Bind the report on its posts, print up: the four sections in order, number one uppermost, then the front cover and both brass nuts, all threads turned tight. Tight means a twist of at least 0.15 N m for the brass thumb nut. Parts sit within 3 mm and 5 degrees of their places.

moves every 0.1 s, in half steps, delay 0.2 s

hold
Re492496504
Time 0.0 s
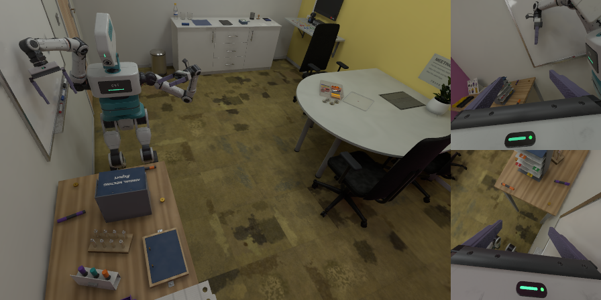C543 R303694531536590477425513435128e299658615 L422700606430507429433527569128e452765677

Re478490510
Re468486513
Re468486513
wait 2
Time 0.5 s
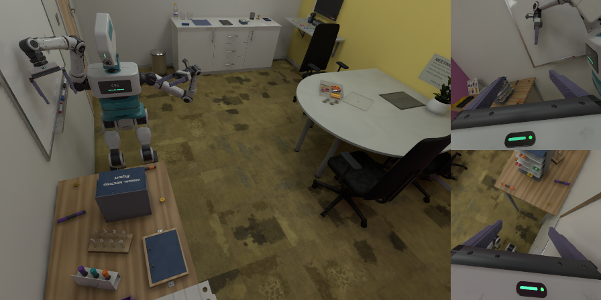C543 R303694531536590477425513435128e295656617 L422700606430507429433527569128e452765677

hold
B500500501
B502500505
B504500513
B507500522
R503500500 B509500530
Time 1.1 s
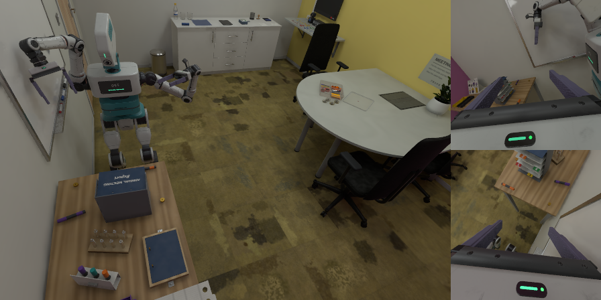C543 R304694531537590477426513434128e293655617 L422700606430507429433527569128e452765678

L502500501 B511500537
B513501544
B516501551
R503500500 B518501557
B519501563
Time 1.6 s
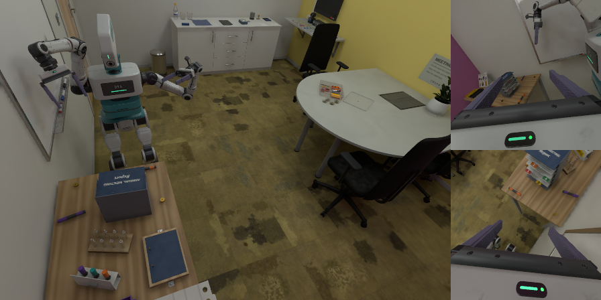C543 R326694524540590482436513424128e304655606 L432700615441507419423527558128e450765692

B520501568
L500500503 B521501571
B523502575
B524502578
B524502579
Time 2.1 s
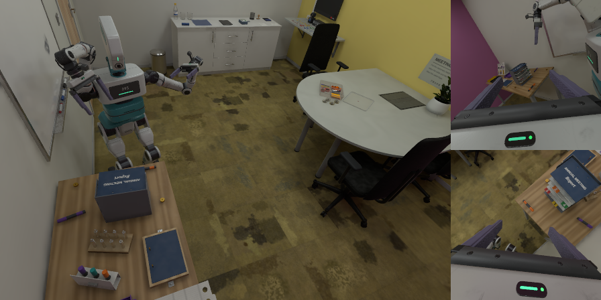C543 R362694519542590492455513412128e320655595 L444700633461507408412527539128e445765710

R502500501 B524502580
B524502581
B524502580
B524502578
B523501575
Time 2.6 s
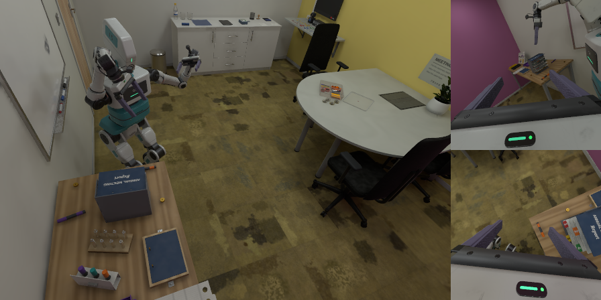C543 R415694528543590507487513402128e353655585 L454700662495507400404527507128e427765737

B521501572
B520501569
B519501564
B518501558
R498500499 B516501552
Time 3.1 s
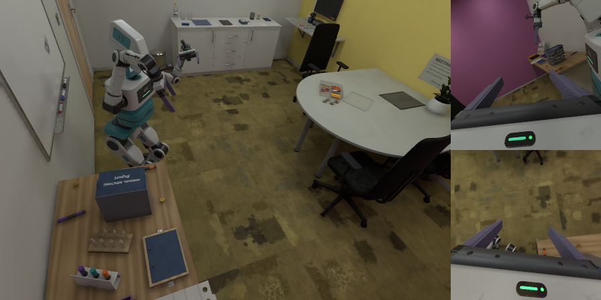C543 R451694546540590517513513402128e373655585 L454700685520507402405527482128e412765750

B514501546
R498498499 L501500498 B512501539
L501500498 B510500531
R500500497 B507500523
B504500515
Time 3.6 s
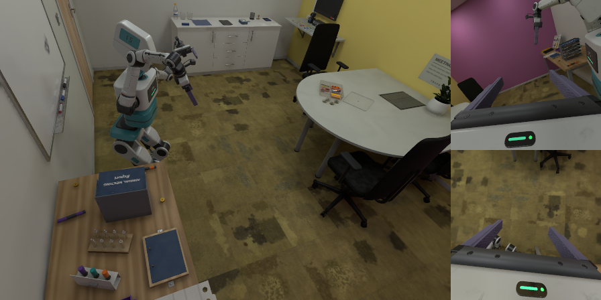C543 R476694566535590525533513406128e393655589 L451700704540507409411527463128e395765759

R497500497 L500500497 B502500507
R498500499 B502500501
B506500497
L502500501 B511500495
B517500493
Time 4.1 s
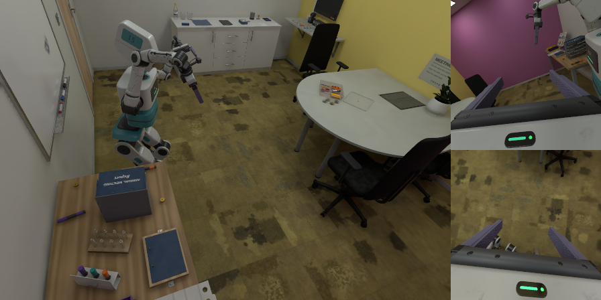C543 R480694570534590526536513408128e396655590 L450700707543507410413527460128e393765759

B522500491
B527500488
B532499486
B537499484
B541499482
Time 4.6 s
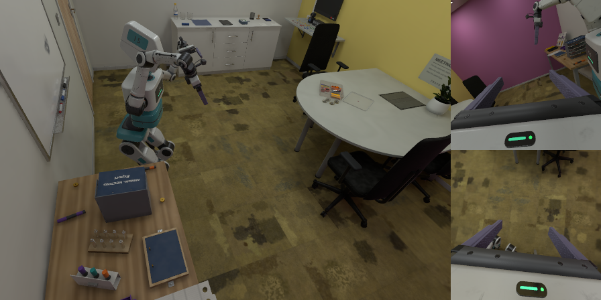C543 R488694566535590525533513407128e404655588 L462700704540507409411527463128e407765758

B545499480
B549499478
L501500498 B553499477
B557499475
B560499474
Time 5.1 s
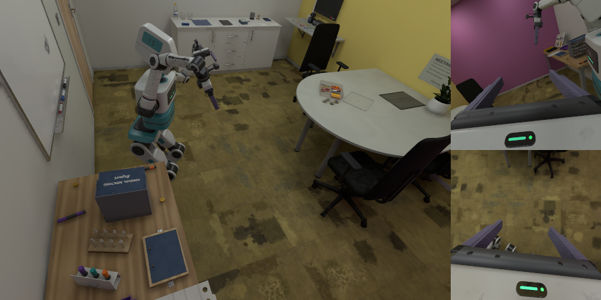C543 R507694556537590523526513404128e425655584 L491700695534507406409527469128e440764753

B562499473
R498500499 B565498471
R498500499 B567498470
B569498470
B570498469
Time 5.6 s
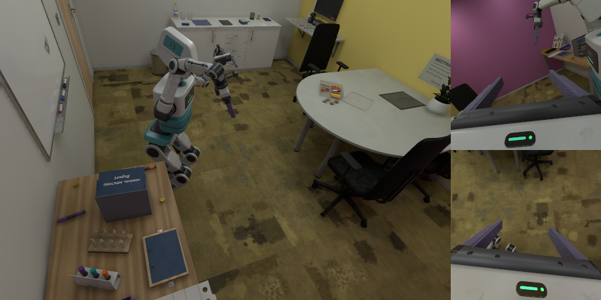C543 R534693537540590518515513402128e459655573 L535700677522507403406527480128e496764739

B571498468
B572498468
B573498469
B572498469
B571498468
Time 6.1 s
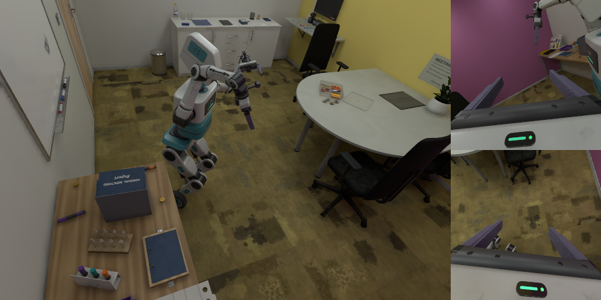C543 R558694516541590514504513401128e485655562 L575700655512507401404527491128e538764724

B571498468
B570498469
B568498471
B565498472
B563498472
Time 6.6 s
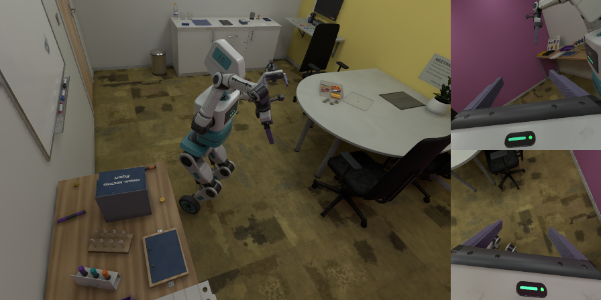C543 R583694490543590509492513401128e515655545 L616700626499507400404527503128e587764698

B561498473
B558499474
B554499476
B550499478
B546499480
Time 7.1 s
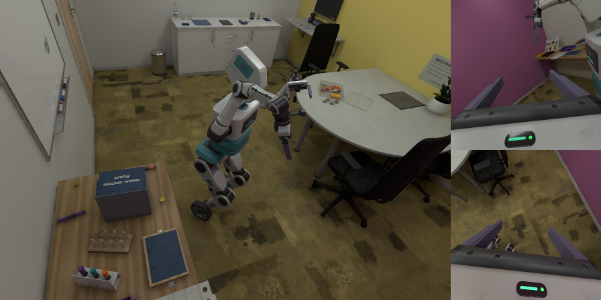C543 R603694462543590504481513403128e544655523 L651700593488507401405527514128e634764666

B542499481
R502500501 L499500502 B538499483
B533500486
B528500488
B523500490
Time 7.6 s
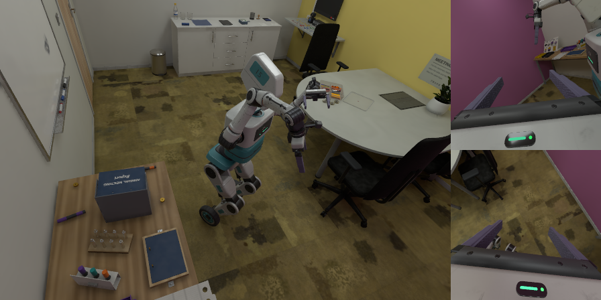C543 R612694445543590501474513404128e556655511 L670700573481507402406527520128e655764649

B518500492
B513500494
B508500496
hold
B502500496
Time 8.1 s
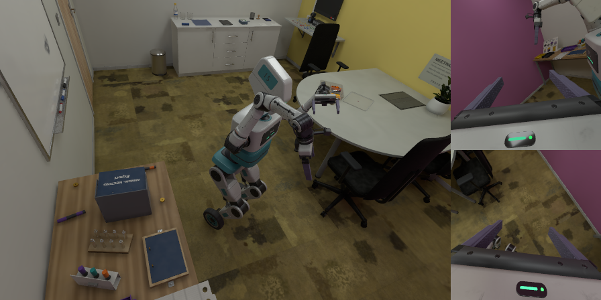C543 R618694436543590499471513405128e564655503 L680700561477507403407527524128e668765638

B504500491
B508500484
B511500478
R498500499 B513499472
B515499466
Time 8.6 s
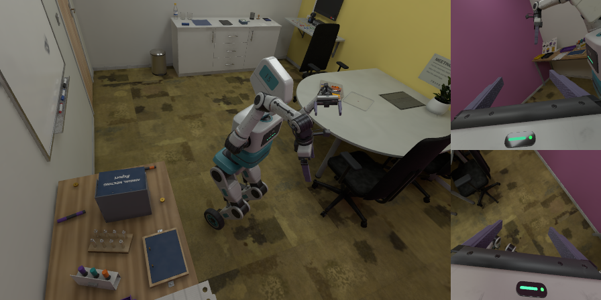C543 R615694432543590497467513407128e564655502 L682700555474507404408527527128e674765631

B518499460
L501500498 B521500455
B523499450
B525499445
B527498440
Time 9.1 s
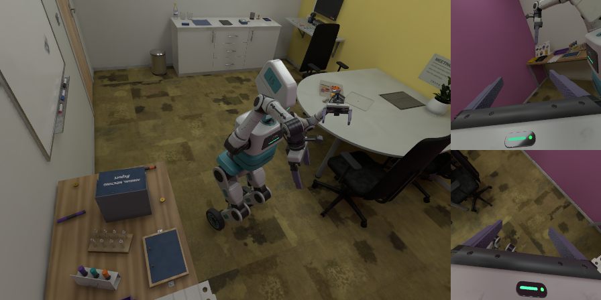C543 R603694419543590491453513413128e562655495 L687700531460507409413527541128e692764605

R498500499 L500500497 B528498436
B530498433
B532498429
B534498426
R498502499 B535498423
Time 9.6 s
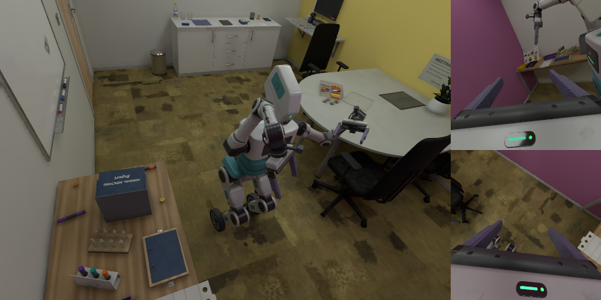C543 R579693403539590481433513427128e558655486 L688700490439507421425527561128e711764560

B535497421
B536497420
B537497419
L500500500500500500500 B537497417
B537497417
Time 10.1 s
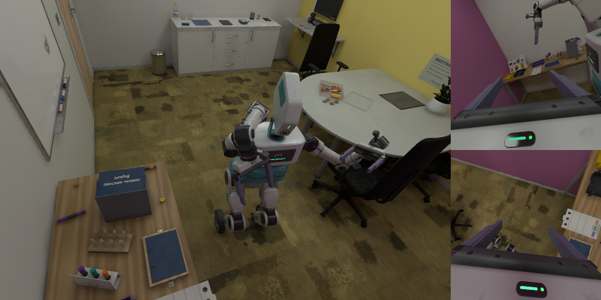C543 R548694392532590471416513447128e552655479 L677700446420507441445527579128e718764513

B537497417
B537497418
B536498419
B536498421
B535498423
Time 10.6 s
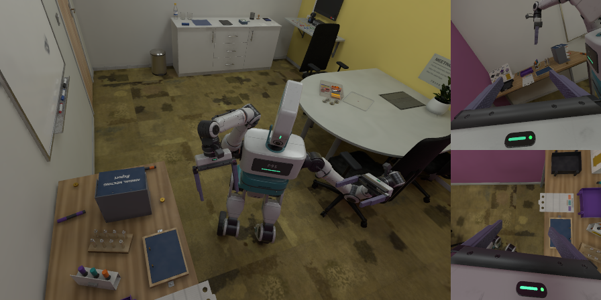C543 R510694391522590462404513477128e541655472 L650700401405507470473527592128e710764451

B534497425
B532497428
B530498432
B529499436
B528499439
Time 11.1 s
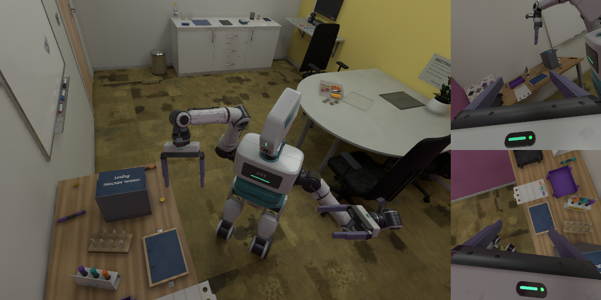C543 R476694400510590458401513506128e530655468 L613700369400507499501527596128e685764399

B525499444
R500500500 B523499449
B521499454
B518499459
B516499465
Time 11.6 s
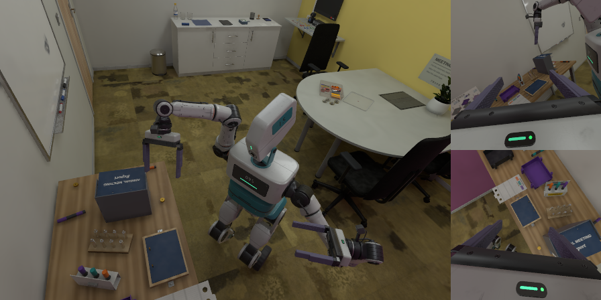C543 R453694414500590456405513528128e521655468 L579700353403507522523527593128e656764365

B513499471
R501500498 L503500500 B511500477
B508500482
R503500497 L503500500 B505500489
B502500495
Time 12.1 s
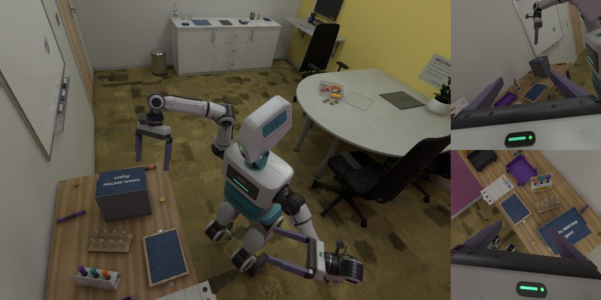C543 R441694424494590457410513541128e515655469 L558700347407507535535527589128e635764348

hold
hold
hold
hold
R500498500 L500498500
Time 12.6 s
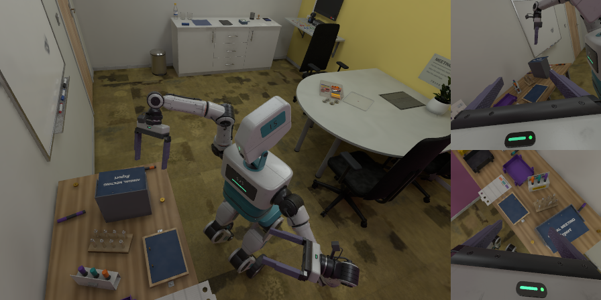C543 R440694425493590457410513542128e515655469 L556700346407507536537527589128e633764347

R500490500e500490500 L500490500e500490500
R500478500e500476500 L500476500e500476500
R500464500e500464500 L500464500e500464500
R500454500e497460500 L500456500e501456498
R500450500e497460500 L500450500e503450497
R500456500e497460500 L500454500e501454498
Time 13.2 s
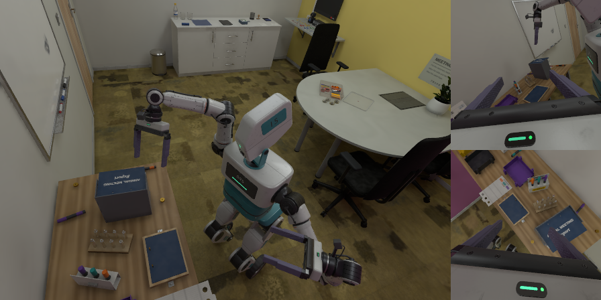C543 R440689425493590457410513542128e515650469 L555695346407507536537527589128e633759347

R500460500e500460500 L500460500e500460500
R500462500e500460500 L500462500e499462502
R500462500e500460500 L500462500e499462502
R500458500e500460500 L500458500e500460500
R500458500e500460500 L500460500e500460500
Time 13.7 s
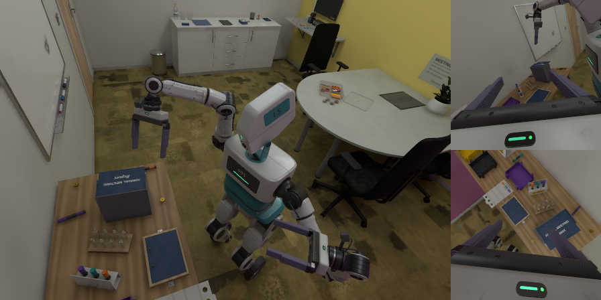C543 R440675425493590457410513542128e515637469 L555681346407507536537527589128e634745346

R500460500e500460500 L500460500e500462500
R500462500e500460500 L500462500e499462502
R500462500e500460500 L500462500e499462502
R500464500e503460500 L500464500e499464502
R500470500e506460500 L500470500e496470505
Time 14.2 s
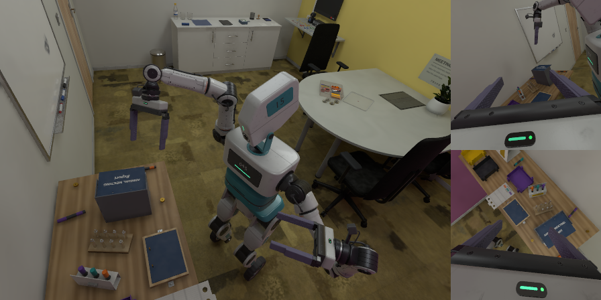C543 R440664425493590457410513542128e515626469 L555670346407507536537527589128e634733346

R500482500e504472498 L500482500e496482505
Re503490500
L500500500
R500500500
hold
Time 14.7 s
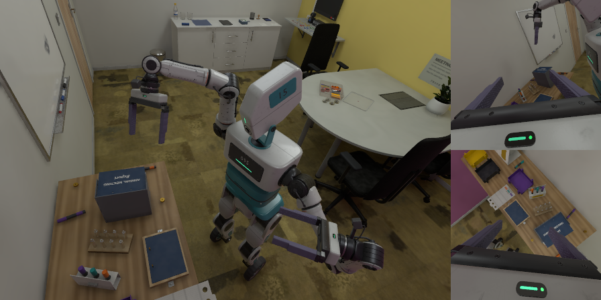C543 R440659425493590457410513542128e515620469 L556665346407507536537527589128e633729347

hold
B503500497
B515500489
B529499479
R492504494 B535499474
R493504496 B530500478
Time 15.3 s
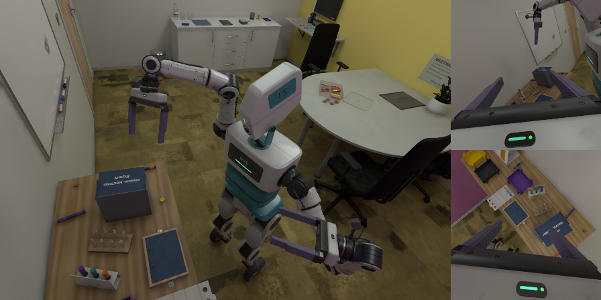C543 R437658426492590457411513544128e511620466 L551664344408507538538528588128e625729341

R503498503 B516500488
hold
hold
hold
hold
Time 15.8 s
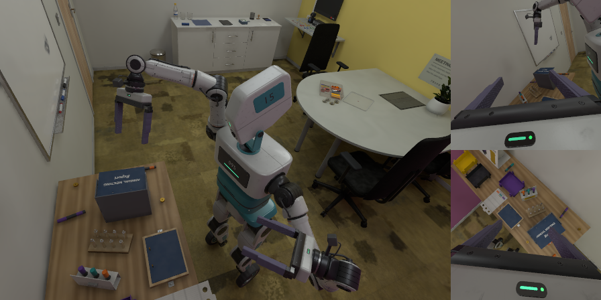C543 R426659425490590458414513549128e505620463 L535665338410507543544527586128e613729333

hold
hold
hold
R496502502
R485504506500502503500
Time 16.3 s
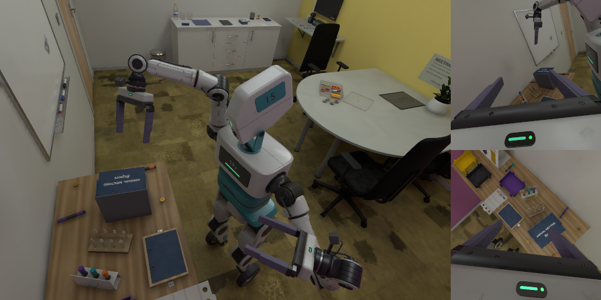C543 R427658426490590458414513549128e505620463 L536665338410507543543527586128e614729333

R467506511500502506500
R449512520500502506500
R430518530501506508500
R411526540503508513500
R397532555507508516500
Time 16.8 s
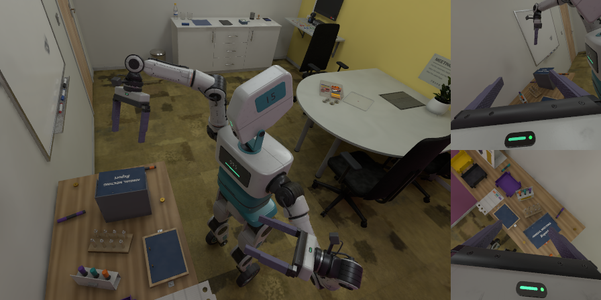C543 R420660428487590458414510550128e501620463 L536665338410507543543527586128e614729333

R383540571510510519500
R373550589515510520500
R367558613520512522500
R364566637529512524500
R367568662538512524500
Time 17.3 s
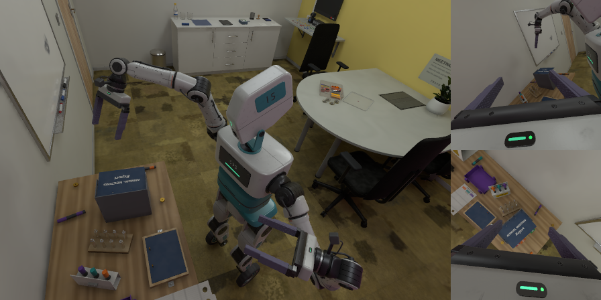C543 R391670446470590467418494557128e484624464 L536665338410507543543527586128e614729333

R373570686546512523500
R386568707556510521500
R404556727567506517500
R422540740575502513500
R440518742583498507500
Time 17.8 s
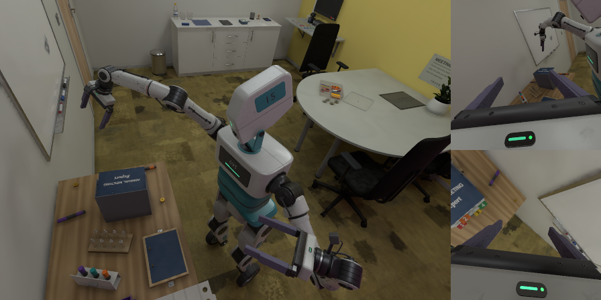C543 R356689493451587506428456554128e460638466 L536665338410507543543527586128e614729333

R460494738592496499500
R473468722599492491500
R479444699604488482500e448604540
R482424668608484473500e456608544
R479412628609482466500e466606550
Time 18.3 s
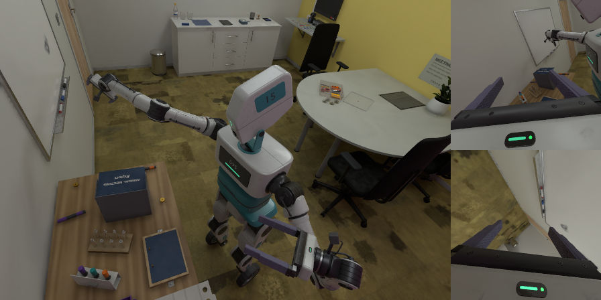C543 R342692558449557564427432503128e440662476 L536665338410507543543527586128e614729333

R472408589608482458500e481598557
R462416552608480452500e487590562
R452434517606480448500e496584564
R444458489603480443500e503576565
R439486473598480439500
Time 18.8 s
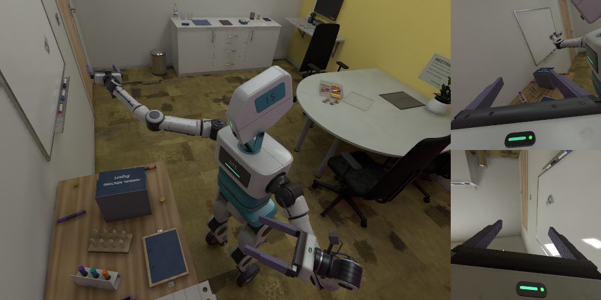C543 R335670590444497583417494444128e433688491 L536665338410507543543527586128e614729333

R440514463593480439500
R444544458587482440500
R451566462580482442500
R460582469573484444500
R474590478565486447500e521522549
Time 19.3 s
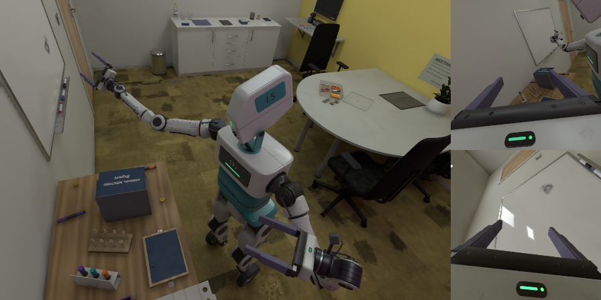C543 R318671582417474549458587474128e437706513 L536665338410507543543527586128e614729333

R485594487558486449500e519514539
R493592496551488454500
R500586503543490461500
R506574508534490466500
R508560509527492471500
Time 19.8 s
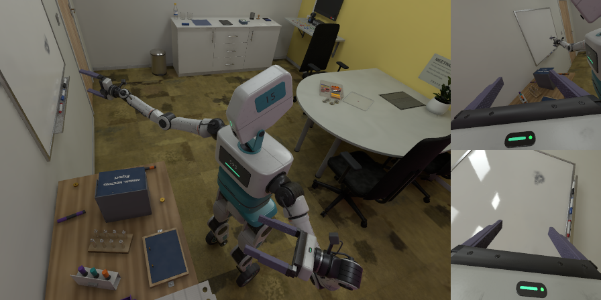C543 R312694578405494530501597523128e442710522 L536665338410507543543527586128e613729333

R508544509521496478500
R506532505513498487500
R505516504505498494500
hold
hold
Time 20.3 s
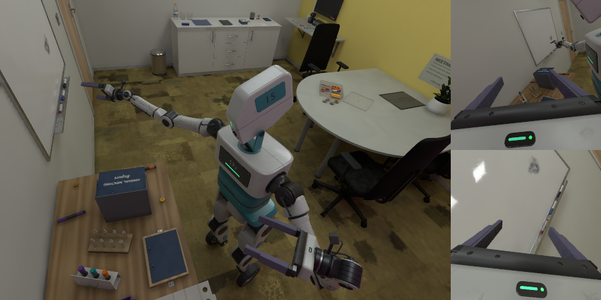C543 R314710580404511524522586546128e445711528 L536665338410507543543527586128e614729333

R498500499500500500500
hold
hold
R498498493503498500500
R494500479507494495500
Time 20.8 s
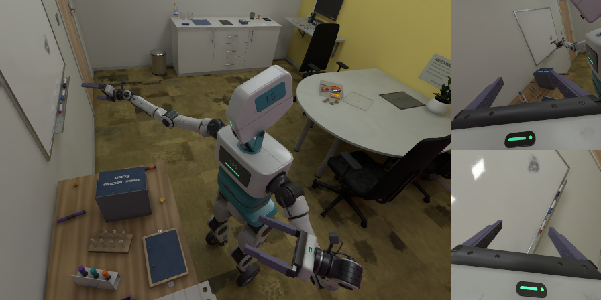C543 R314711581404512524523585547128e445711528 L536665338410507543543527586128e614729333

R488504461512488492500
R485504446516484490500
R482506428520478488500
R481508411527472486500
R484512395534466484500
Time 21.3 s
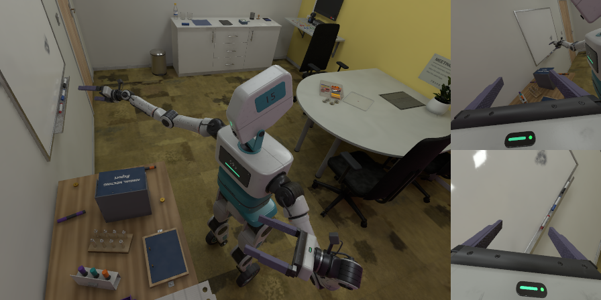C543 R312711573403516517523580556128e444710527 L536665338410507543543527586128e614729333

R488516380538462482500e494496492
R493520369541456482500e495490491
R502528361544450482500e490486487
R513532354547446485500e490492484
R525538352550442484500e491492482
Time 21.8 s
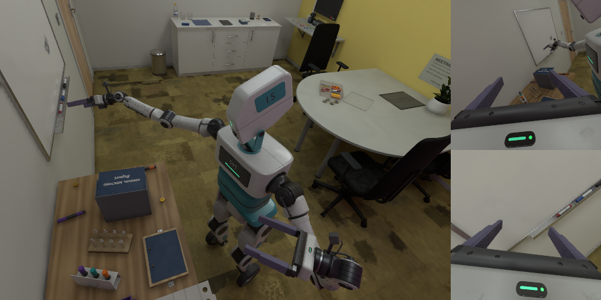C543 R308715543405530493510553584128e442708524 L536665338410507543543527586128e614729333

R538544352550438484500e490488481
R551548358551434486500e489484483
R565554367550430487500e490488481
R575556380547428487500e491486479
R584556393546428486500e491482479
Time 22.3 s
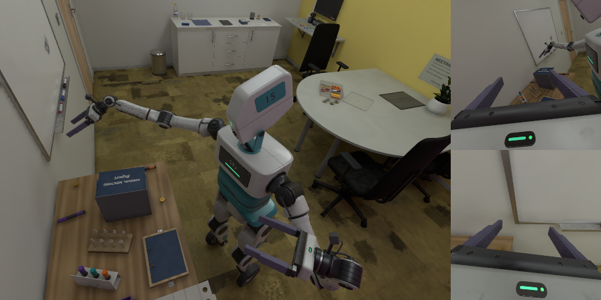C543 R315726502424555464463510593128e439706519 L536665338410507543543527586128e613729333

R590556411543430486500e493484481
R594554428539430488500e493488484
R596550442534432487500e493488484
R593544458530436486500e493486484
R588538470527442486500e492486485
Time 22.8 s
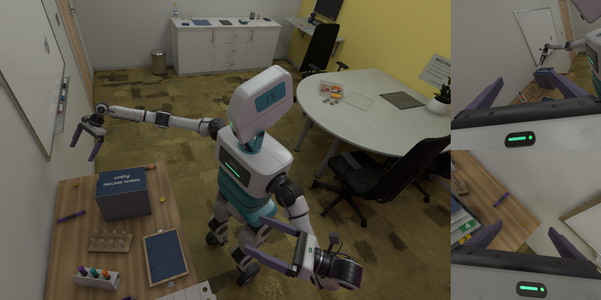C543 R338742474461580455413485548128e437703514 L536665338410507543543527586128e613729333

R581532482523448485500e494488485
R570526491517454486500e494488485
R561520496515460489500e495492491
R550516500512468489500e496494489
R537512502508478491500e495496491
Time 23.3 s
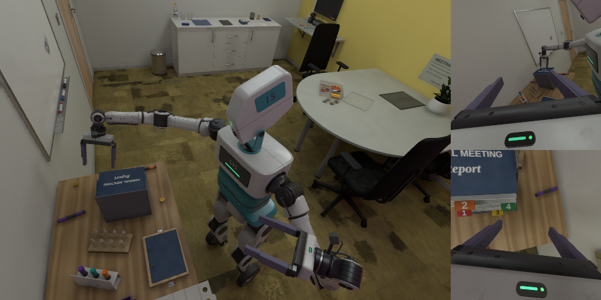C543 R361752467495593464401492493128e436700511 L536665338410507543543527586128e613729333

R526506501505486494500e497494497
R513504500503492497500
R504500501
hold
hold
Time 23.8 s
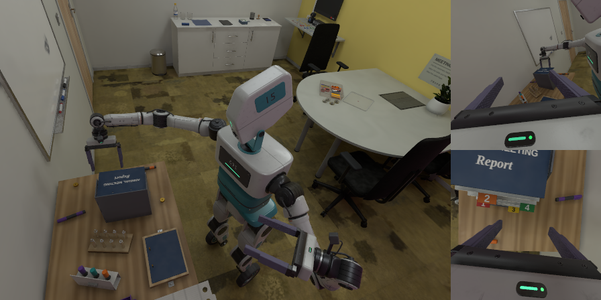C543 R370755467508595471404500473128e435698510 L536665338410507543543527586128e614729333

R505510481494500498460
R512520463488500495460
R513524456484500494460
R513522456484500494500
R513522456484500494500
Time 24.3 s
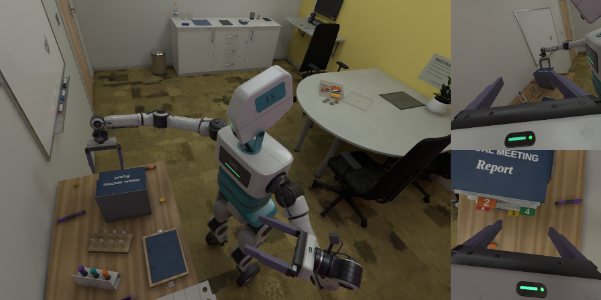C543 R371757463509594467404500473128e435700510 L536665338410507543543527586128e614729333

R513520459485500496460
R509514474490500499472
R504508485494500500500
hold
R500500500498500499500
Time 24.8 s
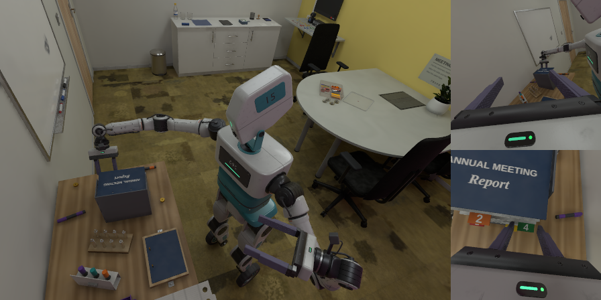C543 R374762452513588455404500473062e436705509 L536665338410507543543527586128e614729333

R500500500498500499460
R500500500500500500460
R500500500500500500460
R500500500500500500490
R500500500500500500490
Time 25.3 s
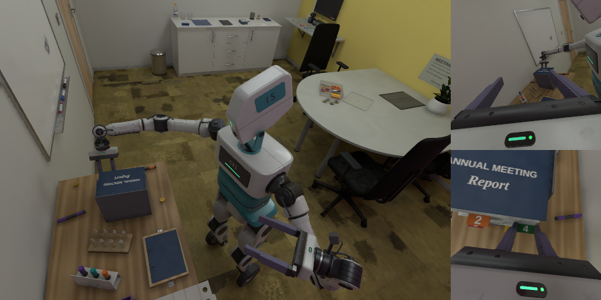C543 R375762451513587453404500473045e436705509 L536665338410507543543527586128e614729333

R500500500500500500490
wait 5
R494484523509500502500
R486466548519500505500
R478452573529500509500
R473446592536500510500
R472442602541500511500
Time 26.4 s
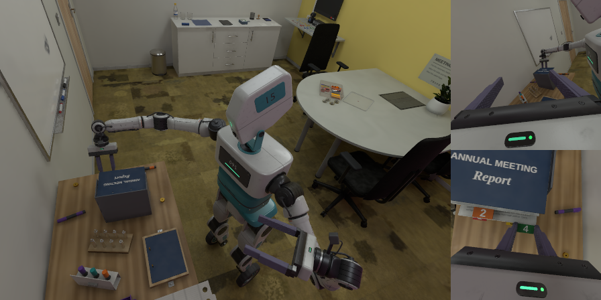C543 R372756461510594466404500472045e435700510 L536665338410507543543527586128e614729333

R471438603544500513500
R472430599539500512500
R478424591529498512500
R491414573505494512500
R503404552478490510500
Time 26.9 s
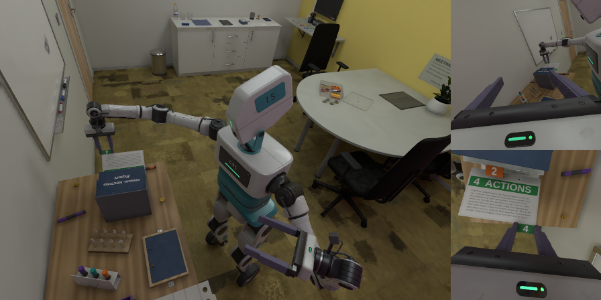C543 R364738488498600501404499471045e435688510 L536665338410507543543527586128e614729333

R519398521462488508500
R533398489458492507500
R547414450462500502500
R559436424469508497500
R566458409477512494500
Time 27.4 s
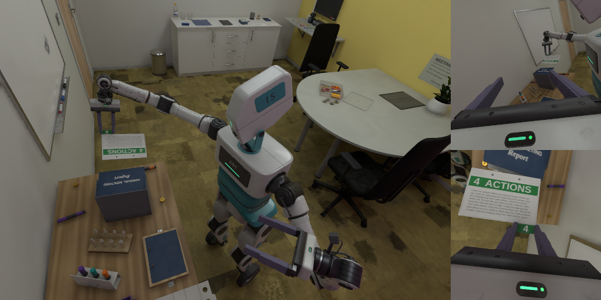C543 R369713492490596474407482468045e440684522 L536665338410507543543527586128e614729333

R570476404481514492500
R571490403485518490500
R571500403489520488500
R571506406492522488500
R573512407495524488500
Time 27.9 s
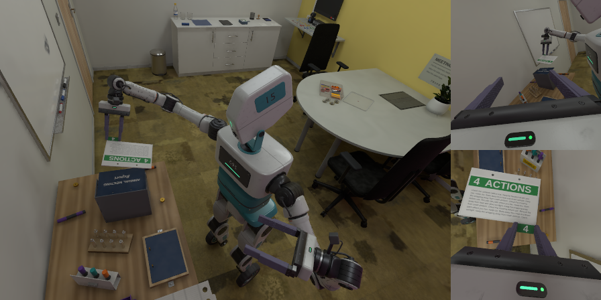C543 R387705467489590458403482485045e444687531 L536665338410507543543527586128e614729333

R575520411496526489500
R576524412498526490500e493502489
R576530415498528490500e488500480
R577534418499530492500e483502470
R577540424499532492500e481498461
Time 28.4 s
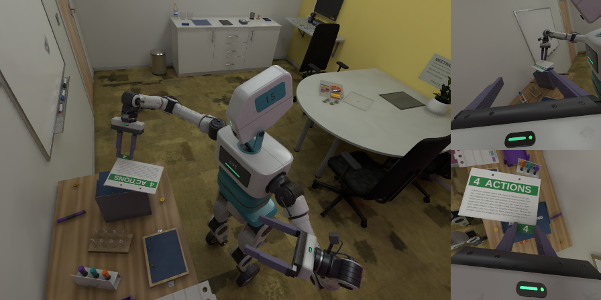C543 R407709443486590458401489510045e443689530 L536665338410507543543527586128e613729333

R578544429501532493500
R578548435500534494500
R577554436498536496500
R576560444500536497500
R575564448498536499500
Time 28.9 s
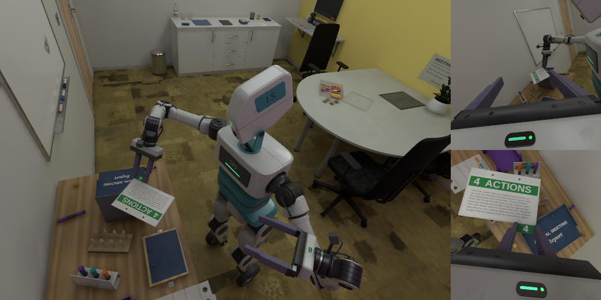C543 R431723421476591465411494545045e436689513 L536665338410507543543527586128e613729333

R572568451497538500500
R571572455497538500500
R570578460494536500500
R568582463493536502500e508532400
R565582466492536501500e516518404
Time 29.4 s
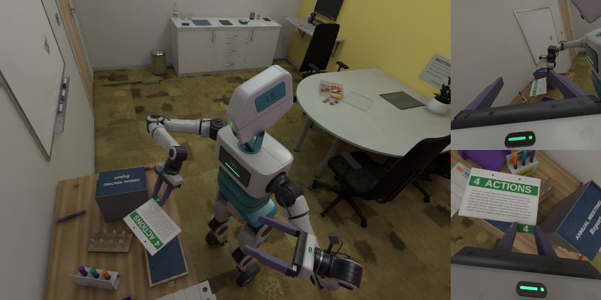C543 R449741409465590475430493571045e432693491 L536665338410507543543527586128e613729333

R562584466492534501500e524506403
R561586468490532499500e532522409
R557584469490528499500e534528419
R541574479493520499500e526518444
R520560488496510499500
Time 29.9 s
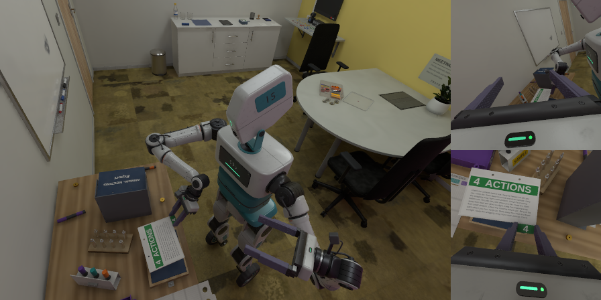C543 R468768398455588482460498591045e440701458 L536665338410507543543527586128e614729333

R509544495497504497500
R503530500
R500514500
hold
hold
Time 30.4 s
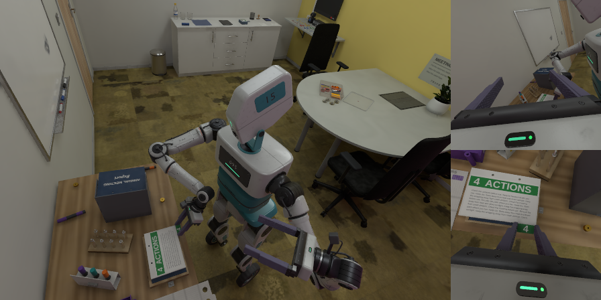C543 R471779397455588483464500593045e443706454 L536665338410507543543527586128e613729333

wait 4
R500508500499500502500
R501516498
R503520500497500500500
R500522500
R500530500
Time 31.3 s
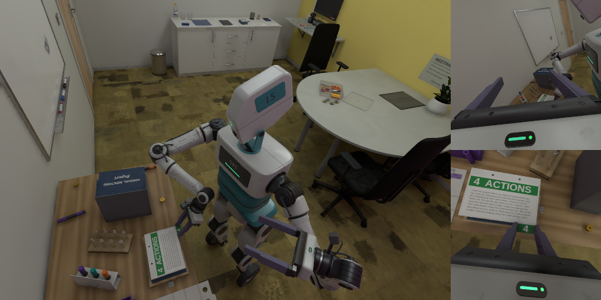C543 R471781397455588483464500593045e443707454 L536665338410507543543527586128e613729333

R501532498
R501522498
R500512500
hold
hold
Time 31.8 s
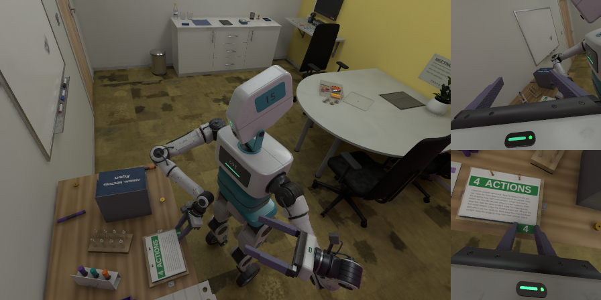C543 R471788396455588482464501593045e444711454 L536665338410507543543527586128e613729333

hold
R500500500500500500517
hold
hold
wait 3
R507486504
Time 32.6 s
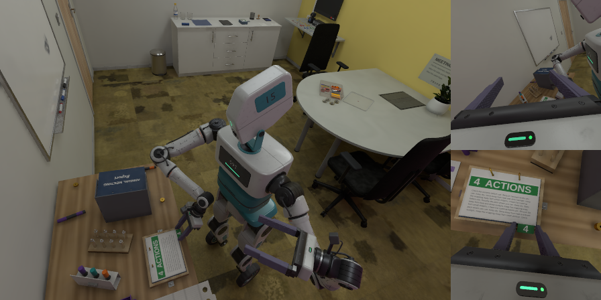C543 R471789396455588482464501593062e444712454 L536665338410507543543527586128e613729333

R518462507
R520438514503496500500e496466492
R515420523510490501500e490448497
R497410534516480500500e479438519
R473410545523470498500e467406545
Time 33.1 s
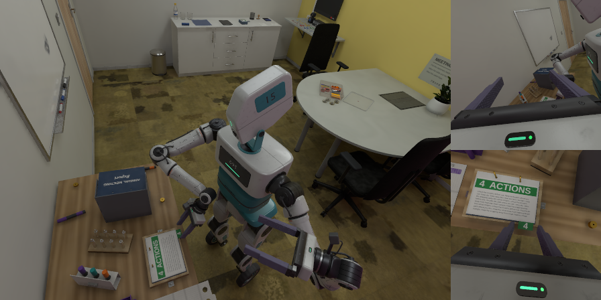C543 R474781398455588482463500593062e443708453 L536665338410507543543527586128e613729333

R452414554525466498500e465398573
R444416557522468495500e465420601
R440422562519470493500
R435428565516472490500
R432434566513474490500
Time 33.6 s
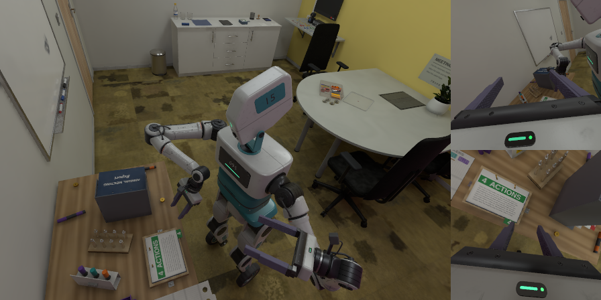C543 R466756411462591487440485578062e436686469 L536665338410507543543527586128e614729333

R431436567511476491500
R428442570511476491500
R425448570509476489500
R424454572507478488500e527502601
R423460574505478488500
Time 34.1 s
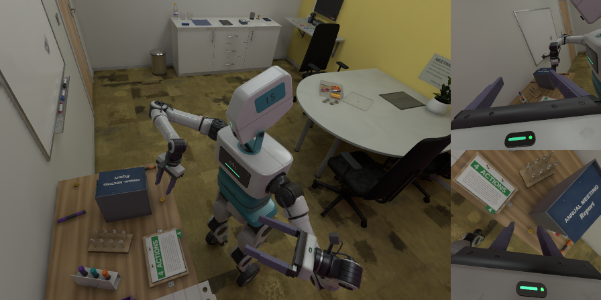C543 R447738430474596490421485559062e435680506 L536665338410507543543527586128e614729333

R421468575505476488500
R419476575505476488500
R416486576503476490500
R416496576503474490500
R414510574502474491500
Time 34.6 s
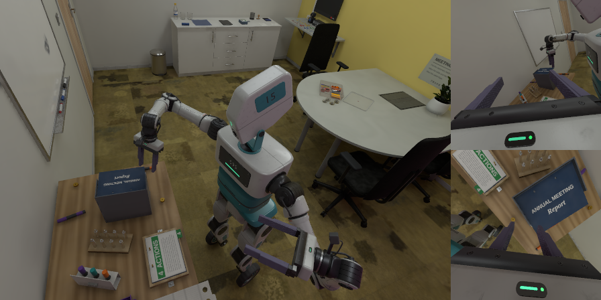C543 R426727451489599489408494539062e443684529 L536665338410507543543527586128e613729333

R412524567499474492500
R413542560498472493500
R416560550495470496500
R425576536491470498500
R434592520488470498500
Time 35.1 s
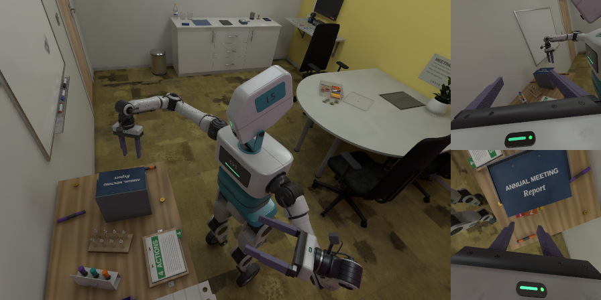C543 R400733472503599486401505512062e446688534 L536665338410507543543527586128e613729333

R446602505486472501500
R458610491482472503500
R471614478478474505500
R481612466475476505500
R493596458478482505500
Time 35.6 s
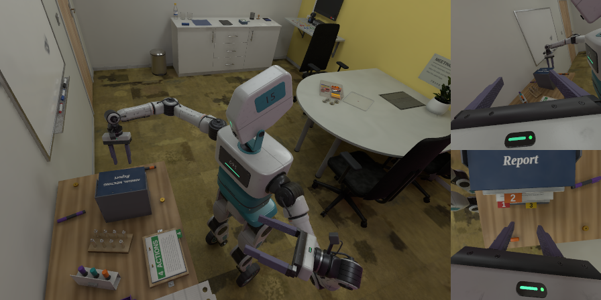C543 R386756476510596475401506487062e444694531 L536665338410507543543527586128e613729333

R506570450485490503500e493522481
R510544454489496501500e492512485
R508526465493498499500
R505512478
R505504488
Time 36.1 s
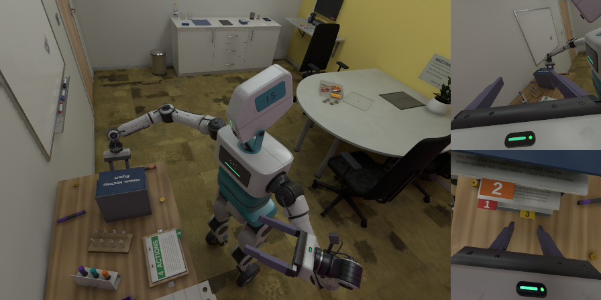C543 R384779465512591459404500473062e442701526 L536665338410507543543527586128e613729333

hold
hold
hold
R500500500498500499500
hold
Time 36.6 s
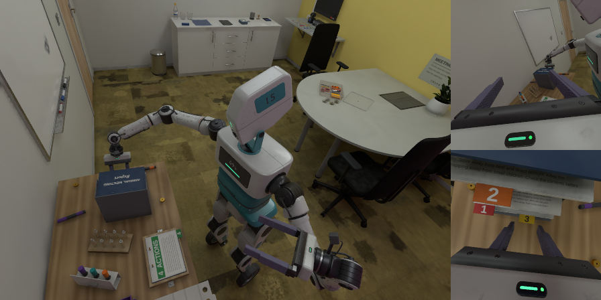C543 R385781462512590458404500472062e441702525 L536665338410507543543527586128e614729333

hold
hold
R504506485497500500500
R508512472496500499500
R507514470494500498500
R505510473
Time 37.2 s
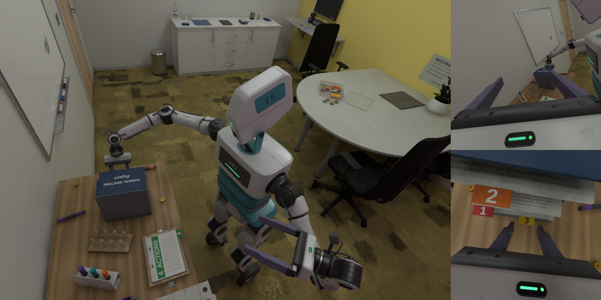C543 R386782460513589457404500472062e441702525 L536665338410507543543527586128e614729333

R504506483497500500500
R502504491
R501502498
hold
hold
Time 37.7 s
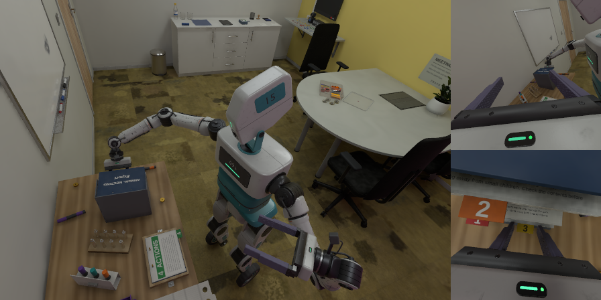C543 R387784455513588454404500472062e440704522 L536665338410507543543527586128e614729333

R500500500500500500460
R500500500500500500460
R500500500500500500460
hold
hold
R500500500500500500460
R500500500500500500490
R500500500500500500490
R500500500500500500490
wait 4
R492488525504500501500
R483476554509500502500
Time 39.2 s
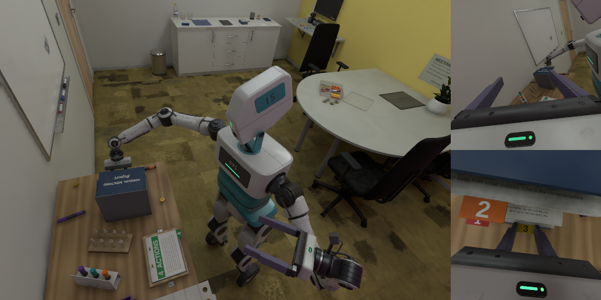C543 R387784455513588454404500472045e440704523 L536665338410507543543527586128e614729333

R476470582513500503500
R471470601519500505500
R467470611520500507500
R467468611520500507500
R468458609519500505500
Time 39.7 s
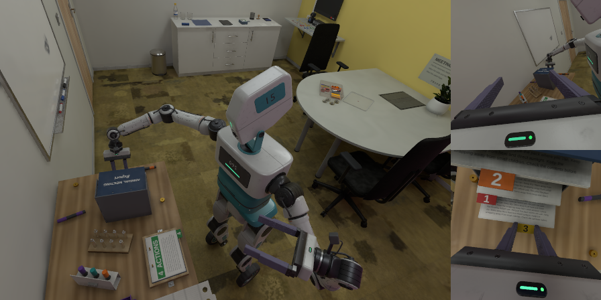C543 R382778472511593464404500472045e442700527 L536665338410507543543527586128e614729333

R474442603515500504500
R482414581506496502500
R491386560497492500500
R492370540494494500500e496458492
R490364521493500502500
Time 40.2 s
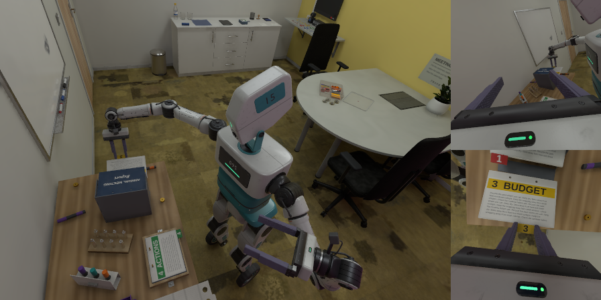C543 R375763500507597477404500471045e444695531 L536665338410507543543527586128e614729333

R491364492492508506500
R493370465492514509500
R504382436493522512500
R520402410493530512500
R541430396493532512500
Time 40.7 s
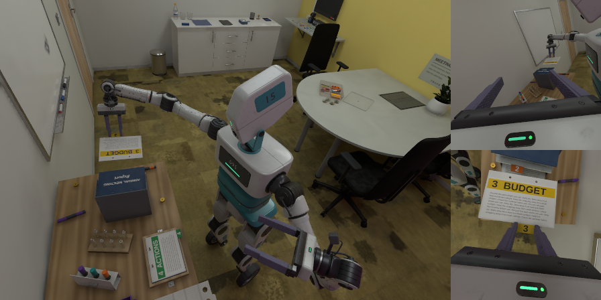C543 R372726503501596471404493474045e443684529 L536665338410507543543527586128e613729333

R558452387491532511500
R571474387491530508500
R581490391491528505500
R587502393492526504500e506498508
R593512395493526502500
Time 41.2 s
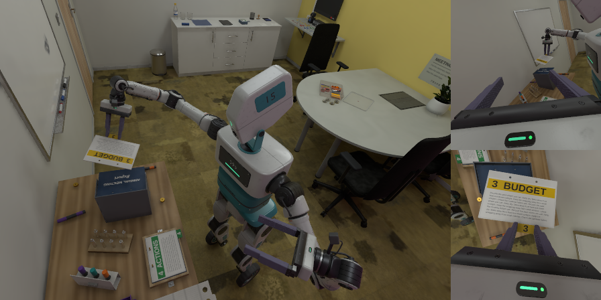C543 R384708475480593469402480505045e448684536 L536665338410507543543527586128e613729333

R595518399493524499500
R595526402493524499500
R595534405494524500500
R597540406494524500500e468482442
R596546408493524499500e467476428
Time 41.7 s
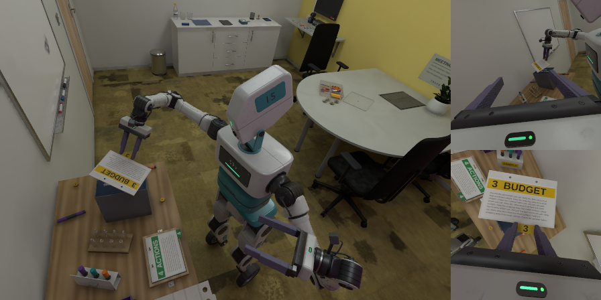C543 R409711447468590471408477531045e446683533 L536665338410507543543527586128e613729333

R593548411490526499500
R590554414490528499500
R591560417491528498500
R587566419490528497500
R584572422490530497500e498504360
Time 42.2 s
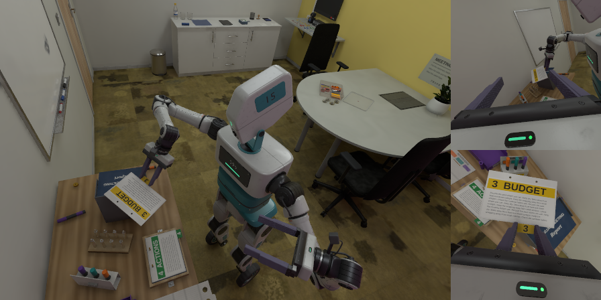C543 R435725422459588475419478554045e436677508 L536665338410507543543527586128e613729333

R581578425488532495500
R580584426487532497500
R576592431487532494500
R572594435485532493500
R567596442484532492500
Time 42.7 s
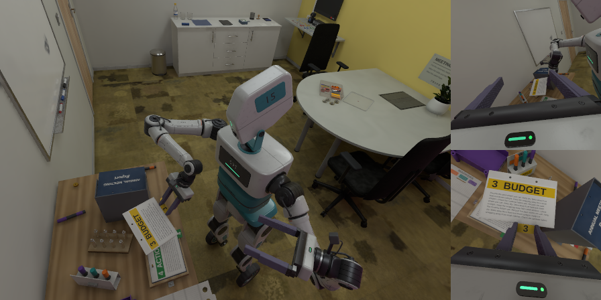C543 R460748398454587481441486580045e439685461 L536665338410507543543527586128e613729333

R561594449484530492500
R543582468488520493500
R523566482493512496500
R508546494
R501528498
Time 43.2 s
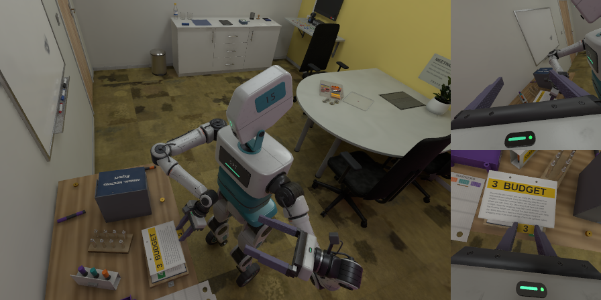C543 R474772385455588483462499593045e448700444 L536665338410507543543527586128e613729333

R500514500
R499506502
hold
hold
hold
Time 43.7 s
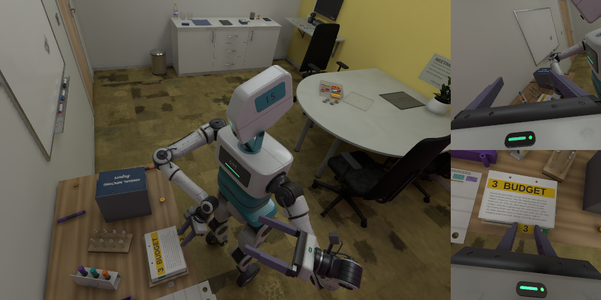C543 R476779384455588483464500593045e449705443 L536665338410507543543527586128e613729333

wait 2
R500506500498500499500
R500512500
R500516500498500499500
R498518499500500497500
R500522500
R500522500503500497500
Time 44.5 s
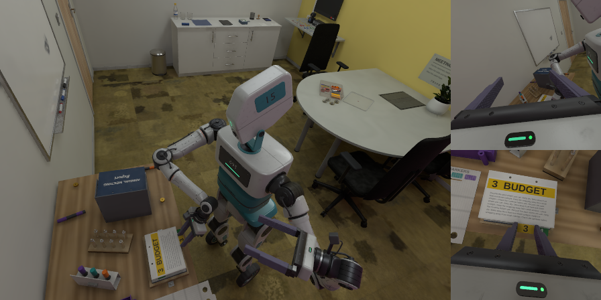C543 R476782384457588482464501593045e449706444 L536665338410507543543527586128e613729333

R500514500
R500506500
hold
hold
R500500500498500499500
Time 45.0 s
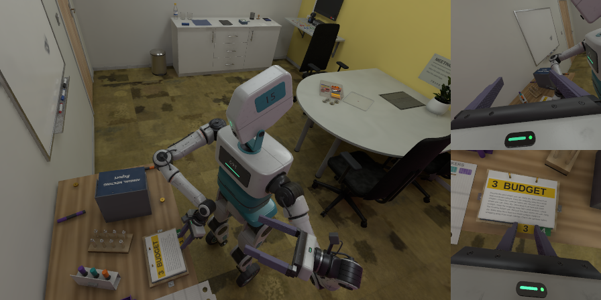C543 R475786384458589483464501593045e449708445 L536665338410507543543527586128e613729333

hold
hold
R500502500500500500517
hold
R500500500
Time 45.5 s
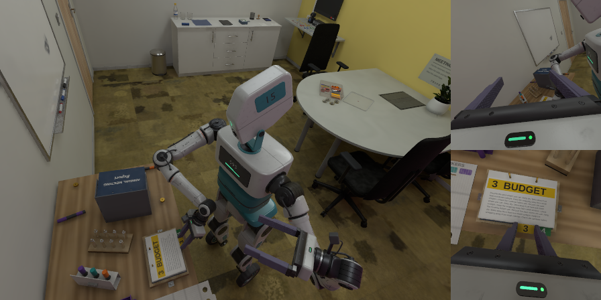C543 R475786384458589483464501593045e449708445 L536665338410507543543527586128e613729333

hold
hold
hold
R502496501
R512474505e498482496
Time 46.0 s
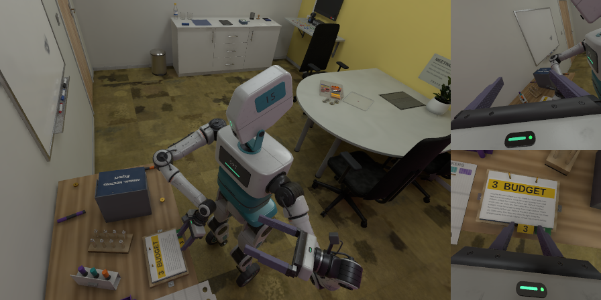C543 R475786385458589483464501593062e449708445 L536665338410507543543527586128e613729333

R522448511500498497500e495466496
R526426519501494490500e485462511
R518414528503490481500
R505408538503480471500
R490406549502472463500
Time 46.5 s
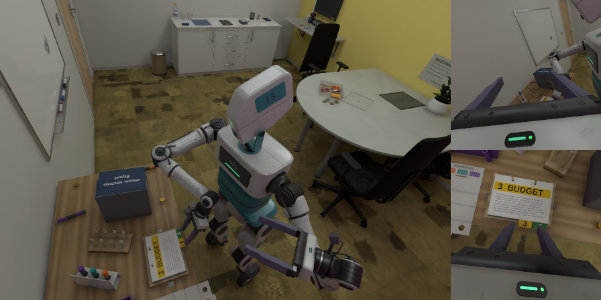C543 R480773388464591482461503592062e447702446 L536665338410507543543527586128e613729333

R475408558499468460500
R464410559495464462500
R454416561491462467500
R446424564489462473500
R436432567485460480500
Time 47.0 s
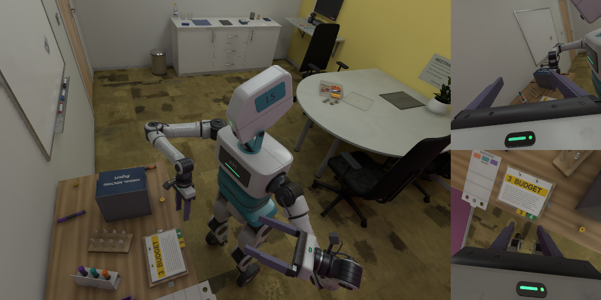C543 R474748402502597474440522577062e433694478 L536665338410507543543527586128e613729333

R429440566480462486500
R423446566479464490500
R418452567478464495500
R414460566479468500500
R411466569479470506500
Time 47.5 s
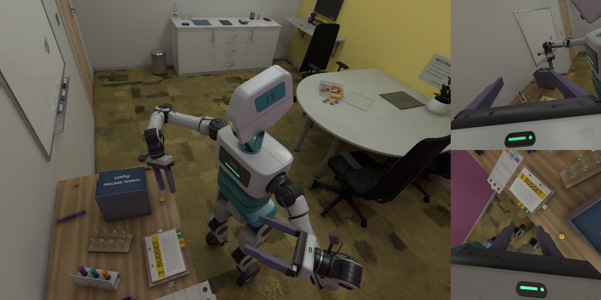C543 R455730421527589463422543546062e436695514 L536665338410507543543527586128e613729333

R410474570481472510500
R408482572484474513500
R409492575487476515500
R408500579490476518500
R408512579492476522500e510492519
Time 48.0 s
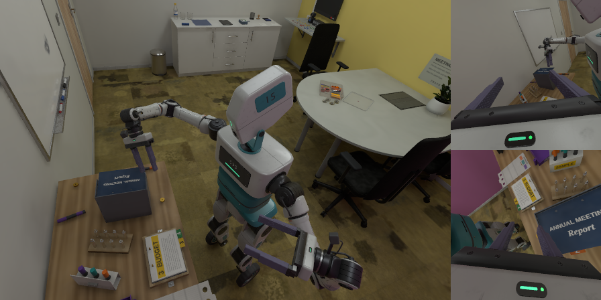C543 R431722441532583455411543515062e444695530 L536665338410507543543527586128e613729333

R409524578492476525500
R415538577495476527500
R420554574496474530500
R429574566494472532500
R442584551493474533500
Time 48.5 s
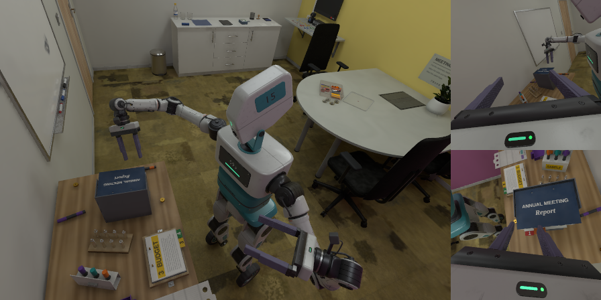C543 R406728463524586455403522491062e447694536 L536665338410507543543527586128e613729333

R467576514495482525500
R491560482498490514500
R504538470499494507500
R506520474
R504510485
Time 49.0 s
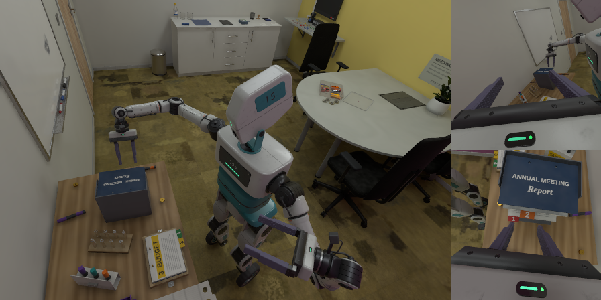C543 R396747469514588454404501473062e450696540 L536665338410507543543527586128e613729333

R502504494
hold
hold
hold
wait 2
R504504485
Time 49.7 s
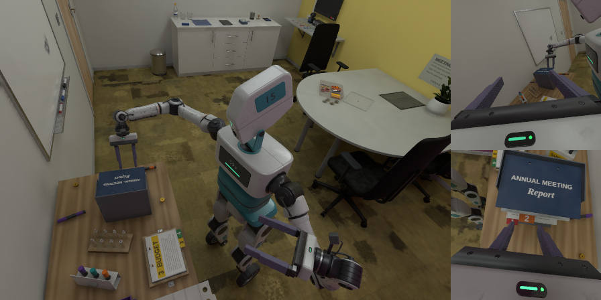C543 R397749466514588454404501472062e450697539 L536665338410507543543527586128e613729333

R509510471
R510514466
R508512472
R504508483
R502504491
hold
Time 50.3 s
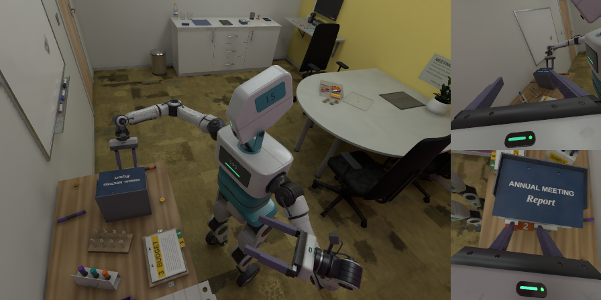C543 R399752459514588454404501472062e449698537 L536665338410507543543527586128e613729333

hold
R500500500500500500460
R500500500500500500460
R500500500500500500460
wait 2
R500500500500500500460
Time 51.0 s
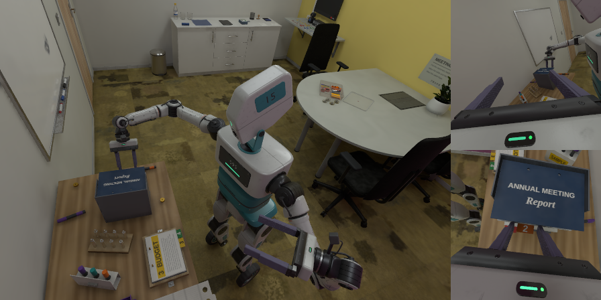C543 R399752458514588454404500472053e448699537 L536665338410507543543527586128e613729333

R500500500500500500490
R500500500500500500490
R500500500500500500490
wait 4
R494492526
R485486555
R474488580
R470494598
R467496608
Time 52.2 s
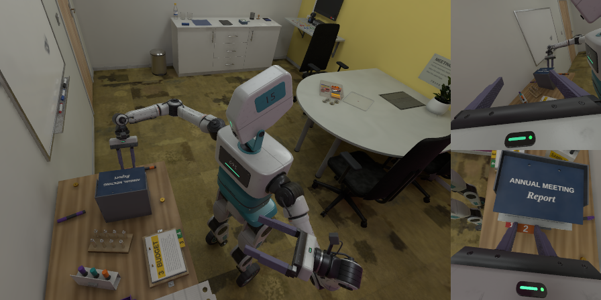C543 R397750466514588454404501472045e451697540 L536665338410507543543527586128e613729333

R467496611
R466494610
R464484603
R456448565502502501500
R453416515502504501500
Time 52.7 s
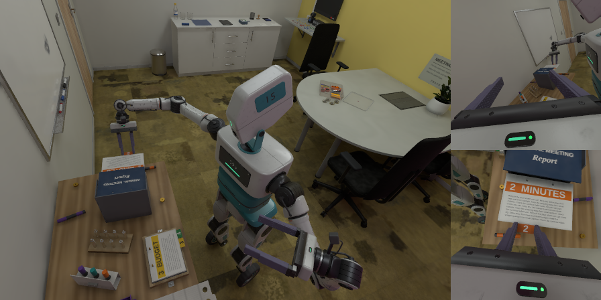C543 R389749494514587454404501472045e453696542 L536665338410507543543527586128e613729333

R467412459500512500500e466480456
R485424415500520500500e487482484
R506444393502524501500
R524464384499526502500
R535476383497526500500
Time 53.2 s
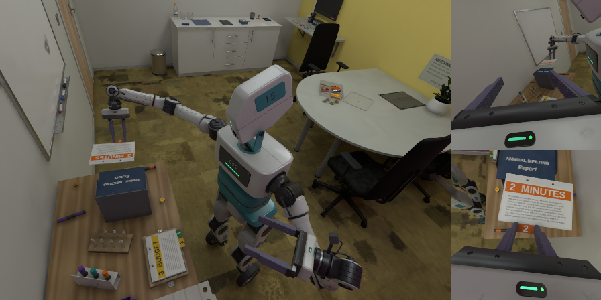C543 R380729490508588453401500484045e446693534 L536665338410507543543527586128e613729333

R542482384496524499500
R549486385496524499500
R555490387496522499500
R558494390497522500500
R562496392497522500500
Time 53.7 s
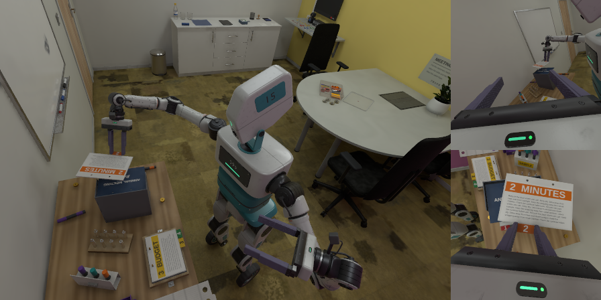C543 R391724459496588453400500508045e447694535 L536665338410507543543527586128e613729333

R566498396498520499500e479498466
R569500399498518499500e475496458
R572504401497520500500
R575510404497520500500
R579514409498520499500
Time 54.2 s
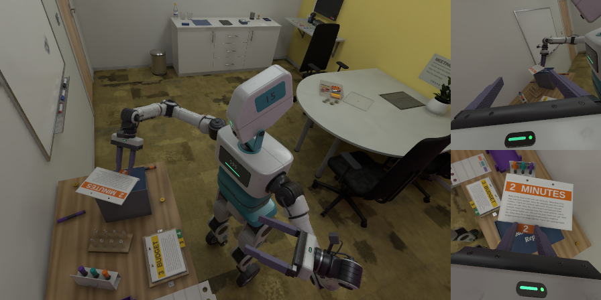C543 R407724432487588455404500526045e442694527 L536665338410507543543527586128e613729333

R580518413498520499500
R583522416497520500500
R587528421497520500500
R589536425498520499500
R588542430498522499500e496506395
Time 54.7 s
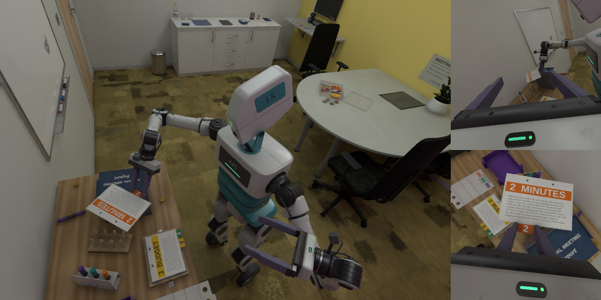C543 R431729405477588458412499547045e433695500 L536665338410507543543527586128e613729333

R588548435498524499500
R589554441498526499500
R585562446498528499500
R584568450497530500500
R580576455497534500500
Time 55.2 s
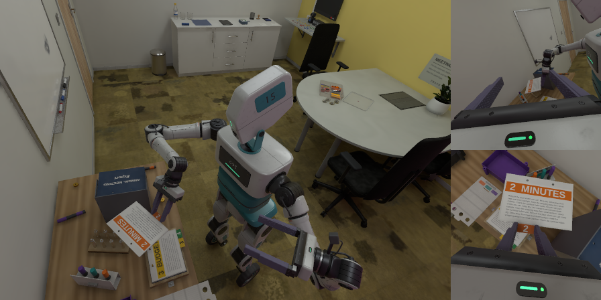C543 R453741388469588464423500564045e434698474 L536665338410507543543527586128e613729333

R576582459498538499500e560524397
R569584464498540499500e564506405
R557580469497540500500e565510419
R538574480497530500500e551526449
R522562490498516499500e531530476
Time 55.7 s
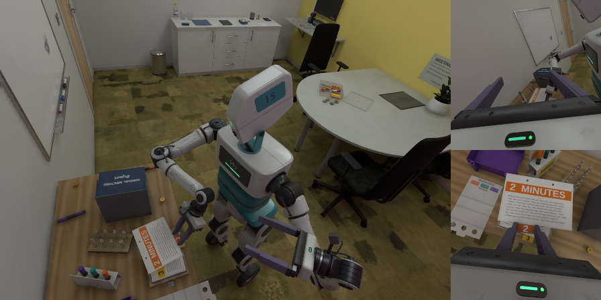C543 R474763375458588476450500587045e449705444 L536665338410507543543527586128e613729333

R508546496498506499500
R501528498500502500500
R500514500
hold
hold
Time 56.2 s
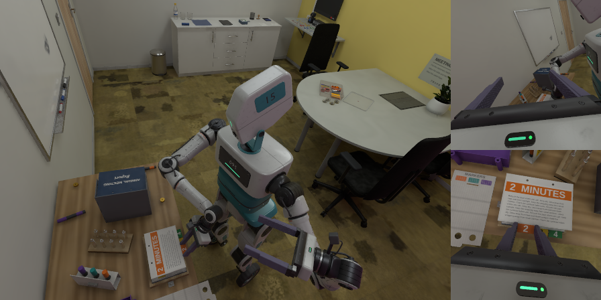C543 R480779372455588483465500594045e457712437 L536665338410507543543527586128e613729333

R502500501
hold
R500500500
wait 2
R500506500
R500514500498500499500
R500522500500500497500
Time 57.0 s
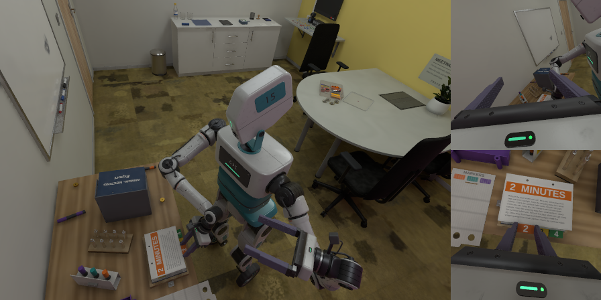C543 R480779372455588483464500593045e457712437 L536665338410507543543527586128e613729333

R500524500501500496500
R500518500
R500510500
R500502500500500500500
R500500500
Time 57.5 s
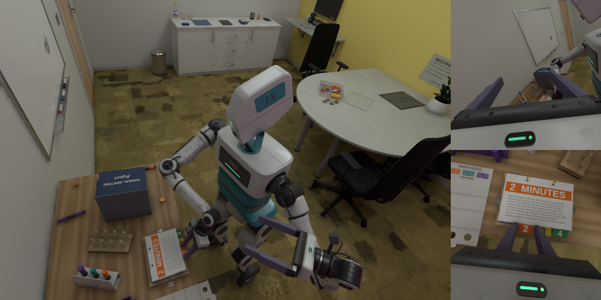C543 R480785372458589483464501593045e457715438 L536665338410507543543527586128e613729333

hold
hold
R500500500501500498517
hold
hold
hold
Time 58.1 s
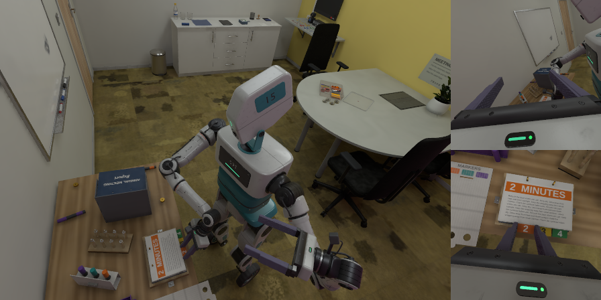C543 R480785372458589484464500593045e457715438 L536665338410507543543527586128e613729333

hold
hold
R502496501
R512476505
R522450508498500499500
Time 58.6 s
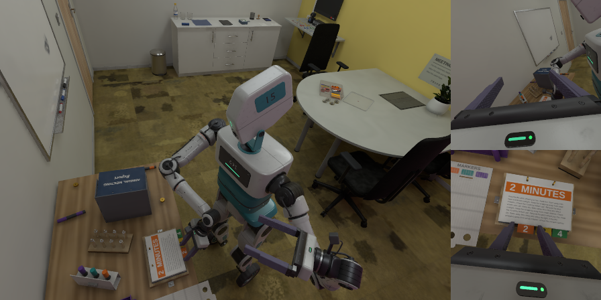C543 R480785372458589484464500593062e457715438 L536665338410507543543527586128e613729333

R527428515501496493500
R527414520506492484500e481450505
R519406527512486471500e462434523
R511400530513478459500e451448545
R503396537509474452500e443470567
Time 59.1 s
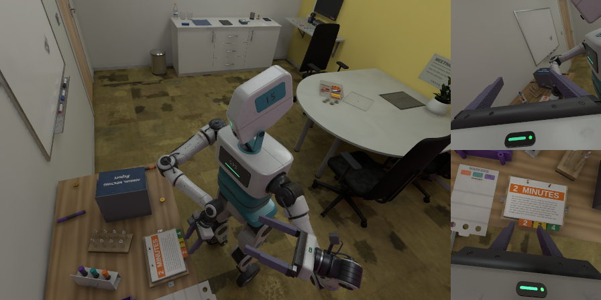C543 R486770375465592483461502592062e455707438 L536665338410507543543527586128e613729333

R497398544500472450500
R488402552489470451500
R481404557480472452500
R471412562473476457500
R463418566467480462500
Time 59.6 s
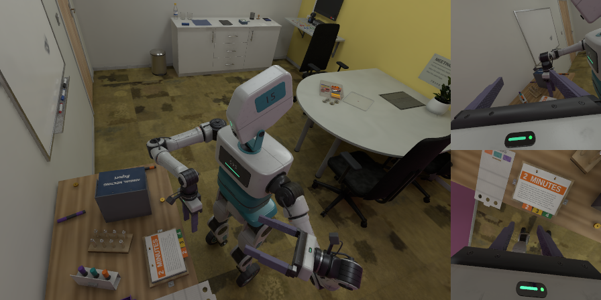C543 R486739388515597479443525578062e437701465 L536665338410507543543527586128e613729333

R455426569463484469500
R447434573462490476500
R440444575464494483500
R434452578468496491500
R430460580471496497500
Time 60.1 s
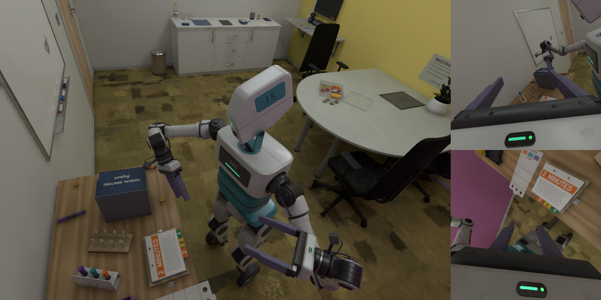C543 R475719405544579456444562556062e434707496 L536665338410507543543527586128e613729333

R426470582476496501500
R422482584481496505500
R421492585485494508500
R420502587488492511500
R418512585491490514500
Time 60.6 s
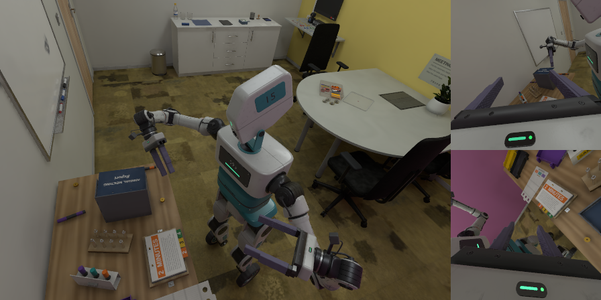C543 R456709428547564439444575535062e444706529 L536665338410507543543527586128e613729333

R418522585493488518500
R419532584493486520500
R421544582495482522500
R423556579498480524500
R426570573500478528500
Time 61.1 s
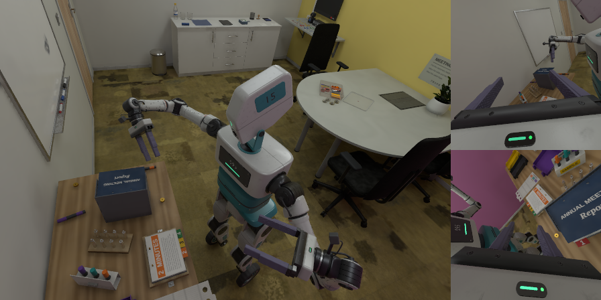C543 R434712452544564437430568521062e453699543 L536665338410507543543527586128e613729333

R429578569500476531500
R437592562502472535500
R445604553501470540500
R457612539502470544500
R468616526501470548500
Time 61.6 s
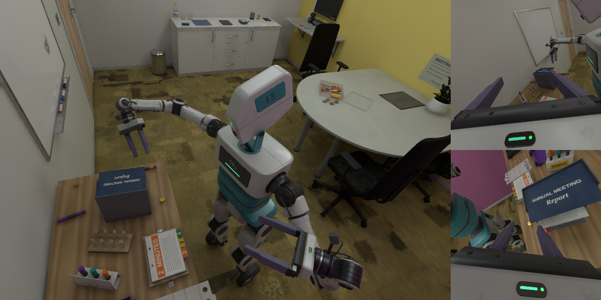C543 R415731471538574445411546501062e454701543 L536665338410507543543527586128e613729333

R481612510501472548500
R491602495501476543500
R501578477500484528500
R508554462500494513500
R511532465500498506500
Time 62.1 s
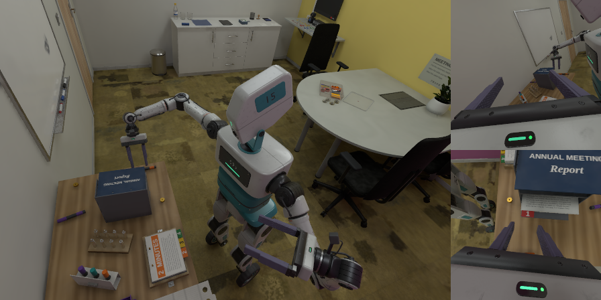C543 R408761477518587453403506475062e459693548 L536665338410507543543527586128e613729333

R508516475
R503506487
R501504493
hold
hold
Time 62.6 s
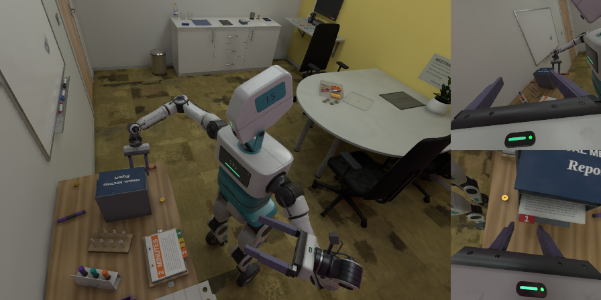C543 R410770469514588454404500472062e458697547 L536665338410507543543527586128e613729333

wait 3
R506506487
R509510474
R509512471
R506510474
R507508482
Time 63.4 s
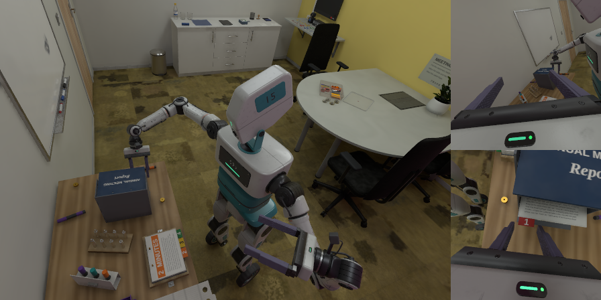C543 R411771466514588454404500472062e457700546 L536665338410507543543527586128e613729333

R505504491
hold
hold
R499500502500500500460
R499500502500500500460
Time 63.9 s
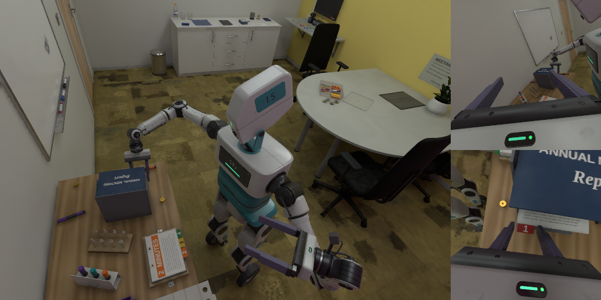C543 R412773462514588454404500472062e456704545 L536665338410507543543527586128e613729333

R500500500500500500460
R500500500500500500460
R500500500500500500490
R500500500500500500490
R500500500500500500490
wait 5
R492492525
R482486556
R475488583
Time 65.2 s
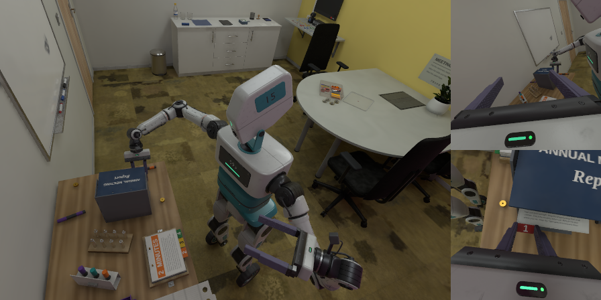C543 R412773463514588454404500471046e457702546 L536665338410507543543527586128e613729333

R469494602
R464496611
R462496614
R462492614497500500500
R457482605493502502500
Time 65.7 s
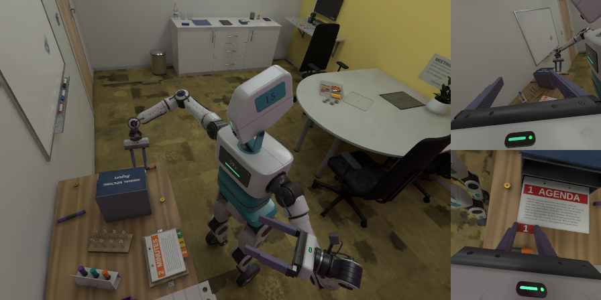C543 R404771489514587453404500472046e460687549 L536665338410507543543527586128e613729333

R444454570479506503500
R432426532463508503500
R432414488453516500500
R438412446451524493500
R446416415456526487500
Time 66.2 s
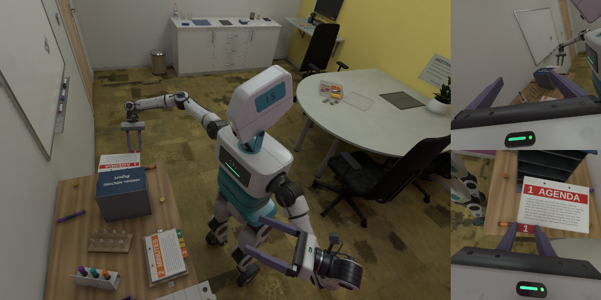C543 R391760509510579439403494476046e458695548 L536665338410507543543527586128e613729333

R455426397462528484500
R465438390467528480500
R472446388472528477500
R478452383477528478500
R485456381480528478500
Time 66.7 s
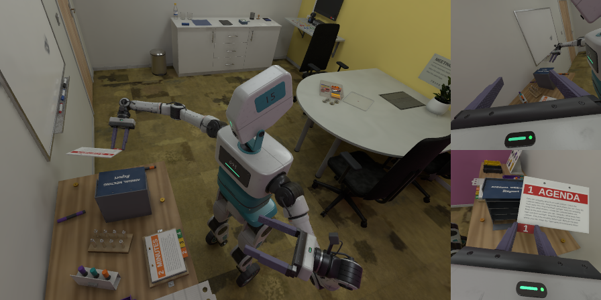C543 R377739487498549413400502503046e453707541 L536665338410507543543527586128e613729333

R492462381484526476500
R498468381486524476500
R502472379489522475500
R506474380492520475500
R514476381494518476500
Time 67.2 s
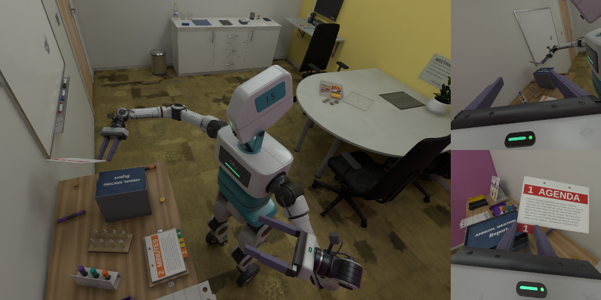C543 R373728454485536408407527526046e454708541 L536665338410507543543527586128e613729333

R519478380495518478500
R526482381498516477500
R532484384499514476500
R540486384501514477500
R545488387504512480500
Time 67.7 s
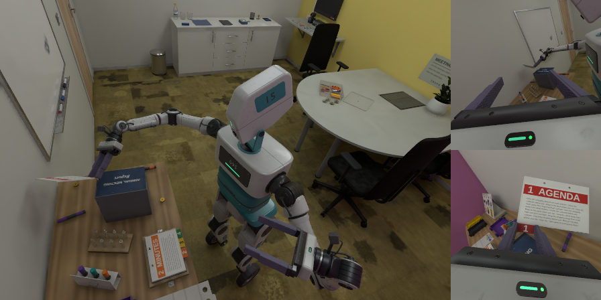C543 R376723422478537410423550540046e447711531 L536665338410507543543527586128e613729333

R552488392505510481500
R556490396505508481500
R562494398507508482500
R567496402510506482500
R573498407511506483500
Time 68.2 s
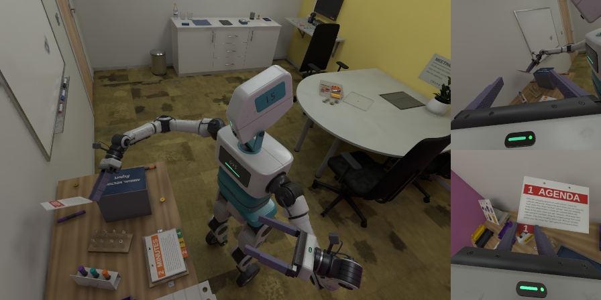C543 R390719388477547415441563551046e436710507 L536665338410507543543527586128e613729333

R577500411513506485500
R585502417513504487500
R586504426513502490500
R557504454
R518502484501500498500
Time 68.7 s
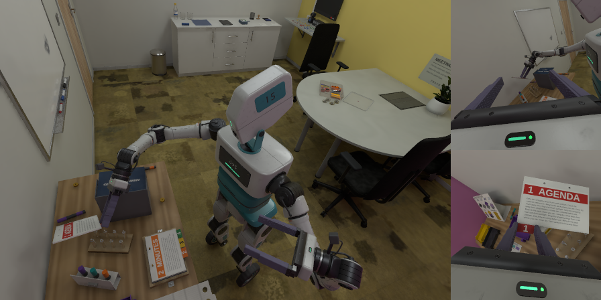C543 R409719364480560422453564561046e434707486 L536665338410507543543527586128e613729333

hold
hold
R543506473508500496500e504484464
R589514447518500494500
R607522441521502497500
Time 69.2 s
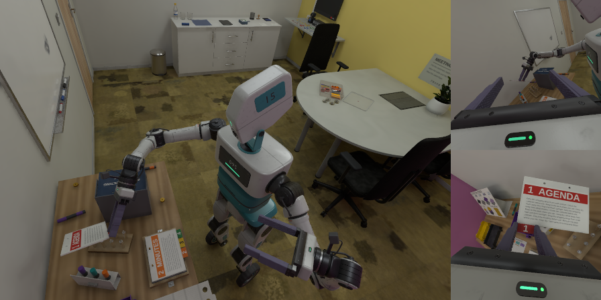C543 R416720358482563425456563564046e434706479 L536665338410507543543527586128e613729333

R606528451521502500500
R608536465522500502500
R607544475523500504500
R605554486525502505500
R601562498525502508500
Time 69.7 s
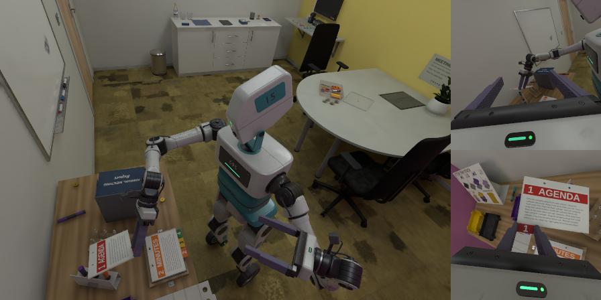C543 R447729344483578440458549577046e443699452 L536665338410507543543527586128e613729333

R592570512524504512500
R584578524524506515500
R575586535526506516500
R565590544524506518500
R552594554523508519500
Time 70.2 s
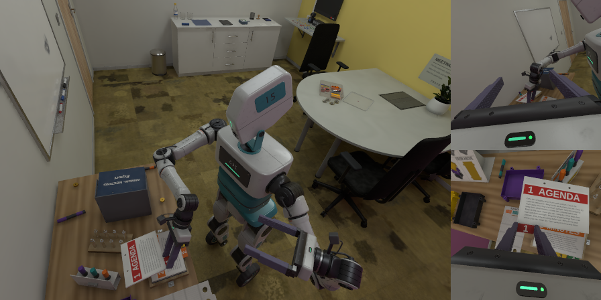C543 R473748346472588462459525588046e456702435 L536665338410507543543527586128e613729333

R542592556520510520500
R527582543514508514500
R515568526511504509500
R507550514
R502532504
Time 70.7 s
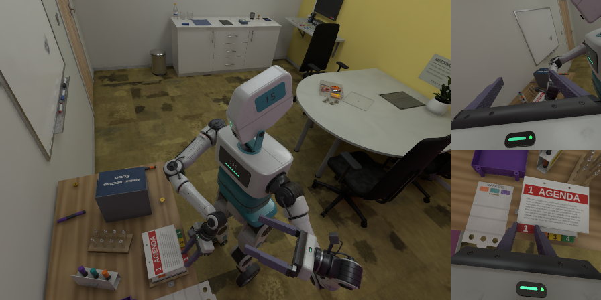C543 R484773359456587480464502593046e466711429 L536665338410507543543527586128e613729333

R500516500
R500506500
hold
hold
hold
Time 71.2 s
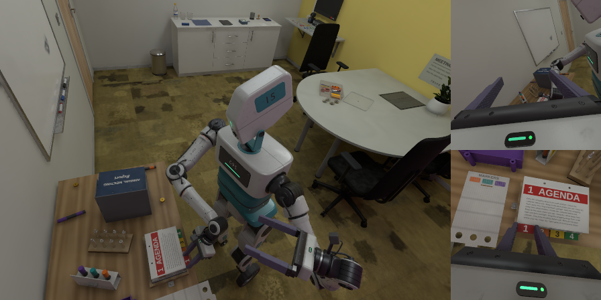C543 R485779360455588482464501593046e466713429 L536665338410507543543527586128e613729333

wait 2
R500506500
R499514502501500498500
R499518502
R500518500501500498500
R500512500501500498500
R500506500501500498500
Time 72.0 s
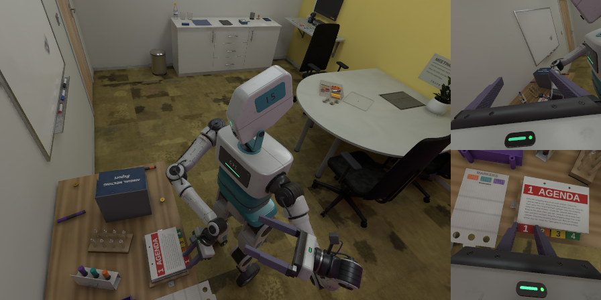C543 R485782360456588482464501593046e466714430 L536665338410507543543527586128e613729333

hold
hold
hold
R500500500498500499517
hold
hold
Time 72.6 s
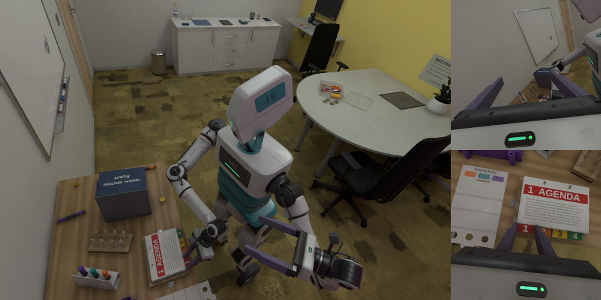C543 R485784360457589483464500593046e467715430 L536665338410507543543527586128e613729333

hold
hold
hold
R506488502
R516464506
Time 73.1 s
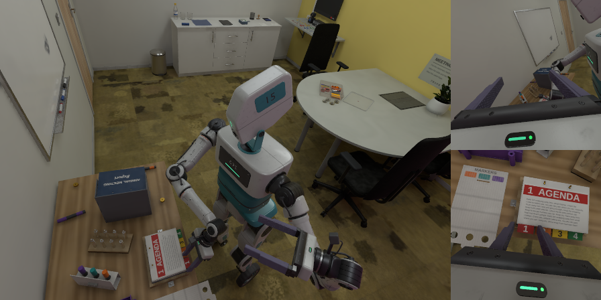C543 R485784360458589483464501593063e466715430 L536665338410507543543527586128e613729333

R522440514500498497500
R523424522497498487500
R511416533494498476500
R495414543488496464500
R480412549486494457500
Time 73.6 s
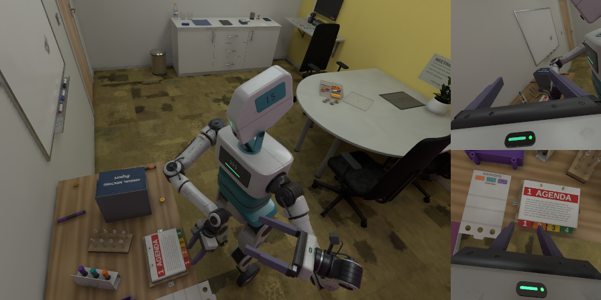C543 R490767365467592479463508592063e460710433 L536665338410507543543527586128e613729333

R471412554485492456500
R465416557482492459500
R460420558480494462500
R453424560479496466500
R446428562476496469500
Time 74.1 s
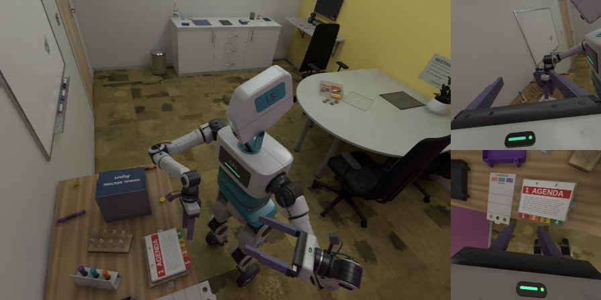C543 R482743380505592461465538586063e439710463 L536665338410507543543527586128e613729333

R440434562473496473500
R436440564472496474500
R433446567470498477500
R431452570469502481500
R430458571469502484500
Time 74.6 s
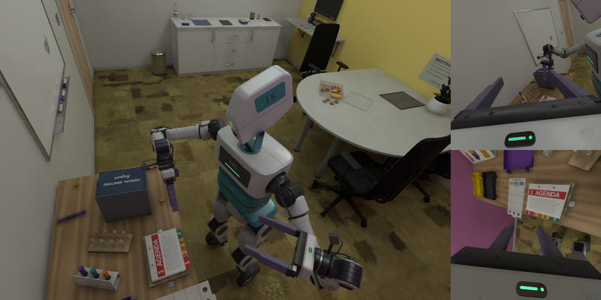C543 R467726396527576441475564572063e436714494 L536665338410507543543527586128e613729333

R427464572469504484500
R424470575468506486500
R424476578468506489500e566448623
R430482574471506488490e562402607
R436488567476506491500e551370576
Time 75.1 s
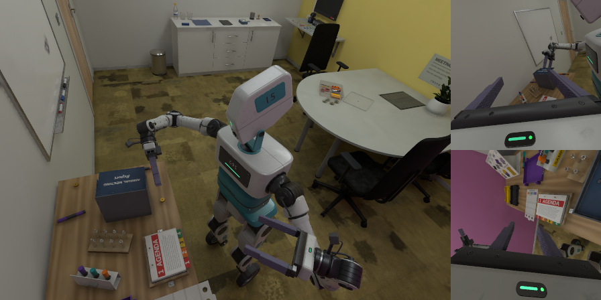C543 R447715417533550420489587549063e448714532 L536665338410507543543527586128e613729333

R440494562480506493474e538372542
R433496567478508495500e530406523
R423498576475512495500
R421504582475512495500
R420510579480512496500
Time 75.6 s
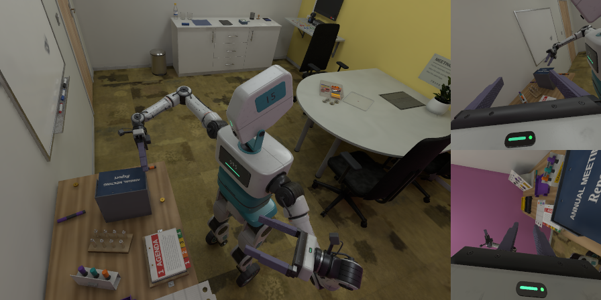C543 R427713437528528408498596528036e461684550 L536665338410507543543527586128e613729333

R420514577481512497500
R420520577483512499500
R420526574484512500500
R420530571486514501500
R418534567487516503500
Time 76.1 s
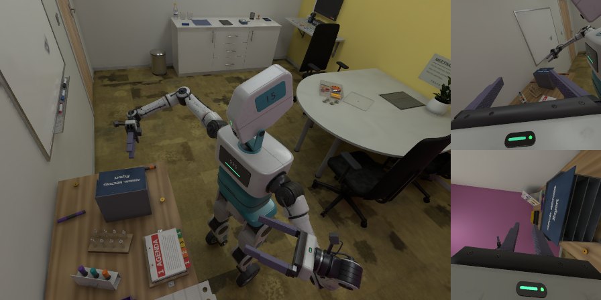C543 R405717460516510402502599510037e462686550 L536665338410507543543527586128e613729333

R420538555489516504500
R446540518492512501500
R475540479496506499500
R493530465
R499518473
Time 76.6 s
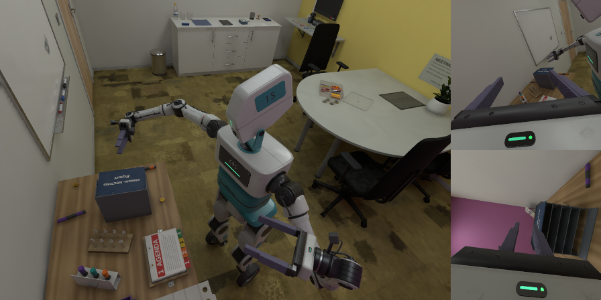C543 R385728472502500400500600500037e455705544 L536665338410507543543527586128e613729333

R500510484500502500500
R501504493
R501502498500500500500
hold
hold
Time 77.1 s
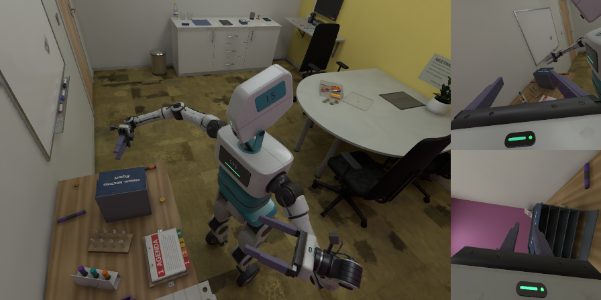C543 R385730468501500400500600500037e455707543 L536665338410507543543527586128e613729333

hold
hold
R503516484
R503532469
R505542457
R506542453
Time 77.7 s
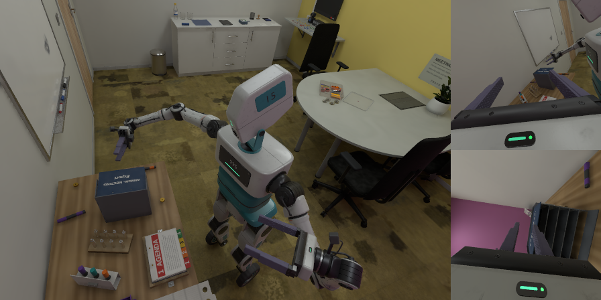C543 R386734464502500400500600500037e455709542 L536665338410507543543527586128e613729333

R507532451
R506520453
R505510457
R504504464
R505502475
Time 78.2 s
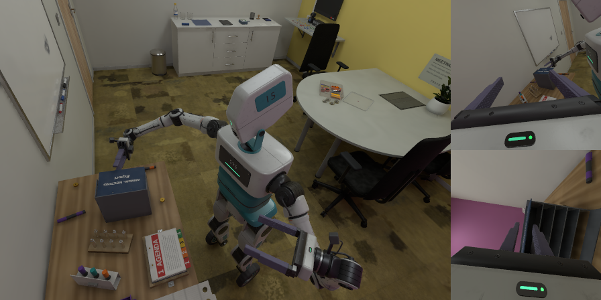C543 R387741452502500400500600500037e454714538 L536665338410507543543527586128e613729333

R502502488
hold
hold
R500498500500500500464
hold
hold
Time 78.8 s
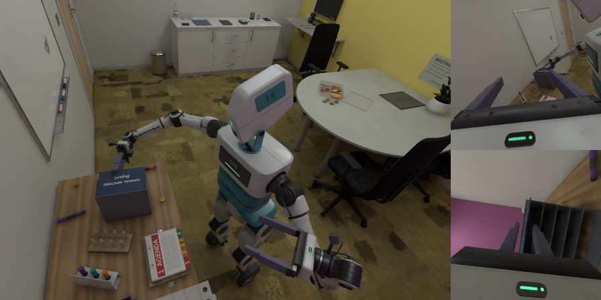C543 R388742448502500400500600500037e453716537 L536665338410507543543527586128e613729333

hold
hold
hold
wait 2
R497478513
R492452525500498500500
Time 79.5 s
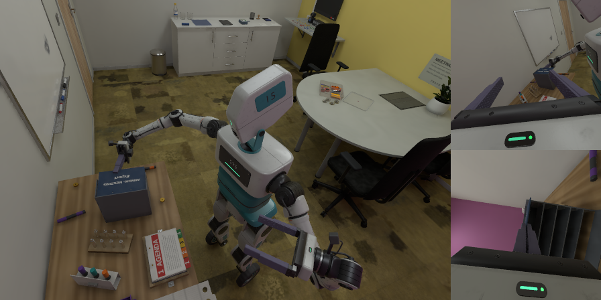C543 R388742448502500400500600500003e453715537 L536665338410507543543527586128e613729333

R492430528499490502500
R494414523497484500500
R497404510497488500500
R498404499497498500500
R502422494498508499500
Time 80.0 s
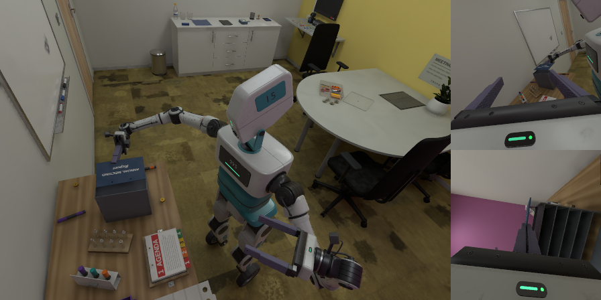C543 R386727453509499400500600499003e452711538 L536665338410507543543527586128e613729333

R503448497501514498500
R501474498501512498500
R501490498
hold
hold
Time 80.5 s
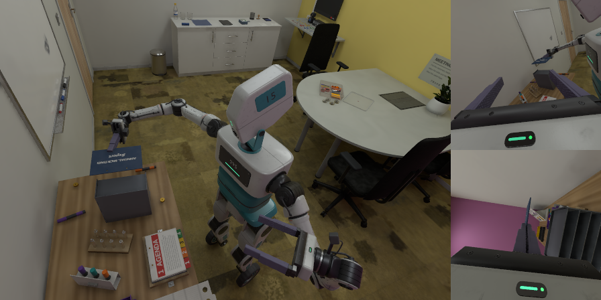C543 R386709453502500400500600500003e455700544 L536665338410507543543527586128e613729333

hold
hold
B498500503
B491500511
B482500523
R503496500 L506498502 B473499536
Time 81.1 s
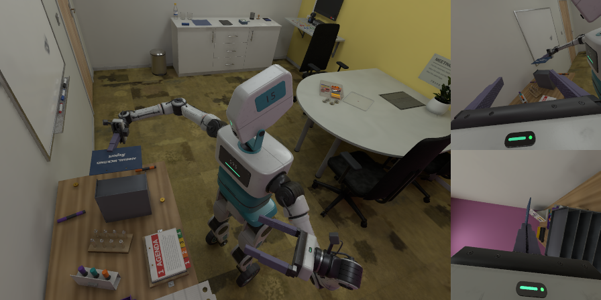C543 R386709452503500400500600500003e455700544 L536665338410507543543527586128e614729334

B465498547
L504500501 B459498556
R503498500 B453498563
B449497569
B446496573
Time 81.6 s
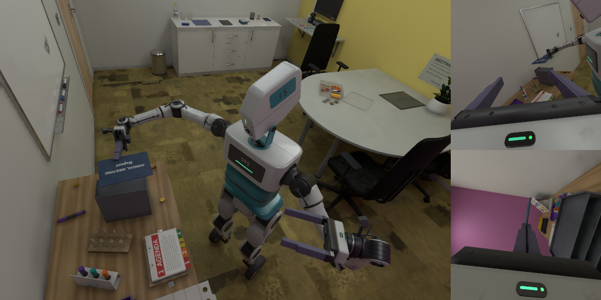C543 R402709435520500402500600500003e454700537 L570665349404507527527527592128e651729362

R499500502 B445496575
B445496574
B447496572
B450497567
B455497561
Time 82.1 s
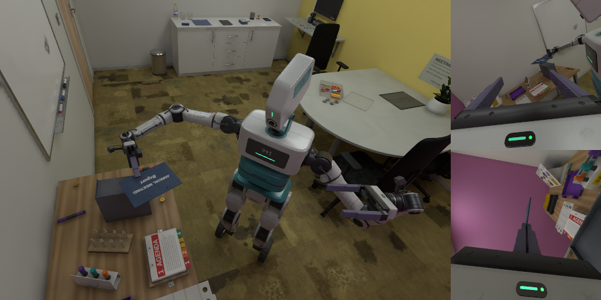C543 R434709413547500412500600500003e455701526 L620665379400507498500527596128e694729414

B461498553
R497502500 B468499544
B476499532
B485499520
R496502499 L495500496 B494500509
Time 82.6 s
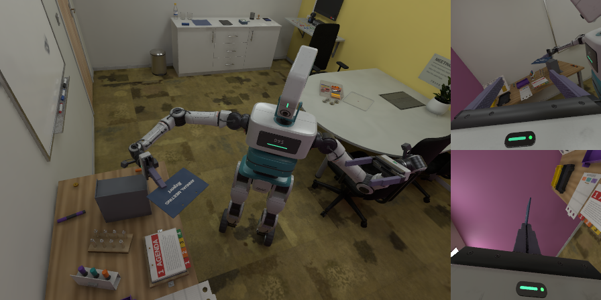C543 R461709405564499423500600500003e457700519 L649665409403507477480527594128e713729455

R496502499
hold
L500500500
hold
hold
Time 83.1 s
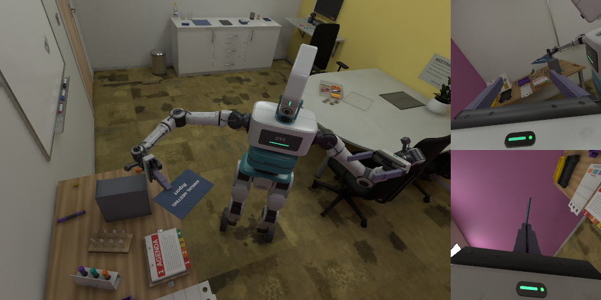C543 R463709404566500425501600500003e457700518 L652665412403507475478527594128e714729458

R500500500
hold
hold
R500510472502508501500
R502522439503520500500
R502534413504530501500
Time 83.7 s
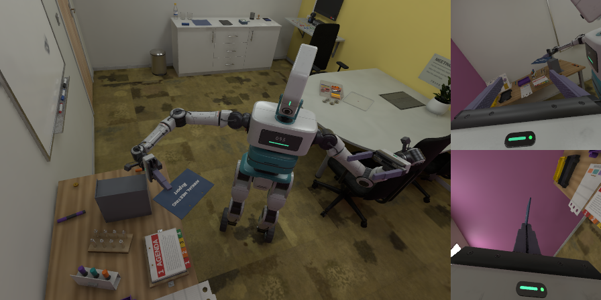C543 R463710403565500424500600500003e457700519 L652665413403507475478527594128e714729458

R501546399506540502500
R501550399506552502500
R501556412506560502500
R503556434504562501500
R504558454504562501500
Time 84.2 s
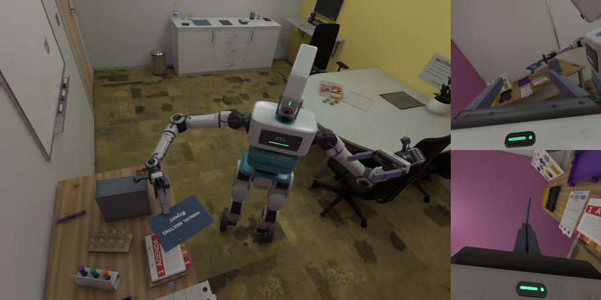C543 R463721378533505406499600505003e458707514 L652665412403507475478527594128e714729458

R503558471503562503500
R499554486502562501500e573644469
R497552497500562500500e593638458
R500552506500562500500e610624446
R503554513502562501500e622604438
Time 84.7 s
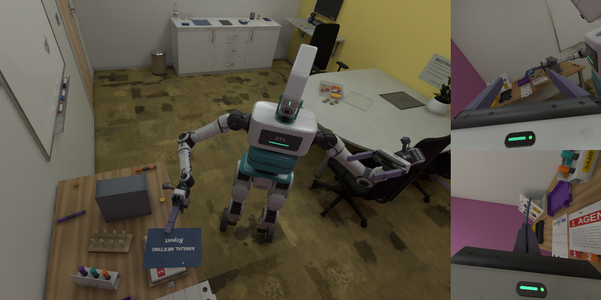C543 R464737369475508404502600508003e468733509 L652665412403507475478527594128e714729458

R504554517502564501500e625580432
R505554522503562500500
R508556528504562498500
R508556530504562498500
R510554529504560498500
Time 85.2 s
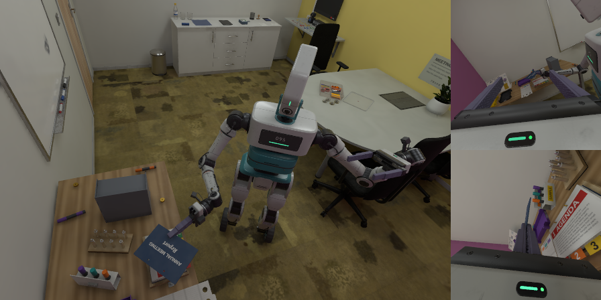C543 R465753375421511440507599508003e506760488 L652665412403507475478527594128e714729458

R510550529504556495500
R508546528502550494500
R506548521502538494500
R504550514503524497500
R502542507501510498500
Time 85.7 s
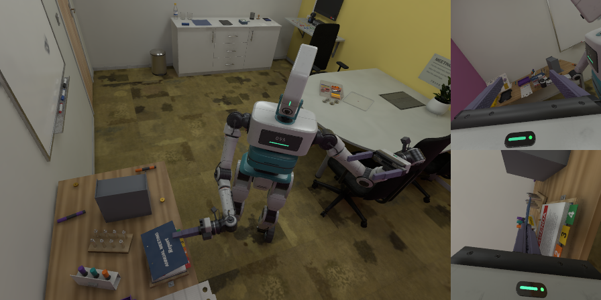C543 R468767382402515485514599506003e526754466 L652665412403507475478527594128e714729458

R500532503
R499518502
R500508500
hold
hold
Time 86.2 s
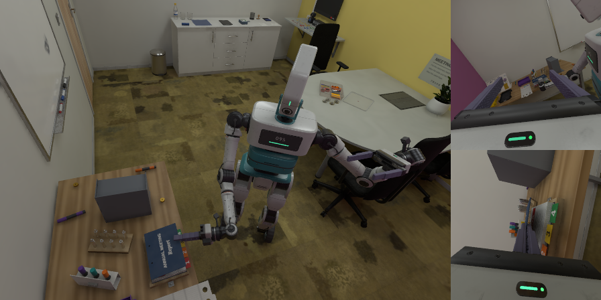C543 R468775383402515490515599506003e528752464 L652665412403507475478527594128e714729458

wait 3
R500506500
R500514500
R500516500
R500516500
R500512500
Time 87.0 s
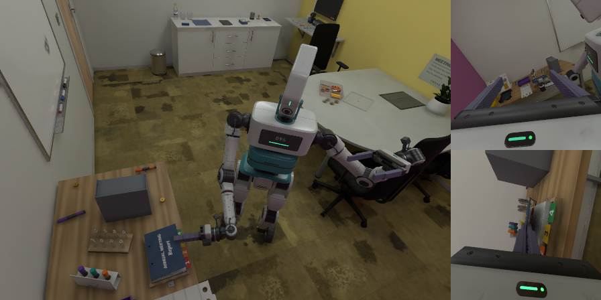C543 R468777383402515490515599506003e528752463 L652665412403507475478527594128e714729458

R500506500
hold
hold
R500500500500500500511
hold
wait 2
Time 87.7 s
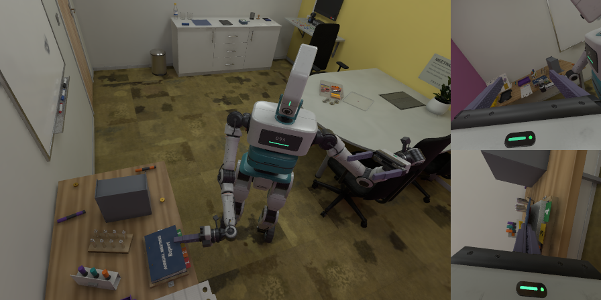C543 R468779383402516490515599506003e528752463 L652665412403507475478527594128e714729458

hold
hold
R507502504
R519504508
R529502512
R535500514
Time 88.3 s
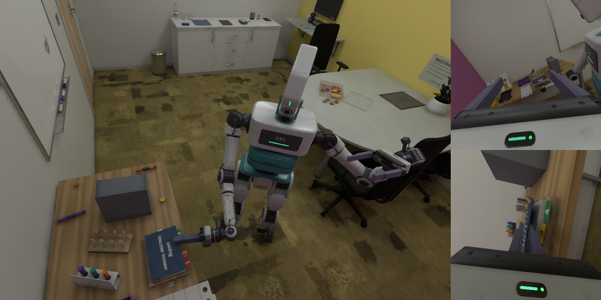C543 R468779383402516490515599506014e528752463 L652665412403507475478527594128e714729458

R540494518503498500500
R545484524510494501500
R536478535520488501500
R515476541533478499500
R494474547542470496500
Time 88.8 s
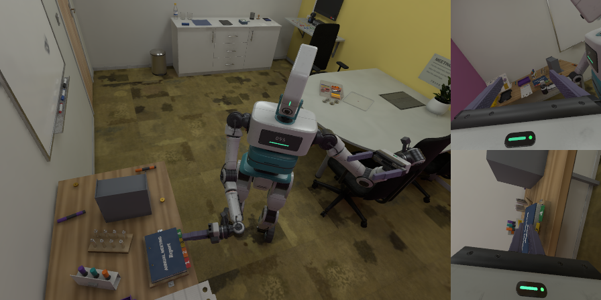C543 R479777388402516488515598510014e532757469 L652665412403507475478527594128e714729458

R481470554545466499500
R472468558545464499500
R466468560547462497500e424506590
R457470561547462497509
R453474560545462496500
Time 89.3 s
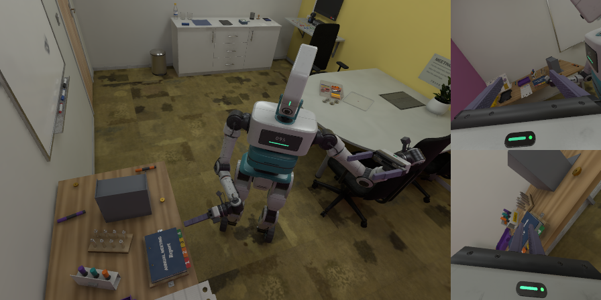C543 R477770402409528469510586550014e521767494 L652665412403507475478527594128e714729458

R448478558546464494536
R447484557546464494500
R445492556546462492520
R444498557546462492500
R447504557546462492500
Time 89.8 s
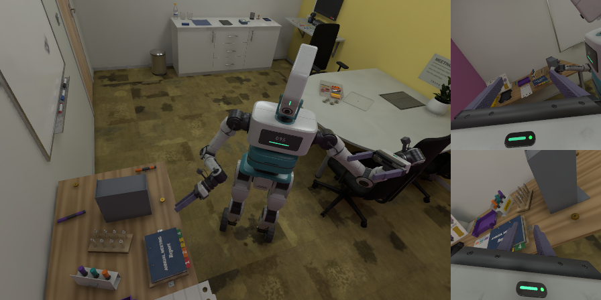C543 R464764419426550455489556582050e498760516 L652665412403507475478527594128e714729458

R450510560546462489500
R453516560544462488500e452438548
R454522558544460488500e465446539
R459530555542462488500
R466534550537464490500
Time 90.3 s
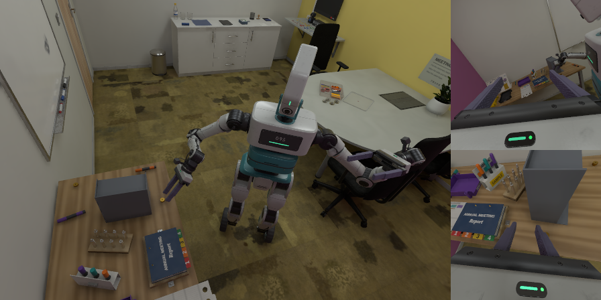C543 R449765435449576459459521589052e479742532 L652665413403507475478527594128e714729458

R475544536529472490500
R486556520518484494500
R494556510507492498500
R497538503
R502522501
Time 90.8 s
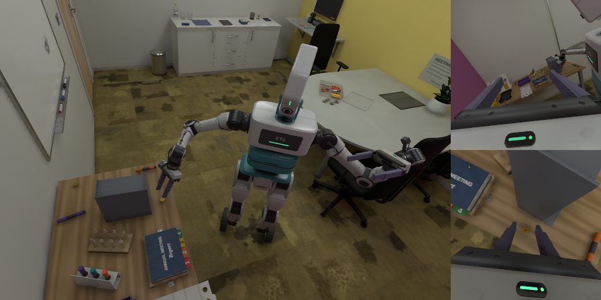C543 R441777447468590472436501577052e473733538 L652665412403507475478527594128e714729458

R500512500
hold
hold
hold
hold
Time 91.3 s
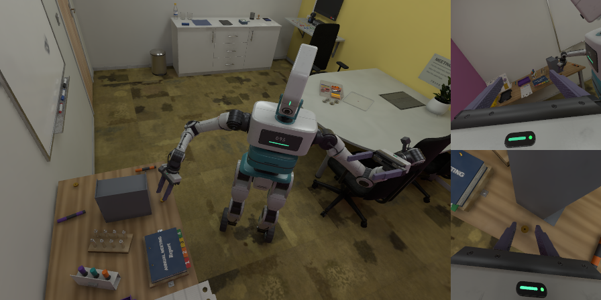C543 R441783447468591472435500576052e475734539 L652665412403507475478527594128e714729458

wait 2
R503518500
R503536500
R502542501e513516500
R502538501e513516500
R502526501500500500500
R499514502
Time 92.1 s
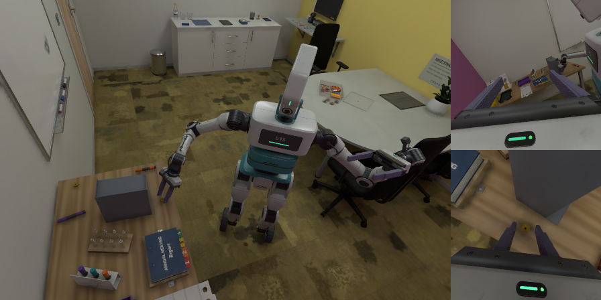C543 R441790447468591472435500576052e477736539 L652665412403507475478527594128e714729458

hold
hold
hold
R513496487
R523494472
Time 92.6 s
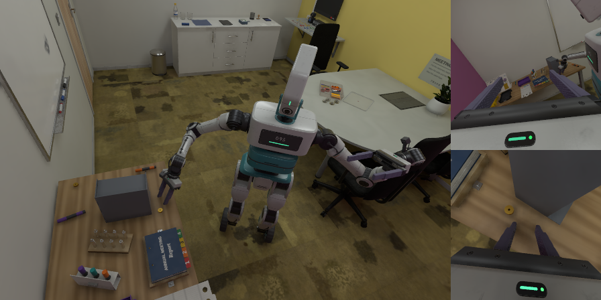C543 R441793448468591472435500576052e478738540 L652665412403507475478527594128e714729458

R518496466
R507498467
R492502472
R481504476
R484504484
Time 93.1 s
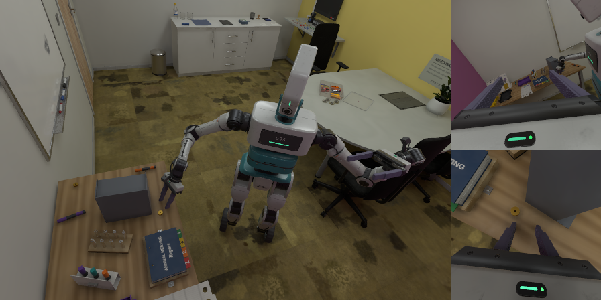C543 R444792440468591472435500576052e475738534 L652665412403507475478527594128e714729458

R491502492
hold
hold
hold
R503482503e500500500
R506466500500502500500e497498497
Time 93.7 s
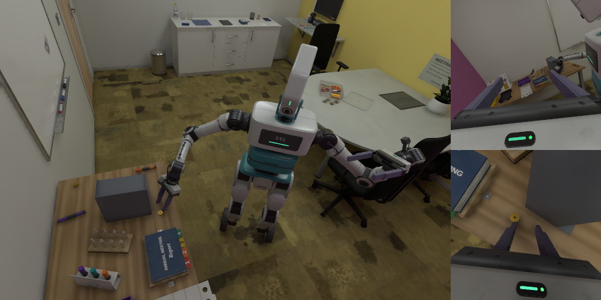C543 R441793437468591472435500576052e474738530 L652665412403507475478527594128e714729458

R504472483500508500500
R501484462500516500500
R499498452500518500500
R498508456500516500500
R501520474500510500500
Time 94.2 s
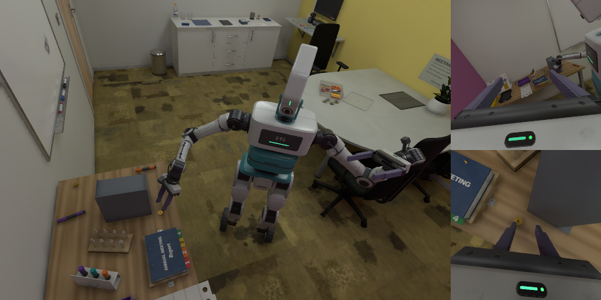C543 R442787433466591474440500580052e473738524 L652665413403507475478527594128e714729458

R502530491
R500524500
R500512500
hold
R500502500
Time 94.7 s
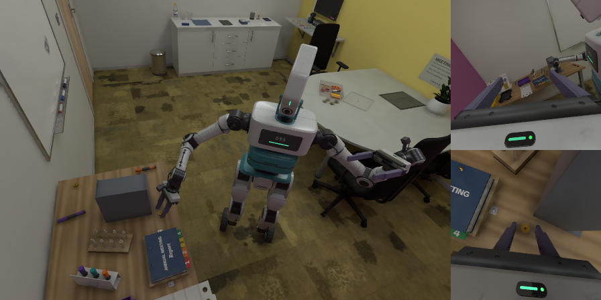C543 R442792427464591477446500584052e474741516 L652665413403507475478527594128e714729458

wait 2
R500500500500500500460
R500500500500500500460
R500500500500500500460
hold
R500500500500500500464
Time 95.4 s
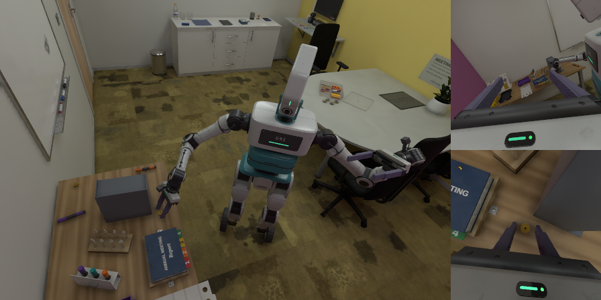C543 R442793427464591477446500584052e474741516 L652665412403507475478527594128e714729458

hold
hold
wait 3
R500472500
R507442498500498500500e490488494
R532428490500488500500e489486488
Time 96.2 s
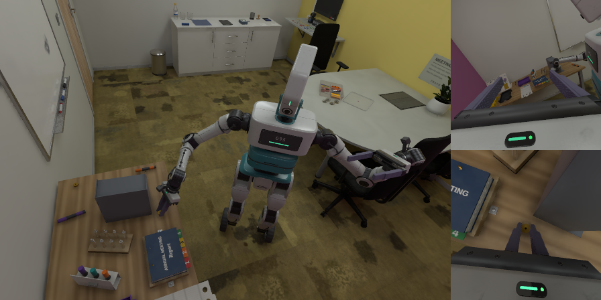C543 R442791427464590477446500584024e474741516 L652665412403507475478527594128e714729458

R561428480502476501500e489484485
R586438473502468501500e493490481
R604454467498464499500e499502476
R612468466497464497500e508510472
R616478464495466496500e513514466
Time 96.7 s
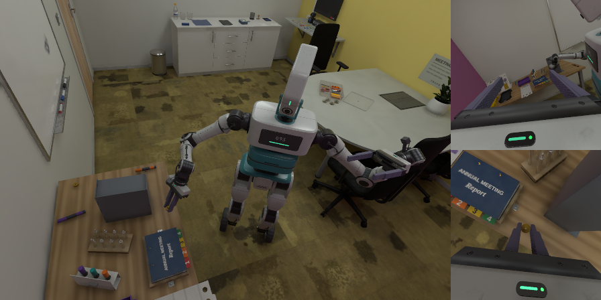C543 R460773421470590469428500570024e472738512 L652665412403507475478527594128e714729458

R617484463495466496500e516516462
R619488464495464496500e520518457
R618492466495464496500e526518454
R618494466497464497500e530520449
R618496466498464499500e533518445
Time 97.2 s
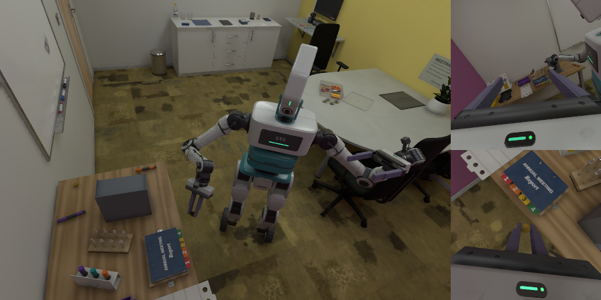C543 R489769412482589459411503545024e475742503 L652665412403507475478527594128e714729458

R616498467498464499500e536516441
R616500467499464502500e540512440
R618500468500464503500e541506435
R615500471502464504500e531488432
R607500475503466503500e528482435
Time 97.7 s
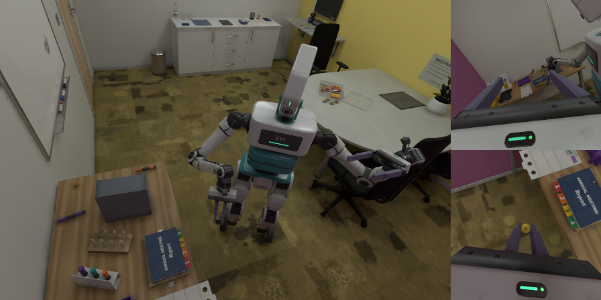C543 R522768402497589454401503512024e485746487 L652665412403507475478527594128e714729458

R586500481504472501500e519476446
R563500487504480501500e512478458
R535500493503488500500
R515500497
R504500498
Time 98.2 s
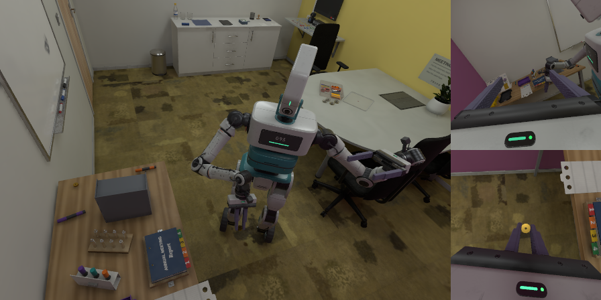C543 R546768396506591458401500485024e492741469 L652665412403507475478527594128e714729458

hold
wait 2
B500500495
B500500486
B500500477
R499500502 B500500468
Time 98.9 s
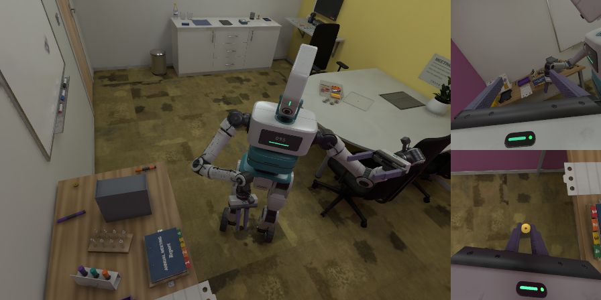C543 R546768396506591458401500486024e492741471 L651665412403507476479527594128e713729456

L498500499 B500500459
B500500451
B500500444
R497500500 B500500437
L499500502 B500500432
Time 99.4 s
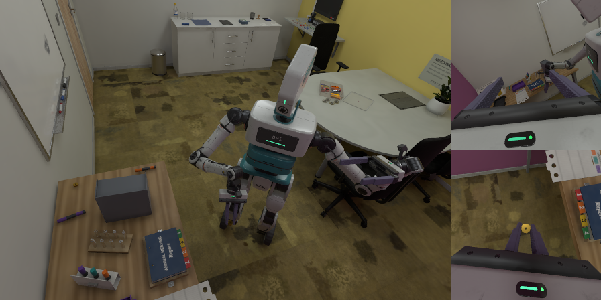C543 R531768404500591458400500499024e488741484 L637665405401507489491527596128e705729442

L497500500 B500500428
B500500425
B500500422
B500500421
B500500422
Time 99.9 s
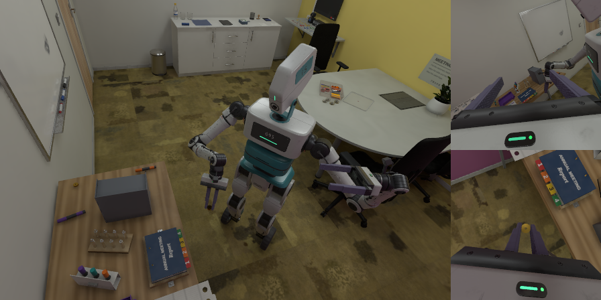C543 R504768425489591459403500526024e484741514 L607665398402507516517527595128e683729415

B500500423
B500500426
B500500430
B500500434
B500500439
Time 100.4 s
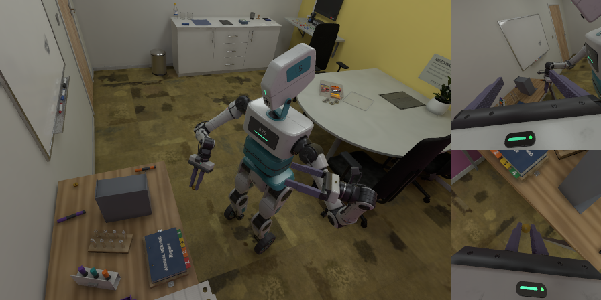C543 R483768456478591464415500553024e490741547 L573665400411507545545527585128e650729394

B500500447
B500500455
R501500498 L503500500 B500500462
B500500471
L501500498 B500500480
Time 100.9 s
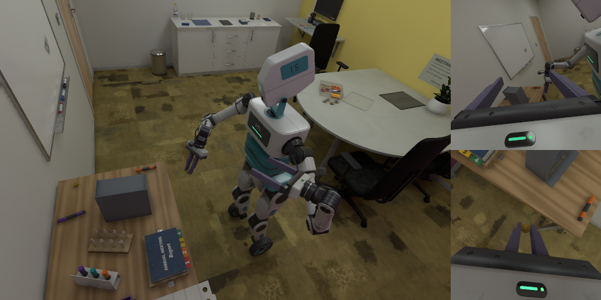C543 R473768483470591470429500571024e500741570 L548665408423507563563527573128e623729385

R501498498 B500500490
L501500498 B503500501
R501500498 B510500514
B520501527
R498502496 L498502496 B531501540
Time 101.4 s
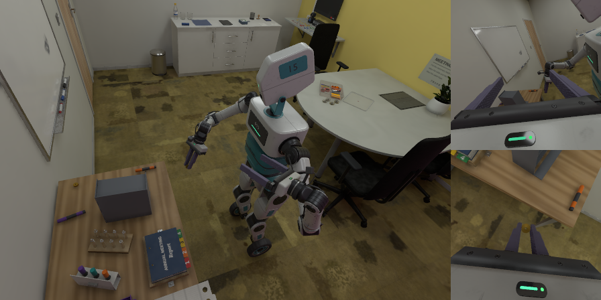C543 R471768489468591472433500575024e501741573 L542665411427507567566527569128e615729383

B540502552
B546502562
L501500498 B550503568
B553504570
R501500498500498500500 B553504571
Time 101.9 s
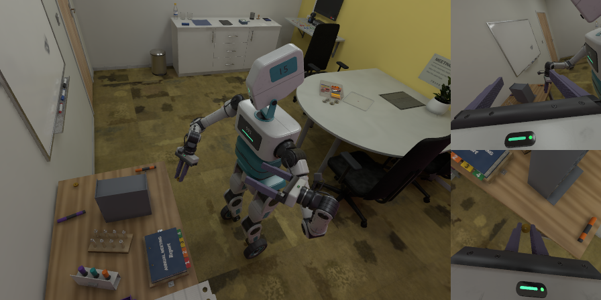C543 R461768462474591467422500563024e478741551 L544665396416507555554527579128e619729381

B551503568
B546503563
B540502554
L502500501 B532501543
R499498502 B523501531
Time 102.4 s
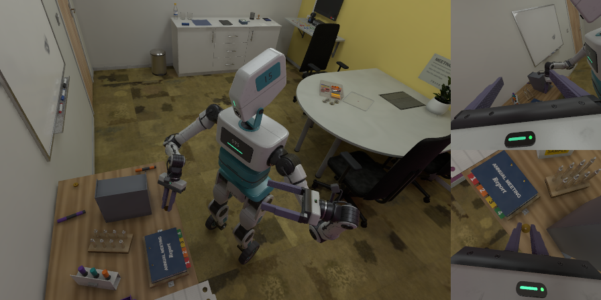C543 R453768414484591461408500539024e447741505 L551665372405507531531527591128e628729378

B512501517
R499498504499502502500 L500500503
hold
hold
L498500499
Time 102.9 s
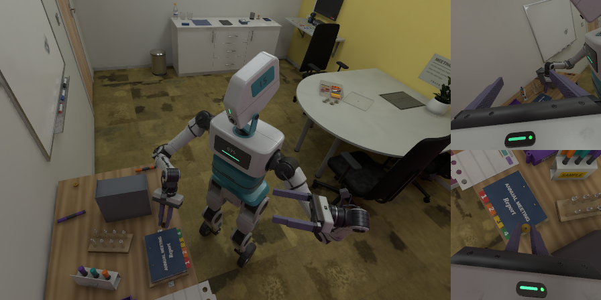C543 R454768396487591460405500530024e438741485 L555665364402507521522527594128e631729378

hold
hold
hold
R484492479502498501500
R468488455503496503500e487466463
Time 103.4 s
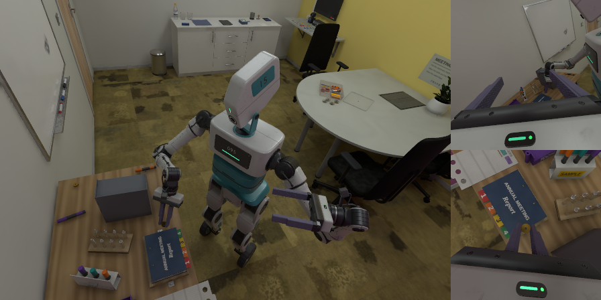C543 R454768397487591460405500531024e438741486 L555665365403507521522527594128e631729378

R455494436503498500500e483456457
R451504428
R466528448496502499500
R484548479
R495544496496500499500
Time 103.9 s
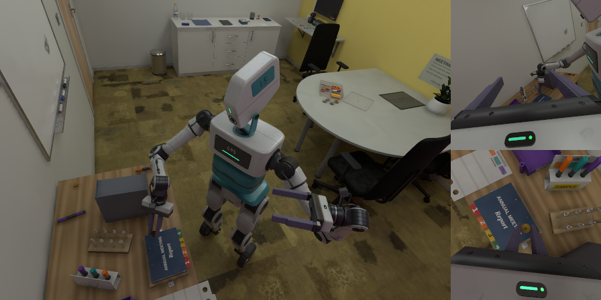C543 R444768382487591462405499530024e436734477 L555665364402507521522527594128e631729378

R500530500
R500516500
R500506500
hold
hold
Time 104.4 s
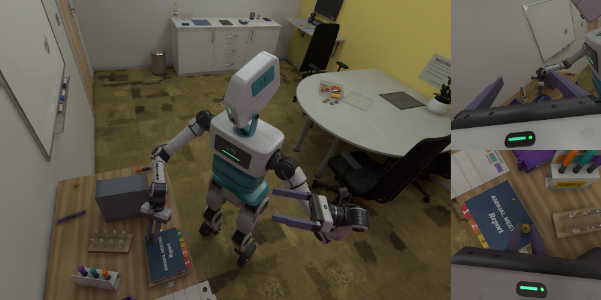C543 R443777381488591460405500530024e437737479 L555665365402507521522527594128e631729378

R500500500
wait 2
R496502486
R492504475
R492504470
R491504474
R494506485
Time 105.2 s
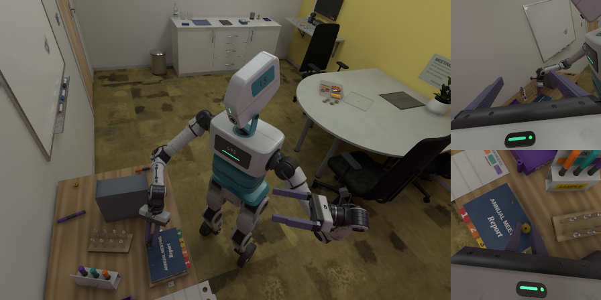C543 R442778377488591460405500530024e438736477 L555665365402507521522527594128e631729378

R497506495
R500510500
R500512500
R500512500
R500510500
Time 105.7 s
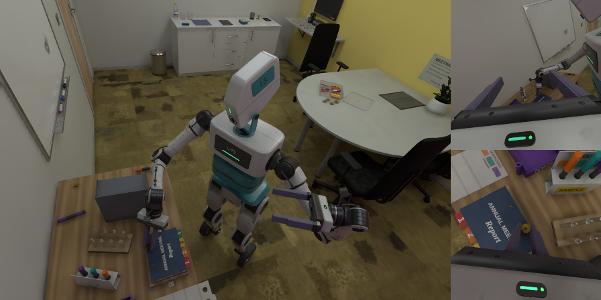C543 R441780375488591460405500530024e439736474 L555665365402507521522527594128e631729378

hold
hold
hold
R500504500500524500500
R499504502500550500500
R499504502500560500500
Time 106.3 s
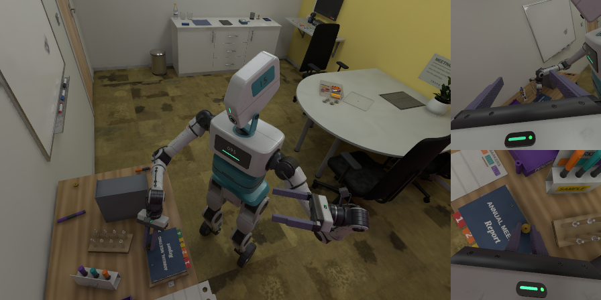C543 R440781375488591460405500530024e439736475 L555665365402507521522527594128e631729378

R499504502500560500500
R499504502500560500500e542508459
R499504502501560498500
R500504503501560498500
R500504503500556500511
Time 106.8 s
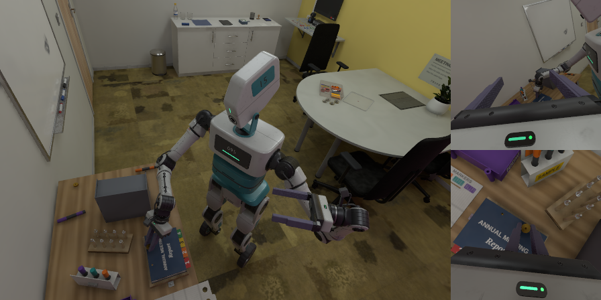C543 R440781375468590471433500574024e448738466 L555665365402507521522527594128e631729378

R500504503500536500500
hold
hold
hold
hold
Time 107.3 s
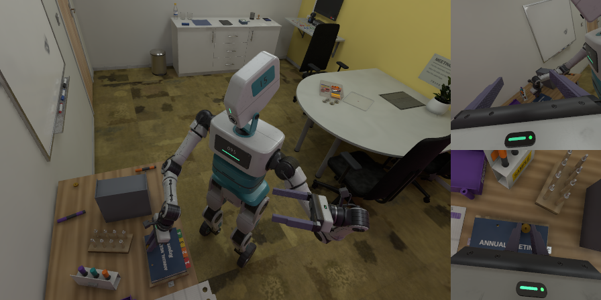C543 R440781375460590486466500594035e455737457 L555665365402507521522527594128e631729378

R500500500501496496500
R501502498507480485500
R501502498515464473500
R502502501519456469500
R502502501521454468500
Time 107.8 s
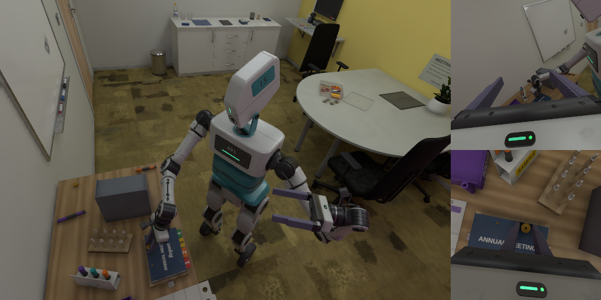C543 R440782375469594486456499590035e454736457 L555665365402507521522527594128e631729378

R503502500524454471500
R506502500523458475466
R504500501513474485500
R502500501504490495500
R500500500
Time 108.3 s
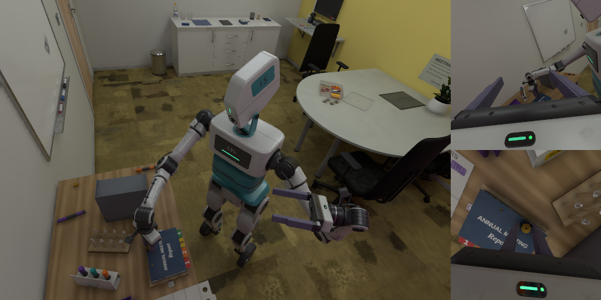C543 R441782375499600500424500565031e452725450 L555665364402507521522527594128e631729378

hold
hold
R499500502500550500500
R499500502500600500500
R499500502500616500500
R499500502500616500500
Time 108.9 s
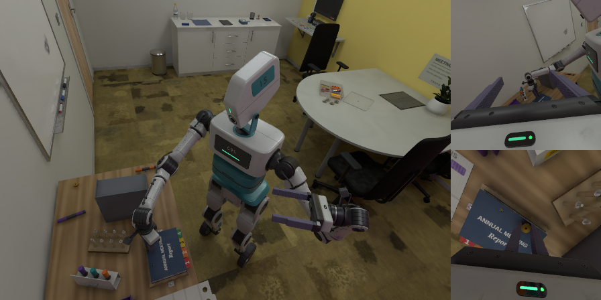C543 R441782375500600500442500581024e453724449 L555665365402507521522527594128e631729378

R499500502500618500500
R500500500500618500500
R500500500500616500500
R499500502498616499500
R499500502498618499500
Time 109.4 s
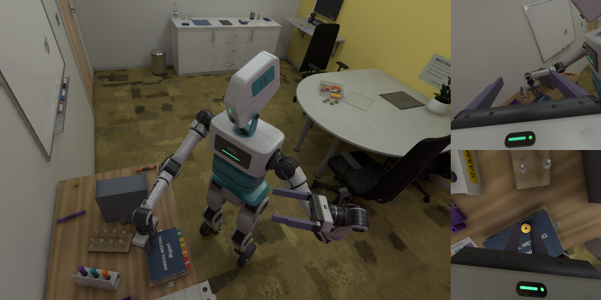C543 R441782375500600500548500588024e458727447 L555665364402507521522527594128e631729378

R500500503501618498500
R500500503501616498500
R500500503501616498500
R500500503501616498500
R502500504501616498500
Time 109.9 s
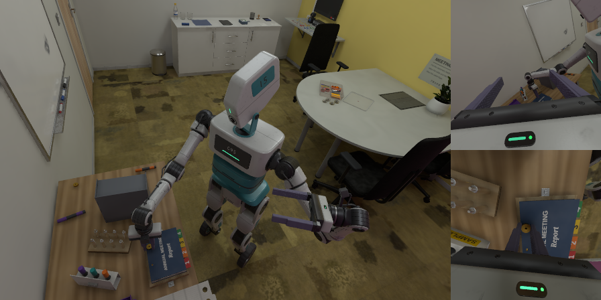C543 R441782375500600500600500495024e462729446 L555665364402507521522527594128e631729378

R503502503500618497500
R503502503500618497500
R503500503500616497500
R503500503500616497500
R503502503500616500500
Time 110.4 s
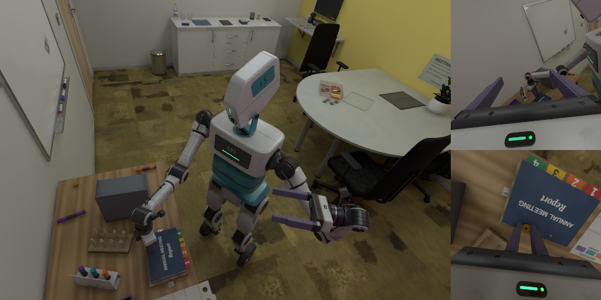C543 R440782375500600500549500413024e466730445 L555665365403507521522527594128e631729378

R503502500500616500500
R503502500498616499500e508502496
R503502500498608499511e496502502
R503500500498568499500
hold
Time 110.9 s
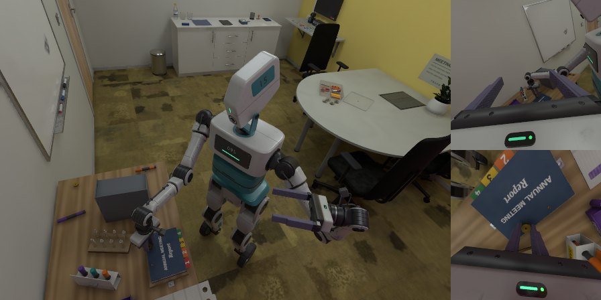C543 R441782375499600500443500418024e471730443 L555665365403507521522527594128e631729378

hold
hold
R498500499500500500500
R498500499500492500500
R498498499500450500500
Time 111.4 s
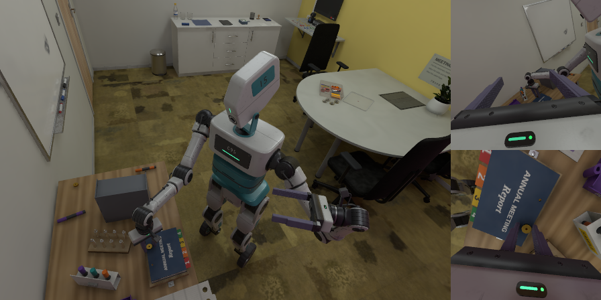C543 R441783376500600500421500439035e471730443 L555665365402507521522527594128e631729378

R500500500500406500500
R500500500500386500500
R500500500500384500500
R500500500500384500500
R501500498500382500500
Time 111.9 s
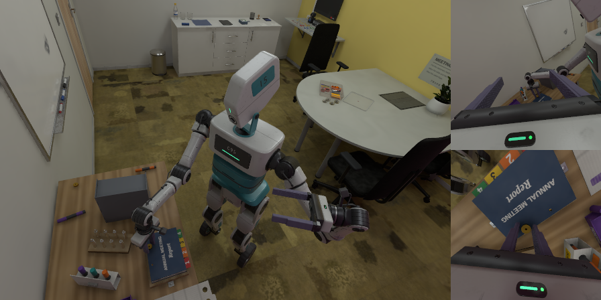C543 R441783375500600500469500405035e468730444 L555665365402507521522527594128e631729378

R500500500500382500500e474496509
R500500500500384500500
R500498500500384500500
R500498500500384500500
R500500500500384500500
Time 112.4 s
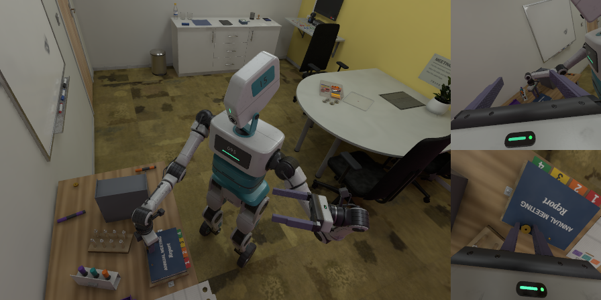C543 R441783375500600500573500431035e462729446 L555665365403507521522527594128e631729378

R500500500500384500500
R500500500500384500500
R500500500500384500500
R500500500500382500500
R500500500500382500500
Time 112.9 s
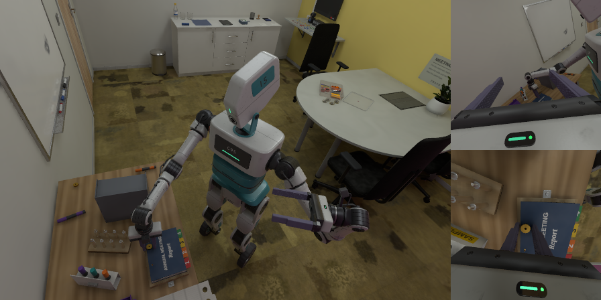C543 R441783375500600500589500545035e457726448 L555665365402507521522527594128e631729378

R500500500500384500500
R500500500499384502500
R500500500499384502500
R500500500500384500500
R500500500500384500500
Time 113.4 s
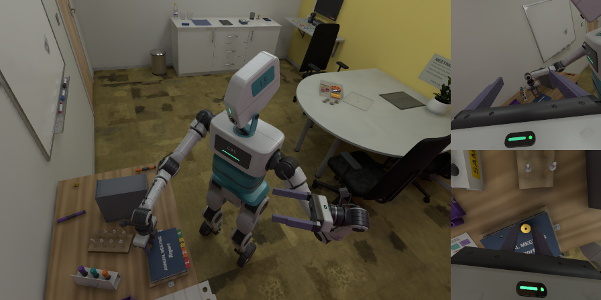C543 R441783375500600500509500600035e454724449 L555665365402507521522527594128e631729378

R500500500500392500466
R500500500500432500500
hold
hold
hold
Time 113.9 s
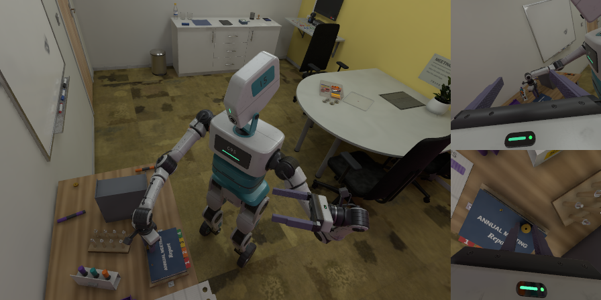C543 R441783375499600500424499564034e451722450 L555665365402507521522527594128e631729378

hold
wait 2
R501500498500548500500
R501500498500598500500
R500500500498616499500
R500500500498618499500
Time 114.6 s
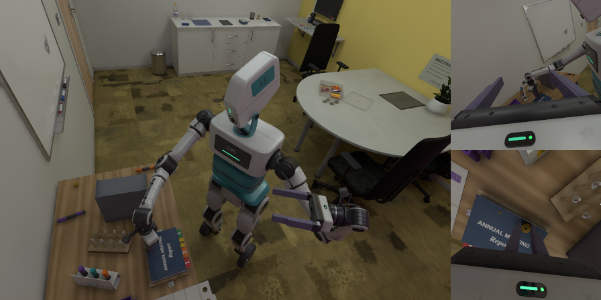C543 R441783375499600500442499581024e451722449 L555665365403507521522527594128e631729378

R500500500500616500500
R500500500500616500500
R500500500498618499500
R500500500498618499500
R500500500501616498500
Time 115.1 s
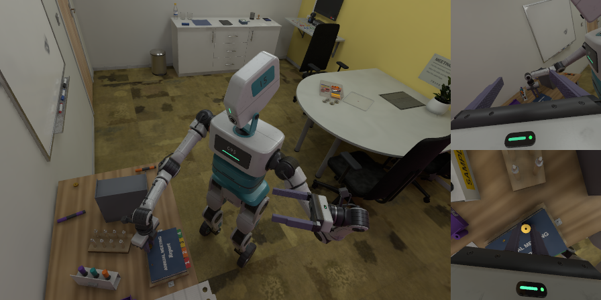C543 R441783375500600500548500588024e455725448 L555665364402507521522527594128e631729378

R502500501501616498500
R502500501500616500500
R502500501500616500500
R502500501500618500500
R502500501500618497500
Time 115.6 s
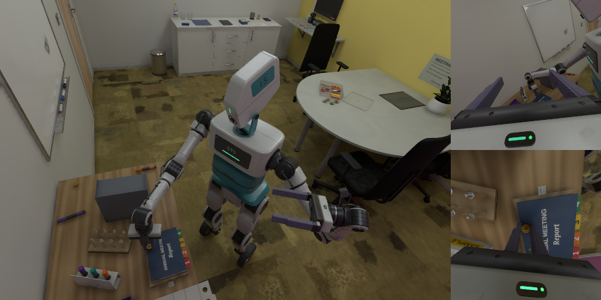C543 R441783375500600500599500484024e460728447 L555665364403507521522527594128e631729378

R502500501500616497500
R502500501500616500500
R502500501500616500500e513504497
R502500501498616499500
R502500501498618499500
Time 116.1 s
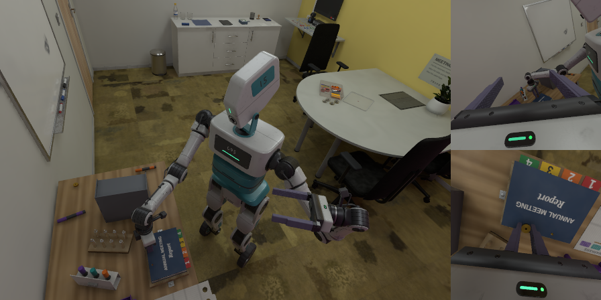C543 R441783375499600500539500408024e464730445 L555665365403507521522527594128e631729378

R502500501500618497500
R501500498498616499500
R500500500500608500511
R500500500500566500500
R500500500500522500500
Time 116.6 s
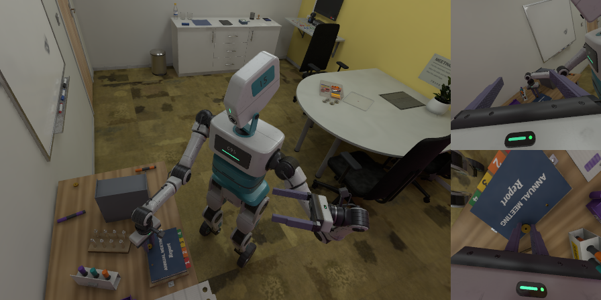C543 R441783375500600500428500431024e470730443 L555665365402507521522527594128e631729378

hold
R501500498500492500500
R501500498500450500500
R498500499500406500500
R497500500500386500500
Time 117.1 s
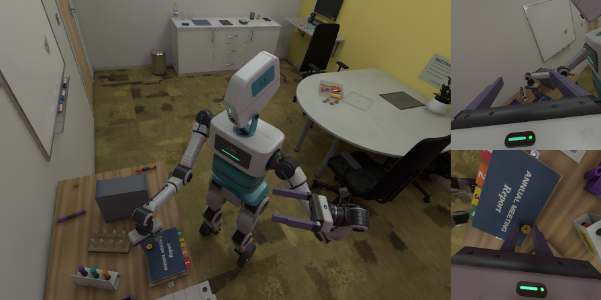C543 R441783375500600500426500433035e470730443 L555665365402507521522527594128e631729378

R500500500500384500500
R501498498500384500500
R500498500500382500500
R500500500500382500500
R500500500500384500500
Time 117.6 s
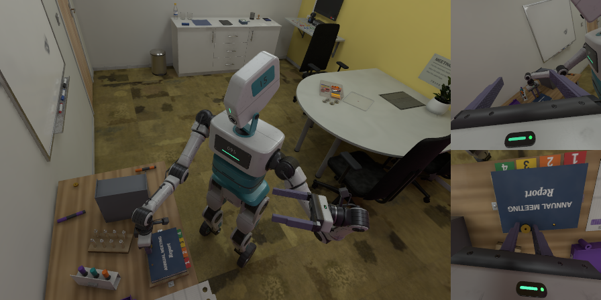C543 R441783375500600500525500403035e466730445 L555665365402507521522527594128e631729378

R500500500500384500500
R500500500500384500500
R500500500500384500500
R500500500500384500500
R500500500500384500500
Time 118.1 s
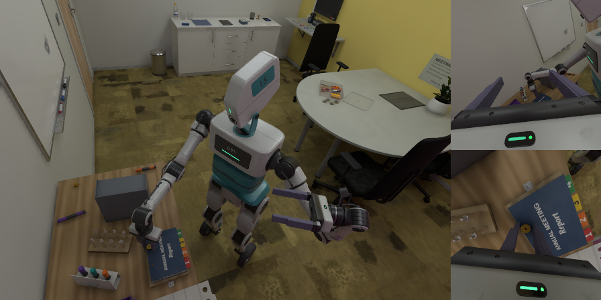C543 R441783375500600500600500491035e460728447 L555665365402507521522527594128e631729378

R500500500500384500500
R500500500500384500500
R500500500500382500500
R500500500500382500500
R500500500500384500500
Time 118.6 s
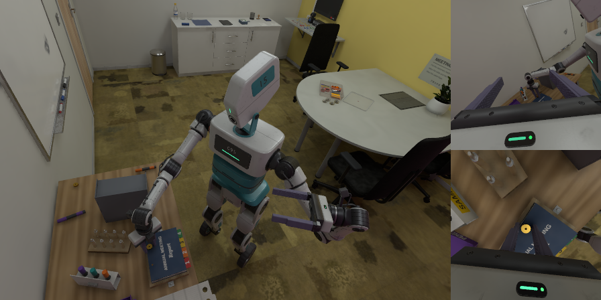C543 R441783375500600500561499580035e456726448 L555665365402507521522527594128e631729378

R500498500499384502500
R500498500499384502500
R500500500500384500500
R500500500500392500465
R500500500500432500500
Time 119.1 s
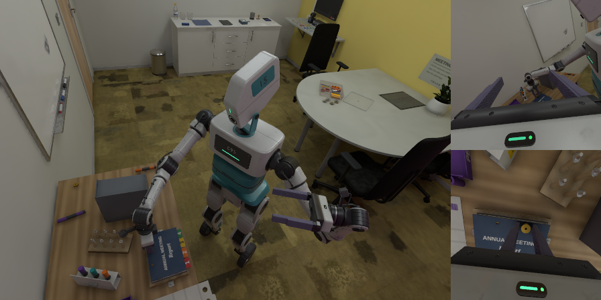C543 R441783375500600500455500589035e453724449 L555665365403507521522527594128e631729378

hold
hold
hold
hold
R500500500500550500500
R500500500500600500500
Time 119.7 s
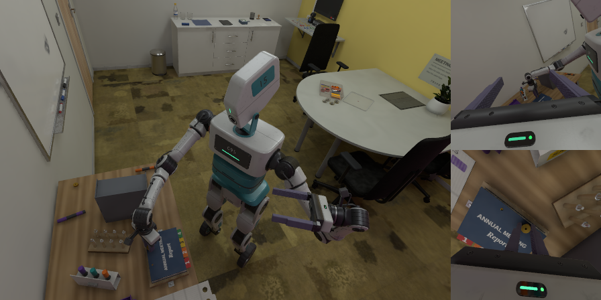C543 R441783375499600500423499564024e451722449 L555665365403507521522527594128e631729378

R500500500498614499500e504506498
R500500500498616499500
R500500500500618500500
R500500500500616500500
R500500500500616500500
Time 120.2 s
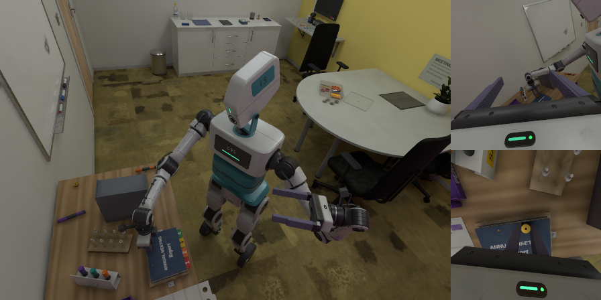C543 R441783375500600500516500599024e454724449 L555665365402507521522527594128e631729378

R500500500498618499500
R500500500498618499500
R500500500501616498500
R500500500501616498500
R500500500500616500500
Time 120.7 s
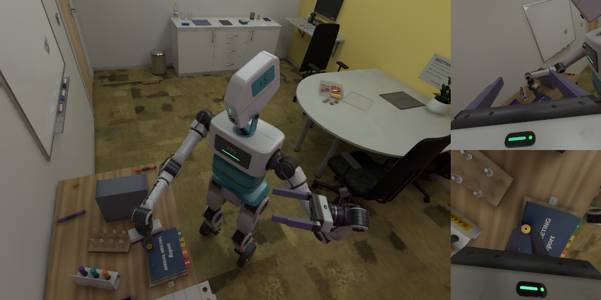C543 R441783375500600500592500539024e457727448 L555665365403507521522527594128e631729378

R500500500500616500500
R500500500498618499500
R500502500498618499500
R500502500500616500500
R500502500500616500500
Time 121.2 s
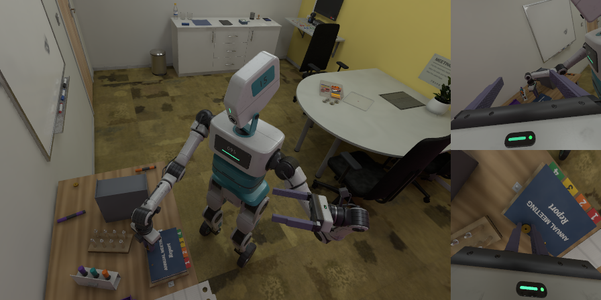C543 R441783375500600500575500434024e462729446 L555665365402507521522527594128e631729378

R500502500498616499500
R500502500498616499500
R500502500500618500500
R500502500500618500500
R500502500498608499511
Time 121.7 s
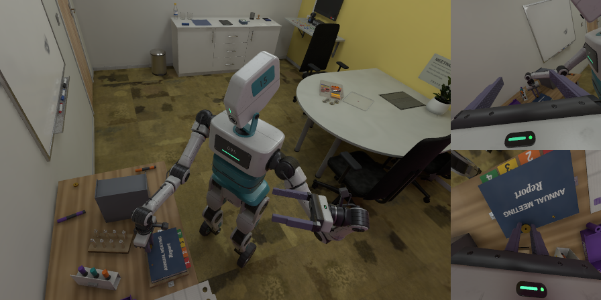C543 R441783375500600500473500404024e467730444 L555665365402507521522527594128e631729378

R500502500498566499500e504502498
R500502500500522500500
hold
hold
hold
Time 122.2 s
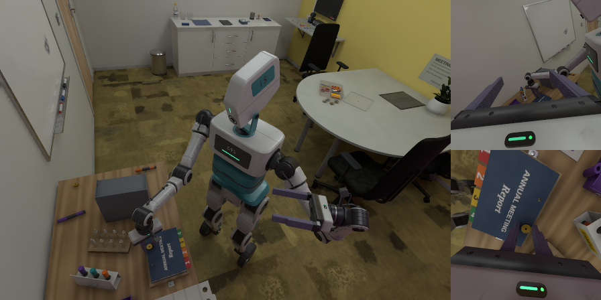C543 R441783375500600500421500439035e470730443 L555665365402507521522527594128e631729378

R500498500500492500500
R500498500500450500500
R498498499500406500500
R500500500500388500500
R500500500500384500500
R500500500500382500500
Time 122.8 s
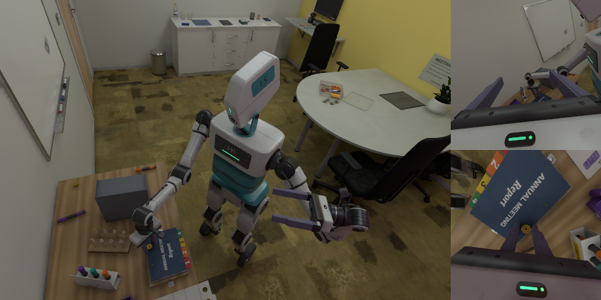C543 R441783375500600500449500414035e468730444 L555665365402507521522527594128e631729378

R500500500500382500500
R501500498500384500500
R500500500500384500500
R500500500500384500500
R500500500500384500500
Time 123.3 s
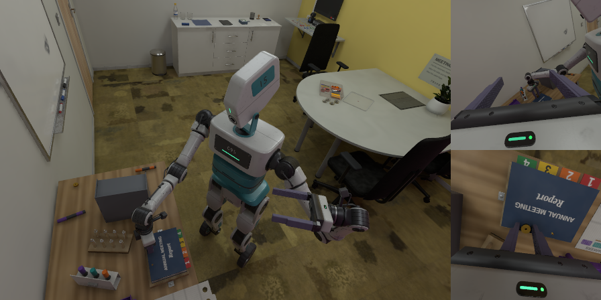C543 R441783375500600500555500417035e463729446 L555665365402507521522527594128e631729378

R502500501500384500500
R500500500500384500500
R500498500500382500500
R500500500500382500500
R500500500499384502500
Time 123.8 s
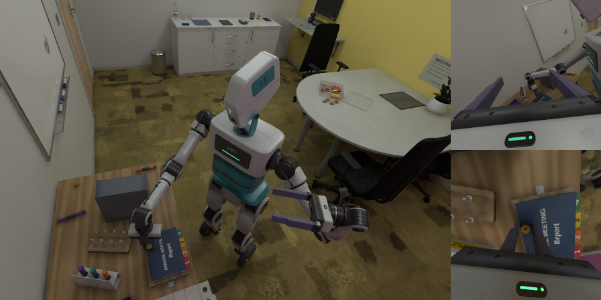C543 R441783375501600500599499513035e459727447 L555665365402507521522527594128e631729378

R500500500499384502500
R500500500500384500500
R500500500500384500500
R500500500500384500500
R498498499500382500500
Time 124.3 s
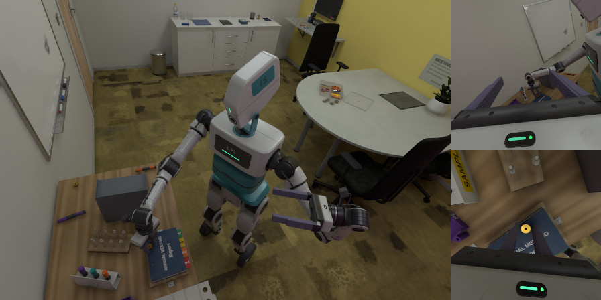C543 R441783375500600500531500595035e455725449 L555665365402507521522527594128e631729378

R500500500500382500500
R500500500499392502465
R500500500499434502500
R500500500500478500500
hold
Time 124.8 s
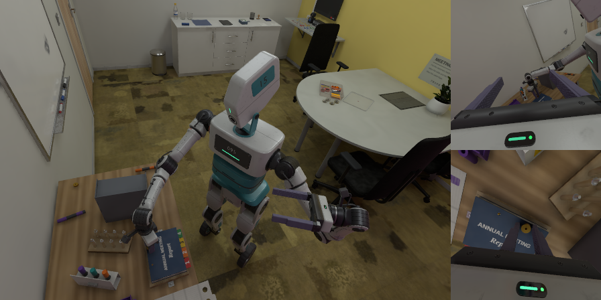C543 R441783375500600500429500571035e451722449 L555665365402507521522527594128e631729378

hold
hold
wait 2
R500500500500550500500
R500500500500600500500
R500500500500614500500
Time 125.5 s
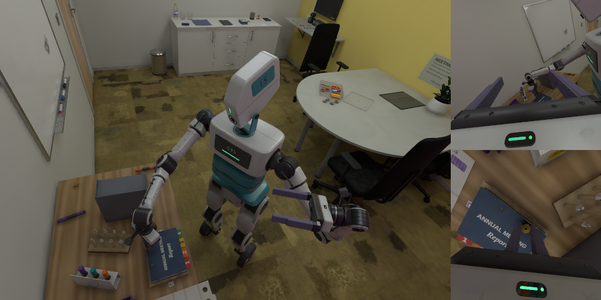C543 R441783375500600500423499564024e451722450 L555665365403507521522527594128e631729378

R500500500498616499500
R500500500498618499500
R500500500500616500500
R500500500501616498500e508504496
R500500500501618498500
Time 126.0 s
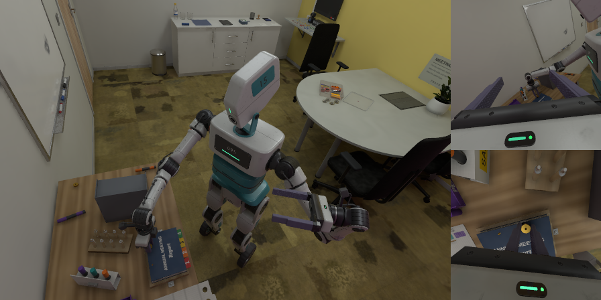C543 R441783375500600500527500596024e455725448 L555665365403507521522527594128e631729378

R500500500500618500500
R500500500500616500500
R500500500500616500500
R500500500500616500500
R500500500498616499500
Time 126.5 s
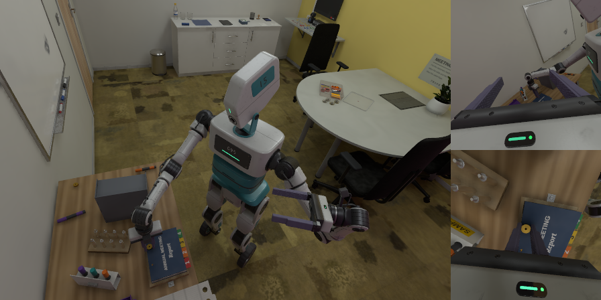C543 R441783375500600500596500528024e457727448 L555665365403507521522527594128e631729377

R500500500498618499500
R500500500501618498500
R500500500501616498500
R500500500498616499500
R500500500498616499500
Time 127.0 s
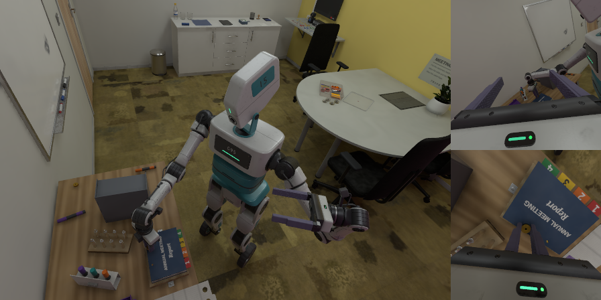C543 R441783375500600500567500426024e462729446 L555665365402507521522527594128e631729377

R500500500500616500500
R500500500500618500500
R500500500500618500500
R500500500500608500511
R500500500500566500500
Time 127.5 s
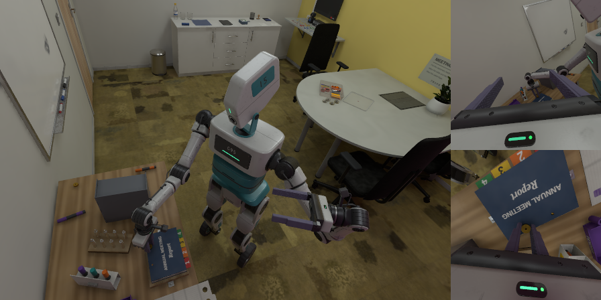C543 R441783375500600500462500407024e468730444 L555665365402507521522527594128e631729377

R500500500500522500500
hold
hold
R500500500500500500500
R500500500500492500500
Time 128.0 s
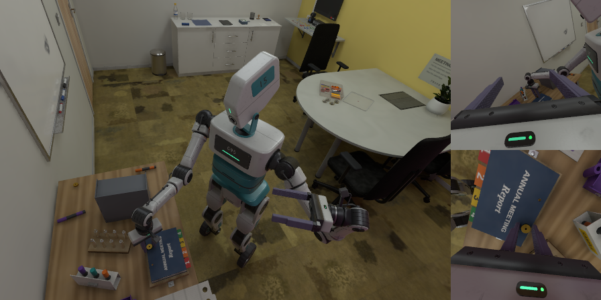C543 R441783375500600500421500439035e471730443 L555665365402507521522527594128e631729377

R500500500500450500500
R500500500500406500500e478500510
R500500500500388500500
R500500500500384500500
R501500498500382500500
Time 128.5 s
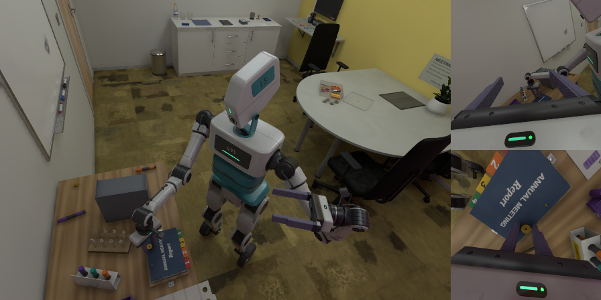C543 R441783375500600500449500414035e468730444 L555665365402507521522527594128e631729378

R500500500500382500500
R500500500500384500500
R500500500500384500500
R500498500500384500500
R500500500500384500500
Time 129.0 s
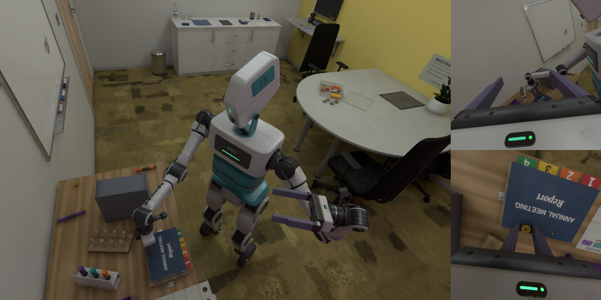C543 R441783375500600500555500417035e463730446 L555665365402507521522527594128e631729378

R500500500500384500500
R500500500500384500500
R500500500500382500500
R499500502502382501500
R500500500500384500500
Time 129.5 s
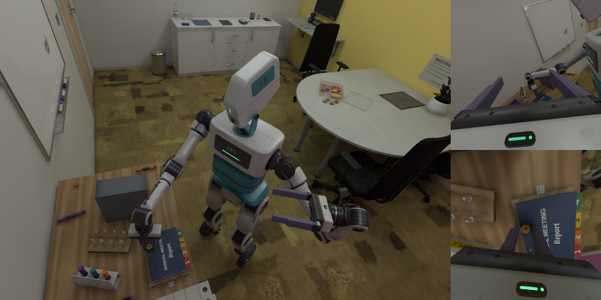C543 R441783375500600500599500513035e458728448 L555665365402507521522527594128e631729378

R500500500500384500500
R500500500500384500500
R501500498500384500500
R500498500500384500500
R500500500500382500500
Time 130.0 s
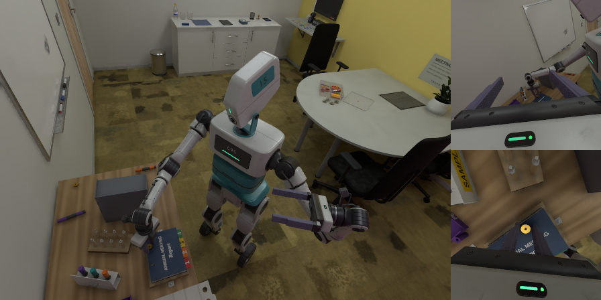C543 R441783375500600501531499595035e454725448 L555665365402507521522527594128e631729378

R500500500498382499500
R500500500498392499465
R500498500500434500500
R500500500500478500500
hold
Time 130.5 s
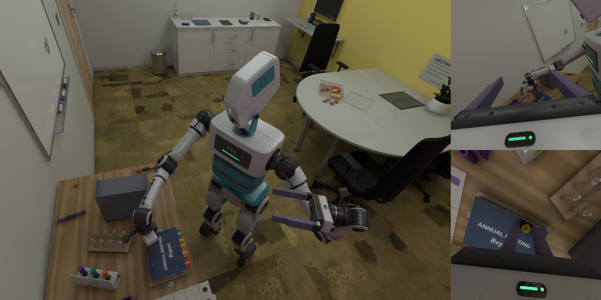C543 R441783376500600500429500571035e451722449 L555665365402507521522527594128e631729378

hold
hold
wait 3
R500502500500546500500
R500502500500592500500
R500502500500606500500
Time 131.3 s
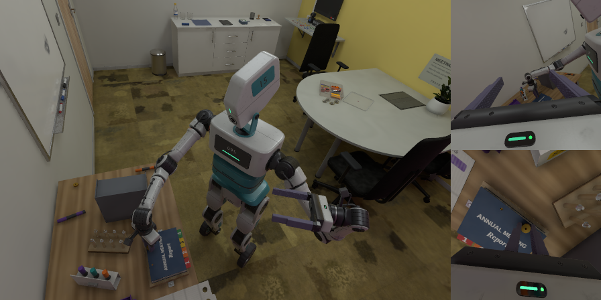C543 R441783375500600500423500564024e451722449 L555665365402507521522527594128e631729378

R500502500500608500500
R500502500500608500500
R500502500500608500500
R500502500500608500500
R500502500500608500500
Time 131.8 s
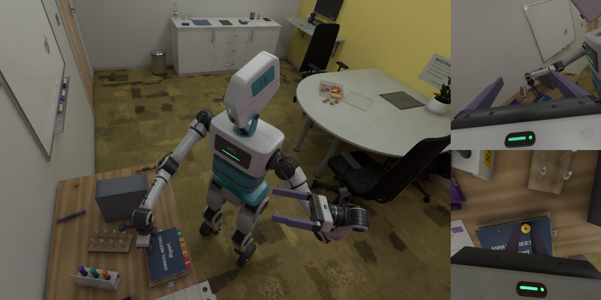C543 R441783375500600501508499600024e454724449 L555665365402507521522527594128e631729378

R500502500498608499500
R500502500498608499500
R500502500500608500500e507506498
R500502500500608500500
R500502500501608498500
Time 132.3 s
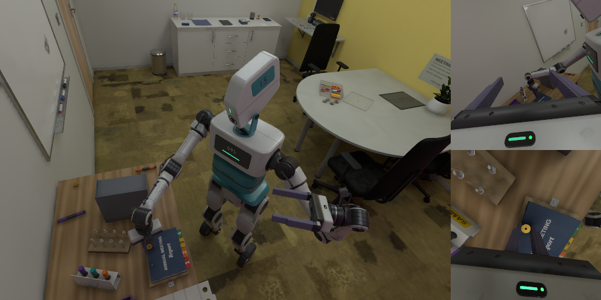C543 R441783375500600500590500544024e457727448 L555665365403507521522527594128e631729378

R500502500501606498500
R500502500500606500500
R500502500498608499500
R500502500498608499500
R500502500500608500500
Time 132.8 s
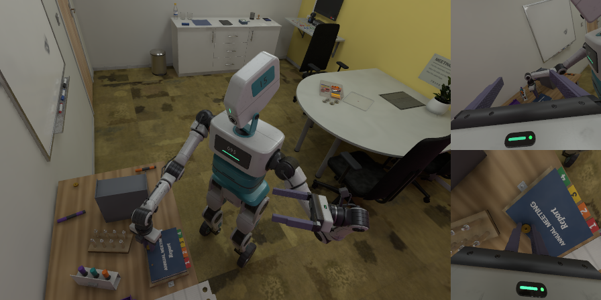C543 R441783375500600500584500446024e461728446 L555665365402507521522527594128e631729377

R500502500500608500500
R500502500500608500500
R500502500498608499500
R500502500498608499500
R500502500500608500500
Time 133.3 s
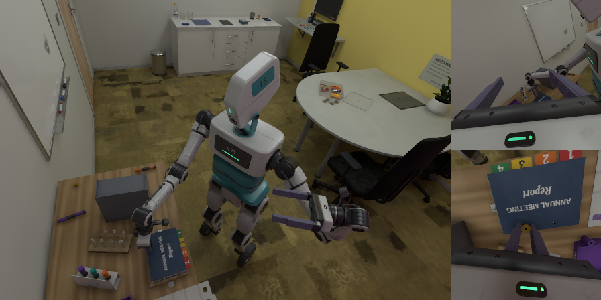C543 R441783375500600500496500400024e466730445 L555665365402507521522527594128e631729377

R500502500500600500500
R500500500500562500500
R500500500500522500500
hold
hold
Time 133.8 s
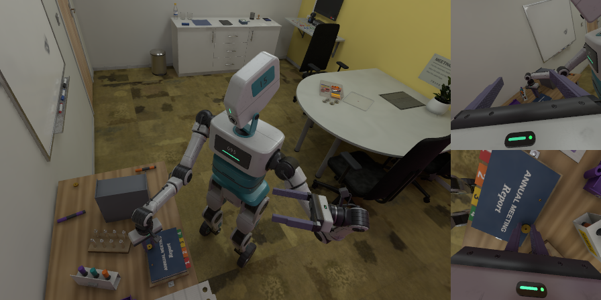C543 R441783375500600500421500439024e470730443 L555665365402507521522527594128e631729377

R500500500500530500500
R500500500500554500500
R500500500500540500500
hold
hold
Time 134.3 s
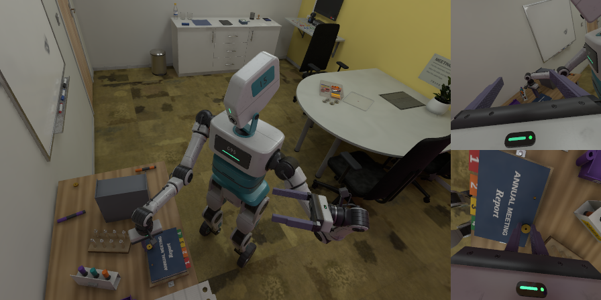C543 R441783375500600500409500458024e471730443 L555665365402507521522527594128e631729377

R500500500500502500511
hold
hold
hold
hold
hold
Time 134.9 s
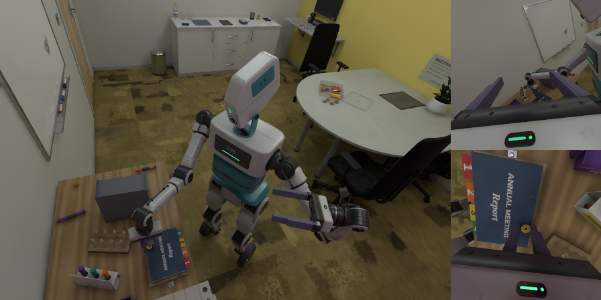C543 R441783375500600500407500464035e472730442 L555665365402507521522527594128e631729377

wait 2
R500494500500488500500
R500486500500476500500
R498478499500466500500
R500472500500456500500
R500468500498444499500
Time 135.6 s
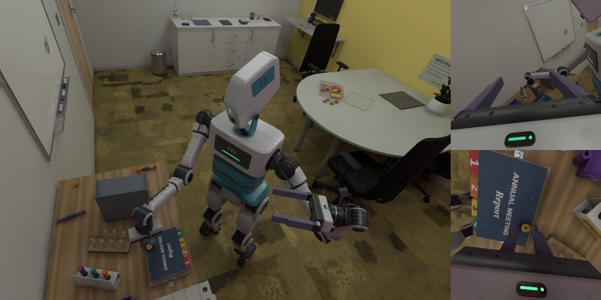C543 R441781375500600500412500453035e471730442 L555665365402507521522527594128e631729377

R499468502500434500500
R500468500500428500500e477486502
R496468499500426500500
R474464497500428506500
R453458494501432511500
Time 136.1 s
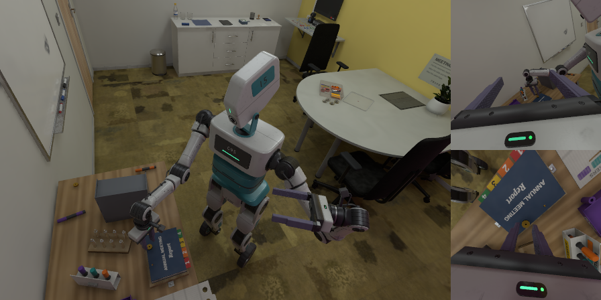C543 R440771375500600499461499408035e466726443 L555665365402507521522527594128e631729378

R420454493500436518500
R396454494501440524500
R385454500501442527500
R384456507502442525500
R385462516504442524500
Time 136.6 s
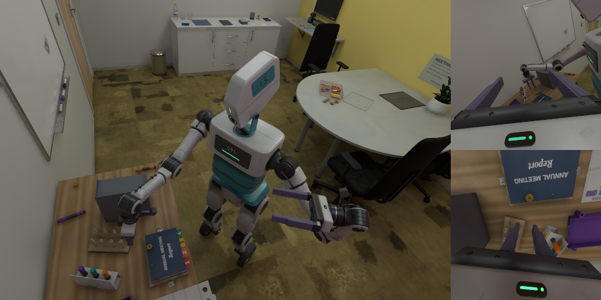C543 R417759374482598496521500402035e455715444 L555665365402507521522527594128e631729378

R385464521506442524500
R386466530509440523500
R390468535512440523500
R393474543515438523500
R395476550517438520500
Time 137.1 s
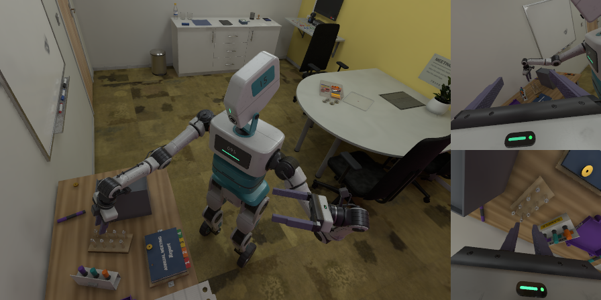C543 R389750381467594489565514425035e444711450 L555665365402507521522527594128e631729378

R399480561520438520500
R405486569523436519500
R415496580526436519500
R422500586527436517505
R430508593528438516500
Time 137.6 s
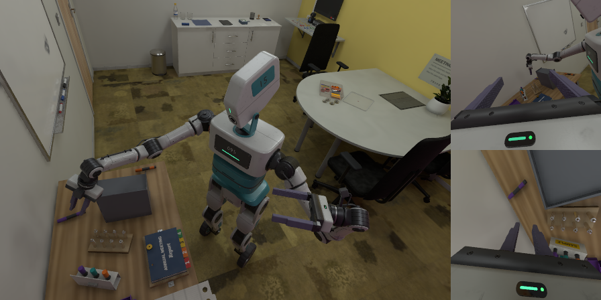C543 R361745398459590484590537479035e432709464 L555665365402507521522527594128e631729378

R441516599530440514517
R451524602531442513500
R457530605531444513500
R462538604529444512500
R467542605528446510500
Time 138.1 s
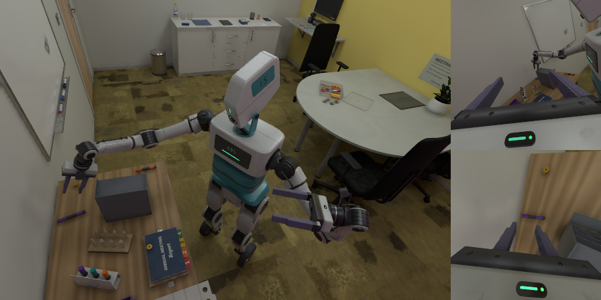C543 R344749425457589484578546543052e423713485 L555665365403507521522527594128e631729378

R469546605528450510500
R474548603529452512500e499506591
R475552602529450512500
R474554603529450512500
R472552599529452512500
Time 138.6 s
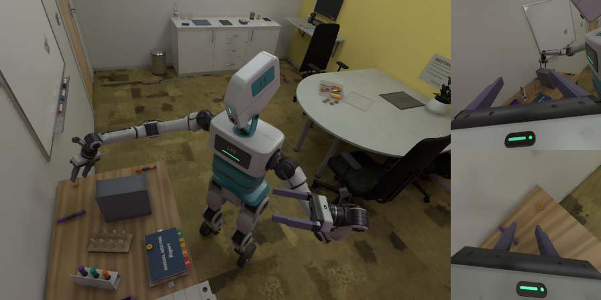C543 R336762454454588487541534585052e421717510 L555665365403507521522527594128e631729378

R472550596529452512500
R475546586528456510500
R478538573525462511500
R482528553521470510500
R487518534515480504500
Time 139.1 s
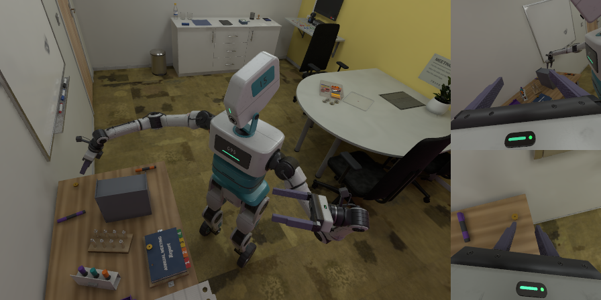C543 R329775480451586490496510599052e424716528 L555665365403507521522527594128e631729377

R493510520509490502500
R498504509504496501500
hold
R500498500500500500500
hold
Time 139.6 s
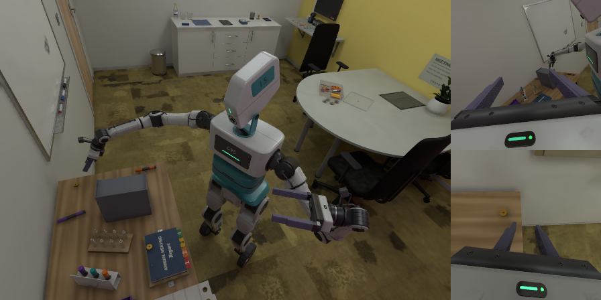C543 R327779488449586491482500598052e425716532 L555665365402507521522527594128e631729377

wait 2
B509500504
B524500510
B536500514
R497506495 B536501514
B526501510
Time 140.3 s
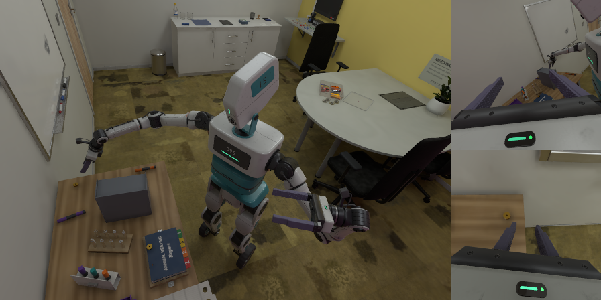C543 R323778478449585490480500598052e418716522 L554665360402507519520528594128e628729373

hold
hold
hold
hold
hold
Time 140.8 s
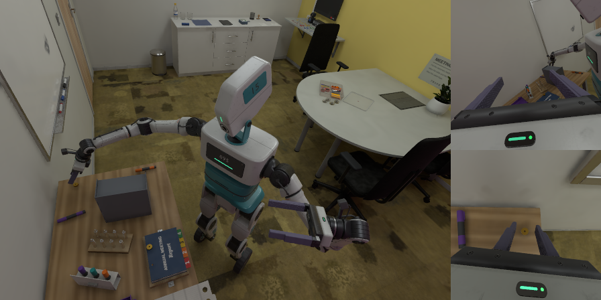C543 R317779465450586489478499598052e413716514 L551665352402507517518527594128e626729369

hold
hold
R501516498
R501534498
R503544497
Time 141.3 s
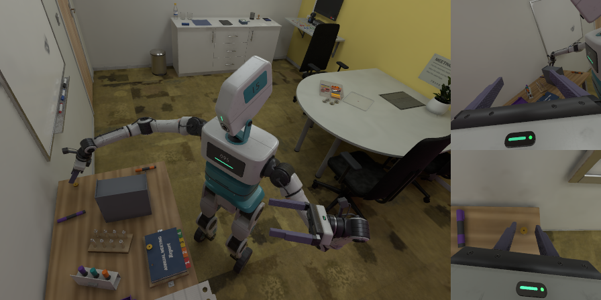C543 R317780466449586489478500598052e414716514 L551665353402507517518527594128e626729369

R501542498
R501538498
R501534498
R501522498
R501510498
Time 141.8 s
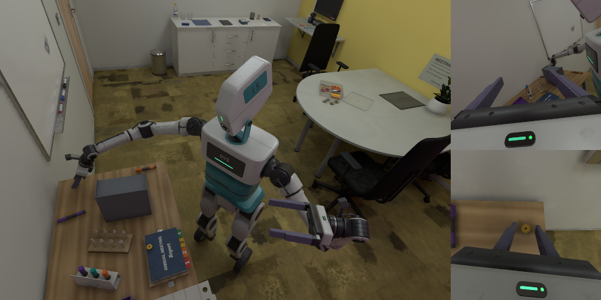C543 R318790465450586489478500598052e414720512 L551665353402507517518527594128e626729369

R500502500
hold
R500500500
hold
R500500500500500500460
R500500500500500500460
R500500500500500500460
hold
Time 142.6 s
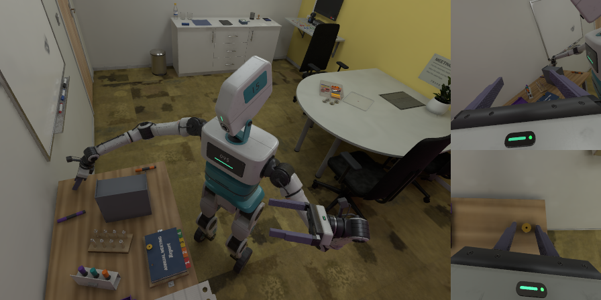C543 R318793465450586489478500598052e415721511 L551665353402507517518527594128e626729369

R500500500500500500460
hold
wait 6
R501470498
R506440500500502497500
R525418498495512488500
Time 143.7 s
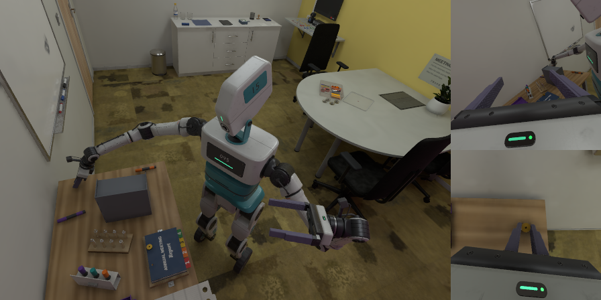C543 R318793465450586489478500598024e415721511 L551665353402507517518527594128e626729369

R546406492487524478500
R566402487483530470500
R578404482481530466500
R586406478481528463500
R593410473481524463500
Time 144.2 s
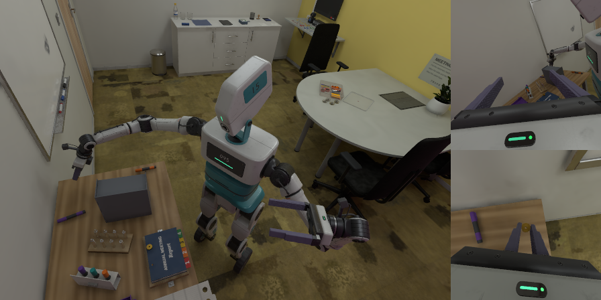C543 R329768462463592488497512599024e413710517 L551665353402507517518527594128e626729369

R597414469481520466500
R600418461482516469500
R601424457480510470500
R604430451481506473500
R605434447481504479500
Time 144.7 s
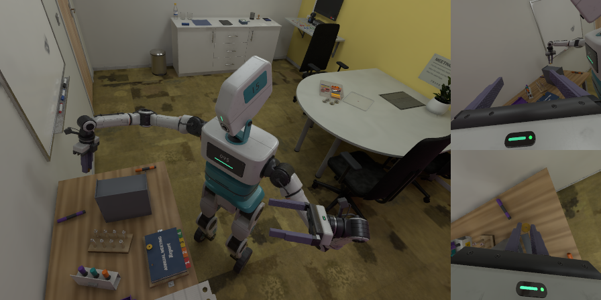C543 R352746454485596478521525594024e413706519 L551665353402507517518527594128e626729369

R604438441483502483500
R604442436482500487500
R602446431481498492500e498500496
R602454429483498496500
R600456424484496500500
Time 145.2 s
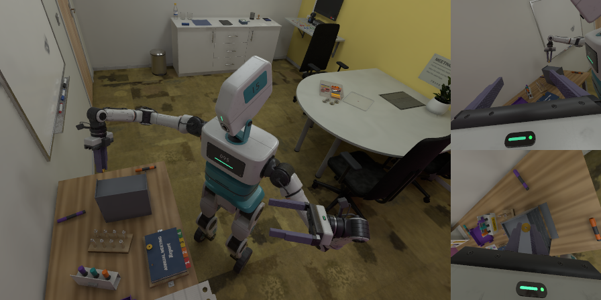C543 R383726437500592460529538588024e413704520 L551665353402507517518527594128e626729369

R600462422485494506500
R598468420487494510500
R595472421487492515500
R595478421487492518500e489500420
R597486419489490522500e490490419
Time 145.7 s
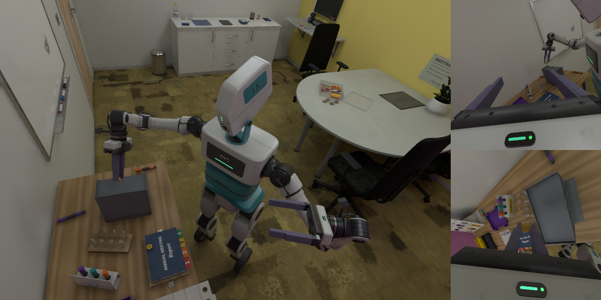C543 R410716416496586449523551583024e409708504 L551665353402507517518527594128e626729369

R597494419491486526500e494482411
R595504421493484530500e500482403
R593516424495480535500e513490391
R590530427498472537500e522500396
R586544429501466540500
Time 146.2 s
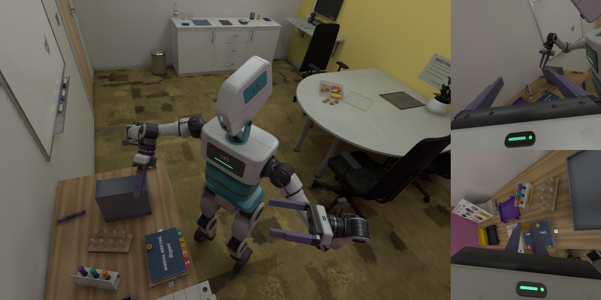C543 R436714394481578441498560580024e409704477 L551665353402507517518527594128e626729369

R575560435504460542500
R560574444508454540500
R541584454510448537500
R522588461514446533500
R504590467517446530500
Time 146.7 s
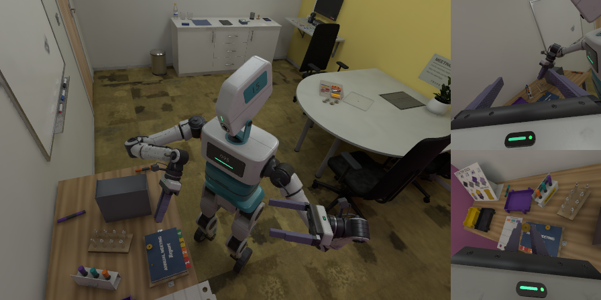C543 R457730375475572435448546572024e415708459 L551665353402507517518527594128e626729369

R492590470519444527500
R478590474522444526500
R468588476523446525500
R461580478522450521500
R460572482520456517500
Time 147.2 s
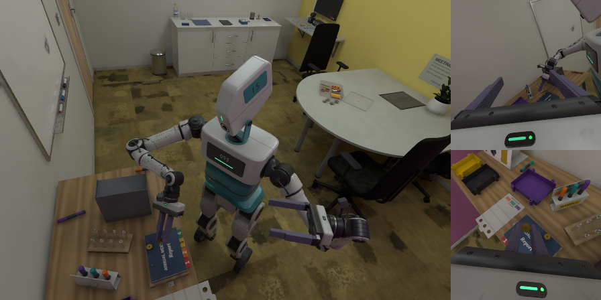C543 R456754366488579440409515538024e414710463 L551665353402507517518527594128e626729369

R471568488514470512500
R485562493508482506500
R494548498
R497530500
R500518503
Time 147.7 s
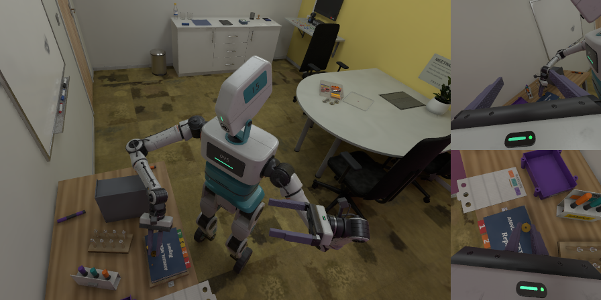C543 R449773363496586449400501509024e415713463 L551665353402507517518527594128e626729369

R500506500
hold
R500500500
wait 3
R497502487
R496504476
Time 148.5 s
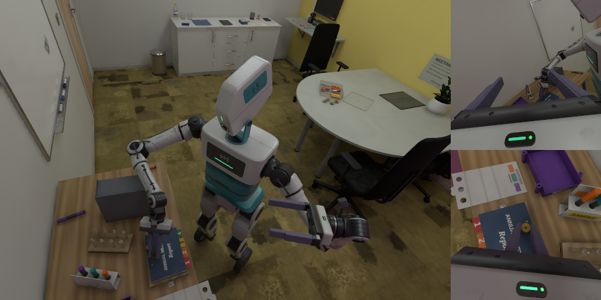C543 R449777363496586448400501509024e415714463 L551665353402507517518527594128e626729369

R495504472
R496502473
R497504485499500502500
R500508494
R498510499
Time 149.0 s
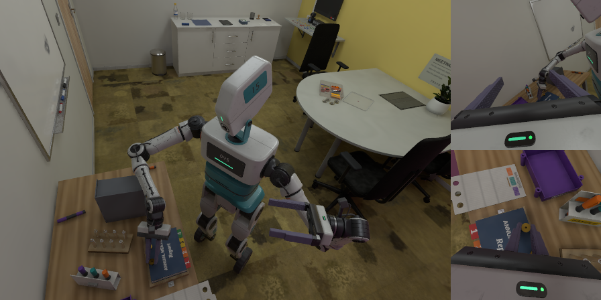C543 R448778357496586449400501509024e417714459 L551665353402507517518527594128e626729369

R500510500
R502512501
R500512500
R499506502
hold
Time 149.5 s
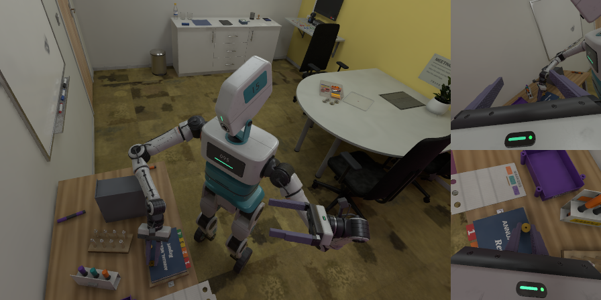C543 R448781356495585448400500509024e418716459 L551665353402507517518527594128e626729369

hold
R499504502503526500500
R499504502503550500500
R499504502500560500500
R497504503500560500500
R497504503501560498500
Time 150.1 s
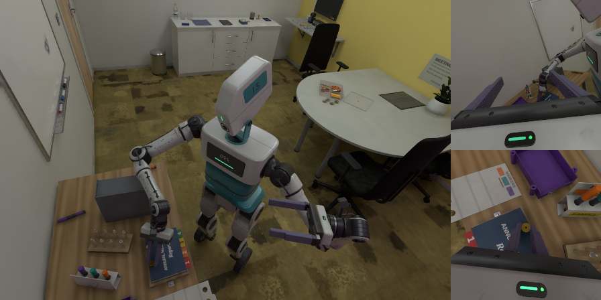C543 R448781356485586450404500528024e420717455 L551665353402507517518527594128e626729369

R497504503501560498500
R497504503501560498500
R497504503501556498511
R499504504500536500500
hold
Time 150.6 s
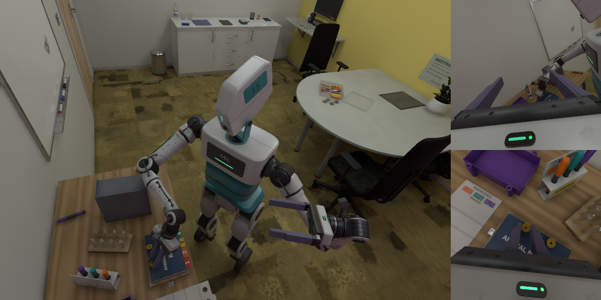C543 R447781356461585466434500575024e432721442 L551665353402507517518527594128e626729369

hold
hold
hold
R500500500503496497500
R498502499514478483500
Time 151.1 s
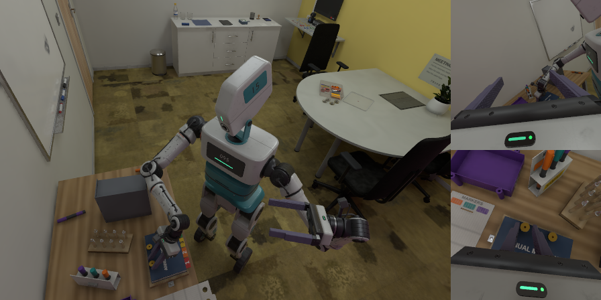C543 R447781357456585473447500585035e436722439 L551665353402507517518527594128e626729369

R498502499526458469500
R500502497531450466500
R501502498534448469500
R504502501537448474500
R503502503536452478465
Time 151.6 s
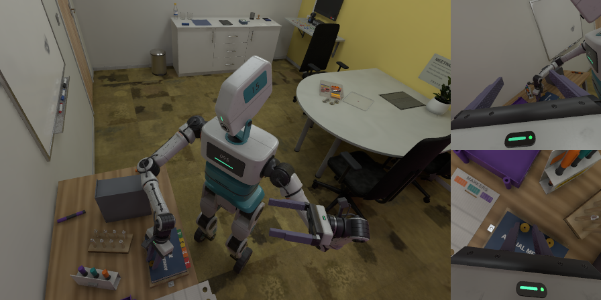C543 R447782357479596479427499568035e432718440 L551665353402507517518527594128e626729369

R503502503523468485500
hold
hold
hold
R497500500502500501500
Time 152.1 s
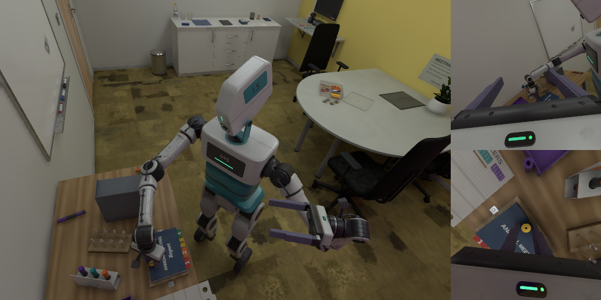C543 R448782357501600501408500539025e439713432 L551665352402507517518527594128e626729369

hold
hold
R498500499500550500500
R498500499500600500500
R497500500500616500500
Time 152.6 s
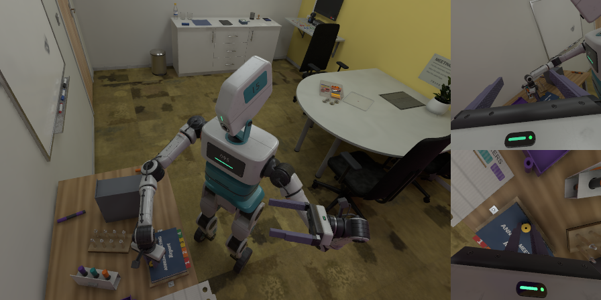C543 R448782357501600501408500539024e440713432 L551665353402507517518527594128e626729369

R497500500500618500500
R496500502500618500500e499506502
R496500502500618500500
R496500505502618501500
R496500505502618501500
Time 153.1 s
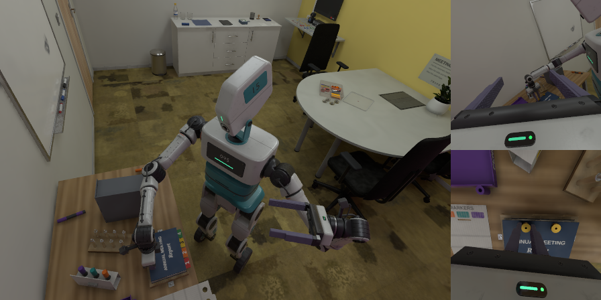C543 R448782357501600500487500599024e440716432 L551665352402507517518527594128e626729369

R496500505503618500500
R496500507503618500500
R496500507501618498500
R496500507501618498500e502508501
R498500509503618500500
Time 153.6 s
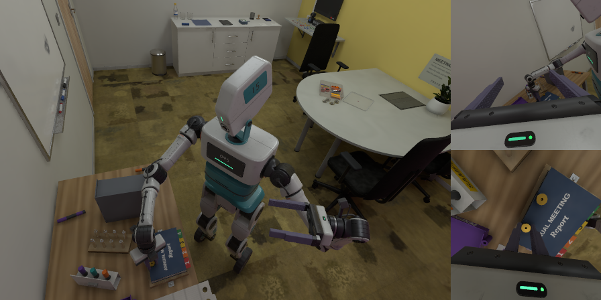C543 R448782356500600499584500555024e442719432 L551665352402507517518527595128e626729369

R498500509504618498500
R498500509503618497500
R499500507501618498500
R499500507503618500500
R502500507503618497500e510508498
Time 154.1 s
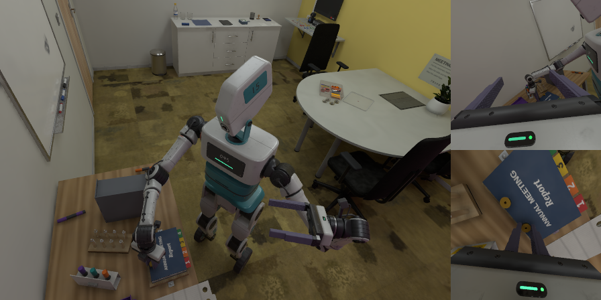C543 R448782356499600498579499439024e445723432 L551665352402507517518527594128e626729369

R502500507501618498500
R500500506501618498500
R502500504501618498500
R502500504501610498511
R502500501501568498500
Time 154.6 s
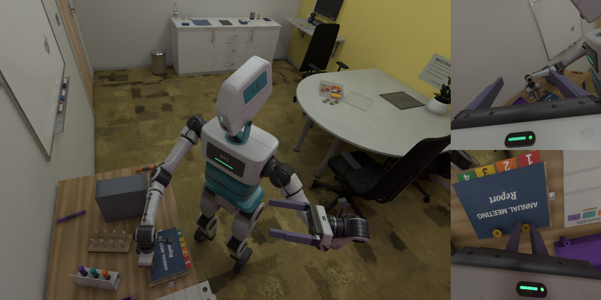C543 R447782357499600500490499400024e448725432 L551665353402507517518527594128e626729369

R502500501500522500500
hold
R500500500500490500500
R500500500500450500500
R500500500500406500500
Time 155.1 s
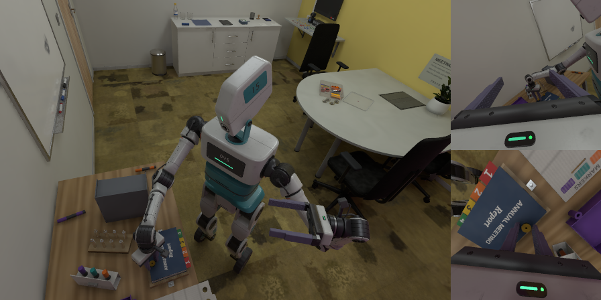C543 R448782357499600500442500419035e450727431 L551665353402507517518527594128e626729369

R500500500500386500500e479484503
R500500500500384500500
R500500500500384500500
R500500500500384500500
R501500498500382500500
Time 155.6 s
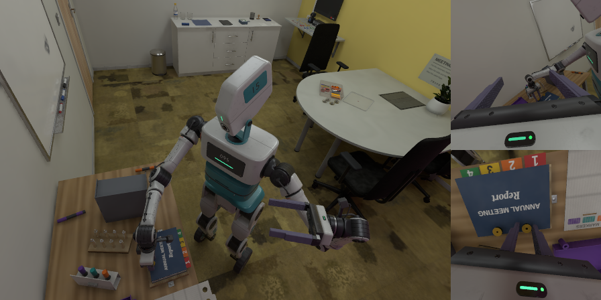C543 R448783357499600499519500402035e446725432 L551665353402507517518527594128e626729369

R500500500502382501500
R500498500502384501500
R500500500500384500500
R500500500500384500500e486484501
R500500500500384500500
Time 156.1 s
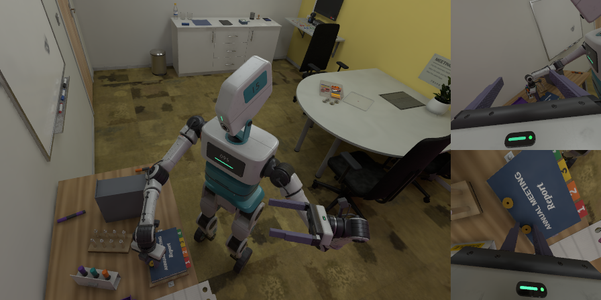C543 R448782357500600499597500475035e443722432 L551665353402507517518527594128e626729369

R500500500500384500500
R500500500500382500500
R500500500500382500500
R500500500499384502500
R500500500499384502500
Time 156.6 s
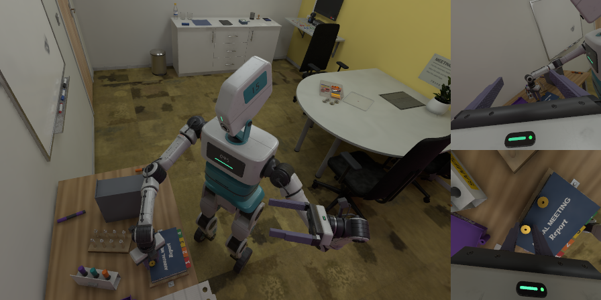C543 R448783357501600500564500576035e441718432 L551665353402507517518527594128e626729369

R500500500500384500500
R502500501500384500500e495484496
R501498498500382500500
R500498500500382500500
R502502501500392500465
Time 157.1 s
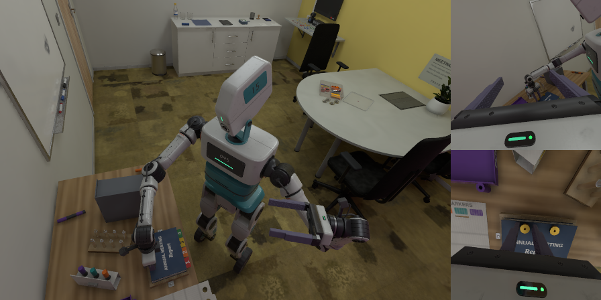C543 R448783357501600501460500592035e440715432 L551665353402507517518527594128e626729369

R500500500499434502500
R498500499500476500500
hold
hold
hold
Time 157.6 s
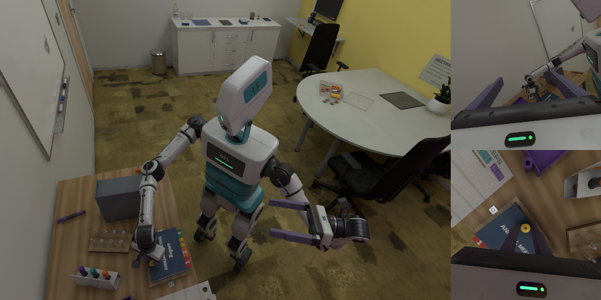C543 R448783357500600501408500539026e440713431 L551665353402507517518527594128e626729369

hold
hold
R499500502500552500500
R499500502500600500500
R499500502500616500500e499504502
R499500502500618500500
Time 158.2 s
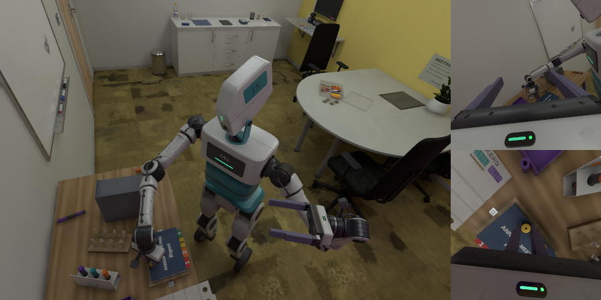C543 R448783357501600501421500562024e440714432 L551665353402507517518527594128e626729369

R497500503500618500500
R497500503500618500500
R497500503501618498500
R497500503501618498500
R498500506501618498500
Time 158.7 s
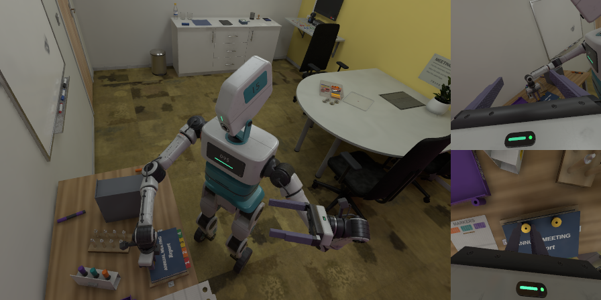C543 R448783357501600499521500598024e441717432 L551665352402507517518527594128e626729369

R498500506503618500500e502506501
R498500506503618500500
R498500506503618500500
R498500506501618498500
R498500506501618498500
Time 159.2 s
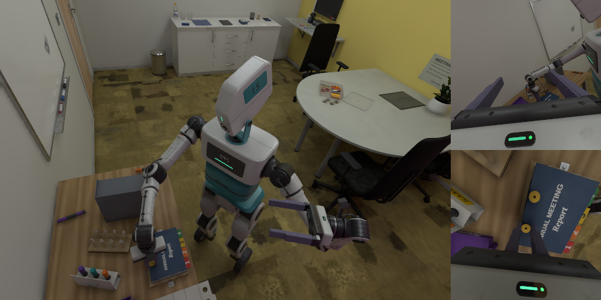C543 R448783356500600498594500534024e442719432 L551665352402507517518527594128e626729369

R499500507503618497500
R499500507503618497500
R499500507501618498500
R500500506501618498500e508508499
R500500506501618498500
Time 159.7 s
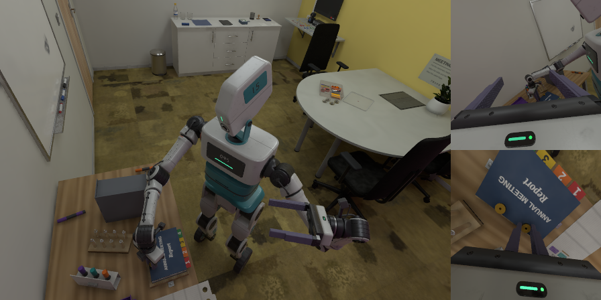C543 R448783357499600499572500430024e445723432 L551665352402507517518527594128e626729369

R499500504501616498500
R499500504501618498500
R500500503501610498511
R500500503500568500500
R500500503500524500500
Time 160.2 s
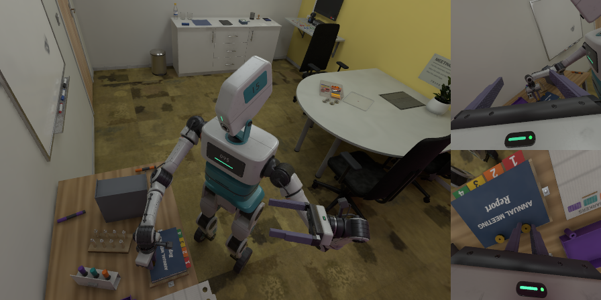C543 R448783357499600500468500405024e449726431 L551665353402507517518527594128e626729369

hold
hold
hold
R501500498500490500500
R500498500500448500500
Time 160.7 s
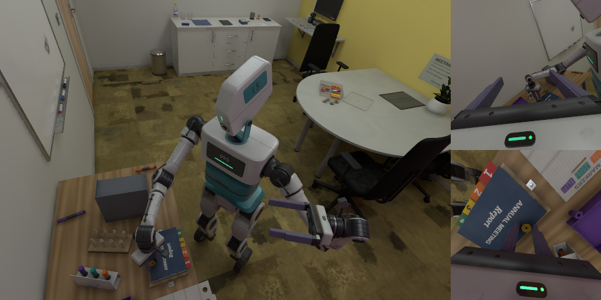C543 R448783357499600500441500419035e450727431 L551665353402507517518527594128e626729369

R500498500500406500500e482488503
R498500499500388500500
R500500500500384500500
R500500500500382500500
R500500500500384500500
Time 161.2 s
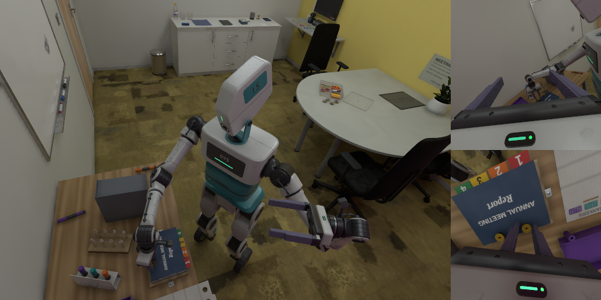C543 R448783357499600500508500400035e446725432 L551665353402507517518527594128e626729369

R500500500500384500500
R500500500500382500500e486484501
R500500500500384500500
R500500500500384500500
R500500500499384502500
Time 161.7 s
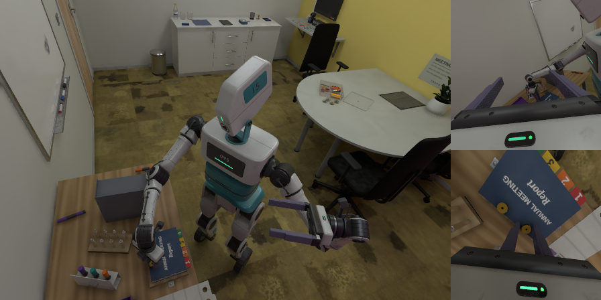C543 R448783357500600499589500454035e443722432 L551665353402507517518527594128e626729369

R500500500499384502500
R500500500500382500500
R500498500502382501500
R500500500500384500500e493482496
R503500500500384500500
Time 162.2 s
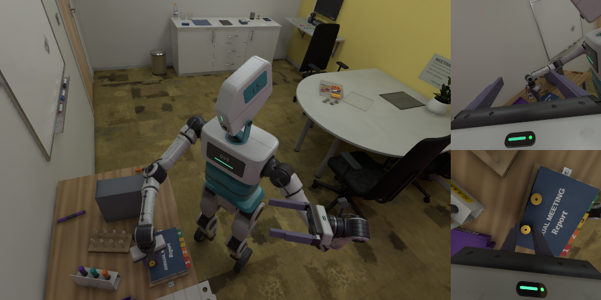C543 R448783357501600499580500560035e441719433 L551665353402507517518527594128e626729369

R500500500499384502500
R500500500500382500500
R500500500500382500500
R501500498500384500500
R500500500500384500500
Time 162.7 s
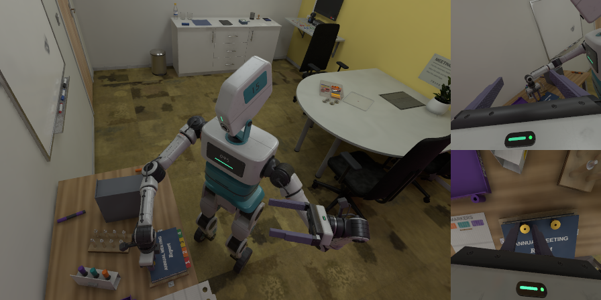C543 R448783357501600501481499598035e440715432 L551665353402507517518527594128e626729369

R500500500500392500466
R500500500500432500500e495488503
hold
hold
R499500502500500500500
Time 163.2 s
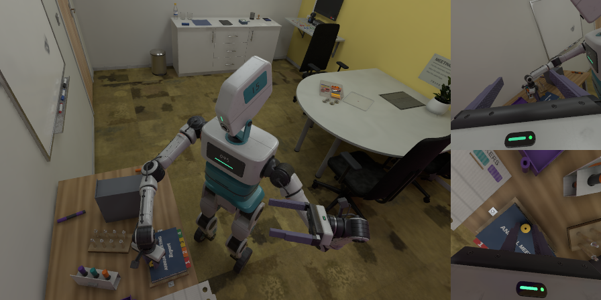C543 R448783357500600501408500540035e440713431 L551665353402507517518527594128e626729369

hold
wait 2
R499500502500550500500
R499500502500600500500
R499500502500616500500
R499500502500618500500
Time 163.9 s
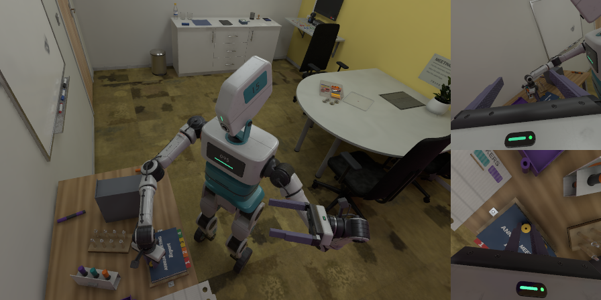C543 R448783357500600501415500552024e440713432 L551665353402507517518527594128e626729369

R497500503501620498500
R497500503501620498500
R497500503500618500500e499506502
R497500503502618501500
R496500505500618500500
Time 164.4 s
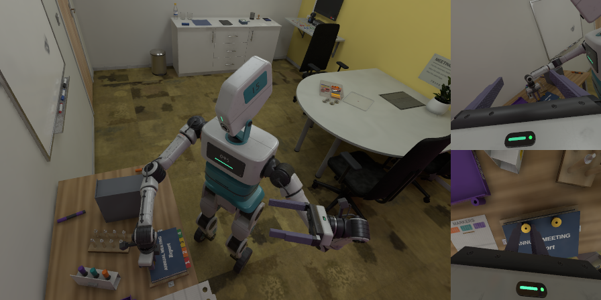C543 R448783357501600500521500598024e441717432 L551665352402507517518527594128e626729369

R496500505501618498500
R496500505503620500500
R498500506503620500500
R498500506501618498500
R498500506501618498500e506508500
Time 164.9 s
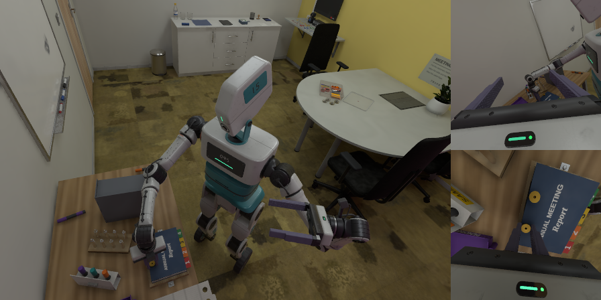C543 R448783356500600499594500535024e442719432 L551665352402507517518527594128e626729369

R498500506501618498500
R498500506501618498500
R499500504501620498500
R499500504503620497500
R499500504501618498500
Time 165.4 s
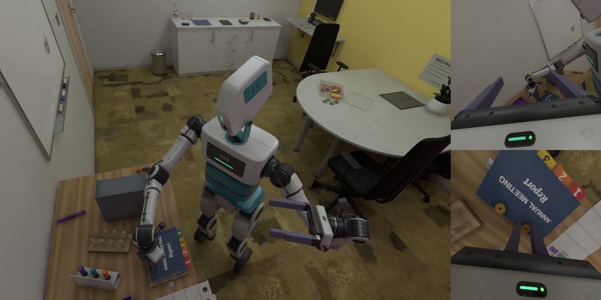C543 R448783357499600499564500423024e445724432 L551665352402507517518527594128e626729369

R499500504501618498500e508510499
R499500504501618498500
R499500504500610500511
R500500503500570500500
hold
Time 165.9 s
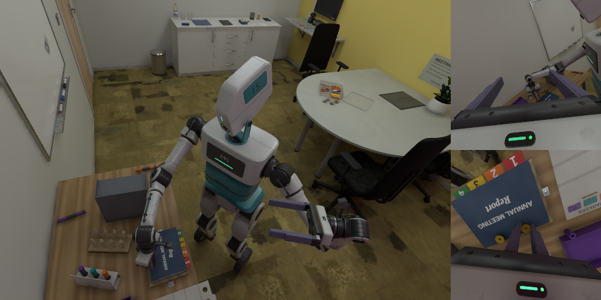C543 R448783357500600500469500405024e448726432 L551665353402507517518527594128e626729369

hold
R499500502
hold
R500500500500492500500
R500500500500452500500
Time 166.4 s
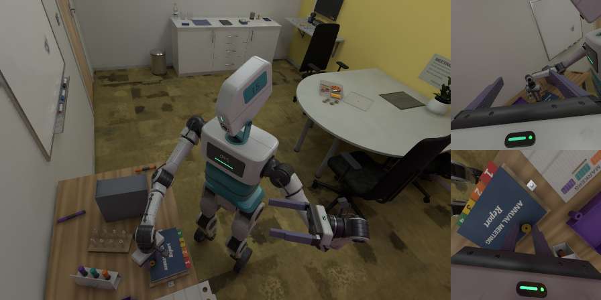C543 R448783357499600500442500419035e449727432 L551665353402507517518527594128e626729369

R500500500500408500500
R498498499500388500500
R501500498500382500500e483482501
R501500498499382502500
R500500500499384502500
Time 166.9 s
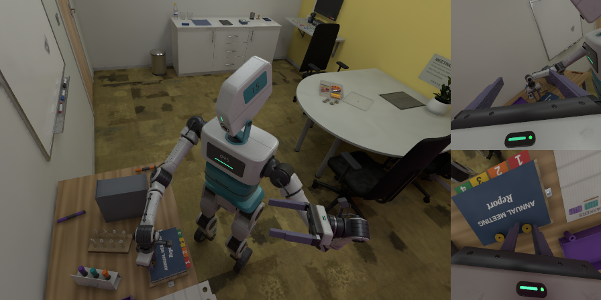C543 R448783357500600500497500400035e447726432 L551665353402507517518527594128e626729369

R502500501502384501500
R500498500502384501500
R500500500500384500500
R500500500500382500500
R500500500500382500500
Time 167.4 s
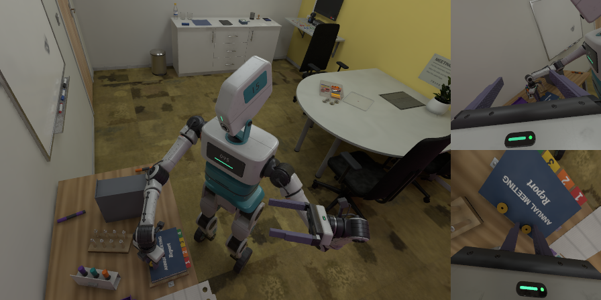C543 R448783357499600499593500464035e443722433 L551665353402507517518527594128e626729369

R500500500500384500500e490484499
R500500500500384500500
R500498500500384500500
R500500500500384500500
R500500500499382502500
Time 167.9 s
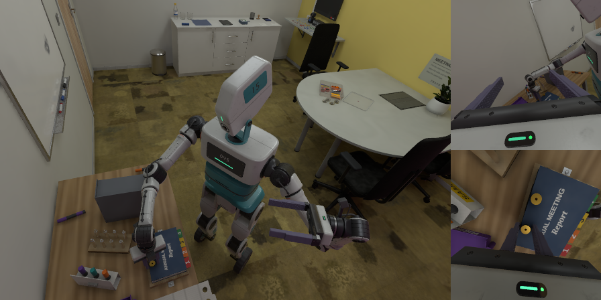C543 R448783357501600499580500560035e441718432 L551665353402507517518527594128e626729369

R500500500499382502500
R500500500500384500500e494482498
R500500500500384500500
R500500500499382502500
R502500501500382500500
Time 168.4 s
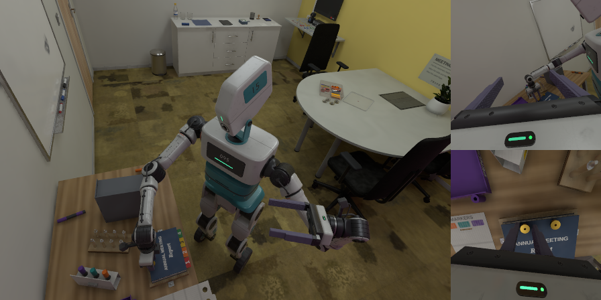C543 R448783357501600500481500598035e440715432 L551665353402507517518527594128e626729369

R500500500500392500465
R501500498500434500500
R500500500500478500500
hold
hold
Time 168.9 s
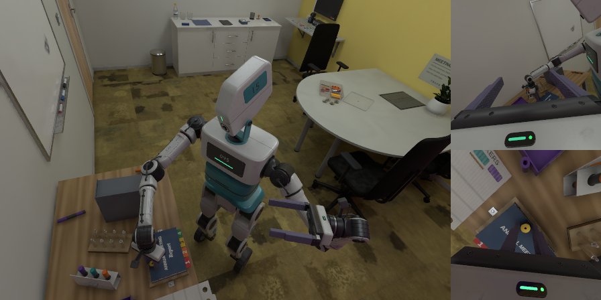C543 R448783357500600501409500541026e440713432 L551665353402507517518527594128e626729369

hold
R497500500500550500500
R497500500500600500500
R497500500500616500500
R499500502500618500500e497504503
R497500503500620500500
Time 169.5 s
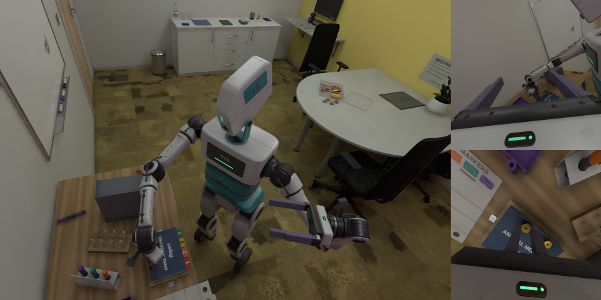C543 R448783357501600501428500569024e440714432 L551665353402507517518527594128e626729369

R497500503500620500500
R497500503501618498500
R496500505501618498500
R496500505503620500500
R498500506503620500500
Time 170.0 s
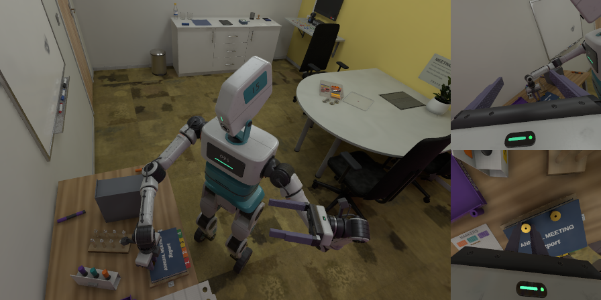C543 R448783357501600499531500595024e440717432 L551665352402507517518527595128e626729369

R498500506503620500500e503508503
R498500506503618500500
R498500506501618498500
R498500506501620498500
R499500507501620498500
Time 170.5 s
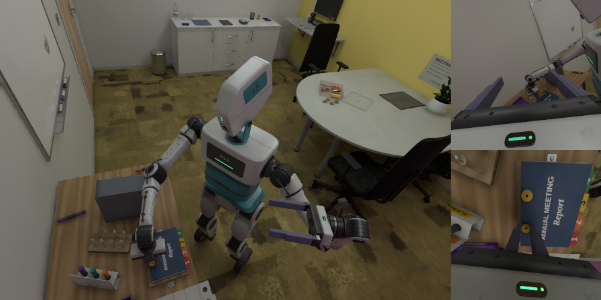C543 R448783356500600499599500513024e442720432 L551665352402507517518527594128e626729369

R499500507501618498500
R499500507503618497500e510508498
R500500506503620497500
R499500504501620498500
R499500504501618498500
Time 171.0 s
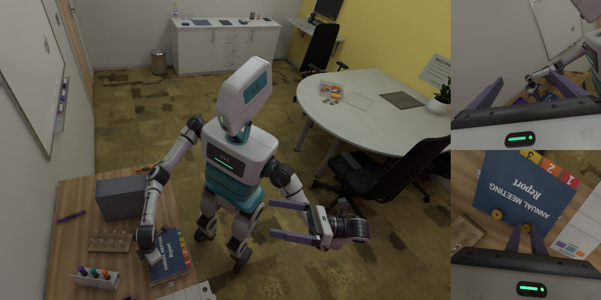C543 R448783357499600499555500417024e445723432 L551665352402507517518527594128e626729369

R499500504501618498500
R500500503500612500511
R500500503500570500500e506504500
R500500503500524500500
hold
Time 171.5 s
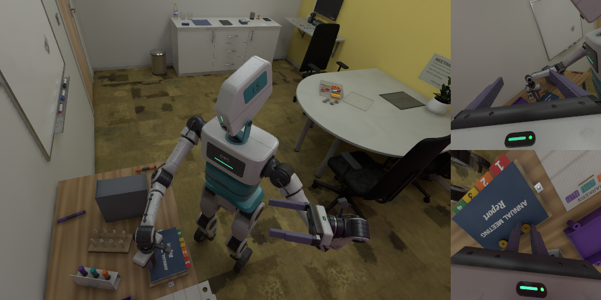C543 R448783357499600500450499413024e449727431 L551665353402507517518527594128e626729369

R500500500500492500500
R500500500500450500500
R500500500500406500500
R500500500500386500500
R500500500502384501500
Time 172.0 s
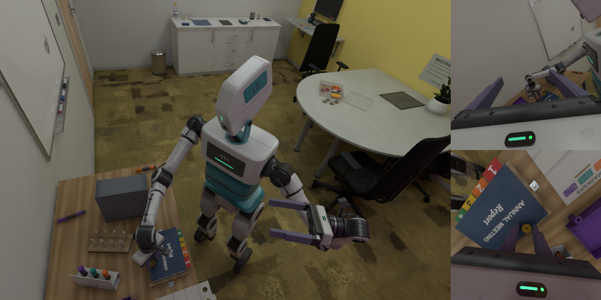C543 R448783357499600500465499406035e448726432 L551665353402507517518527594128e626729369

R500500500502384501500
R500498497500382500500
R500500500500382500500e480482502
R500500500500384500500
R500500500500384500500
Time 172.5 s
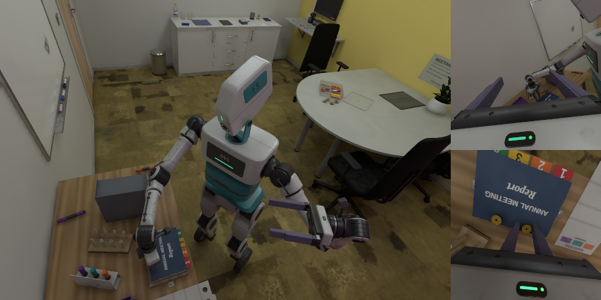C543 R448783357499600499560500420035e445723432 L551665353402507517518527594128e626729369

R500500500500384500500
R500500500500384500500
R500500500500384500500
R500500500500382500500
R500500500499382502500
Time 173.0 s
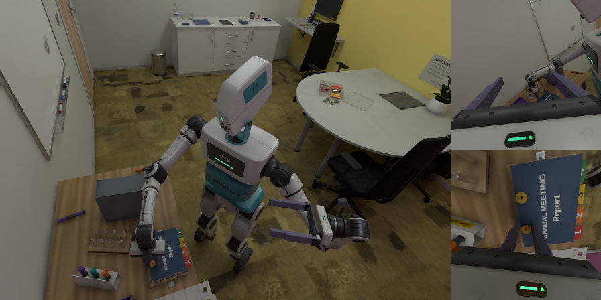C543 R448783357501600499598500519035e442720433 L551665353402507517518527594128e626729369

R502500501499384502500
R500498500500384500500
R500498500500384500500e495482496
R501500498499382502500
R500500500499382502500
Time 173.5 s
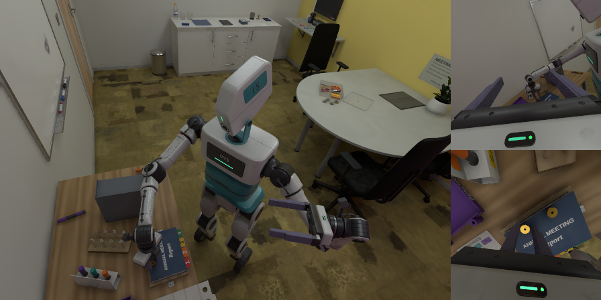C543 R448783357501600500525500597035e441717432 L551665353402507517518527594128e626729369

R500500500500384500500
R500500500500384500500
R500500500500392500465
R500500500500432500500
hold
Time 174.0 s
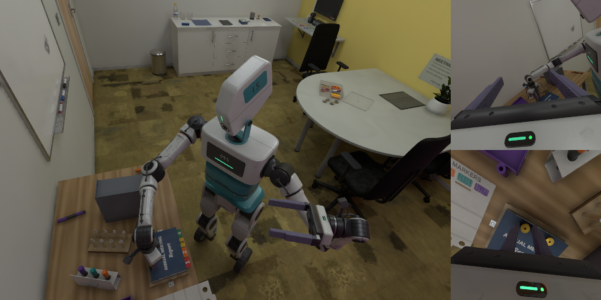C543 R448783357501600501424500565035e440714432 L551665353402507517518527594128e626729369

hold
hold
hold
R499500502500546500500
R499500502500592500500e496500502
R497500500500606500500
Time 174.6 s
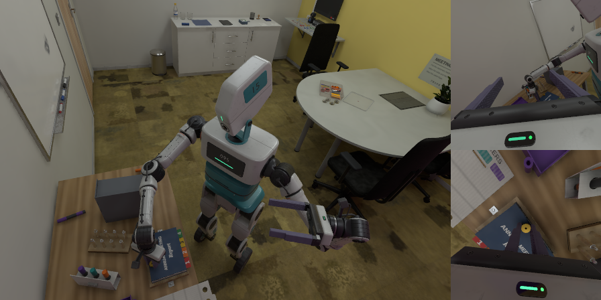C543 R448783357501600501408500539024e440713431 L551665353402507517518527594128e626729369

R497500500500608500500
R497500503500608500500
R497500503500608500500
R497500503501610498500
R497500503501610498500
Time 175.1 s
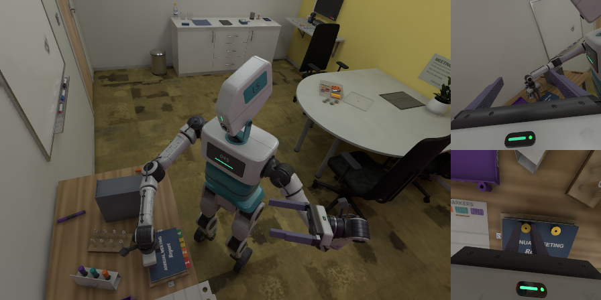C543 R448783357501600500479500598024e440715432 L551665352402507517518527594128e626729369

R496500505503608500500
R498500506503608500500e502506501
R498500506503610500500
R498500506503610500500
R498500506503608500500
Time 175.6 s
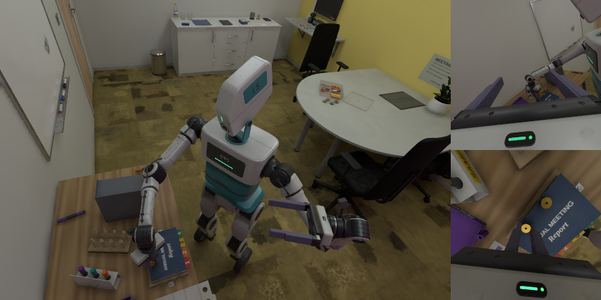C543 R448783356501600499573500568024e441718432 L551665352402507517518527594128e626729369

R498500506501608498500
R499500504501608498500
R500500506501608498500
R500500506501610498500e507506498
R499500504501610498500
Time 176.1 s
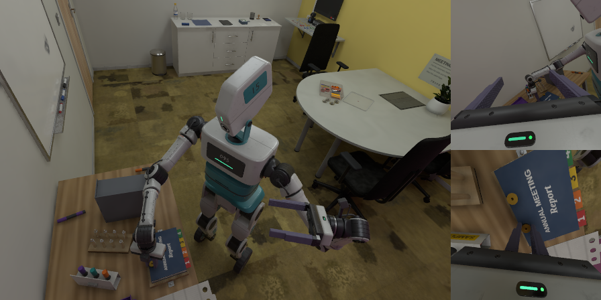C543 R448783356500600498596500472024e443722433 L551665352402507517518527594128e626729369

R499500504501608498500
R499500504501608498500
R499500504501608498500
R499500504501608498500
R499500504501610498500e510510501
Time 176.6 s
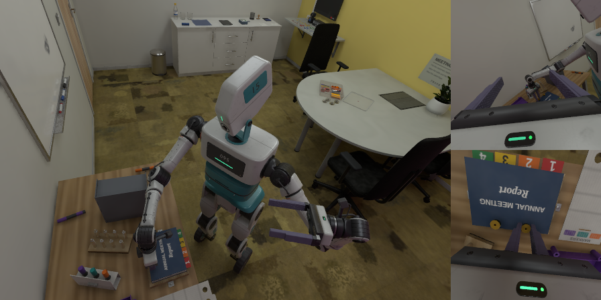C543 R448783357499600499525500403024e446724432 L551665352402507517518527594128e626729369

R499500504500602500500
R499500504500564500500
R500500503
hold
hold
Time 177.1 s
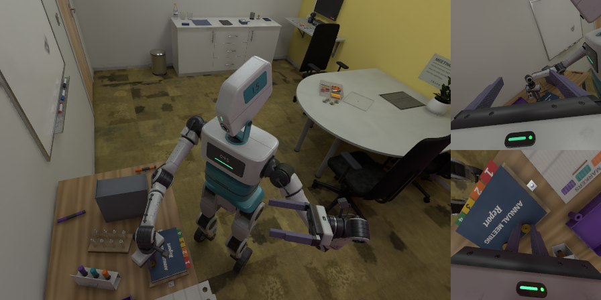C543 R448783357499600500441500419024e449727431 L551665352402507517518527594128e626729369

R500500503500532500500
R500500503500556500500
R502500501501540498500
hold
hold
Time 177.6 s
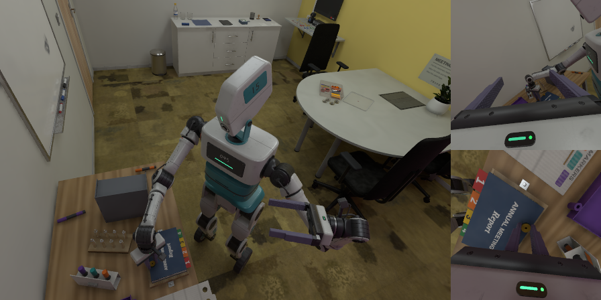C543 R447783357499600500425499434025e450728431 L551665353402507517518527594128e626729369

R500500500500502500511
hold
hold
hold
hold
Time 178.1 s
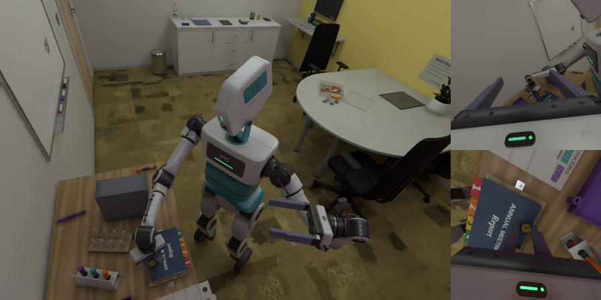C543 R448783357500600501421500439035e450727431 L551665353402507517518527594128e626729369

hold
R501494498500488500500
R501486498500476500500
R501476498499466502500
R500472500498456499500
R500470500498444499500e482482500
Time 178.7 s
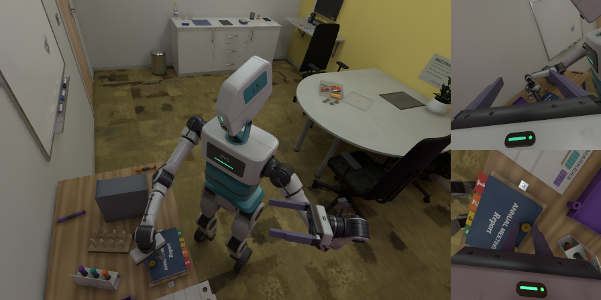C543 R448781357499600501429500430035e450727431 L551665353402507517518527594128e626729369

R500470500500436500500e482476500
R500470500500432500500
R503470500500434500500
R502466494500446500500
R503462490501466498500
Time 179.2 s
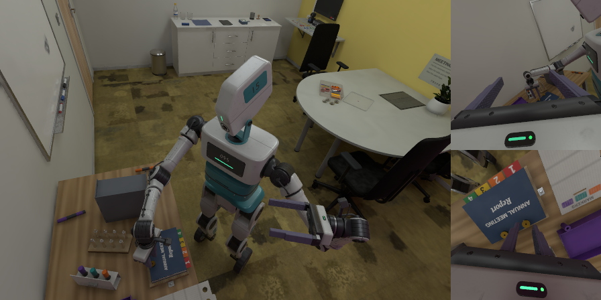C543 R448773357500600499479499402035e446722431 L551665353402507517518527594128e626729369

R509454476501502496500
R515444463500536494500
R518440457498554496500
R518440457496560499500
R516444462491558508500
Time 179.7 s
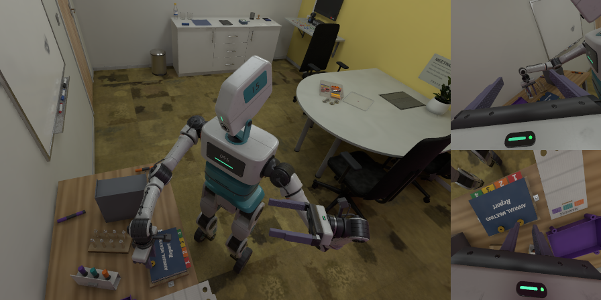C543 R450760351503600499481500402035e449712425 L551665353402507517518527594128e626729369

R515450466485552518507
R512460476480542530500
R506468487477530540540e496526507
R501478498473508545540
R498484509471488544540
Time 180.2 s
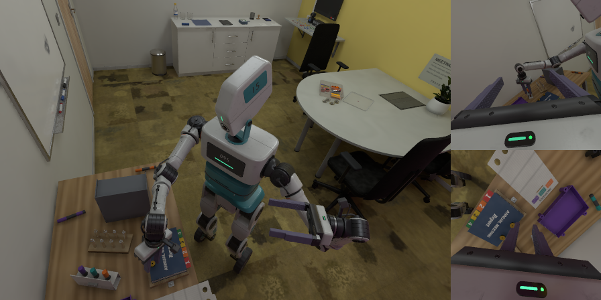C543 R454746342483598487440480423035e456705420 L551665353402507517518527594128e626729369

R498498522476468532539
R496510536485452521500
R495522553497444510500e420546574
R494532563508442499500e422534581
R492536569518446491500
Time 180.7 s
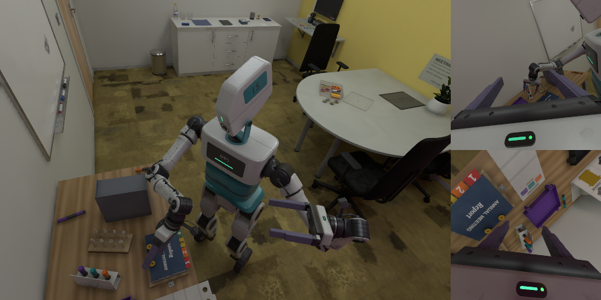C543 R454745348462583459471447420090e444719431 L551665353402507517518527594128e626729369

R489534569522454490500
R491526558521464491500
R492518543516476493500
R492514528511484496500
R493510518507490498500
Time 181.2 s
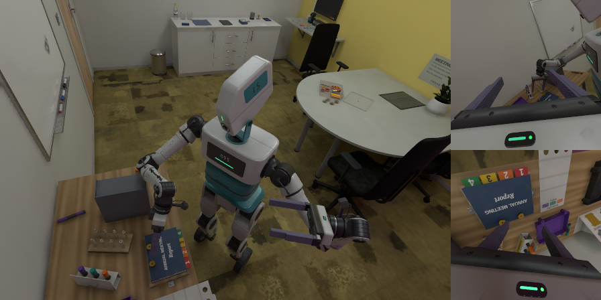C543 R452753365486591460505460408090e428726450 L551665353402507517518527594128e626729369

R497506510504496498500
hold
R497502500501500498500
hold
hold
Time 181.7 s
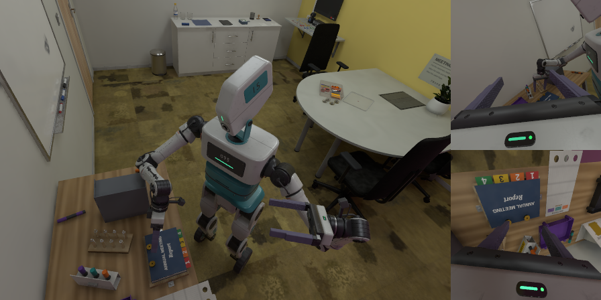C543 R451755369490592463511464407090e426726453 L551665353402507517518527594128e626729369

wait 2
Re492486501
Re479468503
Re474458507
Re475452505
Re479458506
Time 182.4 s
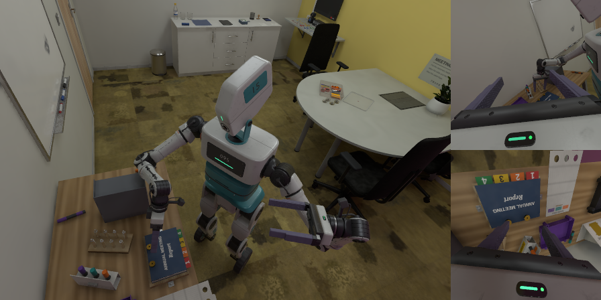C543 R451755368490593463511464407090e423721454 L551665353402507517518527594128e626729369

hold
hold
hold
hold
hold
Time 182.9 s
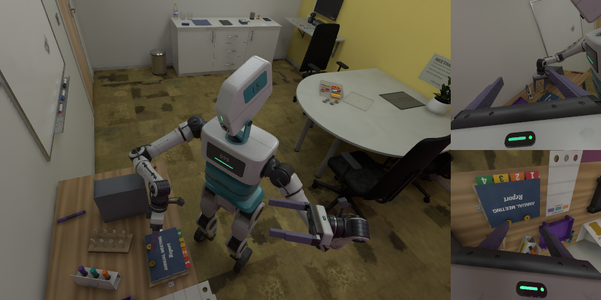C543 R451755369490592463511464407090e420715454 L551665353402507517518527594128e626729369

hold
hold
hold
hold
hold
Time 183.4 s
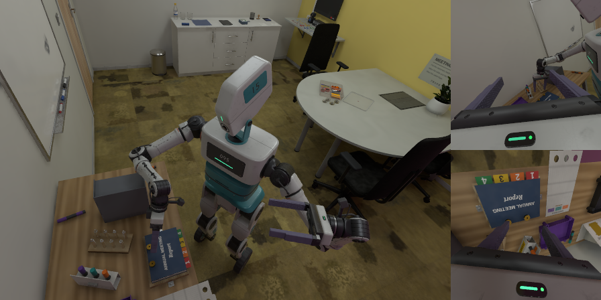C543 R451755369490593463511464407090e420715454 L551665353402507517518527594128e626729369

hold
hold
hold
hold
hold
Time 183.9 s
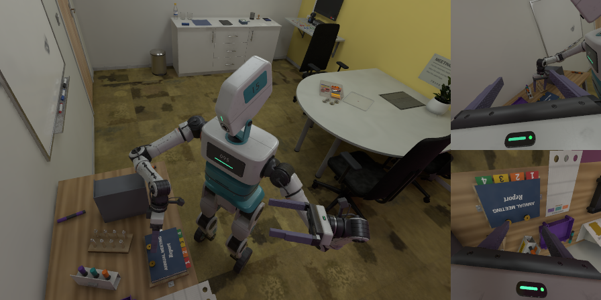C543 R451755369490593463511464407090e420715455 L551665353402507517518527594128e626729369

done
